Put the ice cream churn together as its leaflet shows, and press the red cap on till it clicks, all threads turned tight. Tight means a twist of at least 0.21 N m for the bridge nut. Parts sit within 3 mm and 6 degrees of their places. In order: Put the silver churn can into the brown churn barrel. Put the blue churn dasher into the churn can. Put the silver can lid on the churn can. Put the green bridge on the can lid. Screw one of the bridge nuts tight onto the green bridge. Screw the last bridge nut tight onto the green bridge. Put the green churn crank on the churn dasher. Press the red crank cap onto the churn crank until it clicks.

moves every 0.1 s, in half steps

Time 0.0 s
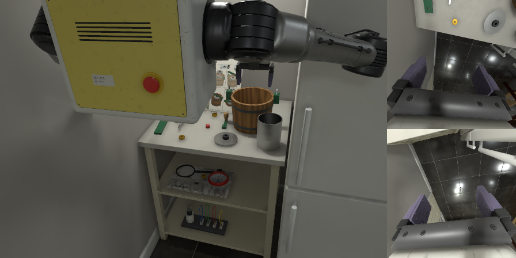C531 R551607497500600500595500469094e613569444 L472624567500600500595500470094e419606511

hold
L501502498
L502510492
L502526481501500503500
L503542466
L503556451500502504500e496538458
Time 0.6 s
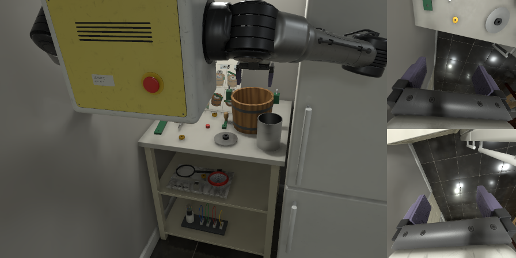C531 R551607497500600500595500469094e613569444 L473630562499600500595501469094e418609508

L505568438500502504500e496544447
L507576426500502504500e493548435
L505580411500502504500e490550424
L504582398500502504500e486552414
L505580387501502503500e483550406
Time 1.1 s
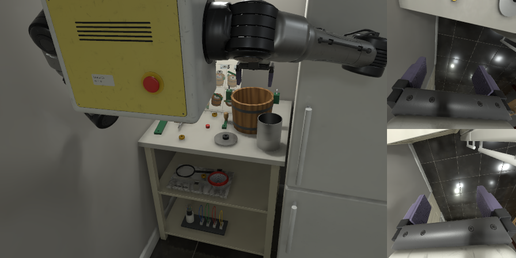C531 R551607497500600500595500469094e613569444 L474650541494600501594506468094e416622489

L505574378e482546398
L503566373e483540392
L501556372e481532391
L500544374499500497500e481522391
L499534380500500496500e481514396
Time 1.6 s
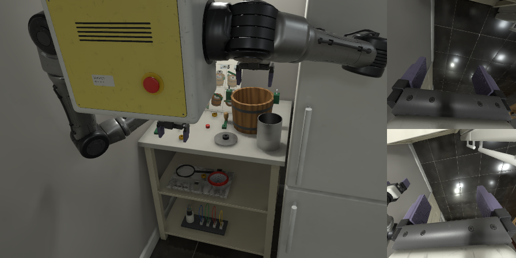C531 R551607497500600500595500469094e613569444 L475667507495600501594505467094e411632460

L500524387500500496500e483508401
L500514398498498495500e485504411
L497508412e486498422
L499504428499498497500e489496435
L500500445499498497500e491494449
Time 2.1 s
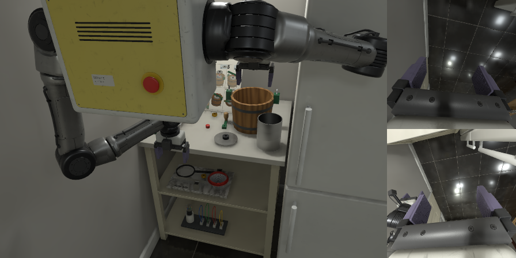C531 R551607497500600500595500469094e613569444 L475671481499600501595501468094e407632437

L498498462499498497500e495496464
L499498479
hold
hold
hold
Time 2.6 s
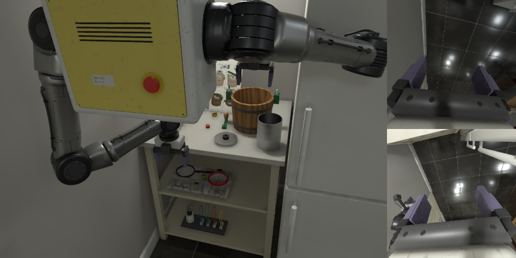C531 R551607497500600500595500469094e613569444 L475670475500600500595500469094e406632432

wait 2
B500500496
B501500489
B503500482
B504500474
L500500500 B505500467
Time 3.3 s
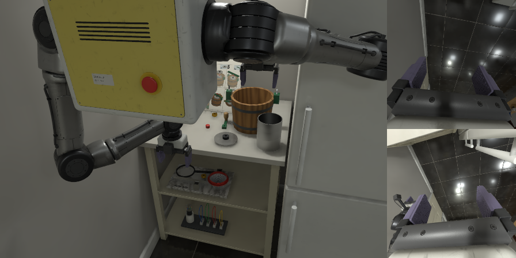C531 R555607494500600500594500465094e614569438 L478670476500600500593500464094e407632436

B505500460
B506501453
B508501447
B509501441
B510502436
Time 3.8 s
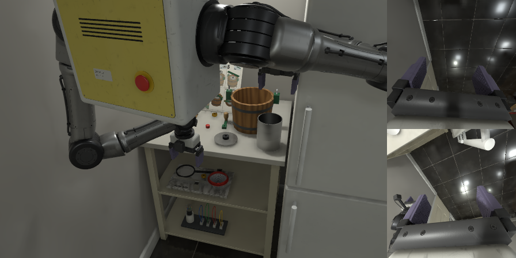C531 R569607481500600500585500448094e617569415 L490670477500600500585500448094e413632451

B510502432
B511503428
B511504424
B512505421
B512505419
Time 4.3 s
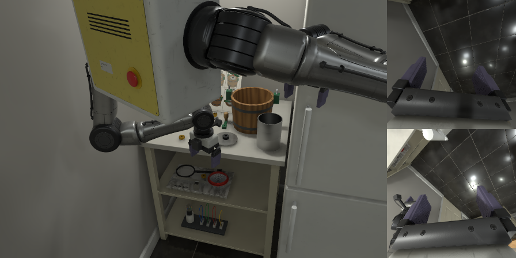C531 R583607458500600500568500426094e611569381 L507670477500600500568500426094e425632473

B512506417
B512508417
B511509417
B511509418
B510509419
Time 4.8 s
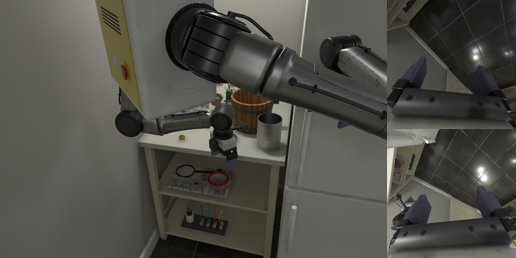C531 R590607430500600500542500409094e593569349 L523670472500600500541500409094e444632494

B509509421
B508509424
B506509427
B505509431
B505508436
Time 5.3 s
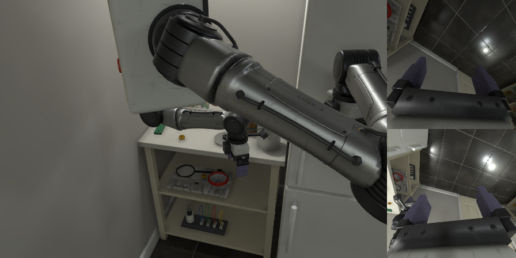C531 R586607405500600500514500401094e566569326 L533670464500600500514500401094e464632507

B504508442
B503507448
B503506453
B502505460
B501504467
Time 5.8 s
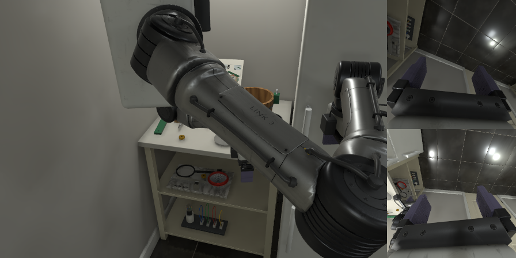C531 R579607389500600500495500400094e544569315 L538670457500600500495500400094e479632512

B501503474
B501503481
B500502489
hold
hold
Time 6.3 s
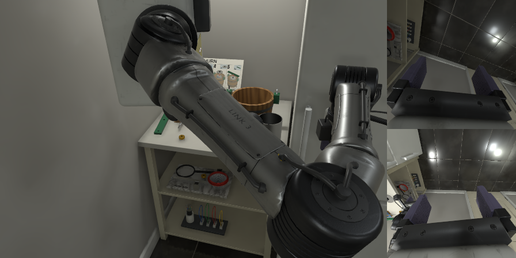C531 R575607384500600500489500401094e536569313 L539670455500600500489500401094e483632513

hold
hold
hold
R500506500e500506500 L500506500e500506500
R500520500e500522500 L500522500e500522500
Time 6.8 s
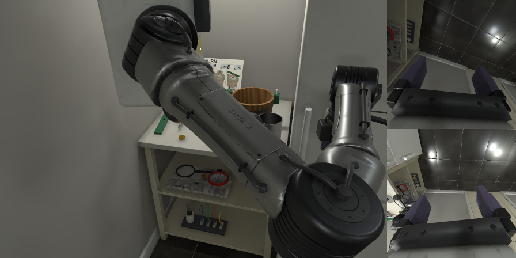C531 R575608384500600500489500401094e536569313 L539671454500600500489500401094e483632513

R500538500e500538500 L500538500e500536500
R500548500e500544500 L500548500e500542500
R500550500e498544499 L500550500e500542500
R500546500e498544499 L500546500e500542500
R500536500e500540500 L500534500e500542500
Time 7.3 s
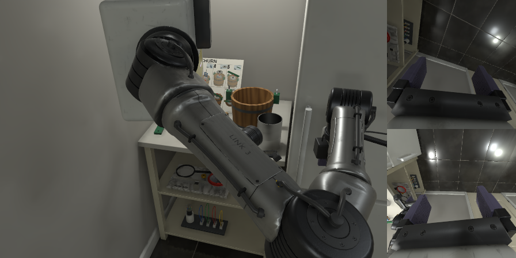C531 R575620384500600500489500401094e536581313 L539683454500600500489500401094e483643514

R500518500e503526499 L500518500e500532500
hold
hold
hold
hold
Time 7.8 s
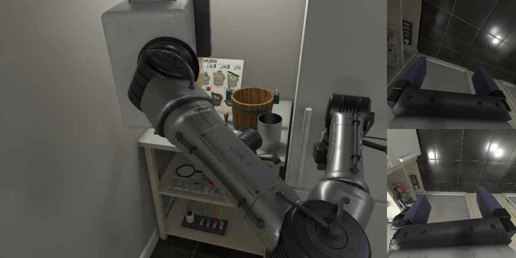C531 R575622384500600500489500401094e536584313 L539685454500600500489500401094e483647513

L507498519500500500460
L517496539500502500460
L528492567500506500460
L537488586500512500500
L541484599500514500500
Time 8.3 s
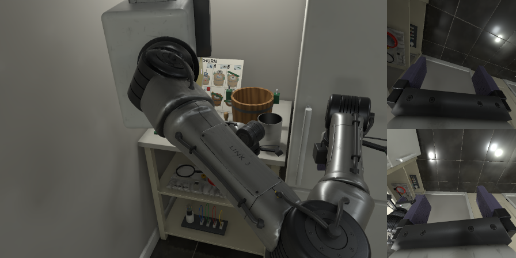C531 R575622384500600500489500401094e536584313 L544684468500600500484500401094e485645524

L543482605500516500500
L545480606500518500500
L545480606502518501500
L545478606502518501460
L543476605500518500460
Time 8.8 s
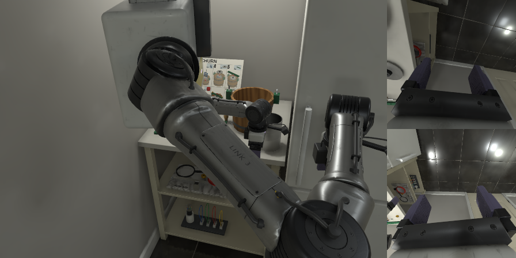C531 R575622384500600500489500401094e536584313 L556678496500600500468500405074e492638547

L543476605500518500460
L543476605500518500465
L543474605500518500500
L541474604500518500500
L541474599501516498500
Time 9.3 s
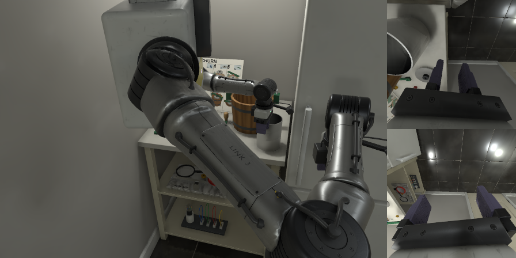C531 R575622384500600500489500401094e536584313 L568671525500600499452499412030e497623567

L538476589501514498500
L528484567502508501500
L519494544
L509498522500500500500
hold
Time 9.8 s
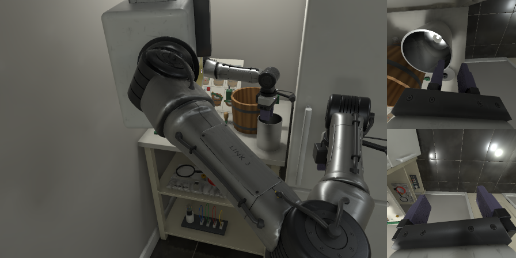C531 R575622384500600500489500401094e536584313 L574667541500600500446500416030e500615575

hold
hold
hold
hold
L500520500
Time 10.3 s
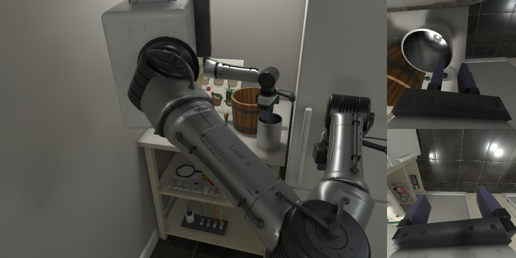C531 R575622384500600500489500401094e536584313 L574668541500600500446500416030e500615575

L500540500
L498554499
L500556500
L500552500
L500540500
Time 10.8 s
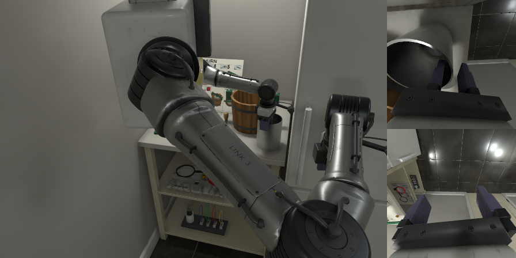C531 R575622384500600500489500401094e536584313 L574682541500600500446500416030e500620571

L499522502
hold
hold
L500500500500500500470
hold
hold
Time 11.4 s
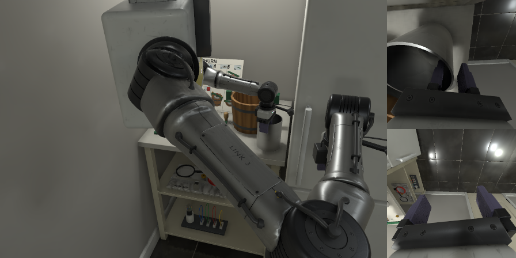C531 R575622384500600500489500401094e536584313 L574683541500600500446500416026e499620570

hold
hold
hold
hold
hold
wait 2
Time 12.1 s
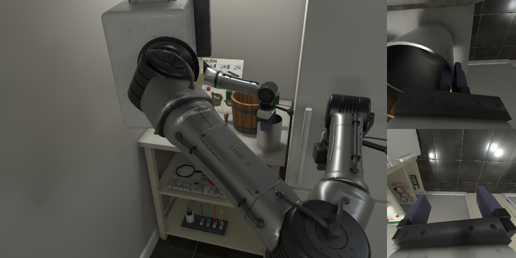C531 R575622384500600500489500401094e536584313 L574683542500600500446500416006e499620570

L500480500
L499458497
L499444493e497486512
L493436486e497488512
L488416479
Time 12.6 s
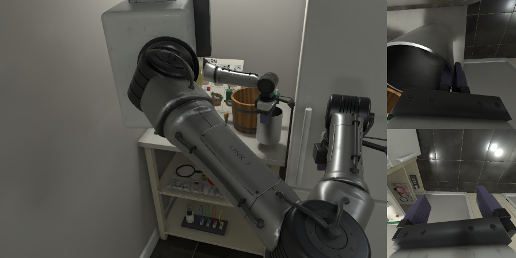C531 R575622384500600500489500401094e536584313 L573670539499600500446499416006e499618573

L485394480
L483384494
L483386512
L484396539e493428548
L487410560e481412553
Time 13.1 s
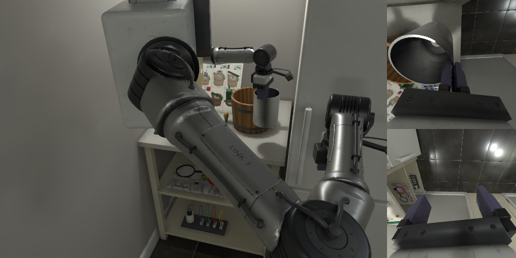C531 R575622384500600500489500401094e536584313 L568641542500600500446500416000e499605582

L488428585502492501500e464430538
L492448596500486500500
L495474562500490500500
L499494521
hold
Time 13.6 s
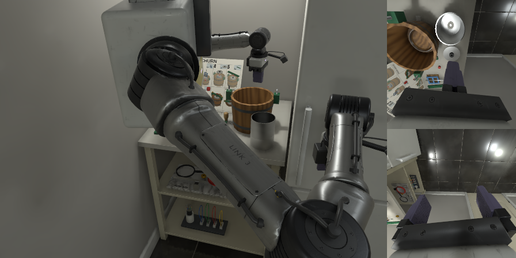C531 R575622384500600500489500401094e536584313 L567632557500600500452500412000e491595587

R500500500
hold
L500502500500500500530
L500518496
L497542492500502500500
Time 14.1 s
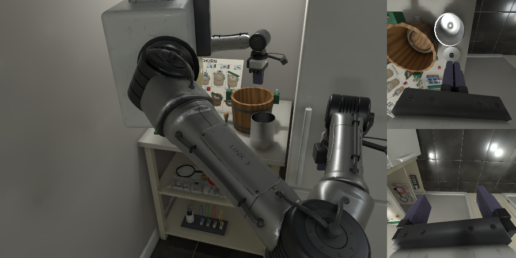C531 R575622384500600500489500401094e536584313 L567635557500600500452500412006e491596587

L497574483500504500500
L499600475500506500500
L499610464500508500500
L503606457500508500500e508554469
L504584460
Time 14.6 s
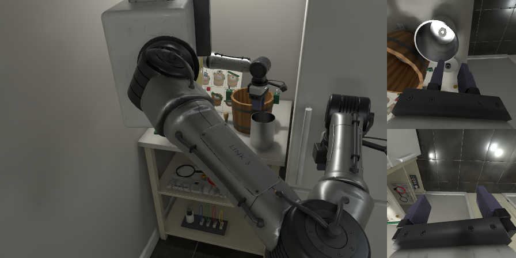C531 R575622384500600500489500401094e536584313 L567661548499600500446500416030e492605582

L504558469499502497500
L503530484
L502510496500500500500
hold
hold
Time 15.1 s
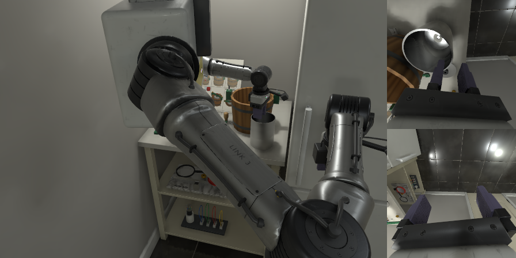C531 R575622384500600500489500401094e536584313 L567667545500600500446500416030e493610578

L500518500
L500540500
L500554500
L500556500
L500550500
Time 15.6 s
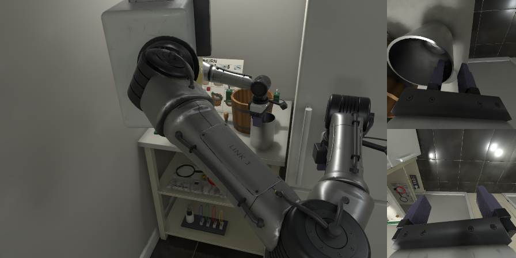C531 R575622384500600500489500401094e536584313 L567679545500600500446500416030e493614575

L500540500
L500522500
hold
hold
L499500502500500500470
hold
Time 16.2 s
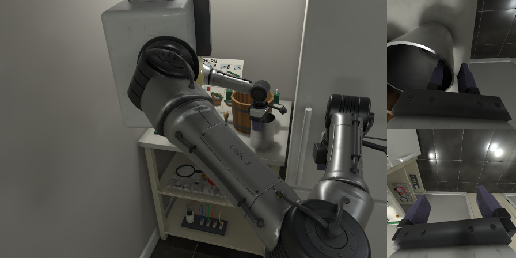C531 R575622384500600500489500401094e536584313 L567683545500600500446500416030e493617573

L500500500
hold
hold
hold
hold
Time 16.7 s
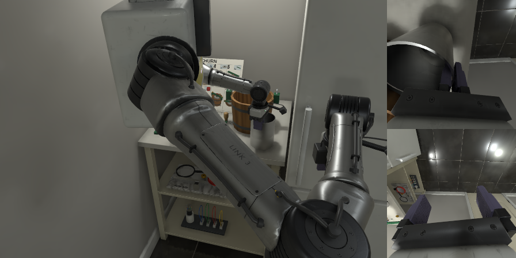C531 R575622384500600500489500401094e536584313 L567683545500600500446500416006e493617573

hold
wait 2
L500478500
L501456498
L503438493
L506428483
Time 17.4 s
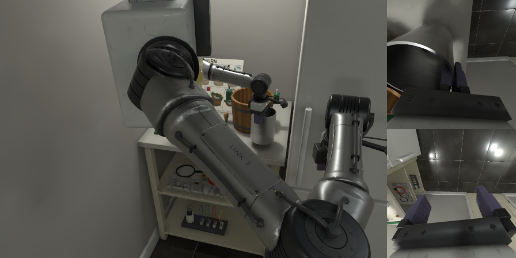C531 R575622384500600500489500401094e536584313 L567673544500600500446500416006e493614576

L508408473501496498500e515486511
L510390474501492498500e521486512
L511380485500490500500e525478516
L510382502500490500500e529452532
L508398526501492498500e521428545
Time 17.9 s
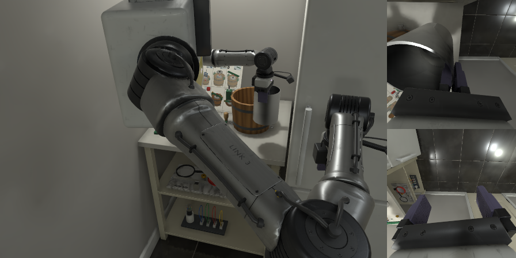C531 R575622384500600500489500401094e536584313 L570644541500600500453499412006e499607581

L504414548501492498500
L500430575500490500500
L496444598502490501500e460452523
L492462616503488499500e450460516
L491476622503488499500
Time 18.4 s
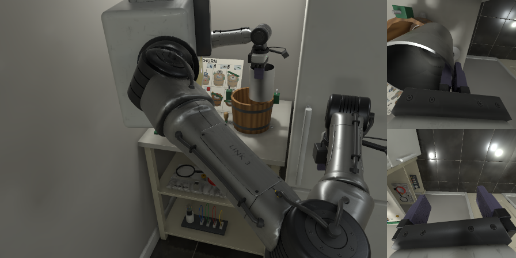C531 R575622384500600500489500401094e536584313 L568629565500600499462499408006e492592589

L487494620503490499500
L487510611503490499500
L489526588502492501500
L494540559502494501500
L497560530
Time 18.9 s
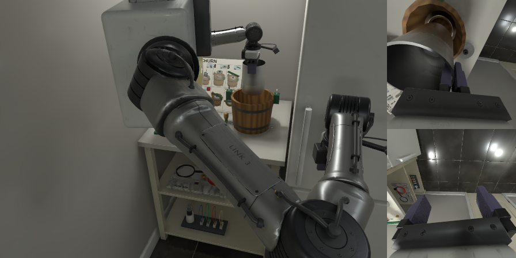C531 R575622384500600500489500401094e536584313 L565635588500600499468499405006e484594587

L498576510
L499584502
L502586501
L502588501
L500586500
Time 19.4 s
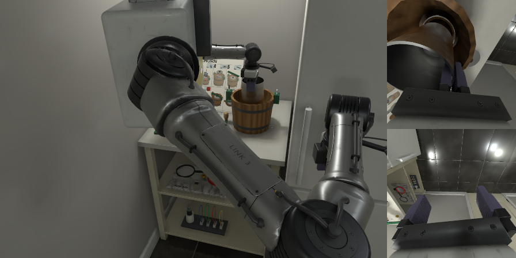C531 R575622384500600500489500401094e536584313 L565659589500600499468499405006e484600584

L501572498
L501552498
L500526500
hold
L502498501
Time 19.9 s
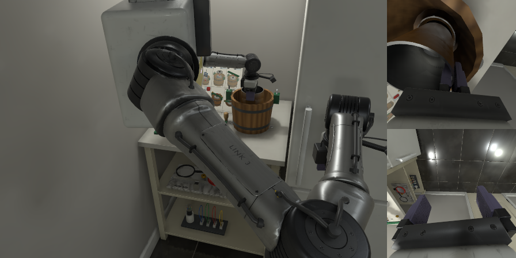C531 R575622384500600500489500401094e536584313 L565668589500600499468499405006e486604582

L502498501
L502500501
L499512502503500499500
L499526502
L500534500
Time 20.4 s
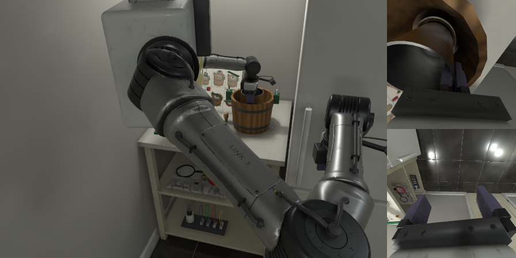C531 R575622384500600500489500401094e536584313 L565673589500600500468500405006e486606581

L502536501
L502532501
L500528500
L500516500
hold
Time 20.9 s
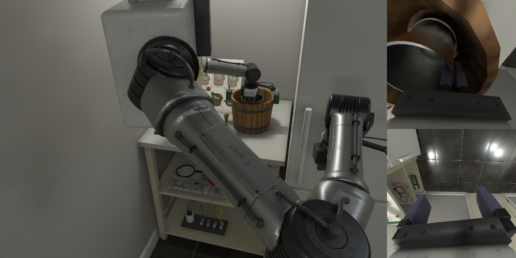C531 R575622384500600500489500401094e536584313 L565679589500600500468500405006e488609579

hold
L500502500500500500518
hold
hold
hold
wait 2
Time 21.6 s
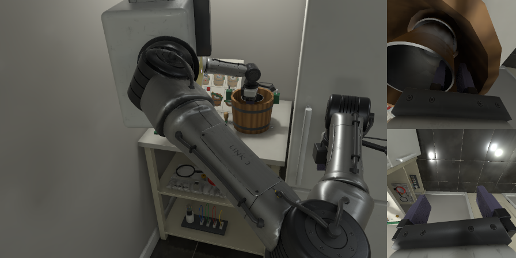C531 R575622384500600500489500401094e536584313 L565680589500600500468500405024e488609579

hold
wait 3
L500480500
L500458500
L499442502
L495440502500498500516
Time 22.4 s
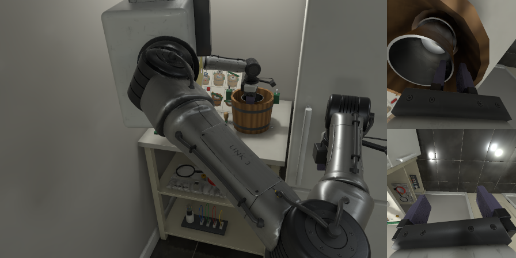C531 R575622384500600500489500401094e536584313 L565672589500600500468500405024e486606581

L481448502503494499500
L463460504505484498500
L431474509508462497500
L405486514512440493500
L388502517517428488500
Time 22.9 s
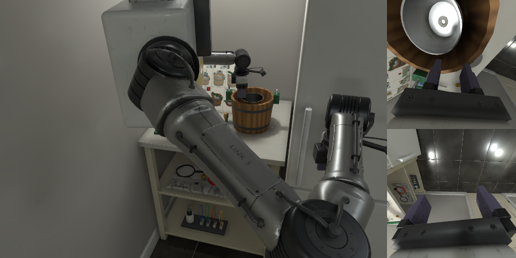C531 R575622384500600500489500401094e536584313 L551662591502600507495507400040e470603578

L382512519518424486500
L381522521515422483500
L383528522515422478500
L386534521516424476500
L389538520514426476500
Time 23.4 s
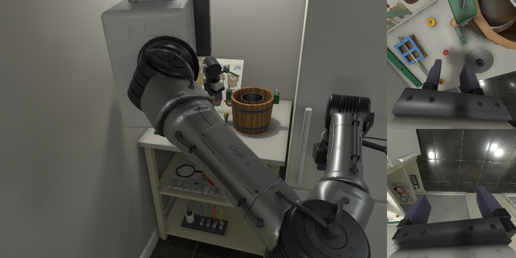C531 R575622384500600500489500401094e536584313 L520668596508596526564515425040e442612551

L390544521514426471500
L391548524512430470500
L393554520509448476500
L397556522506466483500
L405560519503484493500
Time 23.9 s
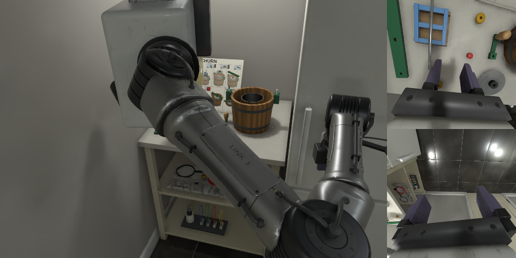C531 R575622384500600500489500401094e536584313 L490681602512591540595501470040e433619523

L416560518
L439550511500500500500
L463536507
L485520504
hold
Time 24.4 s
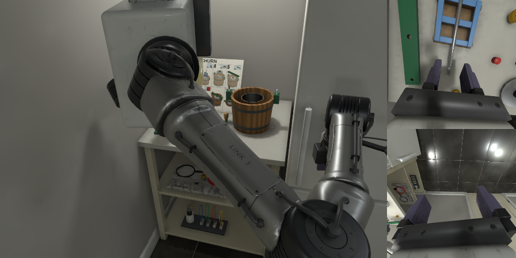C531 R575622384500600500489500401094e536584313 L476692604512591540596500472040e431617522

hold
hold
L501520498
L501542498
L501554498
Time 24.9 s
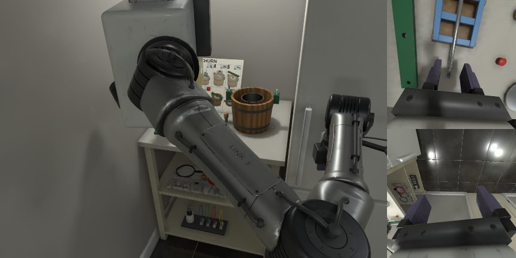C531 R575622384500600500489500401094e536584313 L476698604512591540596500472040e433619522

L500558500
L500552500
L501540498
L500522500
hold
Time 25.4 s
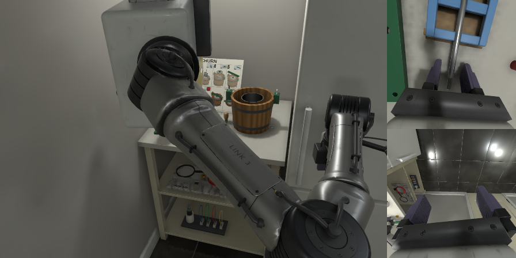C531 R575622384500600500489500401094e536584313 L476709604512591540596500472040e438624524

hold
L500500500500500500460
hold
hold
hold
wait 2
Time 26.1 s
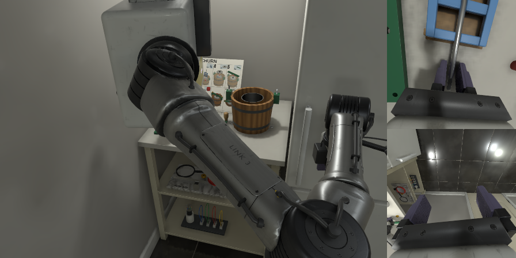C531 R575622384500600500489500401094e536584313 L476709604512591540596500472017e438624524

hold
hold
hold
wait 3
L500478500
L501452498
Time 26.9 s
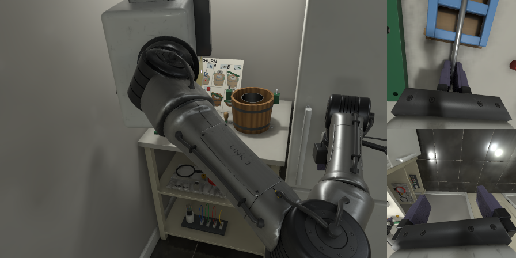C531 R575622384500600500489500401094e536584313 L476707604512591540596500472009e438623524

L508424502501494494500
L519406502502486487500
L538396500499472473500
L554392499495460460500
L566392500492454452500
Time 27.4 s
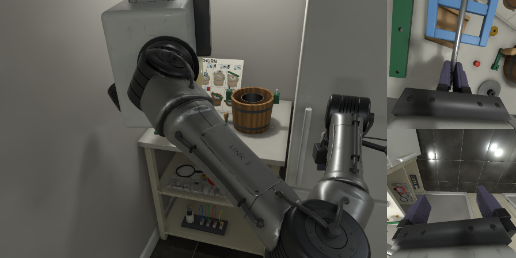C531 R575622384500600500489500401094e536584313 L483682604520589541598482492009e433620518

L574394502491450449500
L580398500487450447500
L584400500483452448500
L584404500480454449500
L589406500478454448500
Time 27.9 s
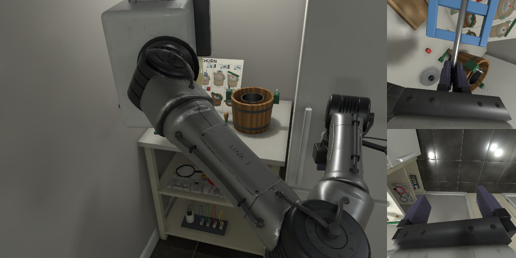C531 R575622384500600500489500401094e536584313 L505654604541580543571442540009e444630515

L591406499477456447500
L591408499472458447500
L591410499469460448500
L596412499467460449500
L599414496465462448500
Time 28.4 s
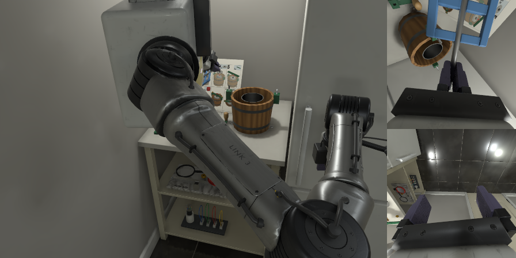C531 R575622384500600500489500401094e536584313 L530630603560567544515437576009e469642522

L601416497463466447500
L604422496460468450500
L606430497459470452500
L602448495462474455500
L593468495465480461500e609494485
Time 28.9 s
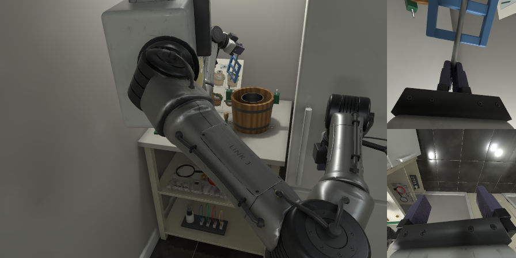C531 R575622384500600500489500401094e536584313 L558610603576550542467474591009e506645528

L575496496473486469500e577496473
L555522497479490479500e549500461
L535554497485492486500e523506451
L519572498490494489500
L507570499
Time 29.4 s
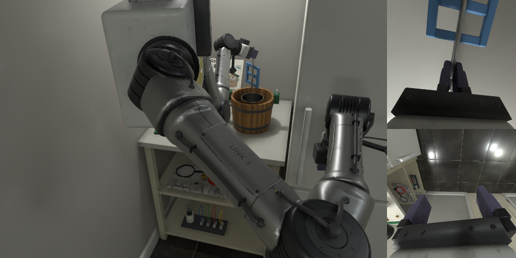C531 R575622384500600500489500401094e536584313 L572619602581542541456499590009e518645517

L501552498
L500528500
hold
hold
hold
hold
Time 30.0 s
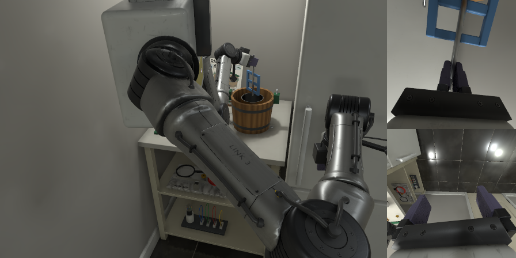C531 R575622384500600500489500401094e536584313 L572626602581542541455500589009e517646513

L500510500
L500522500
L498528499
L498528499
L499528502
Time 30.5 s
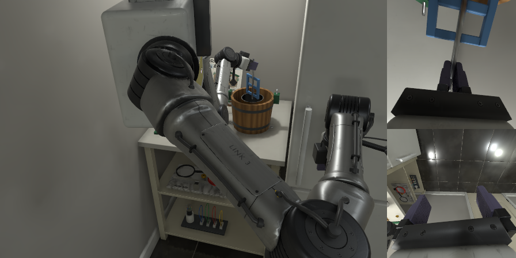C531 R575622384500600500489500401094e536584313 L572632602581542541455500589009e516646511

L500530500
L500530500
L500530500
L500540500
L500550500
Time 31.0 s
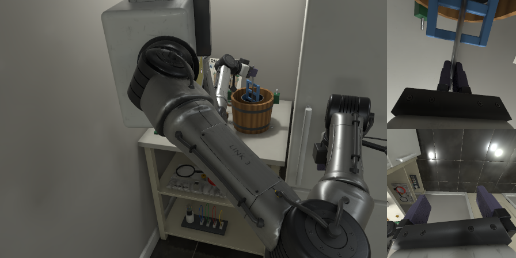C531 R575622384500600500489500401094e536584313 L572641602581542541455500589009e514647508

L498562499
L500566500
L500562500
L498554499
L498542499
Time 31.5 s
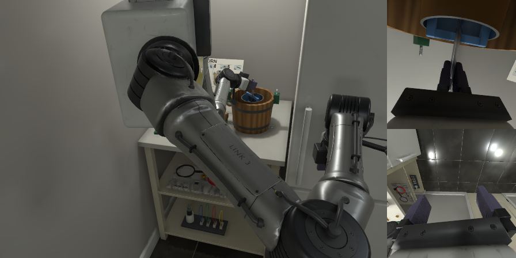C531 R575622384500600500489500401094e536584313 L572657602581542541455500589009e512647505

L500532500
L502526501
L500522500
L498514499
hold
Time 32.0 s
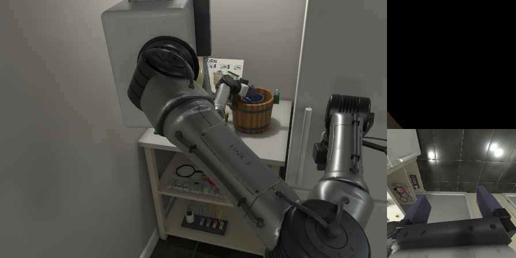C531 R575622384500600500489500401094e536584313 L572664602581542541455500589009e511647505

hold
L500504500500500500513
hold
hold
hold
hold
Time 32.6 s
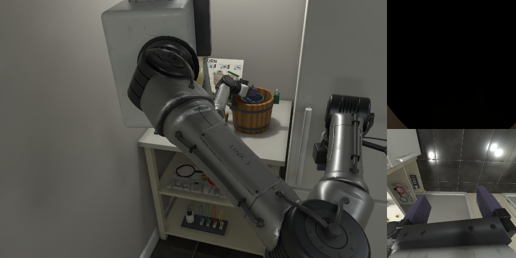C531 R575622384500600500489500401094e536584313 L572664602581542541455500589022e511647505

hold
hold
hold
hold
hold
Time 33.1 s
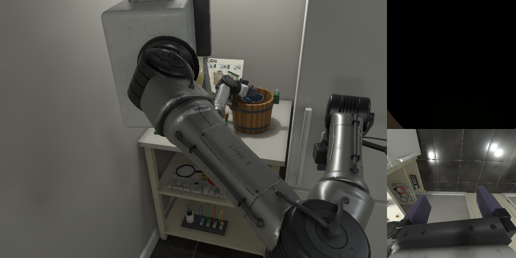C531 R575622384500600500489500401094e536584313 L572664602581542541455500589022e511647505

hold
hold
hold
L500478500
L500456500
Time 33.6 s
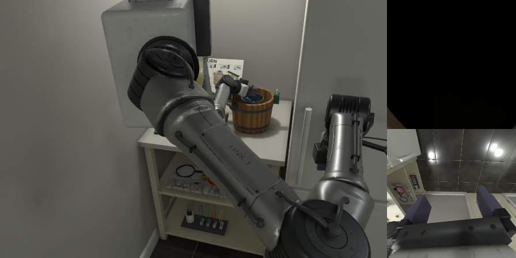C531 R575622384500600500489500401094e536584313 L572663602581542541455500589022e511647505

L502440501
L500432500501502503500
L494428495506506512500
L485430489513512524532
L475446479518516533500
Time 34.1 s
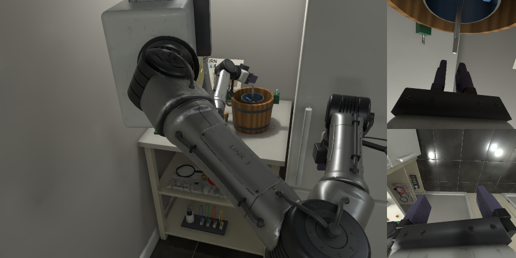C531 R575622384500600500489500401094e536584313 L570645601579547539460492591022e511647508

L464468469520522538500
L448496455523530544500
L437516446526538552500
L432538439525544559500e386496512
L432552439523550559500e383488513
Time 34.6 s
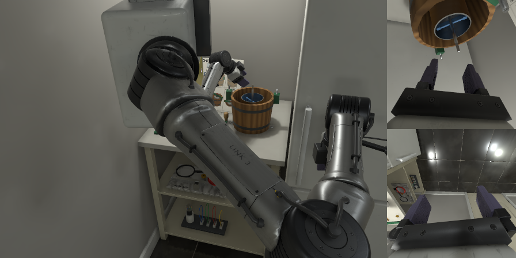C531 R575622384500600500489500401094e536584313 L556644588562572531499461592054e489648511

L432564443519556558500
L436572448515560556500
L441578452510564553500
L446584455506566554500
L455588463501568549500
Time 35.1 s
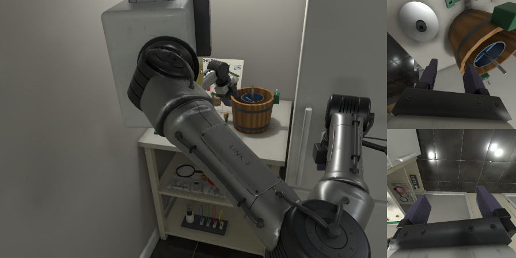C531 R575622384500600500489500401094e536584313 L540664574531594515566467567054e464641517

L462592469496566547500
L471592477492562540500
L478588485490556535500e497482558
L488570492492536521500e505490540
L495548497496516509500
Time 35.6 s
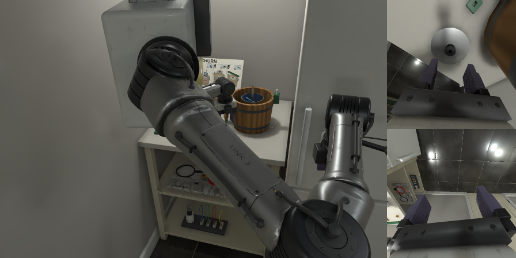C531 R575622384500600500489500401094e536584313 L533687569501600501597499524054e460636531

L500526496
L501508498
L500500500500500500500
hold
L500502500
L499518502
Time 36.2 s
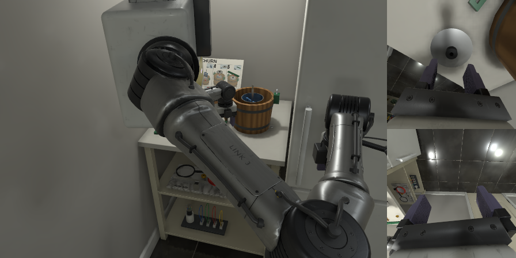C531 R575622384500600500489500401094e536584313 L532691568500600500598500521054e460636531

L499538502
L500552500
L501558498
L501552498
L500540500
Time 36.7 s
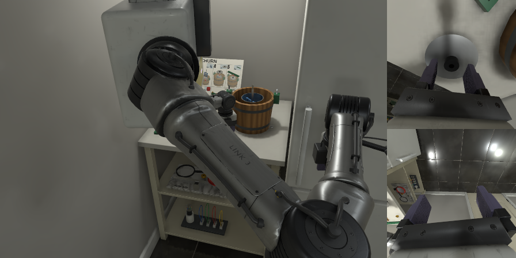C531 R575622384500600500489500401094e536584313 L532704568500600500598500521054e464638529

L500522500
L500508500
hold
L500500500500500500460
L500498500500500500460
L500498500500500500460
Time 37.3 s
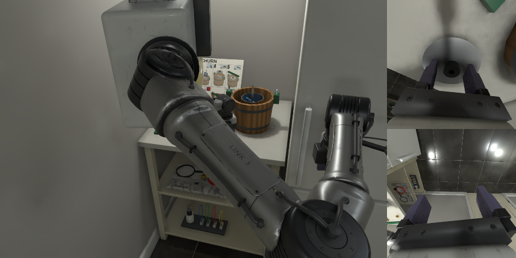C531 R575622384500600500489500401094e536584313 L532707568500600500598500521054e464638528

L500500500
L500500500500500500460
L500500500500500500461
hold
hold
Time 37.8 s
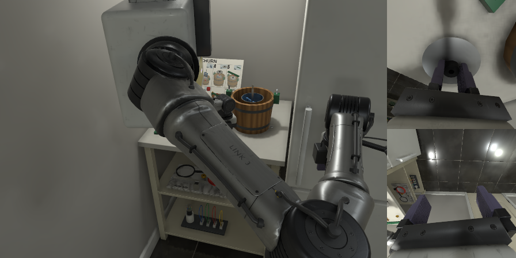C531 R575622384500600500489500401094e536584313 L532707568500600500598500521029e464638528

hold
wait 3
L500478500
L500454500500502500500
L502428501500510500500
L504410502500522500500
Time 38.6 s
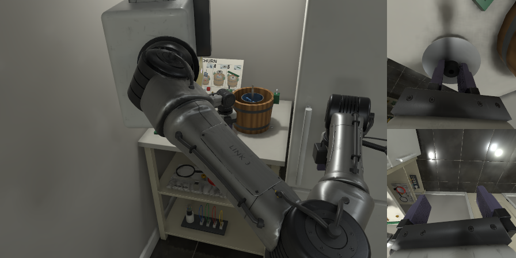C531 R575622384500600500489500401094e536584313 L532698568500600500598500518029e462637530

L505400503500546500500e470462559
L508400502500568500500
L510400502499578502500
L515402501499580502500
L521404503498582499500
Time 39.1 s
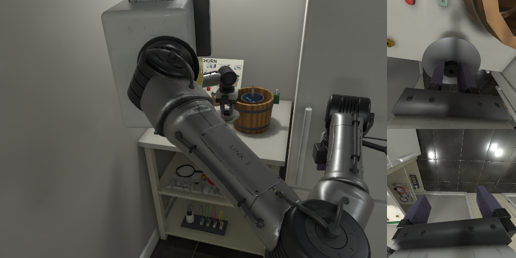C531 R575622384500600500489500401094e536584313 L535671568500600501592500460029e455624549

L526404506498582499500
L531406508499582502500
L539408512500582500500
L546414520500580500500
L552422527500580500500
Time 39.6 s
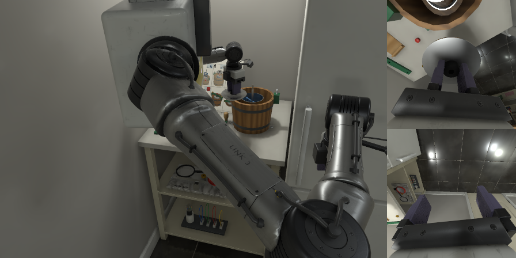C531 R575622384500600500489500401094e536584313 L544646571500600500538500407029e462607572

L558432536500580500500
L564444548500580500500
L565462560500580500500
L565480568500580500500
L558502574501578498500
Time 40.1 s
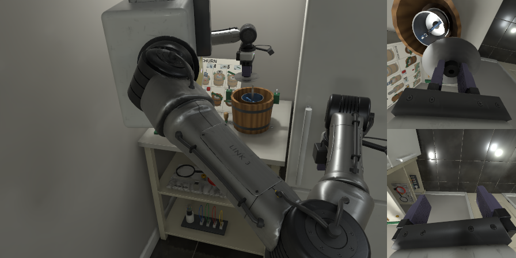C531 R575622384500600500489500401094e536584313 L561633585500600499463499407029e479591588

L550520577501574498500
L535538566501558498500
L524548551503538499500
L510550529503520499500
L504542511
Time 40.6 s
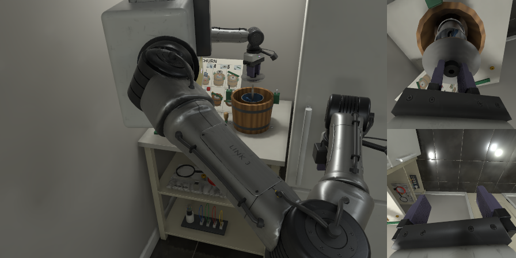C531 R575622384500600500489500401094e536584313 L570643601500600500425500433029e489585591

L499526502
L498510499500500500500
hold
hold
L499512502
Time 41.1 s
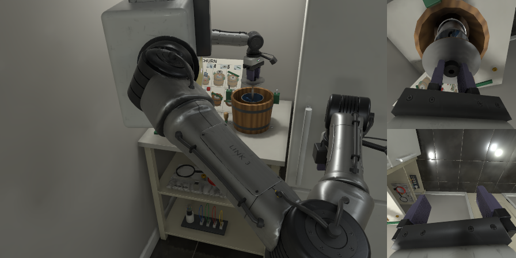C531 R575622384500600500489500401094e536584313 L569646601500600500425500434029e489586591

L501526503
L502534501
L500536500e511502501
L500544500
L500552500
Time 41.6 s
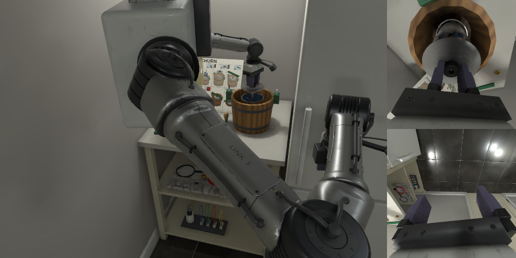C531 R575622384500600500489500401094e536584313 L569656601500600500425500434029e492587591

L501552498
L499546497
L500534500
L500524500
L500518500
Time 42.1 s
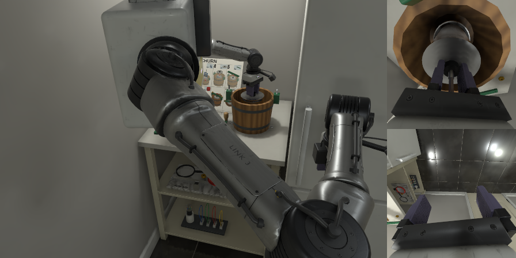C531 R575622384500600500489500401094e536584313 L569667601500600500425500434029e494592589

L500516500
L500510500
hold
hold
L498504499500500500517
hold
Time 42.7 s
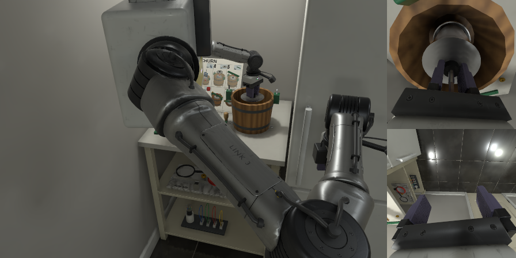C531 R575622384500600500489500401094e536584313 L570669601500600500425500434029e494593589

hold
hold
L500502500
hold
hold
hold
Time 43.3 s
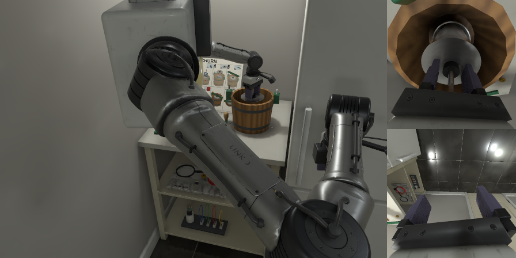C531 R575622384500600500489500401094e536584313 L569670601500600500425500434046e494593589

L500478500
L500454500
L501436503
L500432500
L496436500
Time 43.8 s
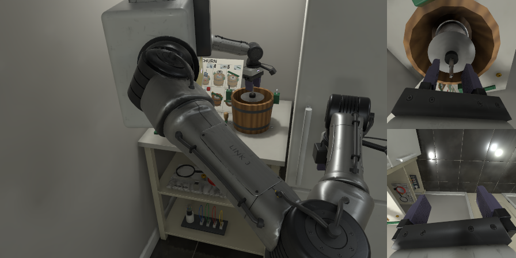C531 R575622384500600500489500401094e536584313 L569657601500600500425500434046e492587591

L488444501
L467446504499496502500
L445444509499486502519
L422456516499468502500e422532474
L406474520501450503500e413552459
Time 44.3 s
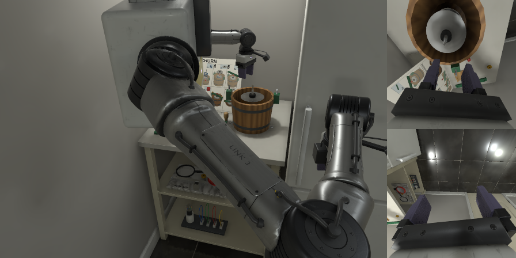C531 R575622384500600500489500401094e536584313 L558642603500600500433500425046e478588588

L393500520501434503500
L382520524501422503500
L380536525501420503500
L384546525501420503500
L390554523503420504500
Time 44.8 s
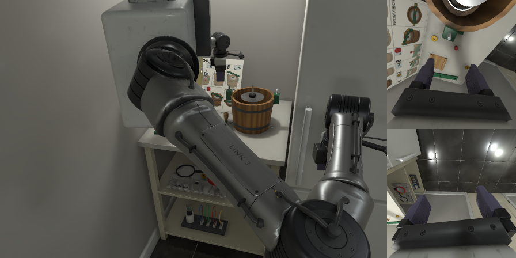C531 R575622384500600500489500401094e536584313 L528648609498600500497500400065e455600573

L391558524504420502500
L392560522504422502500
L394562523504422502500
L396564524504422502500
L397566522504422502500
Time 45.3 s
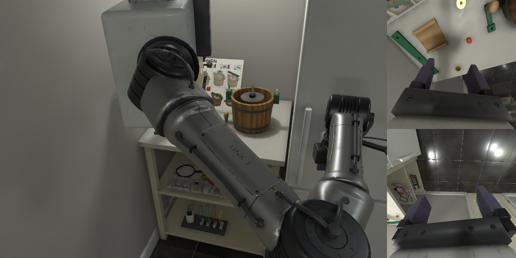C531 R575622384500600500489500401094e536584313 L498664615496600501566503425065e443610556

L397566522505420503500
L397566522505424503500
L398566523504438502500
L400566523504454502500
L404566521504476502500
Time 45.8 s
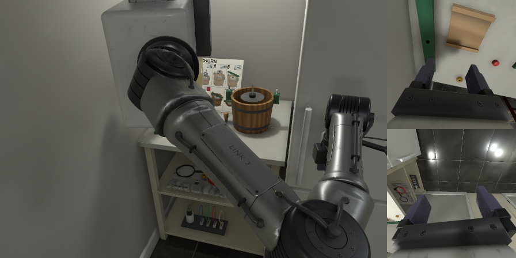C531 R575622384500600500489500401094e536584313 L470682620494600500598506479065e443617547

L413562521502494501500
L435550516
L461534512
L483518507
hold
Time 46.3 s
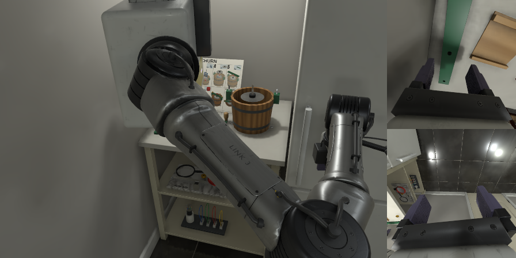C531 R575622384500600500489500401094e536584313 L454694623494600501598506482065e445617548

hold
hold
L500518500
L500540500
L502554501
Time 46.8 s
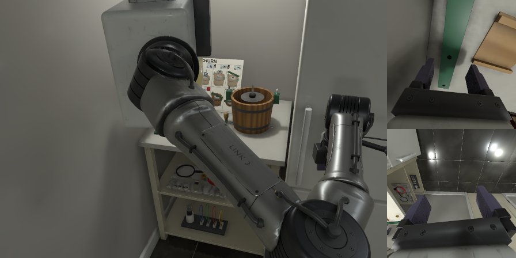C531 R575622384500600500489500401094e536584313 L454700624494600501598506482065e447618549

L499558502
L497552501
L497540501
L498522499
hold
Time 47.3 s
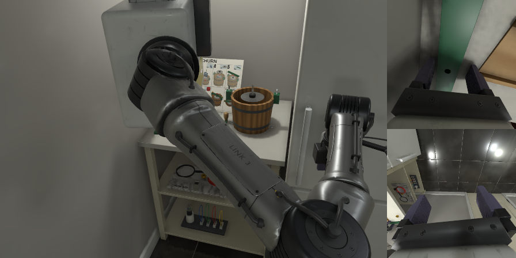C531 R575622384500600500489500401094e536584313 L454711624494600501598506482065e456621554

hold
L500500500500500500460
L500500500500500500460
L500500500500500500460
hold
L500500500500500500460
L500500500500500500460
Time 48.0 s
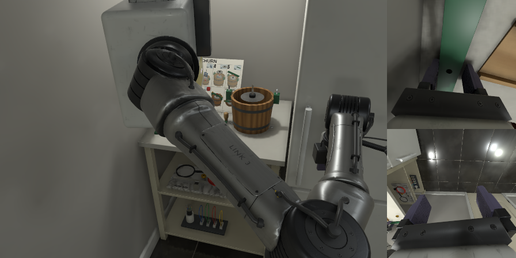C531 R575622384500600500489500401094e536584313 L453710624494600501598506482044e456621554

L502500501500500500460
L503500499500500500490
L502500501501500498490
L502500501500500500490
hold
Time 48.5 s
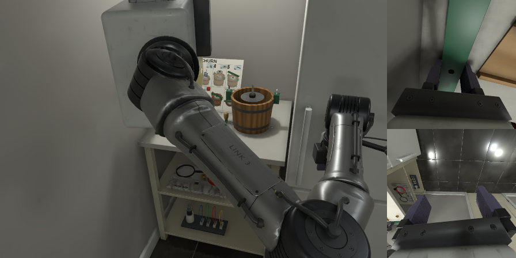C531 R575622384500600500489500401094e536584313 L454710624494600501598506482040e456621554

hold
hold
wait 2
L500480500
L504458502
L515446510
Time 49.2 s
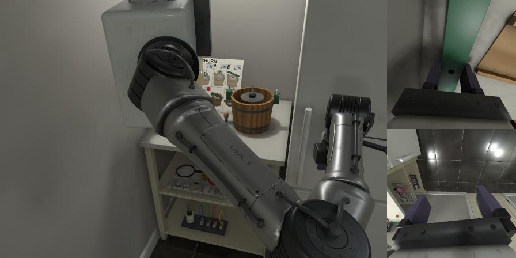C531 R575622384500600500489500401094e536584313 L454706624493600501598507482040e452620552

L533440520
L554428530501498498500
L564416537501492498500
L572410539501482498500
L577408539498474499500
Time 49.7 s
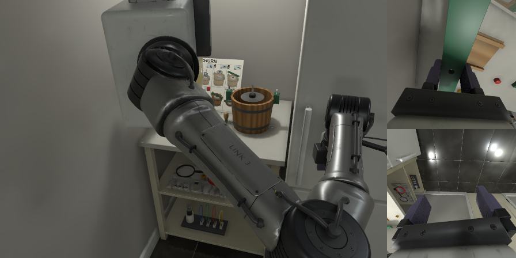C531 R575622384500600500489500401094e536584313 L468686631494600501599506489040e450616556

L580410536498468499500
L581412534501464498500
L586414530501462498500
L587416526500462500500
L592420521500462500500
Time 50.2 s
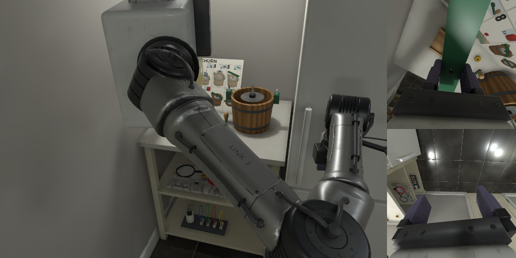C531 R575622384500600500489500401094e536584313 L491663640495600499597505522040e460613566

L594424516501462498500
L600428508500464500500
L604432501500464500500
L607440489500462500500e557488529
L609452476500462500500e536472532
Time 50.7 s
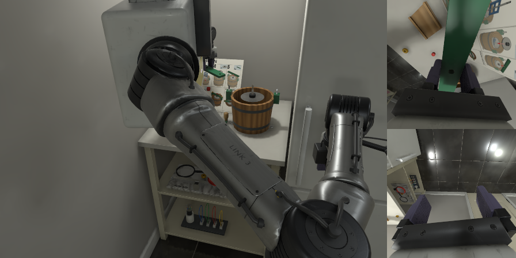C531 R575622384500600500489500401094e536584313 L518644641496600497583505556040e476610575

L608464463500464500500e519460534
L608476450498464499500e515456534
L603490436498462499500e515458529
L599500427498462499500e525480516
L591508419498462499500e532500507
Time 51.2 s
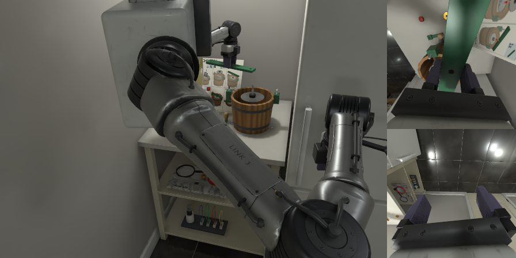C531 R575622384500600500489500401094e536584313 L547639627496600496558505581040e482601583

L588516413498464499500e533502505
L580524412498468499500e535512497
L573526413498472499500e536524489
L555528426498482499500
L537526446498492499500
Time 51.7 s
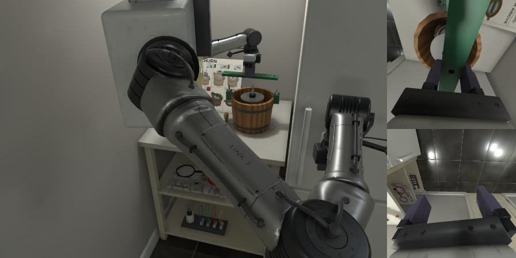C531 R575622384500600500489500401094e536584313 L567645605497600495533506594040e491605582

L516528472
L503528488
L499518497
hold
hold
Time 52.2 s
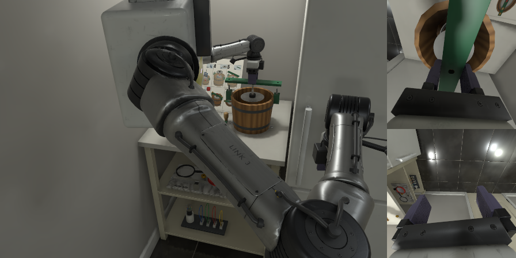C531 R575622384500600500489500401094e536584313 L569651601498600494532507594040e492608580

hold
L500510500500498500500
L502522501502498501500
L502526501
L500522500
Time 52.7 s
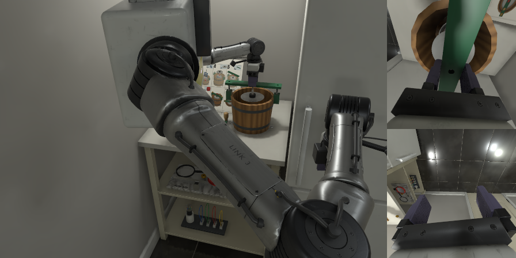C531 R575622384500600500489500401094e536584313 L570655601497600495532506595040e493609579

L500512500
hold
L502498501
hold
L500500500
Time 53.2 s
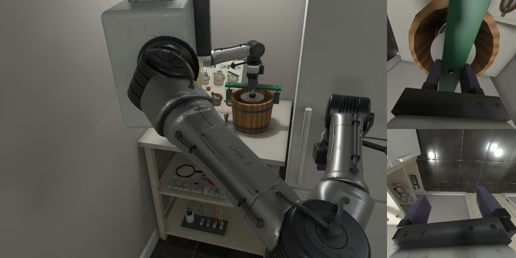C531 R575622384500600500489500401094e536584313 L569657601497600495532506595040e493610578

L500510500
L502522501
L502526501
L500522500
L500512500
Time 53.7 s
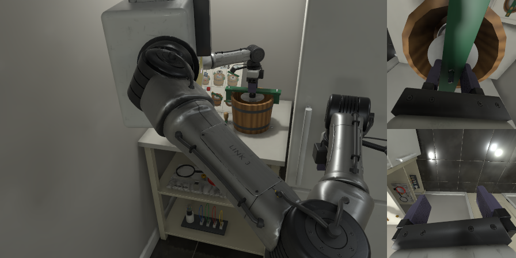C531 R575622384500600500489500401094e536584313 L569663601497600495532506595040e494612577

hold
hold
L500500500500500500516
hold
hold
hold
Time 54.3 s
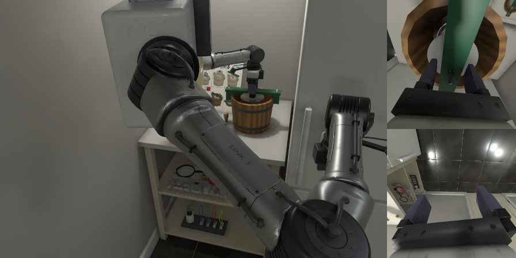C531 R575622384500600500489500401094e536584313 L570663601497600495532506595056e494612577

hold
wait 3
L500478500
L500456500e495480515
L499444502
L495446502500500500494
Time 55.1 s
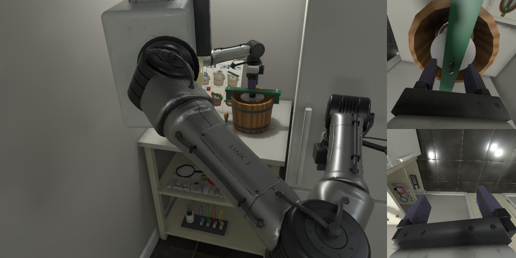C531 R575622384500600500489500401094e536584313 L569655601497600495532506595056e492609579

L475462492
L448480484
L416498476499496502500
L393512469499490502500
L382524468502478501500
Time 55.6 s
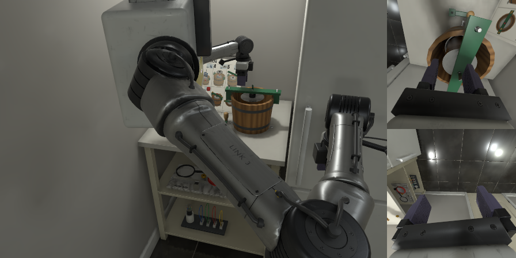C531 R575622384500600500489500401094e536584313 L553650596498600495528506596050e476611575

L380534467502464501500e390524434
L382542468502456501500e395520423
L385546472504454502500e403520414
L387552473504454502500
L389558472502454501500e433536384
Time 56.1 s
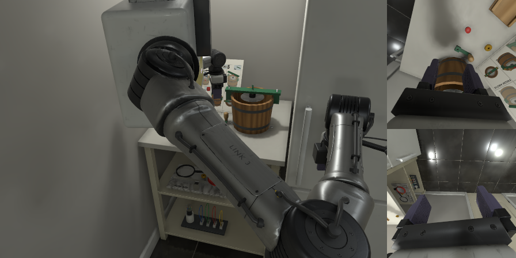C531 R575622384500600500489500401094e536584313 L521662588499600497489503599050e448617552

L393562473502454501500e458554360
L396566473504452500500e482558352
L397570475504454500500e499552358
L400574477502454501500e515546370
L407578478502458501500e531540388
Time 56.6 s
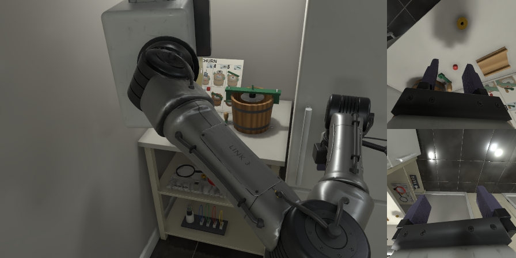C531 R575622384500600500489500401094e536584313 L492680580500600499447501585050e444631515

L418576481502464501500e523522418
L441564485502478501500
L463546494502490501500
L485524499
hold
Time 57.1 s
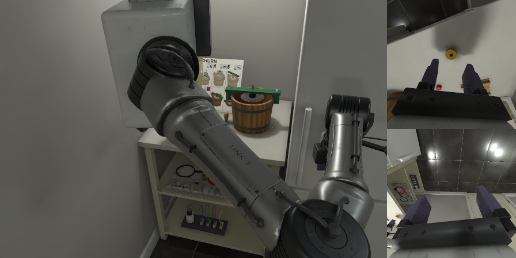C531 R575622384500600500489500401094e536584313 L478694577500600500432500574050e447633503

hold
hold
hold
hold
L501520498
L501540498
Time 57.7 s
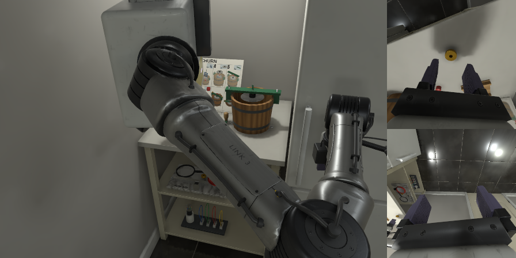C531 R575622384500600500489500401094e536584313 L478697577500600500433500574050e448634503

L501554498
L502558501
L502552501
L501540498
L499522497
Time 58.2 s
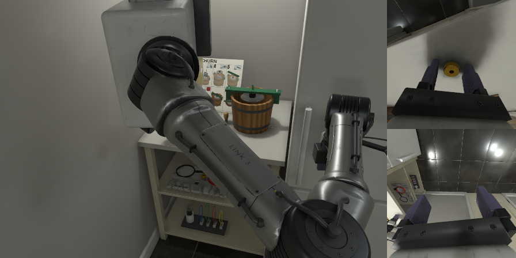C531 R575622384500600500489500401094e536584313 L478710577500600500433500574050e453637504

hold
L499500502
L499500502500500500460
L500500500500500500460
L500500500500500500460
hold
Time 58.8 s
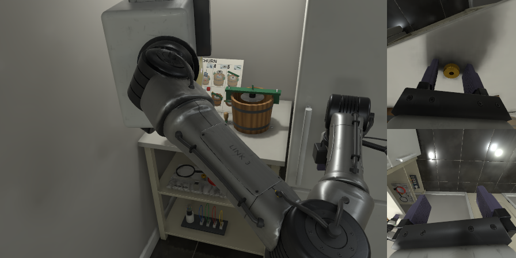C531 R575622384500600500489500401094e536584313 L478711577500600500433500574050e453637504

hold
L500500500500500500460
L500500500500500500466
hold
hold
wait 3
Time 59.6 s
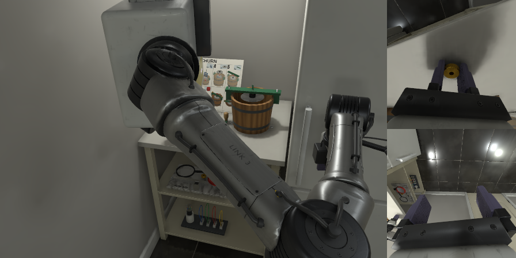C531 R575622384500600500489500401094e536584313 L478711577500600500433500574028e453637504

L500478500
L500454500500502500500
L505430503500508500500e471484500
L516414508500518500500e468480511
L534406521500532500500e471480533
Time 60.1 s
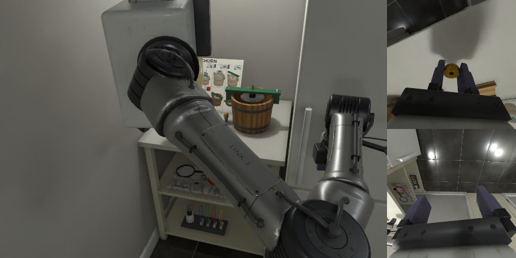C531 R575622384500600500489500401094e536584313 L479697577500600500438499578028e448634504

L554404530498546499500e477482558
L571410538498552499500e489484579
L579418544500554500500
L587426546500554500500
L590430547498552499500
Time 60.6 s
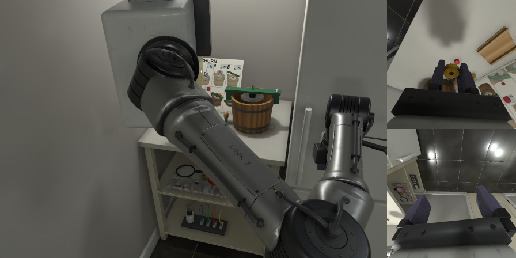C531 R575622384500600500489500401094e536584313 L498673588500600500480500598028e446629525

L594436549498544499500
L594440549500534500500
L597444548500520500500e564488593
L598446549e574488586
L596450550
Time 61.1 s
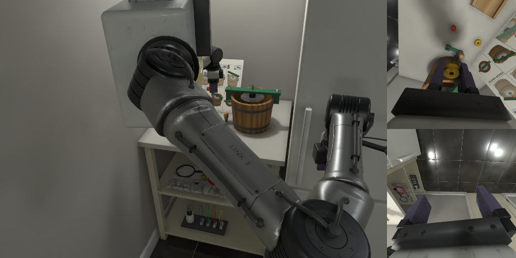C531 R575622384500600500489500401094e536584313 L524657601500600500506500600028e462626551

L591456546
L574470535
L554486526
L529508514
L511522505
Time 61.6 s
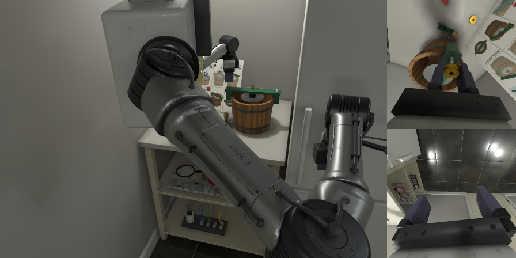C531 R575622384500600500489500401094e536584313 L541651610500600499506501600028e478624563

L502518501
L500506500
hold
hold
L500508500
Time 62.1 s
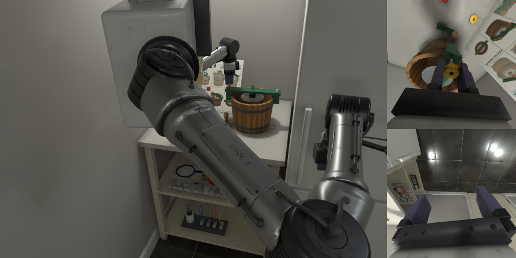C531 R575622384500600500489500401094e536584313 L542654610500600500506500600028e478625562

L500514500
L500516500
L500514500
L500508500
L500504500502500501500
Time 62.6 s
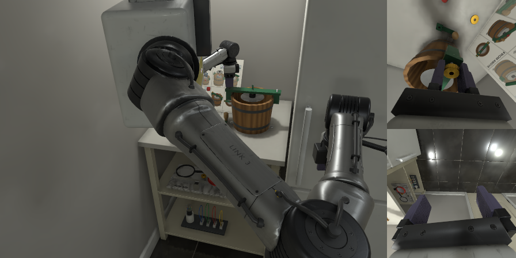C531 R575622384500600500489500401094e536584313 L542657610500600500506500600028e478625561

hold
hold
L500506500
L499512502499504497500e495498502
L500510500499522497500e487490509
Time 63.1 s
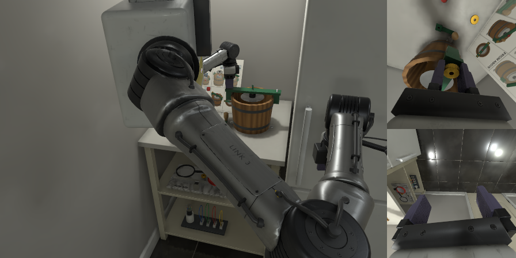C531 R575622384500600500489500401094e536584313 L542659610500600500507500600028e478625561

L499504502500546500500
L499504502500572500500
L499504502500594500500
L499504502500604500500
L499504502500606500500e476450537
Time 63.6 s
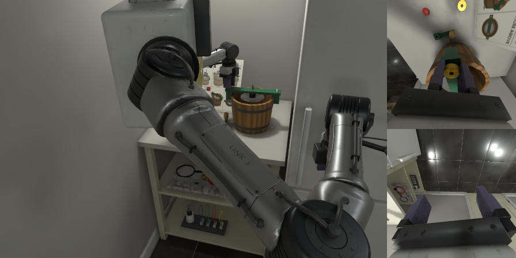C531 R575622384500600500489500401094e536584313 L542659610500600500570500572028e472617568

L499504502500604500500
L499504502500604500500
L499504502502606501500
L501504503502606501500
L501504503500606500500
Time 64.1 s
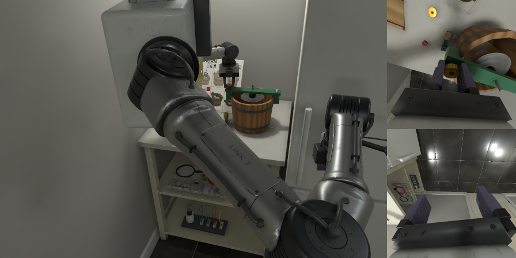C531 R575622384500600500489500401094e536584313 L541659610500600500598500482028e468605576

L501504503500606500500
L501504503500606500500e499454526
L501504503500604500500
L501504503500604500500e500484509
L501504503500606500500e502500501
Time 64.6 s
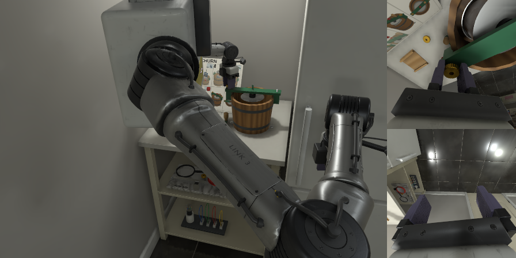C531 R575622384500600500489500401094e536584313 L541659610500600500539500408028e467595582

L501504503500606500500e501504498
L501504503501606498500e501496503
L502504501501606498500e500500500
L502504501500606500500e502498501
L502504501500606500500e501502498
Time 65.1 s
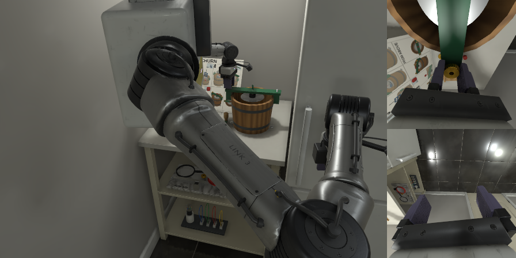C531 R575622384500600500489500401094e536584313 L541659610500600500445500416028e467595582

L502504501500606500500e499498502
L502504501500604500500e500502500
L500504500500606500500e500508496
L500504500500606500500e501502498
L500504500500606500500e500500500
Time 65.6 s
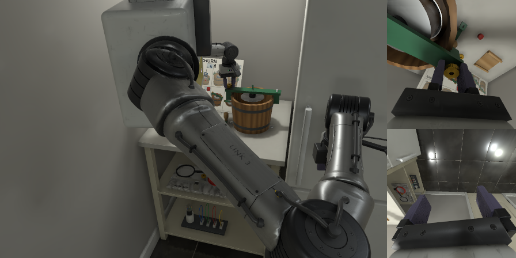C531 R575622384500600500489500401094e536584313 L541659610500600500400500500028e467595582

L500504500500606500500e501498503
L500504500500602500500
L500504500500584500500
L500504500500560500500
L500504500500532500500
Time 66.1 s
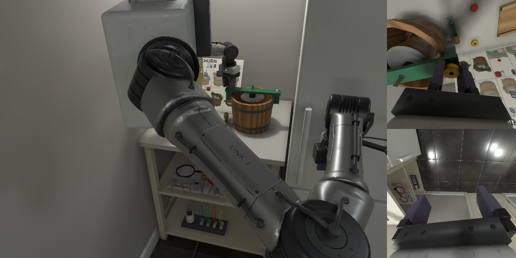C531 R575622384500600500489500401094e536584313 L541659610500600500431500572028e467591584

L500504500500512500500
hold
hold
L500504500500500500510
hold
hold
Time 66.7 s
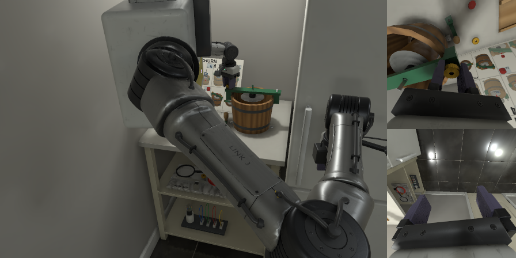C531 R575622384500600500489500401094e536584313 L541659610500600500435500576028e467590584

hold
hold
hold
L499500502500488500500
L500500500500466500500
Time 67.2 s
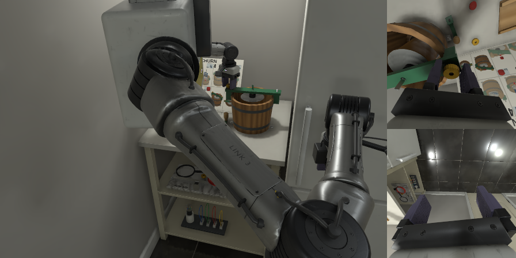C531 R575622384500600500489500401094e536584313 L541660610500600500430500571038e468591584

L500500500500438500500
L500500500500412500500
L500500500500396500500
L500500500500392500500e499546473
L500500500500392500500
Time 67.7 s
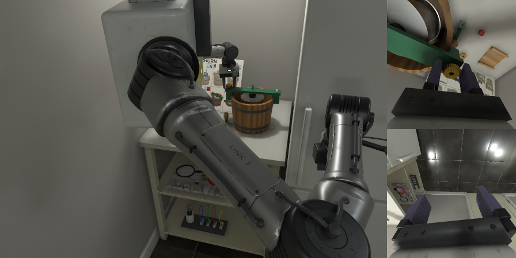C531 R575622384500600500489500401094e536584313 L541660610500600500400500491038e467600579

L500502500500392500500
L500502500500392500500
L500500500500390500500
L500500500500390500500
L500500500500392500500e519550465
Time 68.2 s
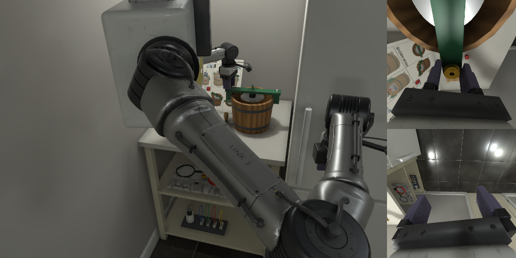C531 R575622384500600500489500401094e536584313 L541660610500600500456500410038e469612572

L500500500500392500500
L501502498499392502500
L500500500499392502500
L502500501502392501500
L500500500502392501500
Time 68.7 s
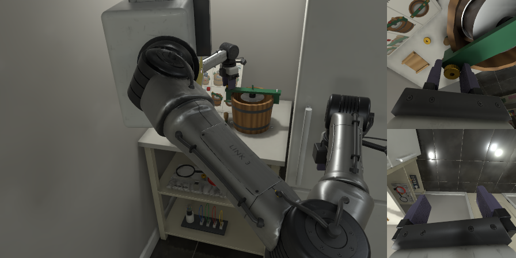C531 R575622384500600500489500401094e536584313 L541660610500600500554500416038e477624562

L500500500500390500500e530532470
L500500500500392500500e515514487
L500500500500392500500e507506494
L500500500500392500500e511510490
L501500498500392500500
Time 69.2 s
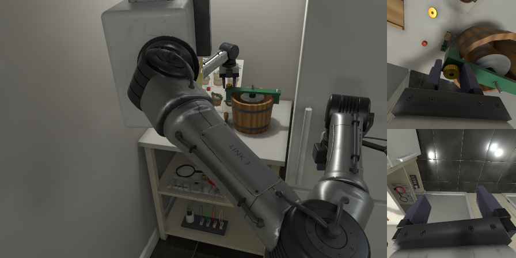C531 R575622384500600500489500401094e536584313 L541660610500600500600500503038e482630557

L500500500500392500500
L500502500500390500500
L500502500500392500500
L502500501500392500500e557522465
L501500498499404502462
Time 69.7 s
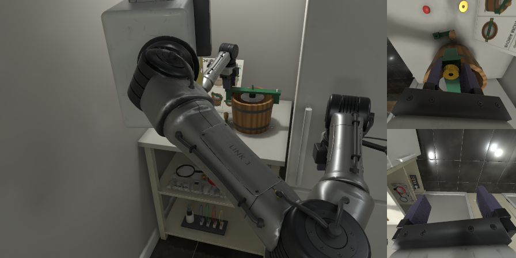C531 R575622384500600500489500401094e536584313 L542660610500600500550500587038e496638547

L500500500499426502500
L500500500502454501500
L500500500502480501500
L500500500500508500500
L499500502500534500500
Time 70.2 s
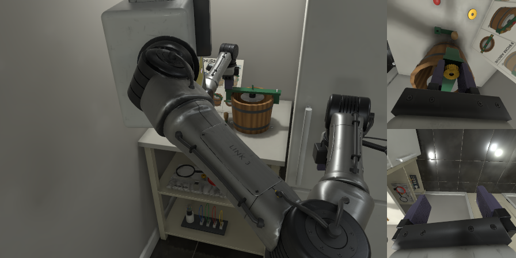C531 R575622384500600500489500401094e536584313 L541660610500600500529500596029e503639543

L499500502500562500500
L499500502500590500500
L499500502500606500500e434476542
L499500502500610500500
L499500502500610500500
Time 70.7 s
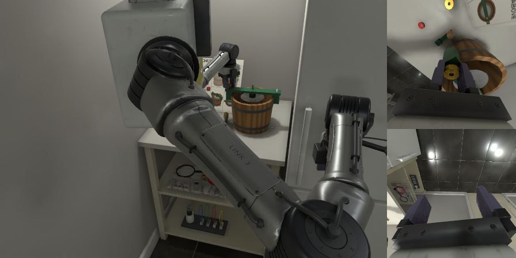C531 R575622384500600500489500401094e536584313 L541660610500600500592500539029e489634551

L501500503500610500500
L501500503500612500500
L499498502500612500500
L499498502500612500500
L501498503500610500500
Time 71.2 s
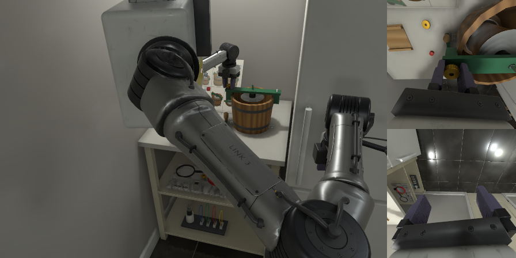C531 R575622384500600500489500401094e536584313 L541660610500600500581500441028e476624562

L501498503500610500500
L501498503500612500500
L501498503501612498500
L499498502501610498500
L499498502500610500500
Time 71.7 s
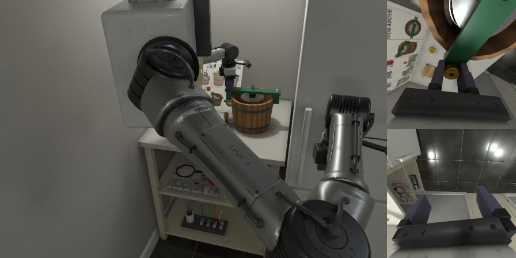C531 R575622384500600500489500401094e536584313 L541660610500600500492500400028e469611572

L501498503500610500500
L501498503502612501500
L499498502502612501500
L499498502500610500500
L499498502500610500500
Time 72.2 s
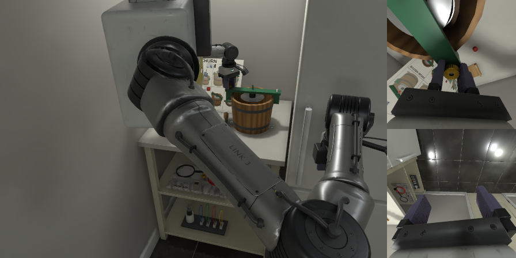C531 R575622384500600500489500401094e536584313 L541660610500600500410500456028e467598580

L501498503500612500500e501472516
L501498503500610500500e501488507
L501498503500610500500e499502497
L501498503500610500500e500496500
L501498503501598498500
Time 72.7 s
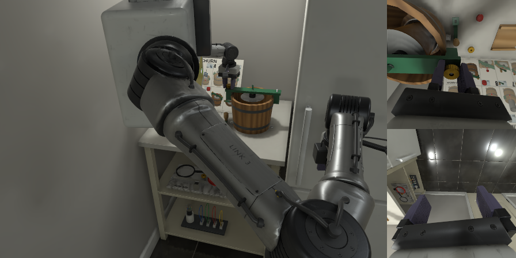C531 R575622384500600500489500401094e536584313 L541660610500600500415500553028e467595582

L501498503501576498500
L499498502500548500500
L501498503500520500500
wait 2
L501498503500500500510
hold
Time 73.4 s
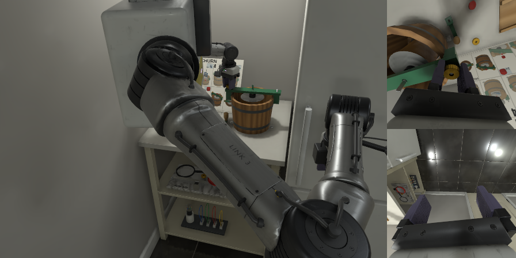C531 R575622384500600500489500401094e536584313 L541660610500600500435500576028e468591584

hold
hold
L500498500
hold
L498500499500496500500
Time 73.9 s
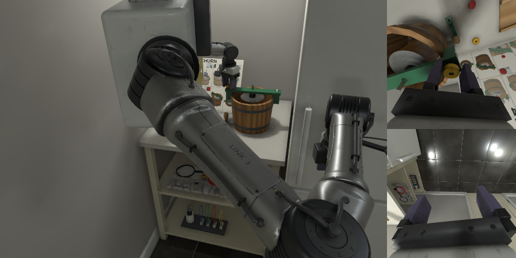C531 R575622384500600500489500401094e536584313 L542660610500600500435500576038e468591584

L500500500500476500500
L500500500500452500500
L500500500500426500500
L500500500500404500500
L500500500500392500500
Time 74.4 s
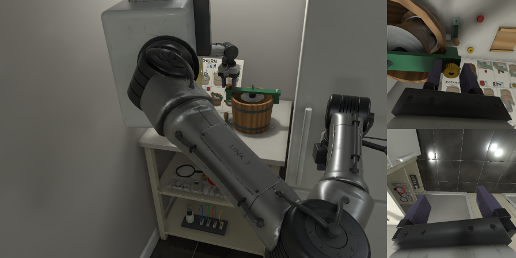C531 R575622384500600500489500401094e536584313 L541660610500600500405500532038e467596581

L501500498500390500500e501546474
L500500500500392500500
L500502500500392500500
L500502500500390500500
L500500500500390500500
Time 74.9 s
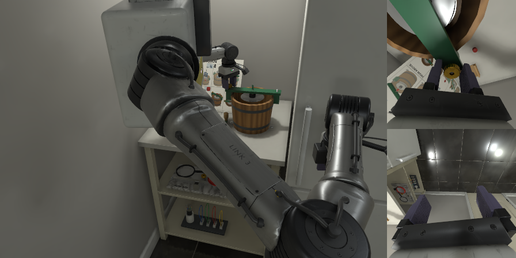C531 R575622384500600500489500401094e536584313 L541660610501600500424501435038e468608574

L500500500499392502500e518550467
L500500500499392502500
L501500498500392500500
L500500500502392501500
L500502500500392500500
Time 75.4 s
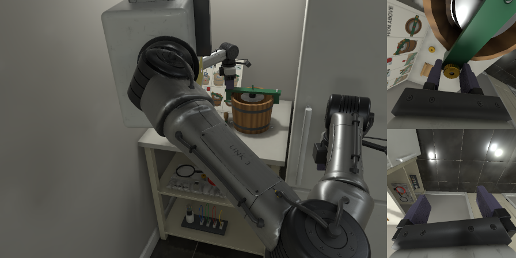C531 R575622384500600500489500401094e536584313 L541660610500600500516500401038e474621564

L502500501500392500500
L500500500500392500500e532534469
L500500500500390500500e523522480
L500500500499392502500e511508492
L500500500499392502500e506504496
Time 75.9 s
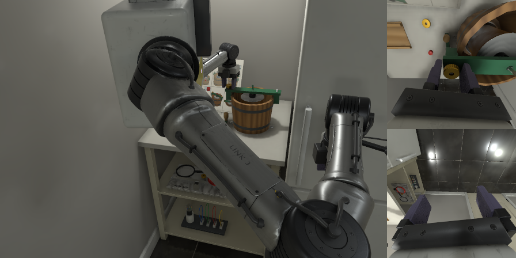C531 R575622384500600500489500401094e536584313 L541660610500600500593500463038e481629558

L502500501500392500500e504504495
L500500500500392500500
L500500500500390500500e537528469
L501502498500390500500
L500500500502392501500
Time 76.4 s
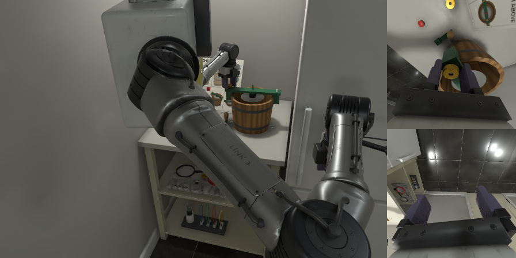C531 R575622384500600500489500401094e536584313 L541660610500600500580500560038e489634552

L500500500500396500462
L500500500500414500500
L500500500499438502500
L500500500501468503500
L500500500502494501500
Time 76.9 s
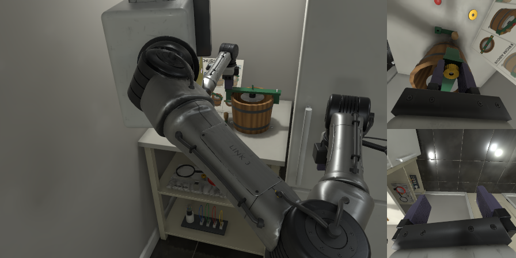C531 R575622384500600500489500401094e536584313 L541660610500600499523501597029e500639545

L502500501500522500500
L502500501500548500500
L501500503501576498500e449484529
L499500502501600498500
L499500502500608500500
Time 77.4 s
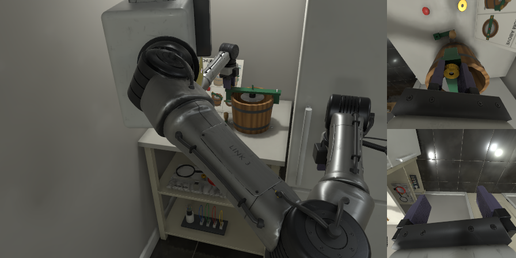C531 R575622384500600500489500401094e536584313 L542660610500600500570500572029e491635550

L499500502502610501500
L501500503502610501500
L501500503500610500500
L501500503500610500500
L501500503500610500500
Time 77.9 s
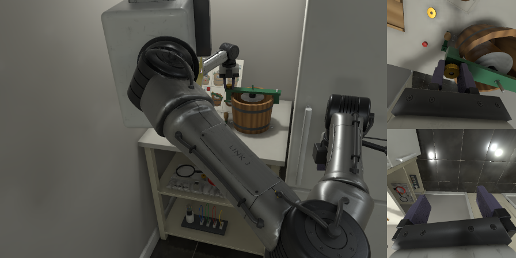C531 R575622384500600500489500401094e536584313 L541660610500600500598500478028e478626561

L501500503500612500500
L501500503500612500500
L501500503500610500500
L501500503500610500500
L501500503501610498500
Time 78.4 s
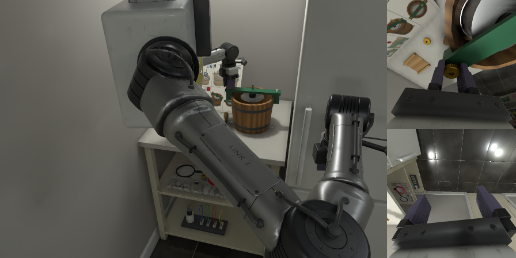C531 R575622384500600500489500401094e536584313 L541660610500600500532500405028e470613571

L501500503501610498500
L501500503500610500500
L502500501502610501500
L502500501502610501500
L502500501500612500500
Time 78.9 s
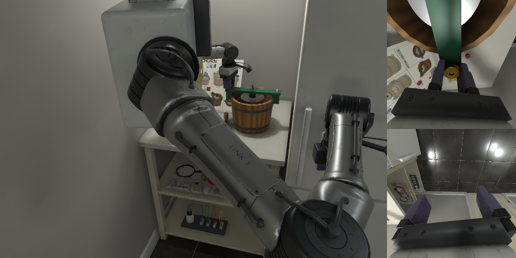C531 R575622384500600500489500401094e536584313 L541660610500600500435500424028e467600579

L502500501500610500500
L502500501500610500500e500482509
L500500500500610500500
L500500500500608500500e500498500
L500500500500608500500
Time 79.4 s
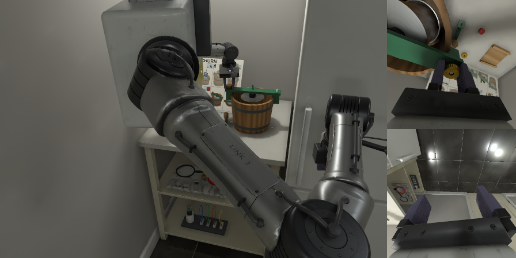C531 R575622384500600500489500401094e536584313 L541660610500600500401500517028e467594582

L500500500500604500500e502482510
L500500500500586500500
L500500500500562500500
L500500500500534500500
hold
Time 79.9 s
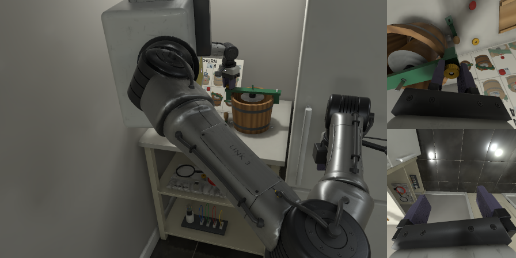C531 R575622384500600500489500401094e536584313 L542660610500600500434500575028e468590584

hold
L500500500500500500510
hold
hold
hold
hold
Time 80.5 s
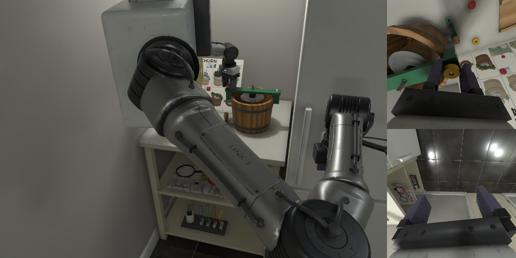C531 R575622384500600500489500401094e536584313 L541660610500600500435500576038e468590584

hold
L500500500500496500500
L500500500500478500500
L499500502500454500500e495534482
L499500502500424500500e494556471
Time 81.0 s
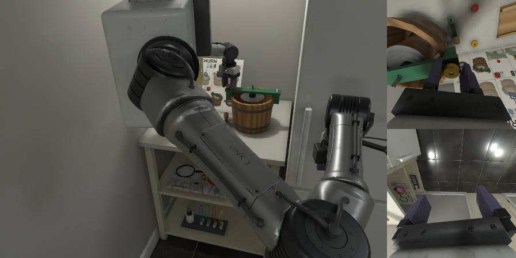C531 R575622384500600500489500401094e536584313 L541660611500600500423500564038e467593583

L501502498500402500500
L501502498500394500500
L500500500500392500500
L500500500500390500500e506548469
L500500500500390500500e508538475
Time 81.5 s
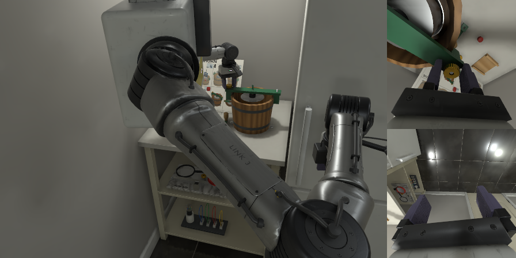C531 R575622384500600500489500401094e536584313 L541660610500600500404500471038e468606575

L500500500500392500500
L499500502502392501500
L501502498500392500500
L503500499500392500500
L500500500500390500500
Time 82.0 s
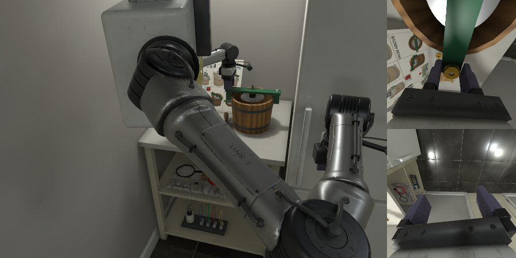C531 R575622384500600500489500401094e536584313 L541660610500600500475500403038e472617568

L500500500500392500500
L500502500500392500500
L502500501500392500500e541548460
L500500500500392500500
L500500500499392502500
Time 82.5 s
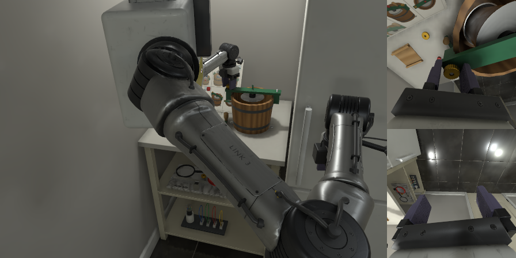C531 R575622384500600500489500401094e536584313 L541660610501600500570500429038e481630557

L500500500499392502500
L500500500500392500500
L501500498500392500500
L500500500502392501500
L502500501502392501500
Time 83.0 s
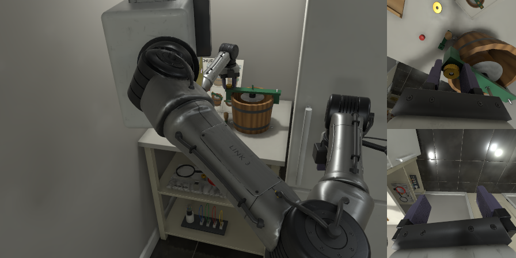C531 R575622384500600500489500401094e536584313 L541660610500600500597500523038e496638546

L500502500500392500500
L500500500499392502500
L500500500499396502462
L502500501500414500500e567500470
L500500500502438501500
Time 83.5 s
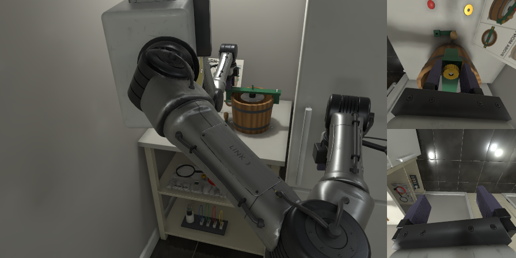C531 R575622384500600500489500401094e536584313 L541660610500600499537500593038e515640538

L500500500502468501500
L500500500500494500500
L499500502500522500500
L499500502500548500500
L499500502500576500500
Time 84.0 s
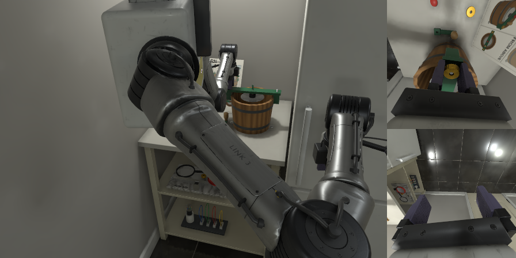C531 R575622384500600500489500401094e536584313 L542660610500600500539500592029e516640537

L499500502500600500500
L499500502502610501500
L499500502502610501500
L499500502500610500500e427482541
L501500503500612500500
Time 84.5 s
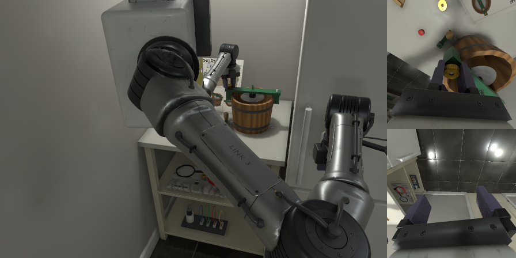C531 R575622384500600500489500401094e536584313 L541660610500600500598500519028e498638546

L501500503500612500500
L501500503500610500500
L501500503500610500500
L501500503500612500500
L501500503500612500500
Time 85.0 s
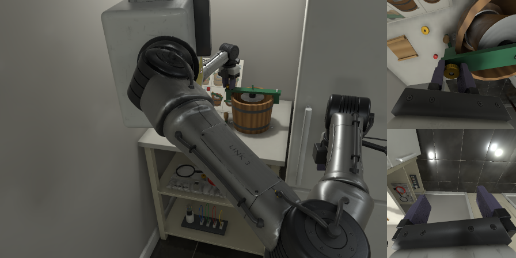C531 R575622384500600500489500401094e536584313 L541660610500600500567500426028e482630557

L501500503500610500500
L501500503500612500500
L501500503500612500500
L501500503501610498500
L502500501501610498500
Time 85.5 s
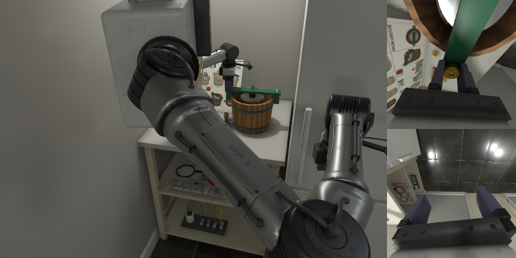C531 R575622384500600500489500401094e536584313 L541660610500600500471500404028e472617568

L502500501500612500500e482454533
L502500501502612501500
L502500501500610500500
L502500501500610500500
L500500500500610500500
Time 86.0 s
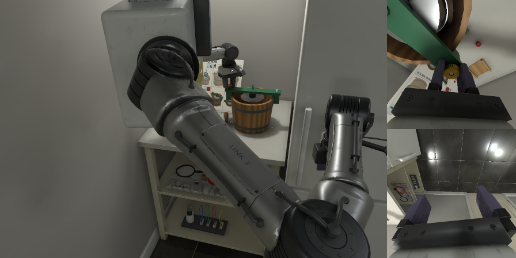C531 R575622384500600500489500401094e536584313 L541660610500600500403500475028e468604576

L500500500500610500500
L500500500500610500500
L500500500500606500500e499466520
L500500500500586500500
L500500500500562500500
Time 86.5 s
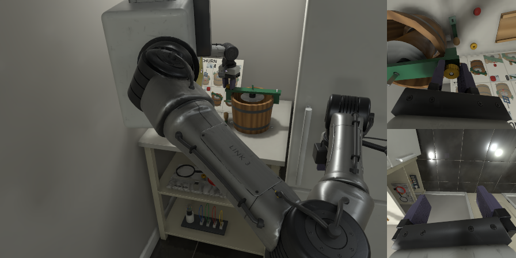C531 R575622384500600500489500401094e536584313 L541660610500600500424500565028e467594582

L500500500500534500500
hold
hold
L500500500500500500510
hold
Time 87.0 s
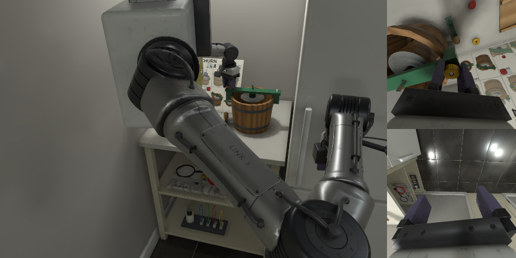C531 R575622384500600500489500401094e536584313 L542660610500600500435500576028e467593583

hold
hold
L500500500500496500500
L500500500500476500500
L500500500500452500500
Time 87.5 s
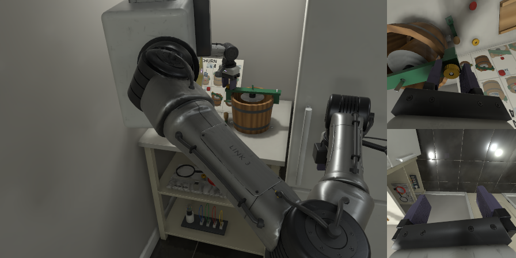C531 R575622384500600500489500401094e536584313 L541660610500600500430500571038e467593583

L500500500500424500500
L500500500500402500500
L500500500500394500500
L500500500500392500500
L500500500500390500500e506548469
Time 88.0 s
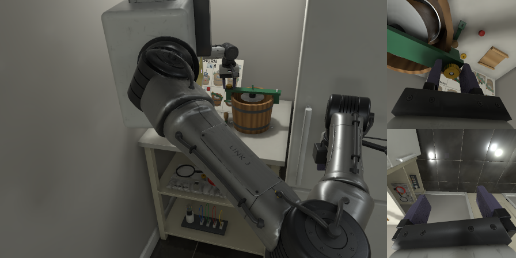C531 R575622384500600500489500401094e536584313 L541660610500600500400500491038e467602578

L500502500500390500500
L500502500500392500500
L500500500502392501500
L500500500500392500500
L500500500500392500500e523550465
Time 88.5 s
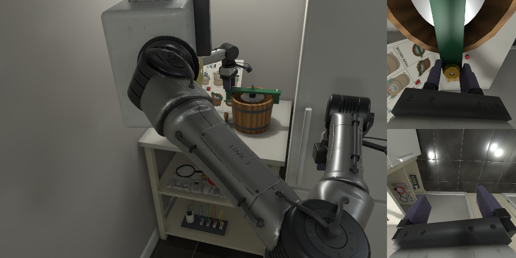C531 R575622384500600500489500401094e536584313 L541660610500600500456500410038e471615569

L500500500500392500500
L503500499500392500500
L500500500499392502500
L500502500499390502500
L500502500500392500500
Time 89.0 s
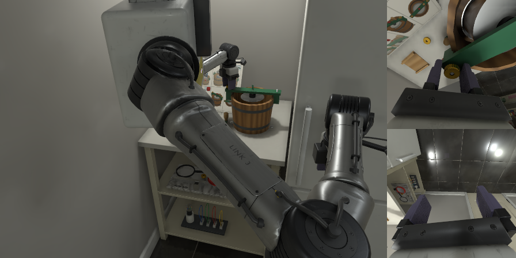C531 R575622384500600500489500401094e536584313 L541660610500600500554500416038e479627559

L500500500500392500500
L500500500500392500500
L500500500502392501500
L501500498501392503500
L503500499500390500500
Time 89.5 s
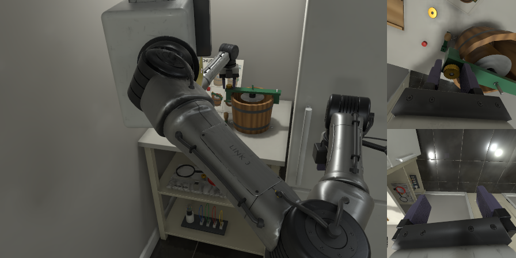C531 R575622384500600500489500401094e536584313 L541660610500600500600500503038e493637548

L502500501500392500500
L500500500500392500500
L500500500500392500500
L500500500500396500462
L500500500499414502500
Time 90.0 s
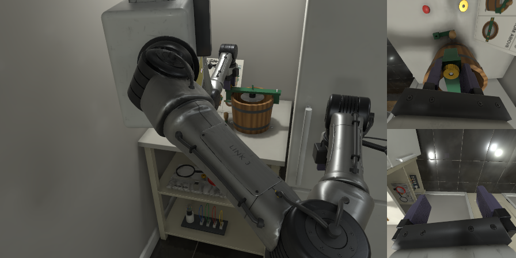C531 R575622384500600500489500401094e536584313 L541660610501600500550500587038e512640539

L500500500501438503500
L500500500502468501500
L500500500500494500500
L499500502500522500500
L499500502500548500500
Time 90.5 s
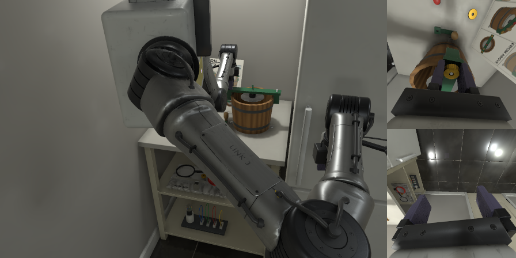C531 R575622384500600500489500401094e536584313 L542660610500600500529500596029e516640537

L499500502500576500500
L499500502500600500500
L499500502502610501500
L499500502502610501500
L499500502500610500500e427482541
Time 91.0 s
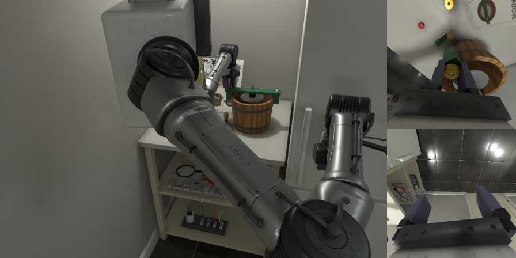C531 R575622384500600500489500401094e536584313 L541660610500600500592500539029e501639544

L501500503500612500500
L501500503500612500500
L501500503500610500500
L501500503500610500500
L501500503500612500500
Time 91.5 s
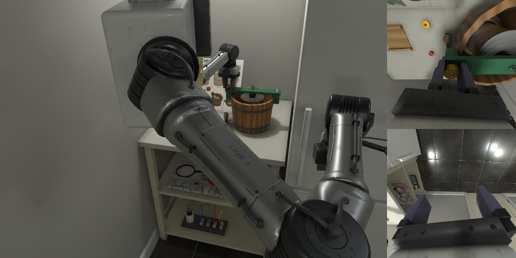C531 R575622384500600500489500401094e536584313 L541661610500600500581500441028e484632555

L501500503500612500500
L501500503500610500500
L501500503500610500500
L501500503500612500500
L501500503500610500500
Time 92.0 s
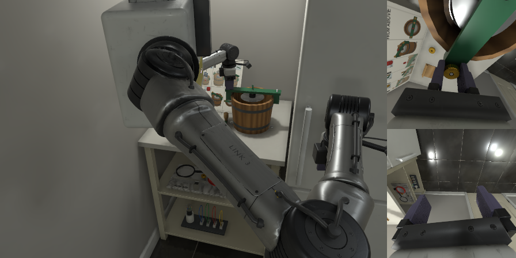C531 R575622384500600500489500401094e536584313 L541661610500600500491500400028e473619566

L501500503501610498500
L501500503501610498500
L501500503502612501500e485454531
L501500503502612501500
L501500503500610500500
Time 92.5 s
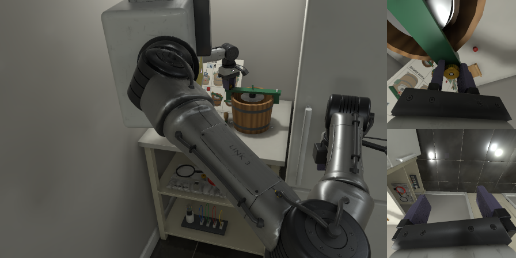C531 R575622384500600500489500401094e536584313 L541661610500600500410500456028e468607575

L501500503500610500500
L502500501501612498500
L500500500501614498500
L500500500500610500500
L500500500500588500500
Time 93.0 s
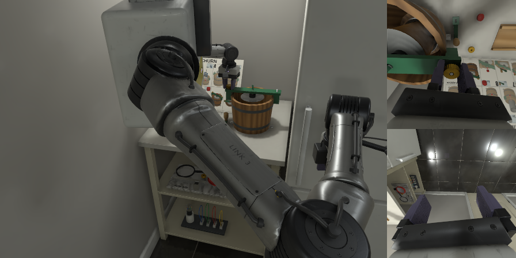C531 R575622384500600500489500401094e536584313 L542661610500600500415500553029e467594582

L500500500500562500500
L498500499500536500500
hold
hold
L500500500500502500513
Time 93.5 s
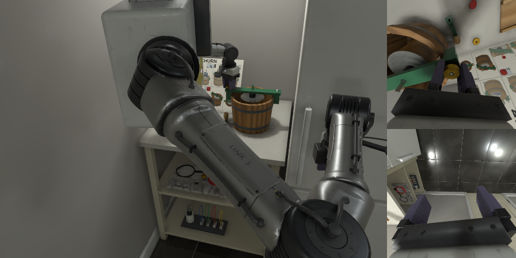C531 R575622384500600500489500401094e536584313 L542661610500600500434500576029e468591584

hold
hold
hold
hold
hold
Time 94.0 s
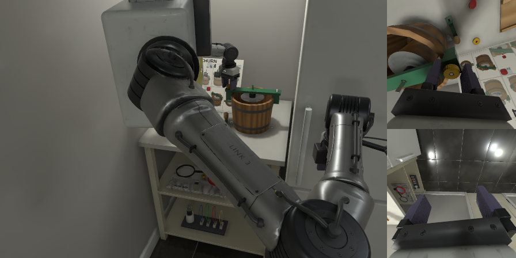C531 R575622384500600500489500401094e536584313 L542661610500600500435500576042e468591584

L500476500e495502497
L497454501500498500508e489504495
L490442511500486500500e485508490
L482442520500474500500e484520483
L473458529499466502500e484520483
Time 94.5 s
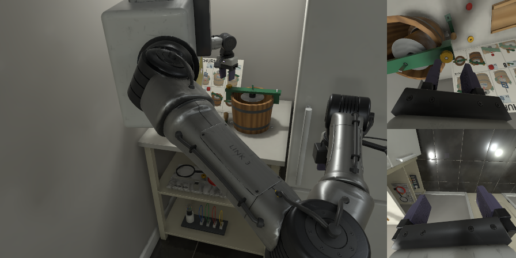C531 R575622384500600500489500401094e536584313 L539648613501600500426500567044e464594581

L465482536499458502500e486514487
L459516545500448500500
L456550546500440500500
L461580541500428500500
L465600536500420500500
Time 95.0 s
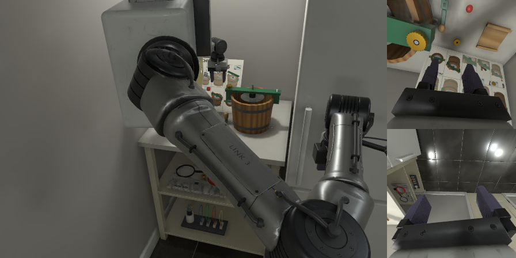C531 R575622384500600500489500401094e536584313 L528659625500600499401501516050e463601577

L472612531502416501500
L478616523502418501500
L486614515502430501500
L489610510500448500500
L495588506500470500500
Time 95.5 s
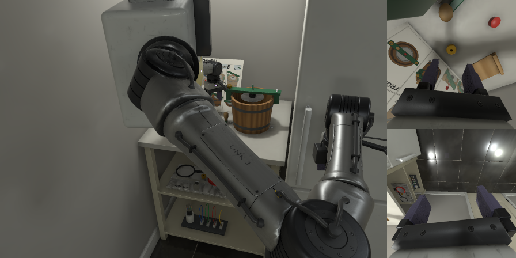C531 R575622384500600500489500401094e536584313 L523689630500600499410500456050e473615570

L499560502
L501530503
hold
hold
hold
L499520497
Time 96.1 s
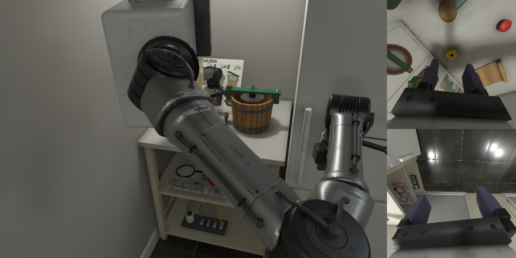C531 R575622384500600500489500401094e536584313 L523695630500600499411500454050e478618569

L499540497
L501552498
L502556501
L500550500
L501540498502500501500
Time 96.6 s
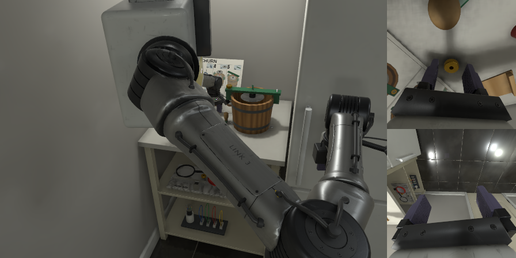C531 R575622384500600500489500401094e536584313 L523708630500600499411500454050e488621568

L500522500
hold
hold
L500500500500500500460
L500500500500500500460
L500500500500500500460
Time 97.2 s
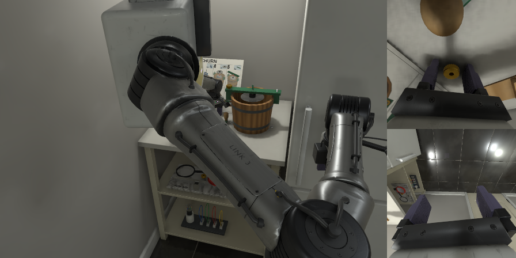C531 R575622384500600500489500401094e536584313 L523711630500600500411500454050e491622568

hold
hold
L500500500500500500460
L500500500500500500467
hold
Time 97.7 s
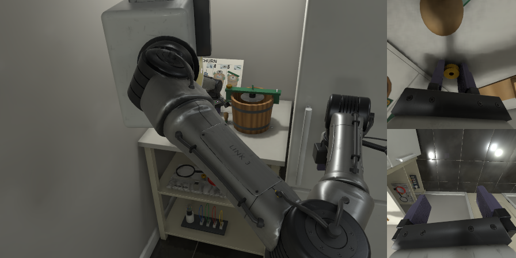C531 R575622384500600500489500401094e536584313 L523711630500600500411500454029e491622568

hold
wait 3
L500480500
L502460501
L503448508
L508440515
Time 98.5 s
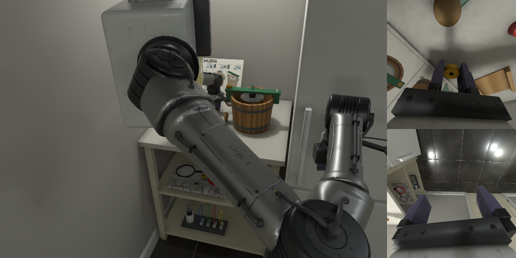C531 R575622384500600500489500401094e536584313 L523702630500600500411500454029e484620569

L522420519
L533402518500494500500
L544394510500476500500
L555396497498460499500
L565404484498448499500
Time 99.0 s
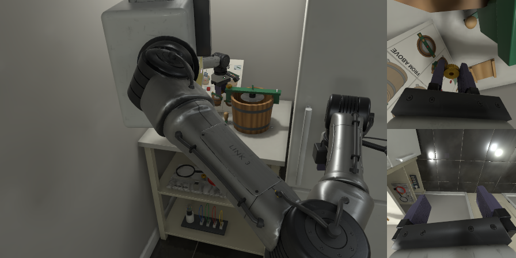C531 R575622384500600500489500401094e536584313 L535676633500600500423500436029e479613574

L575410473500442500500
L582418463500440500500
L586426454500440500500e546516496
L589436447498440499500
L590446441498442499500
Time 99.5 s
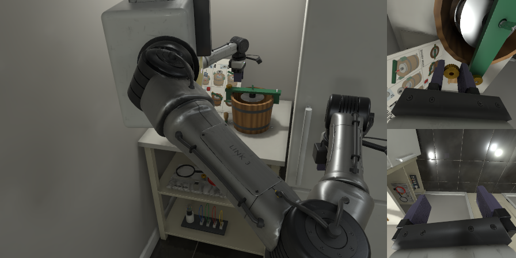C531 R575622384500600500489500401094e536584313 L557655621500600500469500405029e489615574

L593456436500442500500
L596464433500440500500e563504497
L597472431498440499500e555482515
L593480429498442499500e556480513
L592494428498444499500e567500490
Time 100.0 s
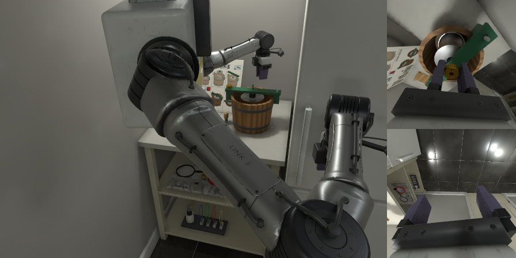C531 R575622384500600500489500401094e536584313 L583647603500600501523501403029e506615575

L589506429498450499500e568504483
L571516443500466500500e554502484
L549520461501482498500
L526528479
L509530491
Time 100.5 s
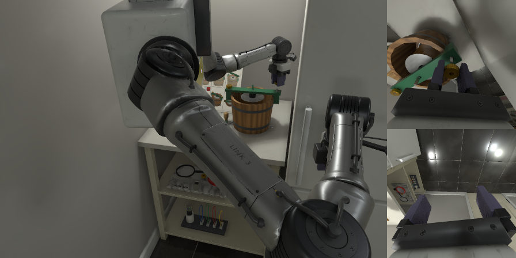C531 R575622384500600500489500401094e536584313 L598653591500600500544500410029e519617570

L500518500500500500500
hold
L500500500
hold
L500502500
L500508500
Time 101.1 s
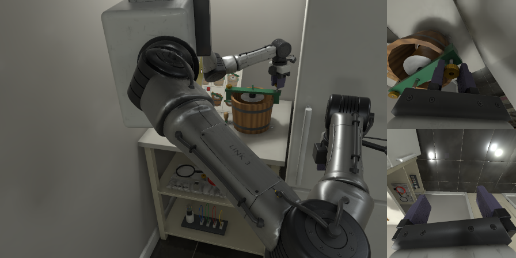C531 R575622384500600500489500401094e536584313 L598654591500600500544500410029e519617569

L498514499
L498516499
L500514500
hold
L500502500
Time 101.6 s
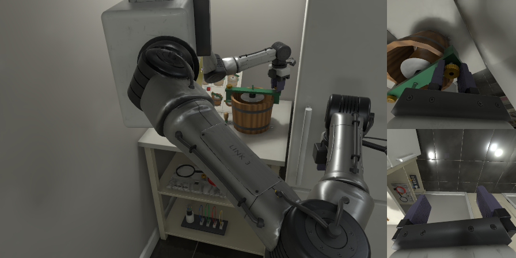C531 R575622384500600500489500401094e536584313 L597658591500600500544500410029e519618569

hold
hold
L500506500
L500512500500502500500
L500510500500522500500
L500502500500546500500
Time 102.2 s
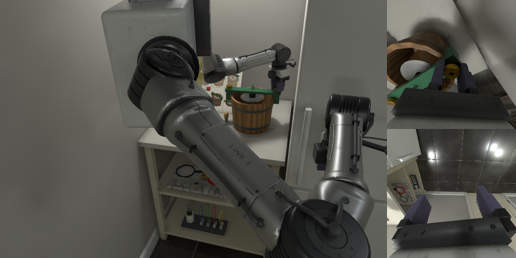C531 R575622384500600500489500401094e536584313 L597659591500600500538500408029e519618569

L500502500500576500500
L500502500500598500500
L500502500500606500500
L500502500500608500500
L500502500500608500500
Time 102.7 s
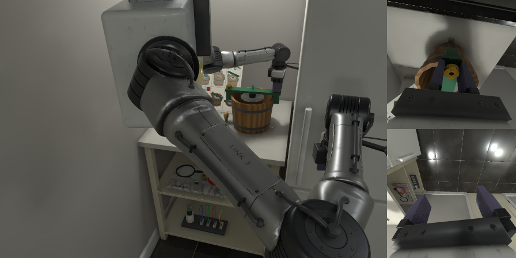C531 R575622384500600500489500401094e536584313 L597659591500600500454500411029e517610576

L500502500502608501500
L500502500502608501500
L500502500500606500500
L500502500500606500500
L500502500500608500500e501480512
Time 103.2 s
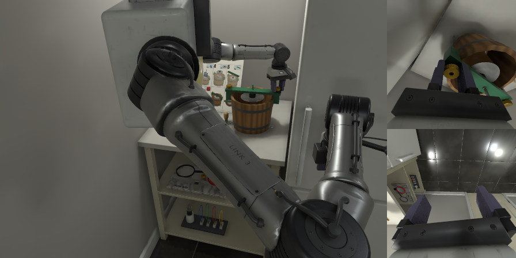C531 R575622384500600500489500401094e536584313 L597659591500600500400500492029e517601582

L500502500500608500500
L500502500500604500500
L500502500500586500500
L500502500500562500500
L500502500500532500500
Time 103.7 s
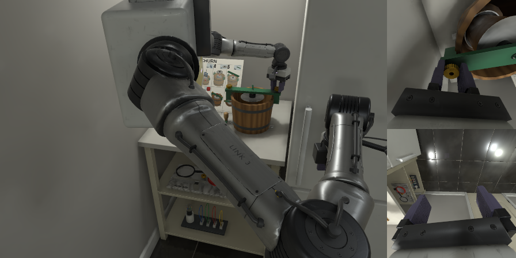C531 R575622384500600500489500401094e536584313 L597659591500600500428500570029e518596585

L500502500500510500500
hold
hold
L500502500500500500510
L500502500500500500509
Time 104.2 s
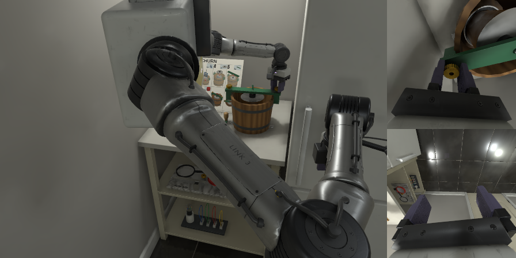C531 R575622384500600500489500401094e536584313 L597659591500600500432500573029e518596585

hold
hold
hold
L500500500
L500500500500488500500
L500500500500468500500
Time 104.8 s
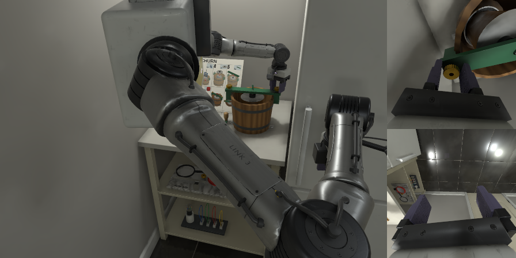C531 R575622384500600500489500401094e536584313 L597660591500600500429500571038e518596585

L500500500500442500500
L500500500500418500500
L501500498500404500500
L500500500500400500500e496528485
L500500500500400500500
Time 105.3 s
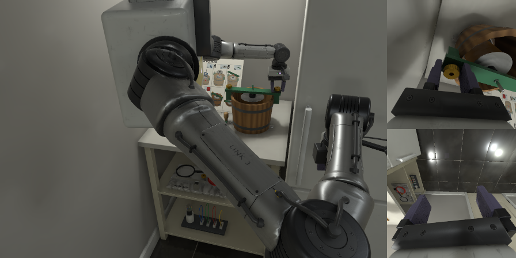C531 R575622384500600500489500401094e536584313 L597659591500600500400500503038e517601582

L500502500500398500500
L500500500500398500500
L500500500500400500500
L500500500502400501500
L500502500500398500500
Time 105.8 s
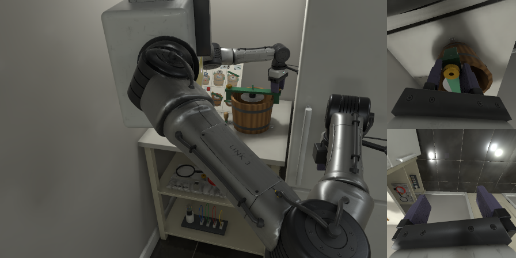C531 R575622384500600500489500401094e536584313 L597660591500600500439500420038e517608578

L500500500500398500500
L500500500499400502500e507534470
L501500498500400500500
L501502498500400500500
L500500500500400500500
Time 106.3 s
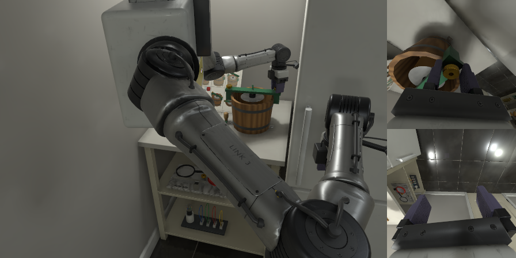C531 R575622384500600500489500401094e536584313 L597660591500600500530500405038e518617570

L500500500500400500500
L500500500500410500462
L500502500500430500500
L500500500502456501500
hold
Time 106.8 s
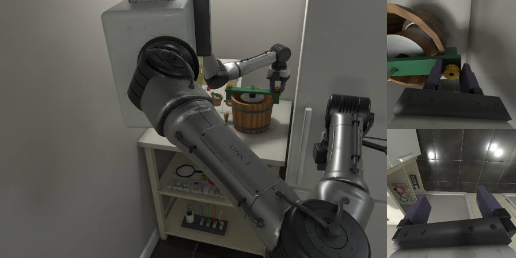C531 R575622384500600500489500401094e536584313 L597660591500600500586500448037e521623563

L500500500500508500500
L500500500500532500500
L500500500500558500500
L500500500500582500500
L500500500500596500500
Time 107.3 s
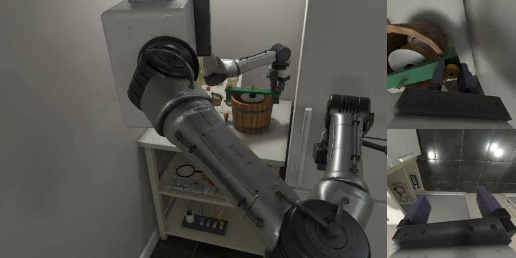C531 R575622384500600500489500401094e536584313 L597660591500600500559500420029e519620567

L500500500500600500500
L500500500500602500500
L500500500500602500500
L500500500500600500500
L501500498500600500500
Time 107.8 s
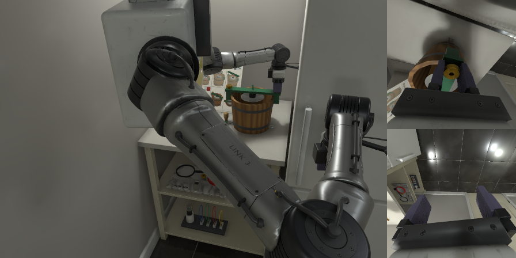C531 R575622384500600500489500401094e536584313 L597660591500600500469500405029e517611576

L501500498500600500500
L501500498500602500500
L501500498500602500500e501476516
L501500498500600500500
L501500498500600500500
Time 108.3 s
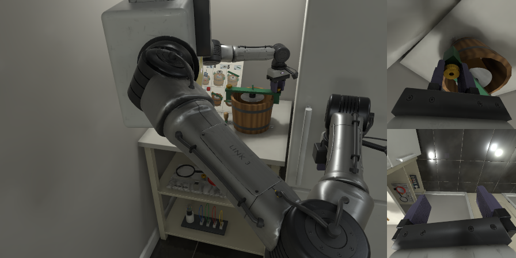C531 R575622384500600500489500401094e536584313 L597660592501600500405500470029e517603581

L501500498500602500500
L501500498500602500500
L501500498500600500500
L499500497500588500500
L499500497500570500500
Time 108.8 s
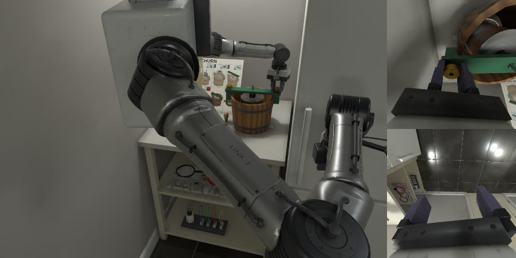C531 R575622384500600500489500401094e536584313 L597660591500600500418500558029e518597584

L499500497500544500500
L498500499500520500500
hold
hold
L498500499500498500510
L498500499500498500509
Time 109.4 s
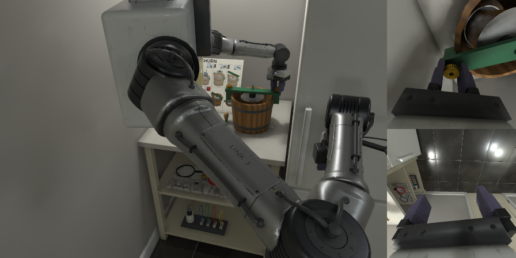C531 R575622384500600500489500401094e536584313 L597660591500600500432500573029e518596585

hold
hold
hold
L500500500
L502500501500496500500
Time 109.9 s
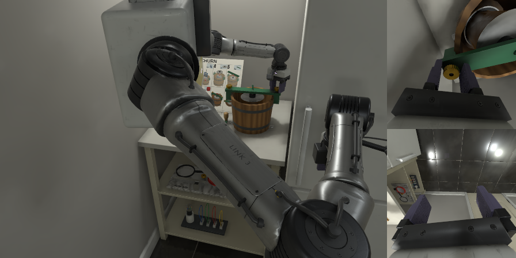C531 R575622384500600500489500401094e536584313 L597660591500600500431500573038e518596585

L502500501500478500500
L500500500500456500500
L500500500500430500500e495520491
L500500500500410500500
L500502500500400500500
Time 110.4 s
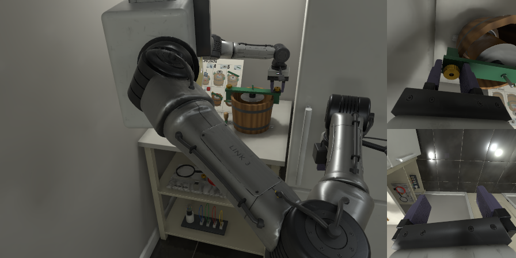C531 R575622384500600500489500401094e536584313 L597660591500600500402501522038e517599583

L500500500502400501500
L500500500500400500500
L500500500500400500500
L500500500500398500500e501530480
L500500500500398500500
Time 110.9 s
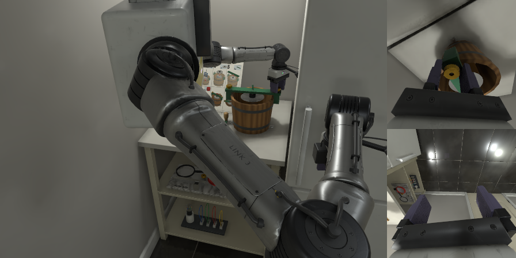C531 R575622384500600500489500401094e536584313 L597660591501600500426500433038e517606579

L500500500500400500500
L500500500500400500500
L500500500500398500500
L500500500500398500500
L500500500500400500500
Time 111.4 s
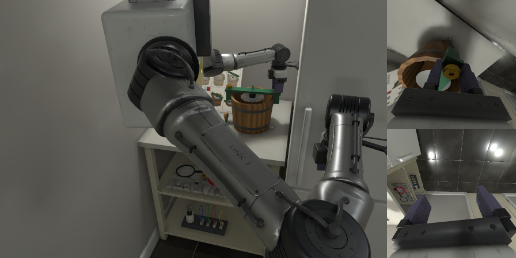C531 R575622384500600500489500401094e536584313 L597660591500600500512500401038e517614573

L500500500500400500500
L500502500499400502500e514534462
L501502498500402500462
L501500498500420500500
L500500500500444500500
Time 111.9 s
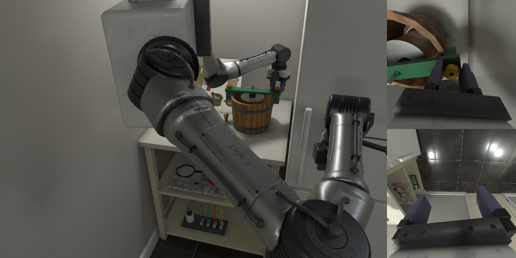C531 R575622384500600500489500401094e536584313 L597660591500600500582500443031e520622564

L500500500500470500500
L500500500502494501500
L500500500500520500500
L500500500500544500500
L500500500500572500500
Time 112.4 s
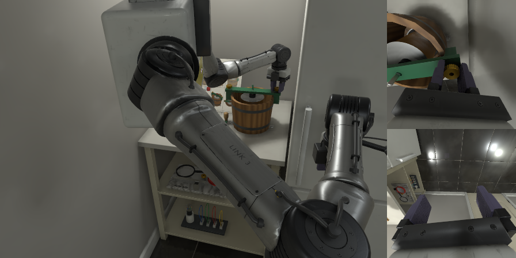C531 R575622384500600500489500401094e536584313 L597660591500600500573500431029e520621565

L500500500500592500500
L500500500500598500500
L500500500500600500500
L500500500500600500500
L500500500500600500500
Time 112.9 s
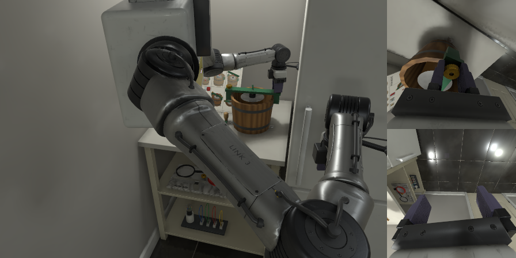C531 R575622384500600500489500401094e536584313 L597660591500600500488500401029e518613573

L500500500500602500500
L501500498500602500500
L501500498500600500500
L501500498500600500500
L501500498500602500500
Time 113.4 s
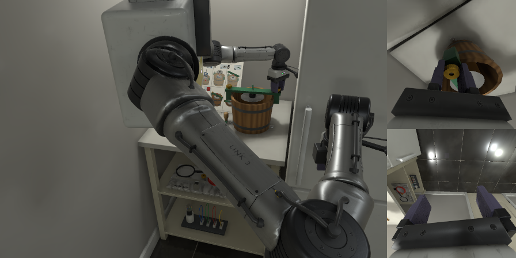C531 R575622384500600500489500401094e536584313 L597660591500600500412500452029e517605580

L501500498500602500500
L501500498500600500500
L501500498500600500500
L501500498500602500500e500482509
L501498498500598500500
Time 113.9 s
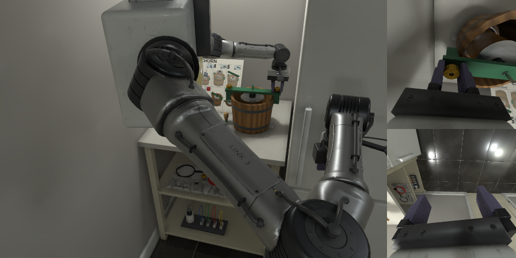C531 R575622384500600500489500401094e536584313 L597660591500600500410500544029e518599583

L501498498500580500500
L498498499500558500500
L498498499500530500500
L498498499500510500500
hold
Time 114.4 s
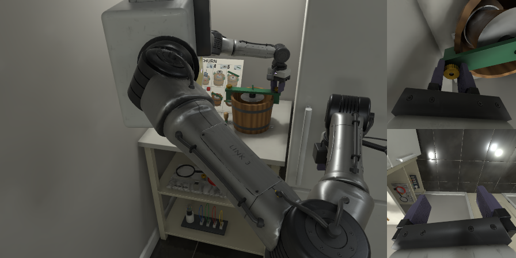C531 R575622384500600500489500401094e536584313 L597660591500600500432500573029e518596585

hold
L498498499500498500510
L498498499500498500509
hold
hold
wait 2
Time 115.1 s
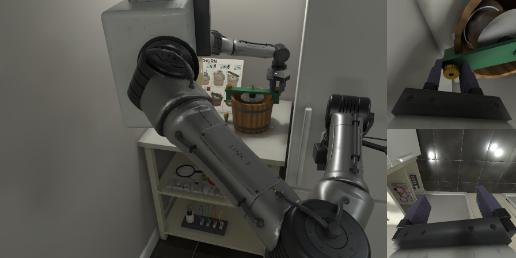C531 R575622384500600500489500401094e536584313 L597660591500600500432500573038e518596585

L502500501500496500500
L502500501500478500500
L500500500500456500500
L500500500500430500500
L500500500500410500500
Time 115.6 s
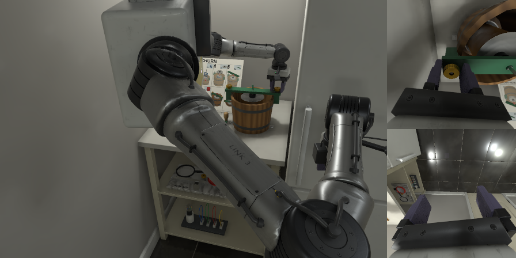C531 R575622384500600500489500401094e536584313 L597660591500600500408500540038e518597584

L500502500500402500500e495526487
L500500500500400500500
L500500500500398500500
L500500500500398500500
L500500500500400500500
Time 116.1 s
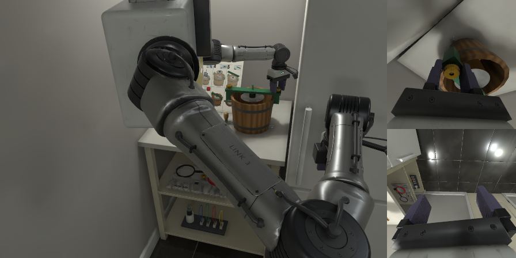C531 R575622384500600500489500401094e536584313 L597660591500600500414500448038e517604581

L500500500500400500500
L500500500500400500500e502532477
L501500498500400500500
L501500498500398500500
L500500500500398500500
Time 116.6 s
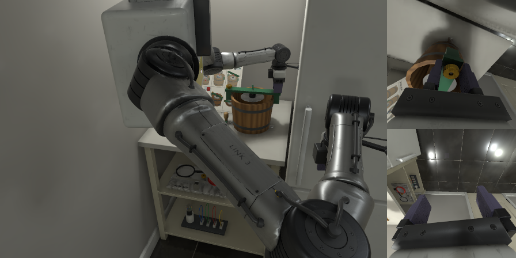C531 R575622384500600500489500401094e536584313 L597660591500600500493500400038e517612575

L500500500500400500500
L500500500500400500500
L500500500500400500500
L500500500500402500462
L500500500499420502500
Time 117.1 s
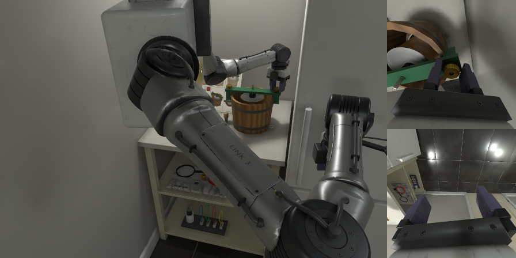C531 R575622384500600500489500401094e536584313 L597660591500600500575499434038e519620567

L500500500499444502500
L500500500502470501500
L500500500502494501500
L500500500500520500500
L500500500500544500500
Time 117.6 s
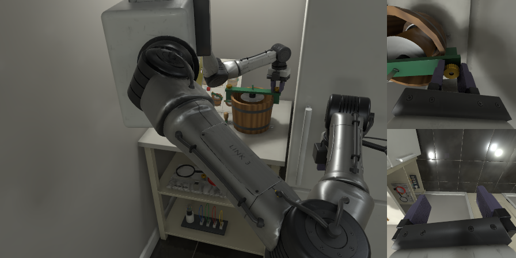C531 R575622384500600500489500401094e536584313 L597660591500600500580500441029e521621565

L500500500500570500500
L500500500500590500500
L500500500500600500500
L500500500500602500500
L500500500500600500500
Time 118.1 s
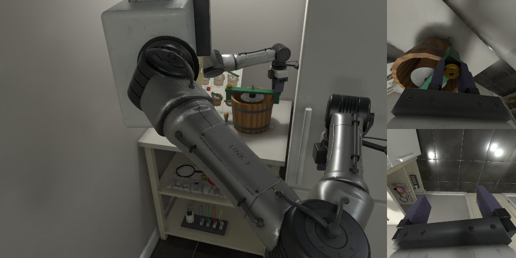C531 R575622384500600500489500401094e536584313 L597660591500600500507500400029e518614572

L500500500500600500500
L500500500500602500500
L500500500500602500500
L500500500500600500500
L500500500500600500500e499478515
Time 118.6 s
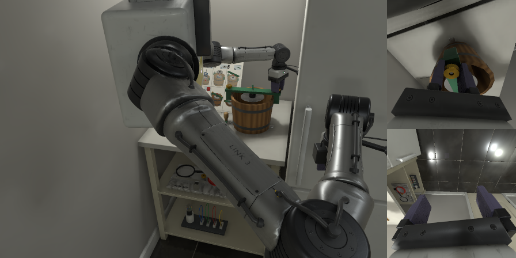C531 R575622384500600500489500401094e536584313 L597660591500600500423500437029e517606579

L500500500500600500500
L500500500500602500500
L500500500500602500500
L500500500500600500500
L500502500500600500500
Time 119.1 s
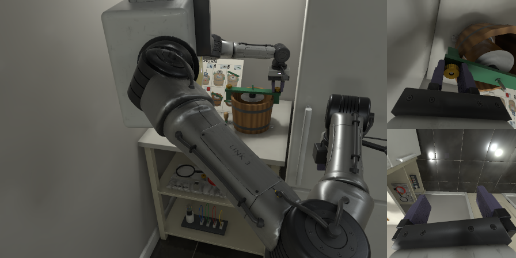C531 R575622384500600500489500401094e536584313 L597660591500600500404500526029e517599583

L500502500500598500500
L500500500500580500500
L500500500500558500500
L500500500500532500500
hold
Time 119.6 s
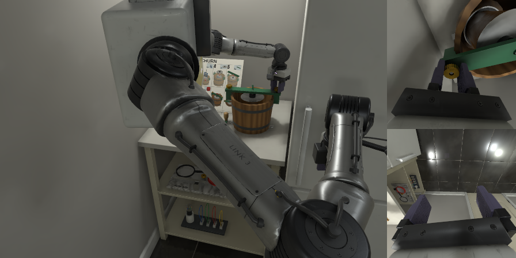C531 R575622384500600500489500401094e536584313 L597660591500600500432500573029e518595585

hold
L500500500500500500510
hold
hold
hold
L500500500500496500500
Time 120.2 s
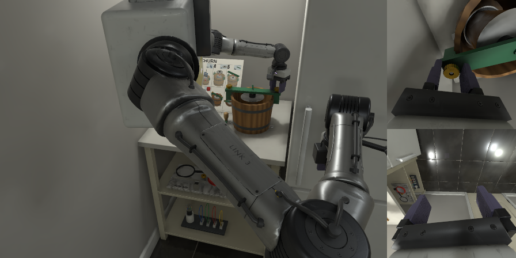C531 R575622384500600500489500401094e536584313 L597660591500600500432500573039e518595585

L500500500500478500500
L500500500500456500500
L500502500500430500500e495520491
L500500500500410500500
L500500500500400500500
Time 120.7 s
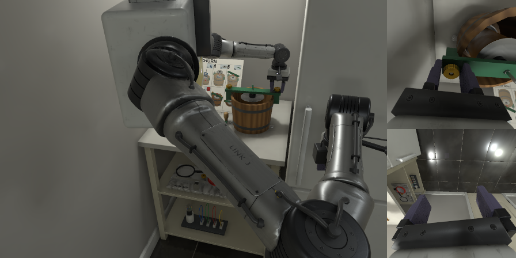C531 R575622384500600500489500401094e536584313 L597660591500600499405500531039e517599584

L500500500502398501500
L500502500500400500500
L501500498500400500500
L500500500500400500500
L500500500500398500500e500532478
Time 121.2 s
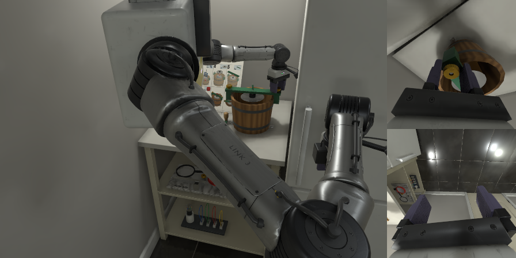C531 R575622384500600500489500401094e536584313 L597660591500600500419500441039e517605580

L500502500500398500500
L501502498500400500500
L500500500500400500500
L500498500500400500500
L500500500500400500500
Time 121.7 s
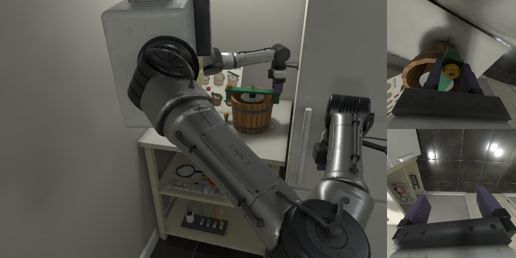C531 R575622384500600500489500401094e536584313 L597660591501600500502500400039e517613574

L500500500500398500500
L500500500499398502500
L500500500499404502461
L500500500502422501500
L500502500502442501500
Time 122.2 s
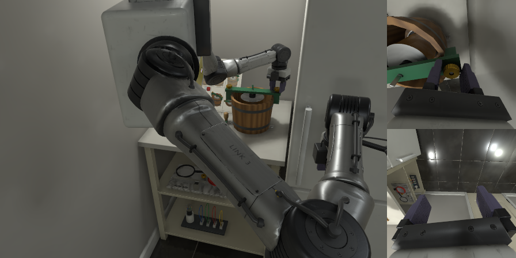C531 R575622384500600500489500401094e536584313 L597660591500600500579500438039e520620566

L500502500500468500500
L500500500500494500500
L500498500500522500500
L500498500500544500500
L500498500500570500500
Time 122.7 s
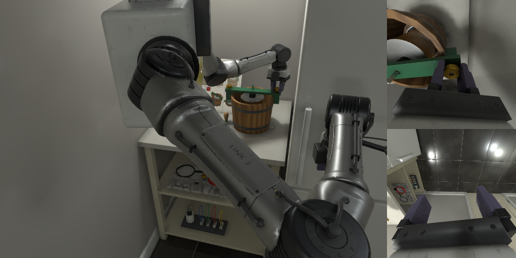C531 R575622384500600500489500401094e536584313 L597660591500600500577500437029e520620566

L500498500500592500500
L500500500500600500500
L500500500500600500500
L500500500500600500500
L500500500500602500500
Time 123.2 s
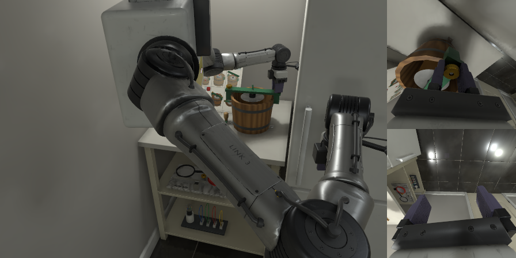C531 R575622384500600500489500401094e536584313 L597660591500600500497500400029e517612574

L500500500500602500500
L500500500500600500500
L500500500500600500500e499478517
L500500500500600500500
L500500500500602500500
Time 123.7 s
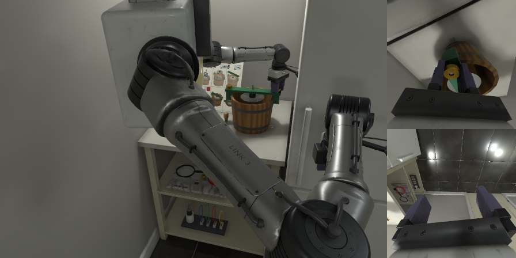C531 R575622384500600500489500401094e536584313 L597660591500600500417500444029e517605580

L500500500500602500500
L500500500500600500500
L500500500500600500500
L500500500500602500500
L500500500500598500500
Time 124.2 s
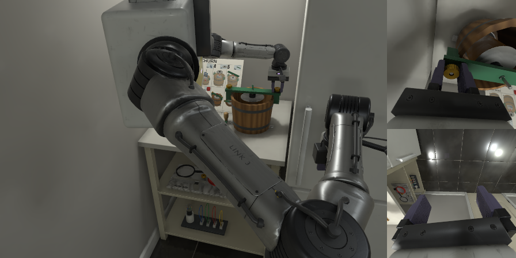C531 R575622384500600500489500401094e536584313 L597660591500600500407500536029e517598584

L500500500500580500500
L500500500500558500500
L500500500500530500500
L500500500500510500500
hold
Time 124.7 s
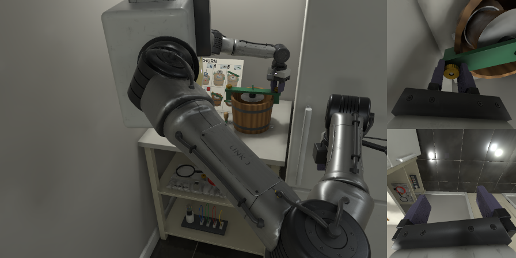C531 R575622384500600500489500401094e536584313 L597660591500600500432500573029e518595585

hold
L500500500500500500510
L500500500500500500509
hold
hold
hold
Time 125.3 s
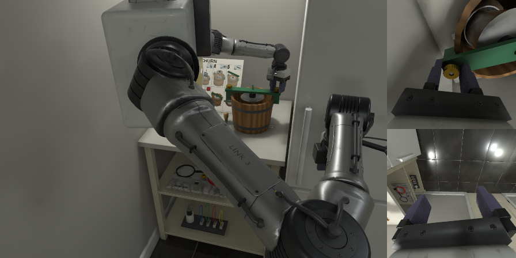C531 R575622384500600500489500401094e536584313 L597660591500600500432500573038e518595585

hold
L500500500500496500500
L500500500500478500500
L500500500500456500500
L500500500500430500500e495518491
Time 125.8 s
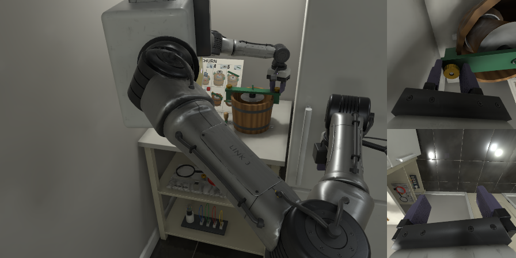C531 R575622384500600500489500401094e536584313 L597660591500600500417500555038e518596585

L500500500500410500500
L498500499500402500500
L500500500500400500500
L500500500500398500500
L501500498500398500500
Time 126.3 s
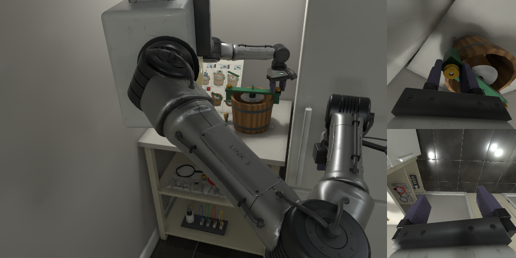C531 R575622384500600500489500401094e536584313 L597660591501600500406501466038e517602582

L500500500500398500500e501530480
L500500500500400500500
L500502500499400502500
L500500500499400502500
L500500500500398500500
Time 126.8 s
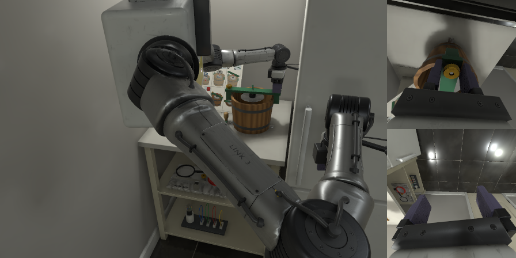C531 R575622384500600500489500401094e536584313 L597660591500600500474500404038e517609577

L500500500500398500500
L501500498500400500500
L503500499502400501500
L500500500502400501500
L500500500500404500462
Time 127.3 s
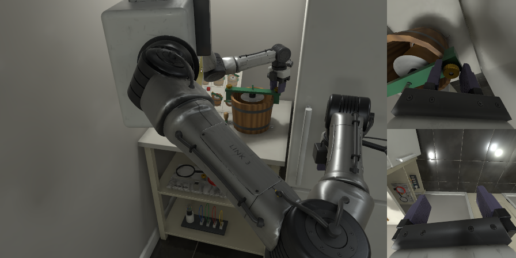C531 R575622384500600500489500401094e536584313 L597660591500600500563500423038e519617570

L500500500500420500500
L500502500500442500500
L500500500500470500500
L500500500500494500500
L500500500500520500500
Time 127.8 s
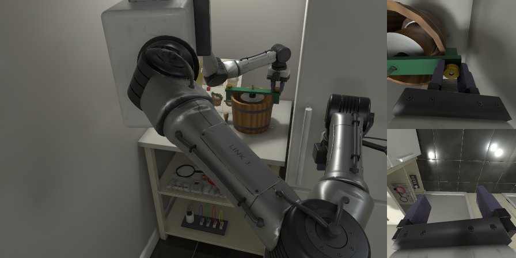C531 R575622384500600500489500401094e536584313 L597660591500600500585500448029e520621565

L500500500500544500500
L500500500500572500500
L500500500500592500500
L500500500500600500500
L500500500500600500500
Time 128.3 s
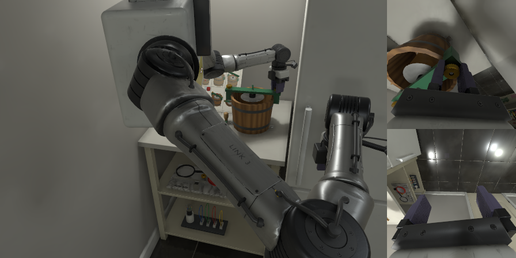C531 R575622384500600500489500401094e536584313 L597660591500600500525500403029e518615572

L500500500500600500500
L500500500500600500500
L500500500500600500500e497476521
L500500500500602500500
L500500500500602500500
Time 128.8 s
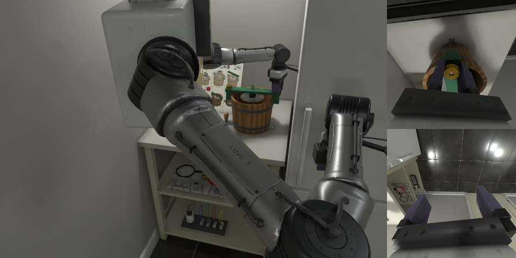C531 R575622384500600500489500401094e536584313 L597660591500600500436500423029e517607578

L500500500500600500500
L500500500500600500500
L500500500500602500500
L500500500500602500500
L500500500500600500500
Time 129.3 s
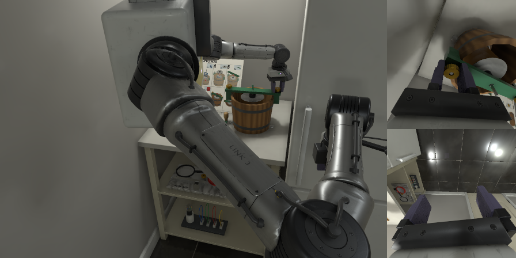C531 R575622384500600500489500401094e536584313 L597660591500600500400500508029e517600583

L500500500500600500500
L500500500500598500500
L500500500500580500500
L500500500500558500500
L500500500500532500500
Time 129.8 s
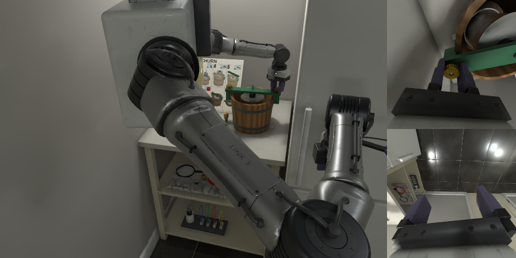C531 R575622384500600500489500401094e536584313 L597660591500600500431500572029e518595585

hold
hold
L500500500500500500510
hold
hold
hold
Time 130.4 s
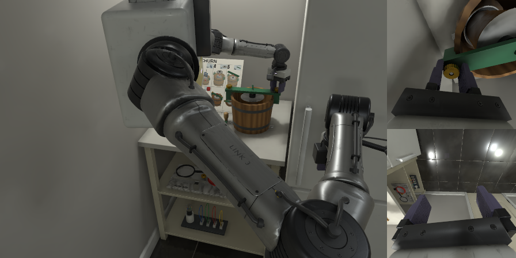C531 R575622384500600500489500401094e536584313 L597660591500600500432500573037e518595585

hold
hold
L500500500500496500500
L500500500500478500500
L500500500500456500500e496514494
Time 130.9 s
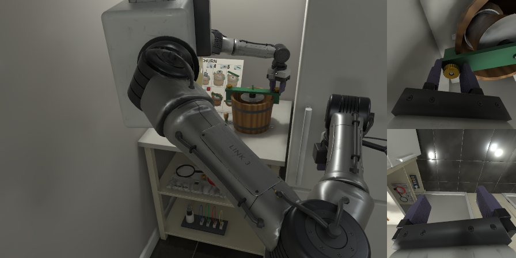C531 R575622384500600500489500401094e536584313 L597660591500600500424500565039e518595585

L500500500500430500500
L500502500500410500500
L500500500500402500500
L500500500500400500500
L500500500500398500500
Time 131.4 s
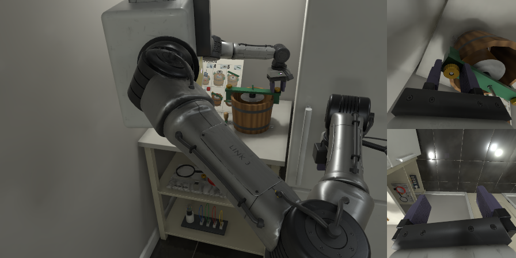C531 R575622384500600500489500401094e536584313 L597660591500600500401500484039e517600583

L500500500502398501500
L500500500502398501500e498530481
L501500498500400500500
L499502497500400500500
L500500500500400500500
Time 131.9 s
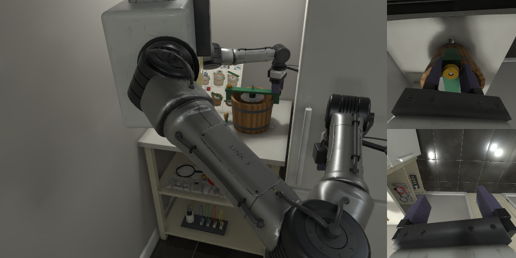C531 R575622384500600500489500401094e536584313 L597660591500600500456500410039e517608578

L502500501500398500500
L500500500500398500500
L500500500500400500500
L500500500500400500500
L500500500500400500500
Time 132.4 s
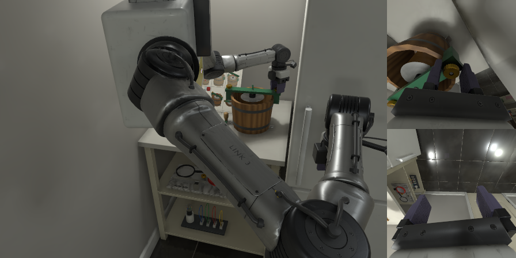C531 R575622384500600500489500401094e536584313 L597660591500600500548500412039e518615572

L500502500500402500461
L500502500502420501500
L500500500502444501500
L500498500500470500500
L500500500500494500500
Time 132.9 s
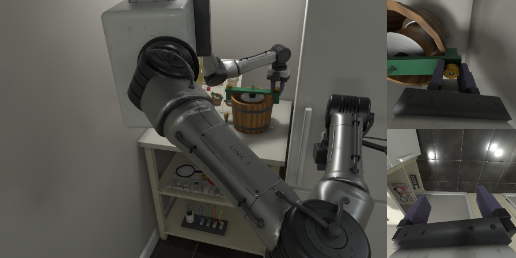C531 R575622384500600500489500401094e536584313 L597660591500600500586500450029e520621566

L500500500500520500500
L500500500500544500500
L500500500500570500500
L500500500500592500500
L500500500500600500500
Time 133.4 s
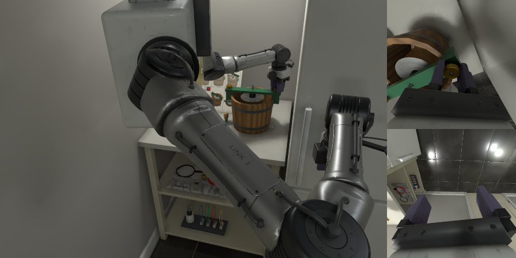C531 R575622384500600500489500401094e536584313 L597660591500600500543500410029e518616571

L500500500500600500500
L500500500500600500500
L500500500500600500500e497474521
L500500500500602500500
L501500498500602500500
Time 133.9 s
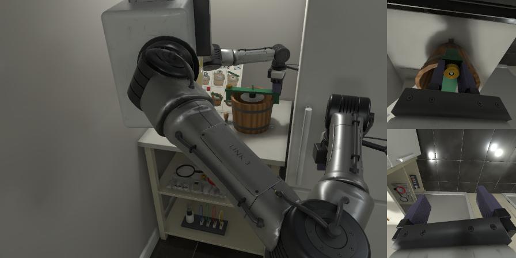C531 R575622384500600500489500401094e536584313 L597660591500600500451500413029e517608577

L501500498500600500500
L501500498500600500500
L501500498500602500500
L501500498500602500500
L501500498500600500500
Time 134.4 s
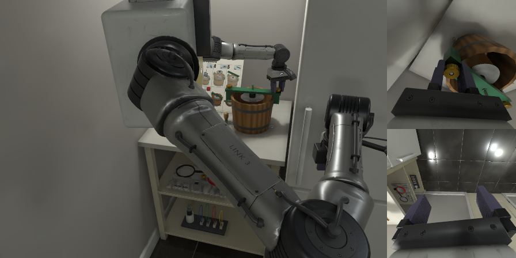C531 R575622384500600500489500401094e536584313 L597660591500600500401500489029e517601582

L501500498500600500500
L501500498500602500500
L501500498500598500500
L500500500500580500500
L498500499500558500500
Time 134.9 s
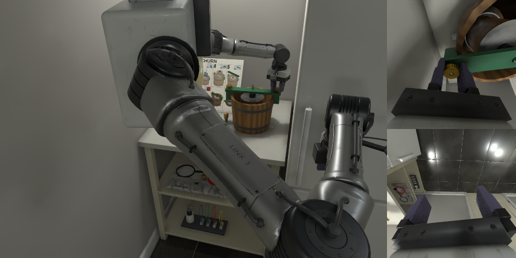C531 R575622384500600500489500401094e536584313 L597660591500600500426500567029e518595585

L498500499500530500500
L501500498500510500500
hold
hold
L498500499500500500510
L498500499500500500509
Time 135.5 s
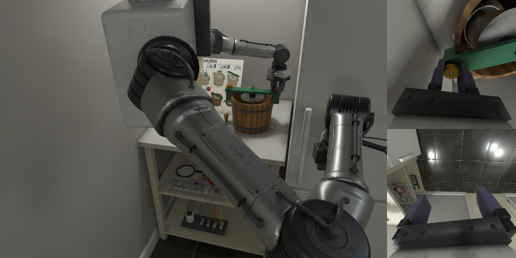C531 R575622384500600500489500401094e536584313 L597660591500600500432500573029e518595585

hold
hold
L502500501500496500500
L502500501500478500500e498512495
L500500500500456500500
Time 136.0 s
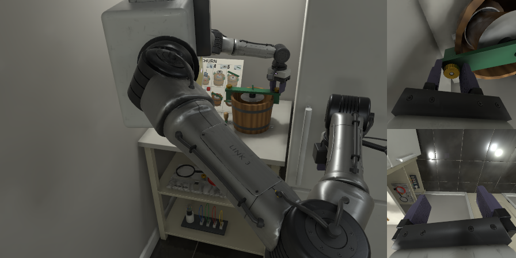C531 R575622384500600500489500401094e536584313 L598660591500600500427500568038e518596585

L498502499500430500500
L500500500500410500500
L500500500500400500500
L500500500500398500500
L500500500500398500500
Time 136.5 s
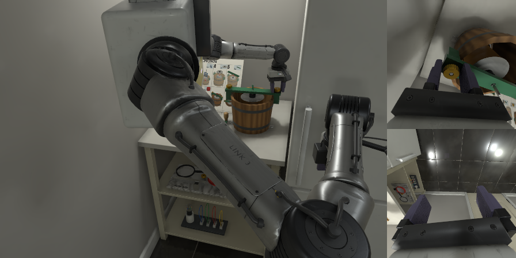C531 R575622384500600500489500401094e536584313 L597660591500600500400500493038e517600583

L500500500502400501500
L500500500502400501500e500530482
L500500500500398500500
L500502500500398500500
L500500500500400500500
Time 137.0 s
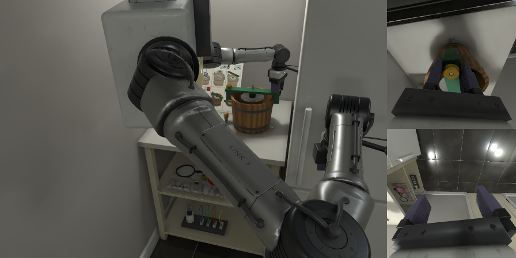C531 R575622384500600500489500401094e536584313 L597660591500600500448500415038e517607578

L500500500500400500500
L500500500500400500500
L500500500500400500500
L500500500500400500500
L500502500500398500500
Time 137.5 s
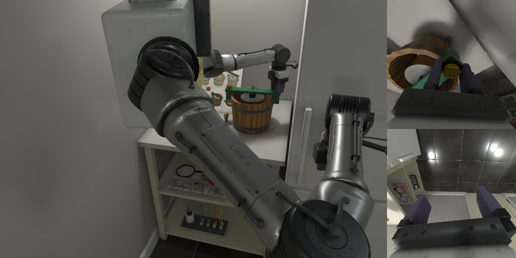C531 R575622384500600500489500401094e536584313 L597660591500600500539500408038e518615572

L500502500500402500462
L501500498500420500500
L500500500500444500500
L500500500502470501500
L500500500500494500500
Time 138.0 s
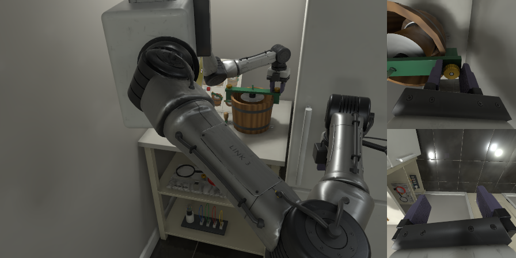C531 R575622384500600500489500401094e536584313 L597661591500600500586500449032e520621566

L500500500500520500500
L500500500500544500500
L500500500500570500500
L500500500500592500500
L500500500500600500500
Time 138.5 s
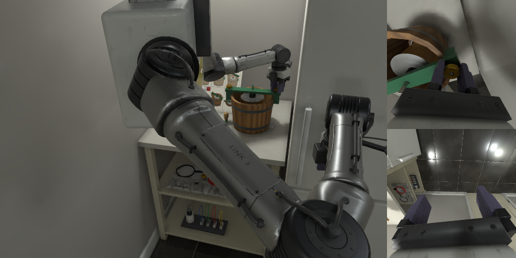C531 R575622384500600500489500401094e536584313 L597661591500600500552500414029e518616571

L500500500500602500500
L500500500500600500500
L500500500500600500500
L500500500500602500500
L501498498500602500500
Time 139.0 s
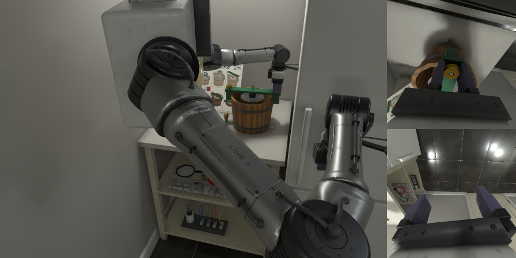C531 R575622384500600500489500401094e536584313 L597661591500600500460500408029e517608578

L501498498500600500500
L501498498500600500500
L501498498500602500500e501480512
L500498500500602500500
L500498500500602500500
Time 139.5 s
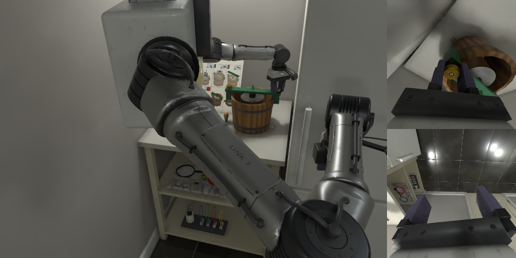C531 R575622384500600500489500401094e536584313 L597661591500600500402500479029e517601582

L500498500500602500500
L500498500500604500500
L500500500500600500500
L500500500500582500500
L500500500500560500500
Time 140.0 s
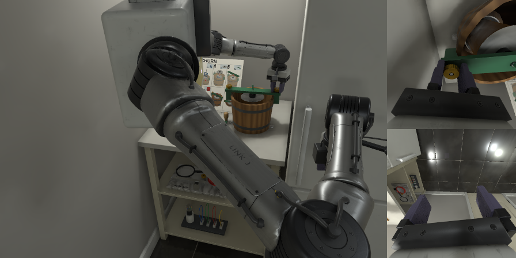C531 R575622384500600500489500401094e536584313 L597661591500600500422500562030e518596585

L500498500500532500500
hold
L500500500500502500500
hold
L500500500500500500513
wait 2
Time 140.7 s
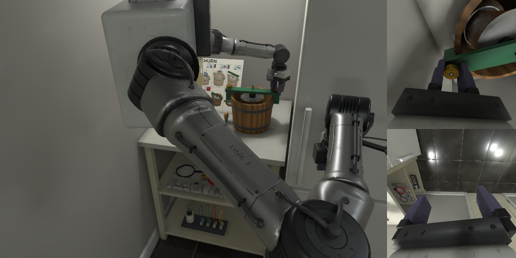C531 R575622384500600500489500401094e536584313 L597661591500600500432500573029e518595585

hold
hold
hold
hold
hold
L500500500500484500496
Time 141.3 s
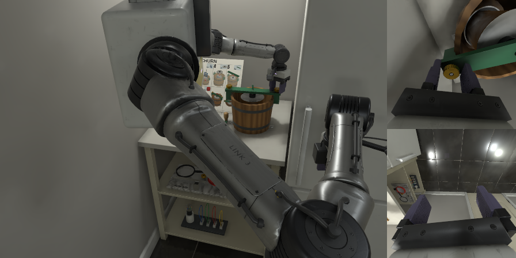C531 R575622384500600500489500401094e536584313 L597661591500600500432500573042e518595585

L500500500500464500500
L500500500500442500500
L500500500500426500500
L500500500500422500500
L500500500500424500462e496520489
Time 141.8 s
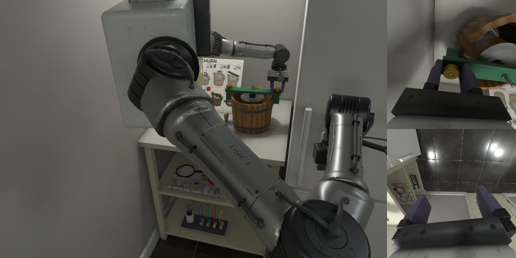C531 R575622384500600500489500401094e536584313 L597660591500600500403500526038e518597584

L500500500500436500500
L500500500500454500500
L500500500500476500500
L500500500500492500500
hold
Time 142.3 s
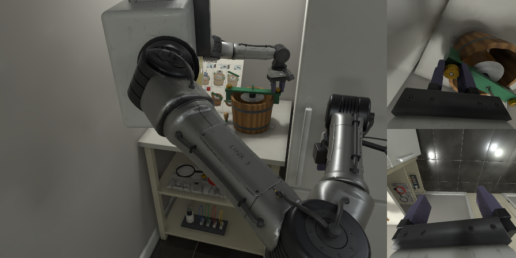C531 R575622384500600500489500401094e536584313 L597660591500600500400500490029e517600583

L500500500500502500500
L500500500500516500500
L500500500500536500500
L500500500500560500500
L500500500500576500500
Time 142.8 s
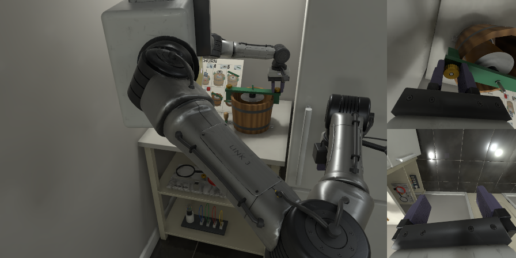C531 R575622384500600500489500401094e536584313 L597660591500600500402500522030e517599583

L500500500500582500500
L500500500500578500500
L500500500500566500500
L500500500500548500500
L500500500500526500500
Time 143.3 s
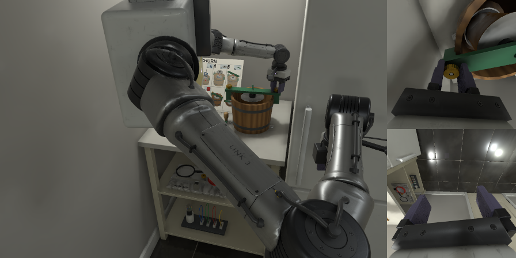C531 R575622384500600500489500401094e536584313 L597661591500600500430500572029e518595585

hold
hold
L500500500500500500513
hold
hold
hold
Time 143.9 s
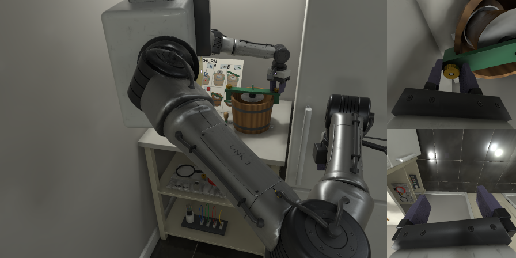C531 R575622384500600500489500401094e536584313 L597661591500600500432500573041e518595585

hold
hold
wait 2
L500480500
L500460500
L493446510500494500500
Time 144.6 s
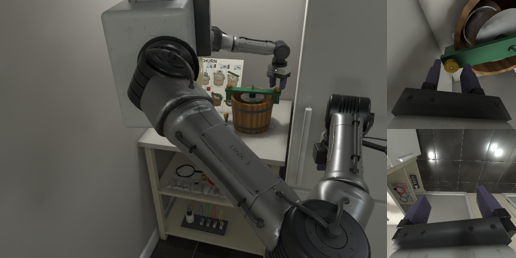C531 R575622384500600500489500401094e536584313 L597655591500600500431500573042e518592587

L486440515500482500528
L474438518503462499500e470448526
L465438519504444497500e463442527
L455450512504436497500e451464519
L449466505504436497500e441498507
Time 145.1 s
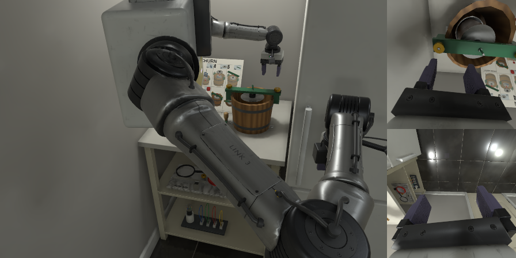C531 R575622384500600500489500401094e536584313 L588639595502600503407500536060e508579593

L441484498503434499500e433528497
L433496497504426497500
L427506494504420495500
L425518491503418493500
L426528487503418493500
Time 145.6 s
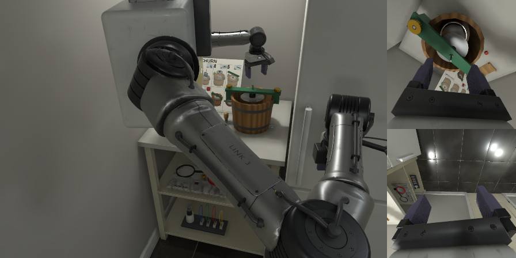C531 R575622384500600500489500401094e536584313 L569640594503600508406505465070e489592589

L430534489503420493500
L432536490503420493500
L434538489502420490500
L434540489503420488500
L436544490503420488500
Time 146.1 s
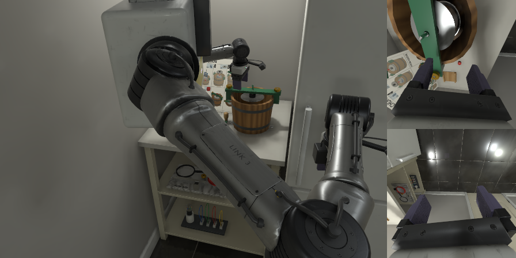C531 R575622384500600500489500401094e536584313 L551650591504599514457514411070e470608575

L440546491502420487500
L442550492502420487500
L444552493502420487500
L447554495502420486500
L450556498503420484500
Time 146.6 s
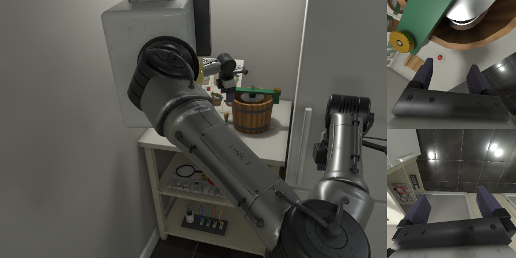C531 R575622384500600500489500401094e536584313 L536664589505598519532516407070e458623553

L451558501501420483500
L457562502501422483500
L464568505501422483500
L475572510501422480500
L489578515502428481500
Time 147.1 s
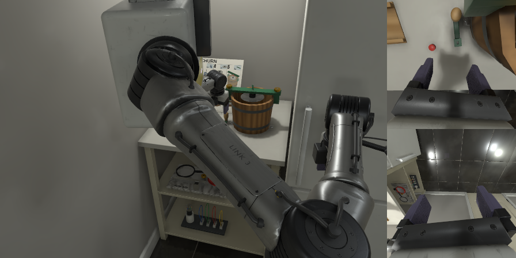C531 R575622384500600500489500401094e536584313 L526683590506597523589505455070e460636529

L502576519502442486500
L514562518500464491500
L515540516500484496500
L511518510
L503504504
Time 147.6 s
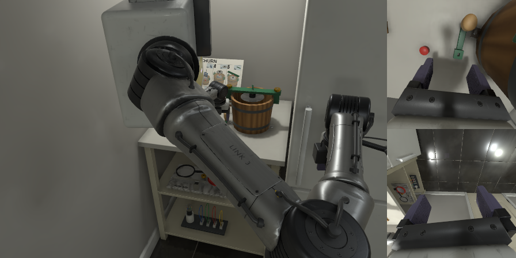C531 R575622384500600500489500401094e536584313 L528695594506597525597500477070e470642523

hold
hold
L502518505
L503538512
L504550515
L504554515
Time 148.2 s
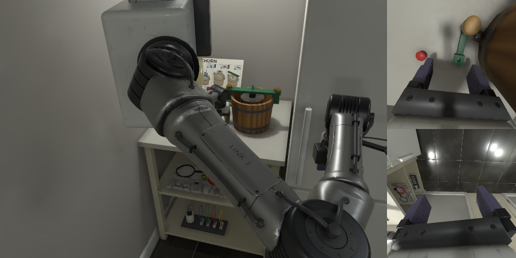C531 R575622384500600500489500401094e536584313 L529702596506597525597500476070e472642525

L503548512
L504536511
L502520505
hold
hold
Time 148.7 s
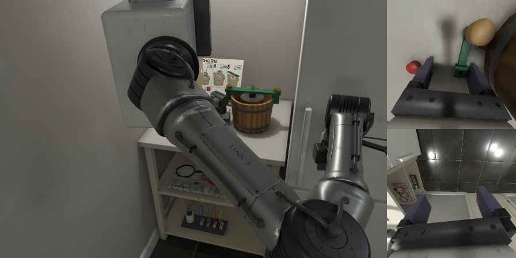C531 R575622384500600500489500401094e536584313 L529710598506597525597500476070e476643527

L500500500500498500460
L500500500500498500460
L500500500500500500460
hold
L500500500500500500460
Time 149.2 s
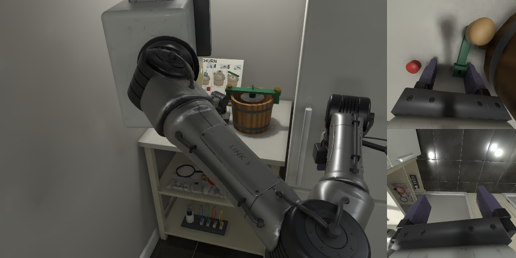C531 R575622384500600500489500401094e536584313 L529710598506597525597500477051e476643526

L500500500500500500460
L500500500500500500460
L500500500500500500467
hold
hold
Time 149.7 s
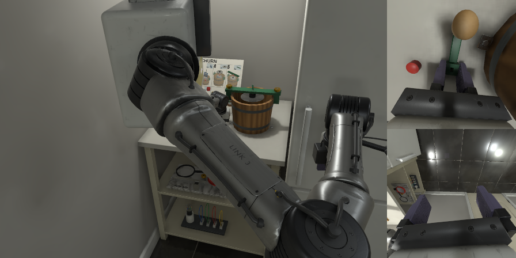C531 R575622384500600500489500401094e536584313 L529710598506597525597500477023e476643526

hold
hold
L498480495
L496462489
L485452484500502500500
L475448479500506500500
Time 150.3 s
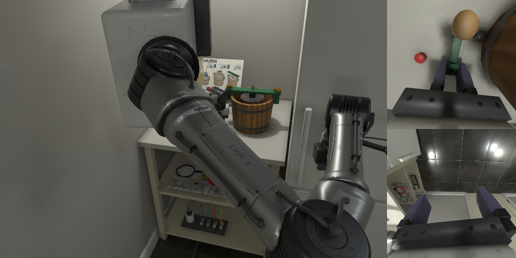C531 R575622384500600500489500401094e536584313 L527701595506597525597500476023e472642524

L465432470497524505500
L460414463495544511500
L464400468492562512500
L474392470490576513500
L491388478489582510500
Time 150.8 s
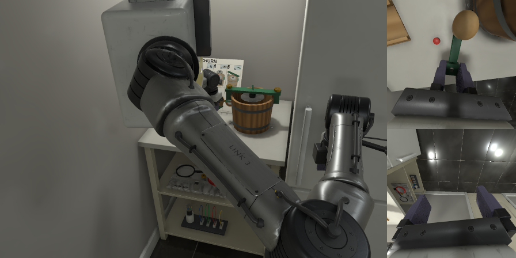C531 R575622384500600500489500401094e536584313 L519676586507599515572505430023e451631529

L505386485489582508500
L523388493490584506500e481434595
L540392504489584504500
L558400512490584502500
L570410520492584498500
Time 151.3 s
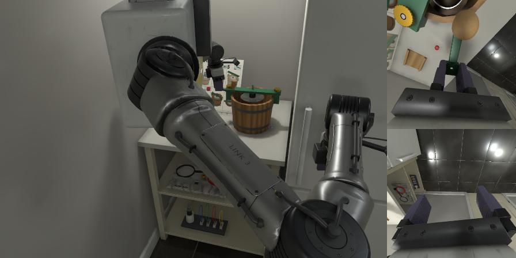C531 R575622384500600500489500401094e536584313 L528647586509600500501500400023e447614555

L583424526491584496500
L594440531490582493500
L603460536492580489500
L606478537493580488500
L602502537493578486500
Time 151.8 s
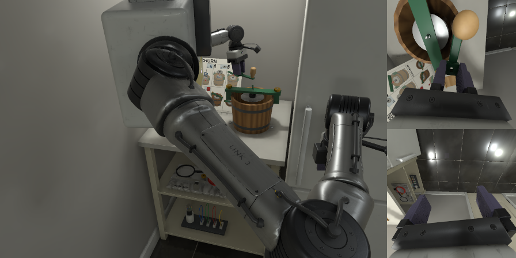C531 R575622384500600500489500401094e536584313 L555636595511598483431495428023e469600580

L594524536494570484500
L573542528497552488500
L550552520500532491500
L526552510500514496500
L510546502
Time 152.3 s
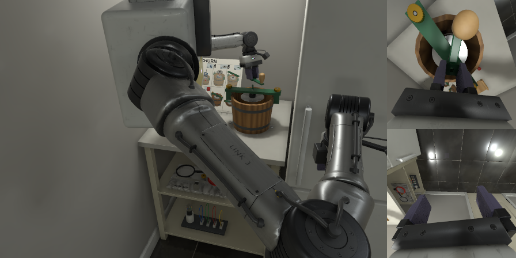C531 R575622384500600500489500401094e536584313 L569647601511597477410500456023e487597586

L500528500
hold
hold
hold
L499508502498500499500
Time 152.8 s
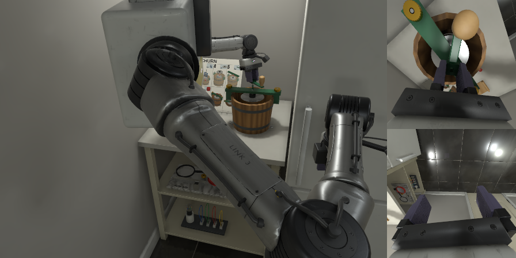C531 R575622384500600500489500401094e536584313 L569650601512597477410500456023e487598585

L501514503
L499516502
L500514500
hold
hold
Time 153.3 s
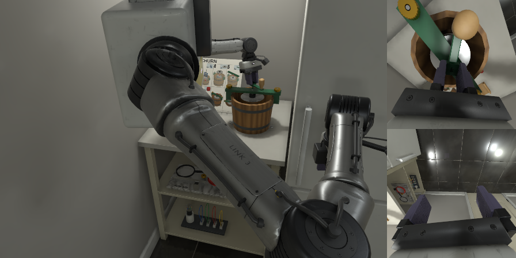C531 R575622384500600500489500401094e536584313 L569653601512596476410500456023e487599585

hold
L500512500
L500524500
L500526500
L500522500500498500500
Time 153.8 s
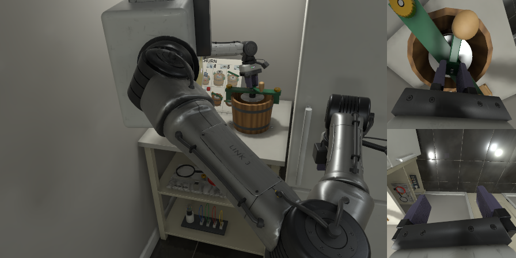C531 R575622384500600500489500401094e536584313 L569658601512596477410500456023e488601584

L499512502500484500500
L500504500500464500500
L498500499500444500500
L498500499500432500500
L498500499500426500500
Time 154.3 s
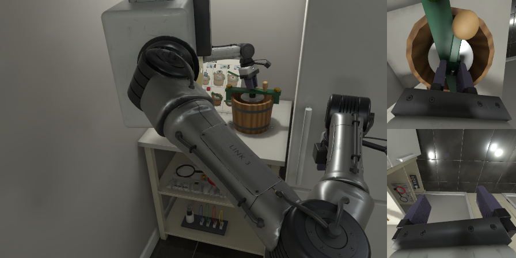C531 R575622384500600500489500401094e536584313 L569659601521597484439500421023e484605581

L498500499500428500500e480534473
L498500499500442500500
L500500500500458500500
L500500500500476500500
hold
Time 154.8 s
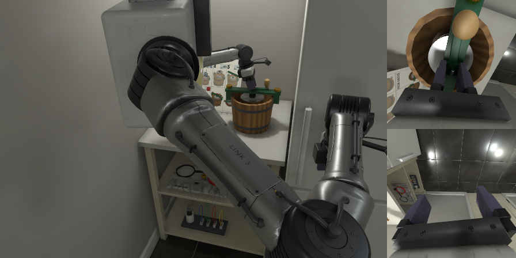C531 R575622384500600500489500401094e536584313 L569659601526596494476500403023e481611576

L500500500500508500500
L499500502500516500500
hold
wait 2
L500502500500500500515
hold
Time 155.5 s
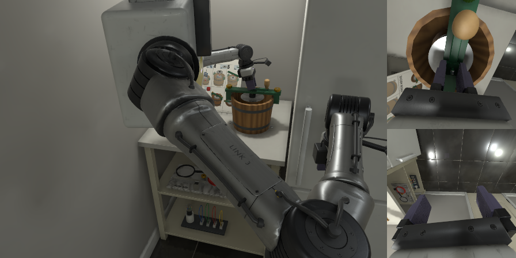C531 R575622384500600500489500401094e536584313 L569659601525596492469500405023e481610576

hold
hold
hold
hold
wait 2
L500476500
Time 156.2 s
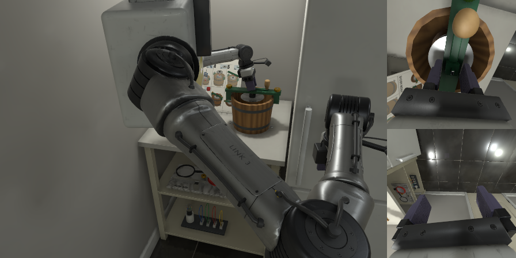C531 R575622384500600500489500401094e536584313 L569659601525596492469500405038e481611576

L498452499
L493434501501500503500
L486426502500496504506
L468428502501492507500
L448440502501490512500
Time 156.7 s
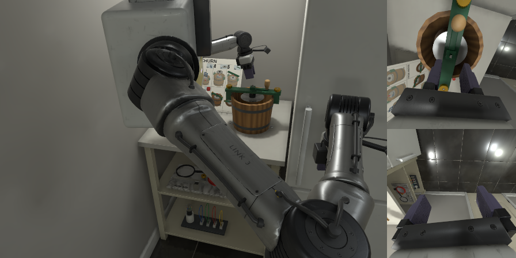C531 R576622384500600500489500401094e536584313 L565642602523597494472500404038e477605579

L428466501500488513500
L417490503500488513500
L403522503502486514500
L395548501503484517500
L398570500503482517500
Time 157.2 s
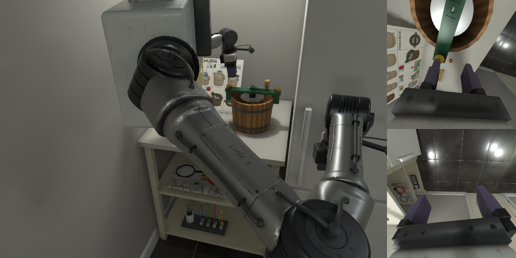C531 R575622384500600500489500401094e536584313 L542642602510599497485499401044e461604574

L407586500503482517500
L419598499503486512500
L430604498503492508500
L439610498
L445612498
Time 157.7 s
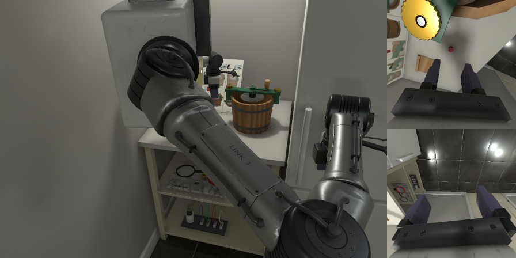C531 R575622384500600500489500401094e536584313 L521669601500600500495500400044e450609562

L454610498
L464604496
L478582496
L487554498502500501500
L495526502
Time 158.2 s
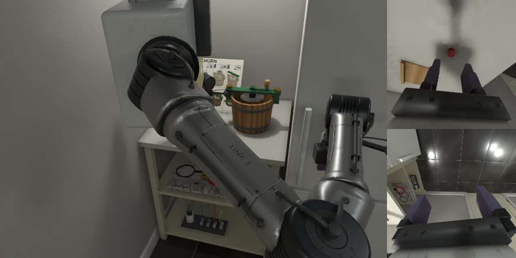C531 R575622384500600500489500401094e536584313 L512693601500600500495500400044e451616556

L497508501
L500500500
hold
hold
hold
L500520500
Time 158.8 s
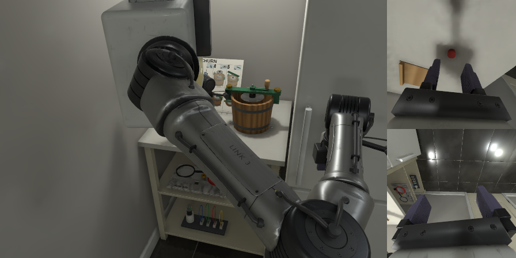C531 R575622384500600500489500401094e536584313 L512695601500600500495500400044e451617555

L500540500
L501554498
L500558500
L500552500
L500538500
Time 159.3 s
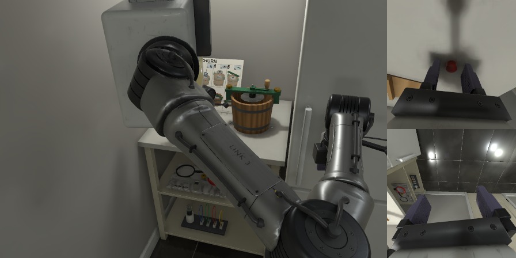C531 R575622384500600500489500401094e536584313 L512709601500600500495500400044e458622554

L500520500
L500506500
hold
L500500500500500500460
L500500500500500500460
L500500500500500500460
hold
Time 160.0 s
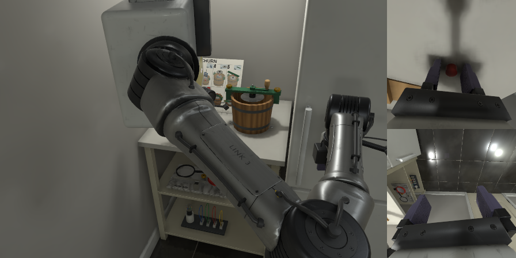C531 R575622384500600500489500401094e536584313 L512711601500600500495500400038e459623554

L500500500500500500463
hold
hold
hold
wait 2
L500476500
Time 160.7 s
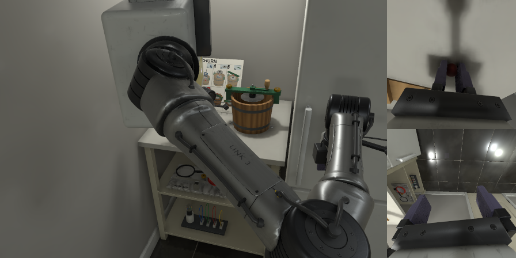C531 R575622384500600500489500401094e536584313 L512711601500600500495500400021e459623554

L500450500e475484501
L505422498500498500500
L516402490500494500500
L534390481500492500500
L550388475497490501500
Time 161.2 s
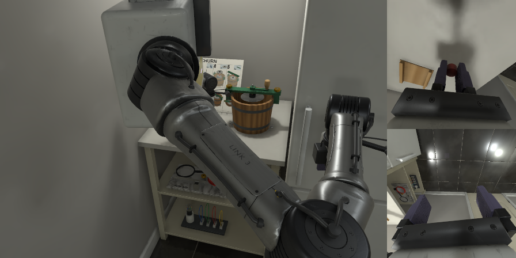C531 R575622384500600500489500401094e536584313 L516689598500600501499501400021e451616555

L567394472497488501500
L580400472498488499500
L591408477500488500500
L598414485500488500500e572510539
L606420495498488499500
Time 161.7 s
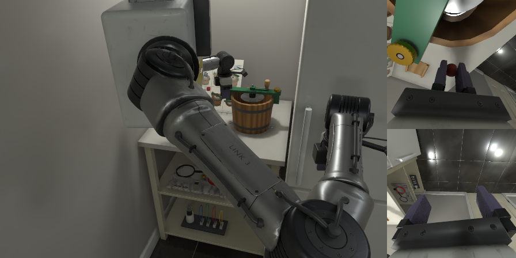C531 R575622384500600500489500401094e536584313 L537662592500600501510501400021e461615564

L608428505498490499500
L610438519500490500500
L607450531500490500500e602462560
L587470535500492500500e582454552
L561490534
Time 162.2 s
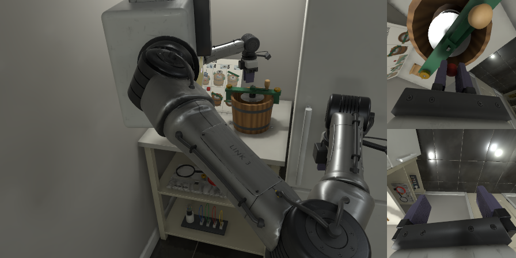C531 R576622384500600500489500401094e536584313 L565647598500600500519500402021e486609578

L533514520
L512526508
L502520501
L500508500
hold
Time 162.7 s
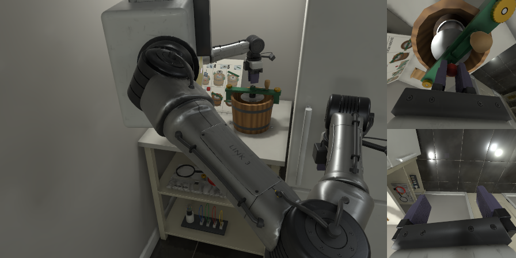C531 R575622384500600500489500401094e536584313 L570651601500600500519500402021e491609579

L498500499500498500500
hold
hold
L500508500
L500514500
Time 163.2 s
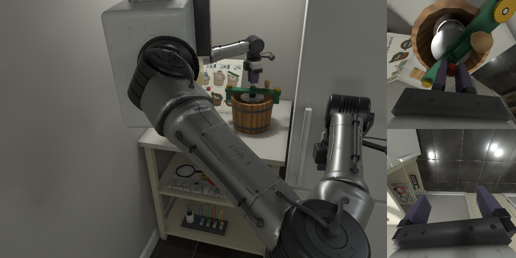C531 R575622384500600500489500401094e536584313 L570651601500600500520500402021e491609579

L500516500
L502514501
hold
L500502500
hold
hold
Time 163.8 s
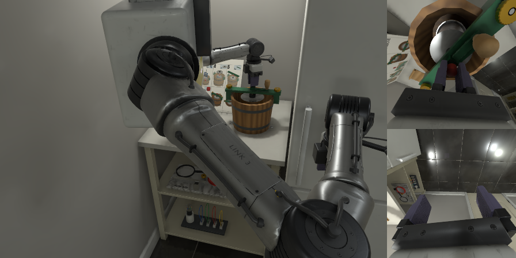C531 R575622384500600500489500401094e536584313 L570654601500600500520500402021e491610578

L500506500
L500512500
L500514500
L500512500
L498516499
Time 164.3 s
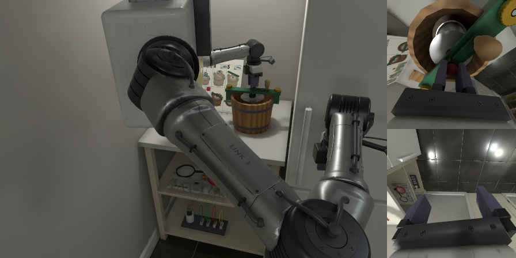C531 R575622384500600500489500401094e536584313 L570656601500600500520500402021e491610578

L498520499
hold
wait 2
L497510501
L497504501
L497496501
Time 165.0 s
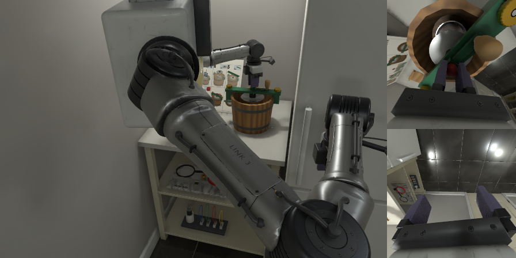C531 R575622384500600500489500401094e536584313 L570656601500600500520500402021e491611578

L498490499
L500490500
hold
hold
L500500500
L500504500
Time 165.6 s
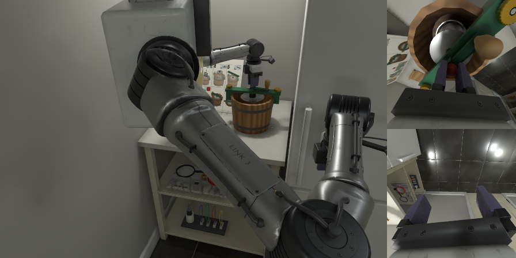C531 R575622384500600500489500401094e536584313 L570655601500600500520500402021e491610578

L500508500
L502508501
hold
hold
hold
L498504499500500500519
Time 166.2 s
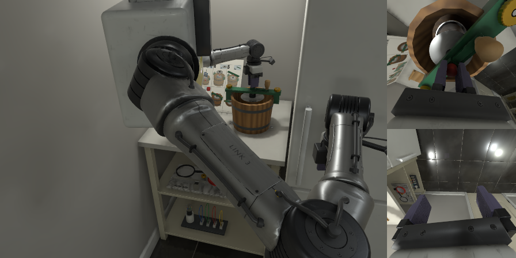C531 R575622384500600500489500401094e536584313 L570656601500600500520500402021e492611578

hold
hold
hold
hold
hold
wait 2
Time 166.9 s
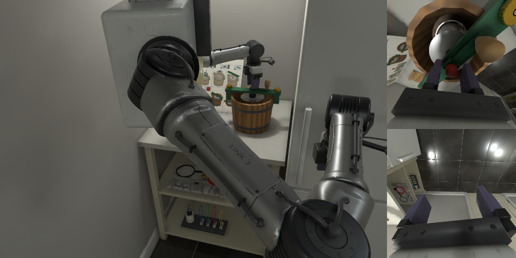C531 R575622384500600500489500401094e536584313 L570656601500600500520500402040e491611578

L500482500
L500464500500500500520
L498450499
L495448491
L485450475e482484509
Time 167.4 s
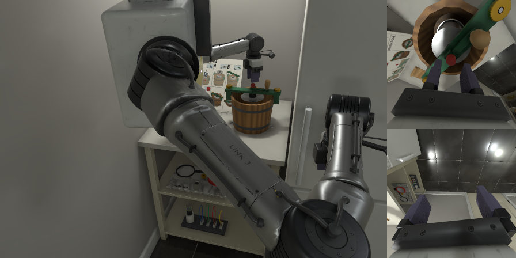C531 R575622384500600500489500401094e536584313 L569647600500600500520500402042e490608580

L474456461e466472515
L463460452e455460521
L460460450e454468513
L468470460e466480506
L479484474e479486503
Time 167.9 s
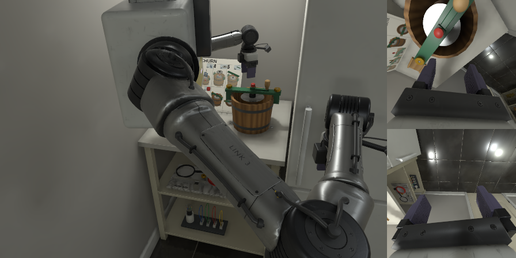C531 R575622384500600500489500401094e536584313 L561636589500600501520501402060e480601583

L488494488e490492502
L495498496
hold
hold
hold
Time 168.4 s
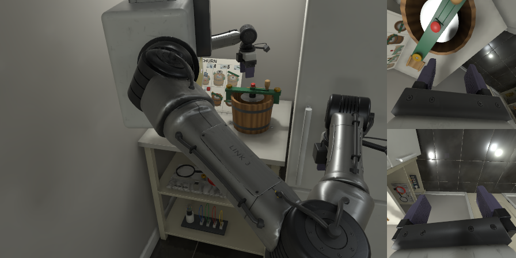C531 R575622384500600500489500401094e536584313 L559635587500600500520500402060e478600583

hold
hold
hold
hold
hold
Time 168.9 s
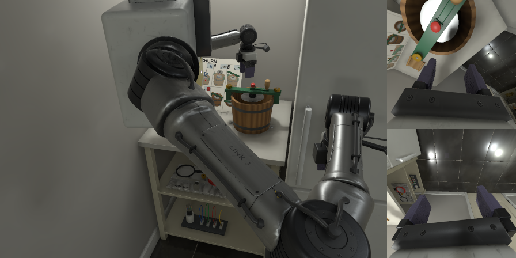C531 R575622384500600500489500401094e536584313 L559635587500600500520500402060e478600583

done
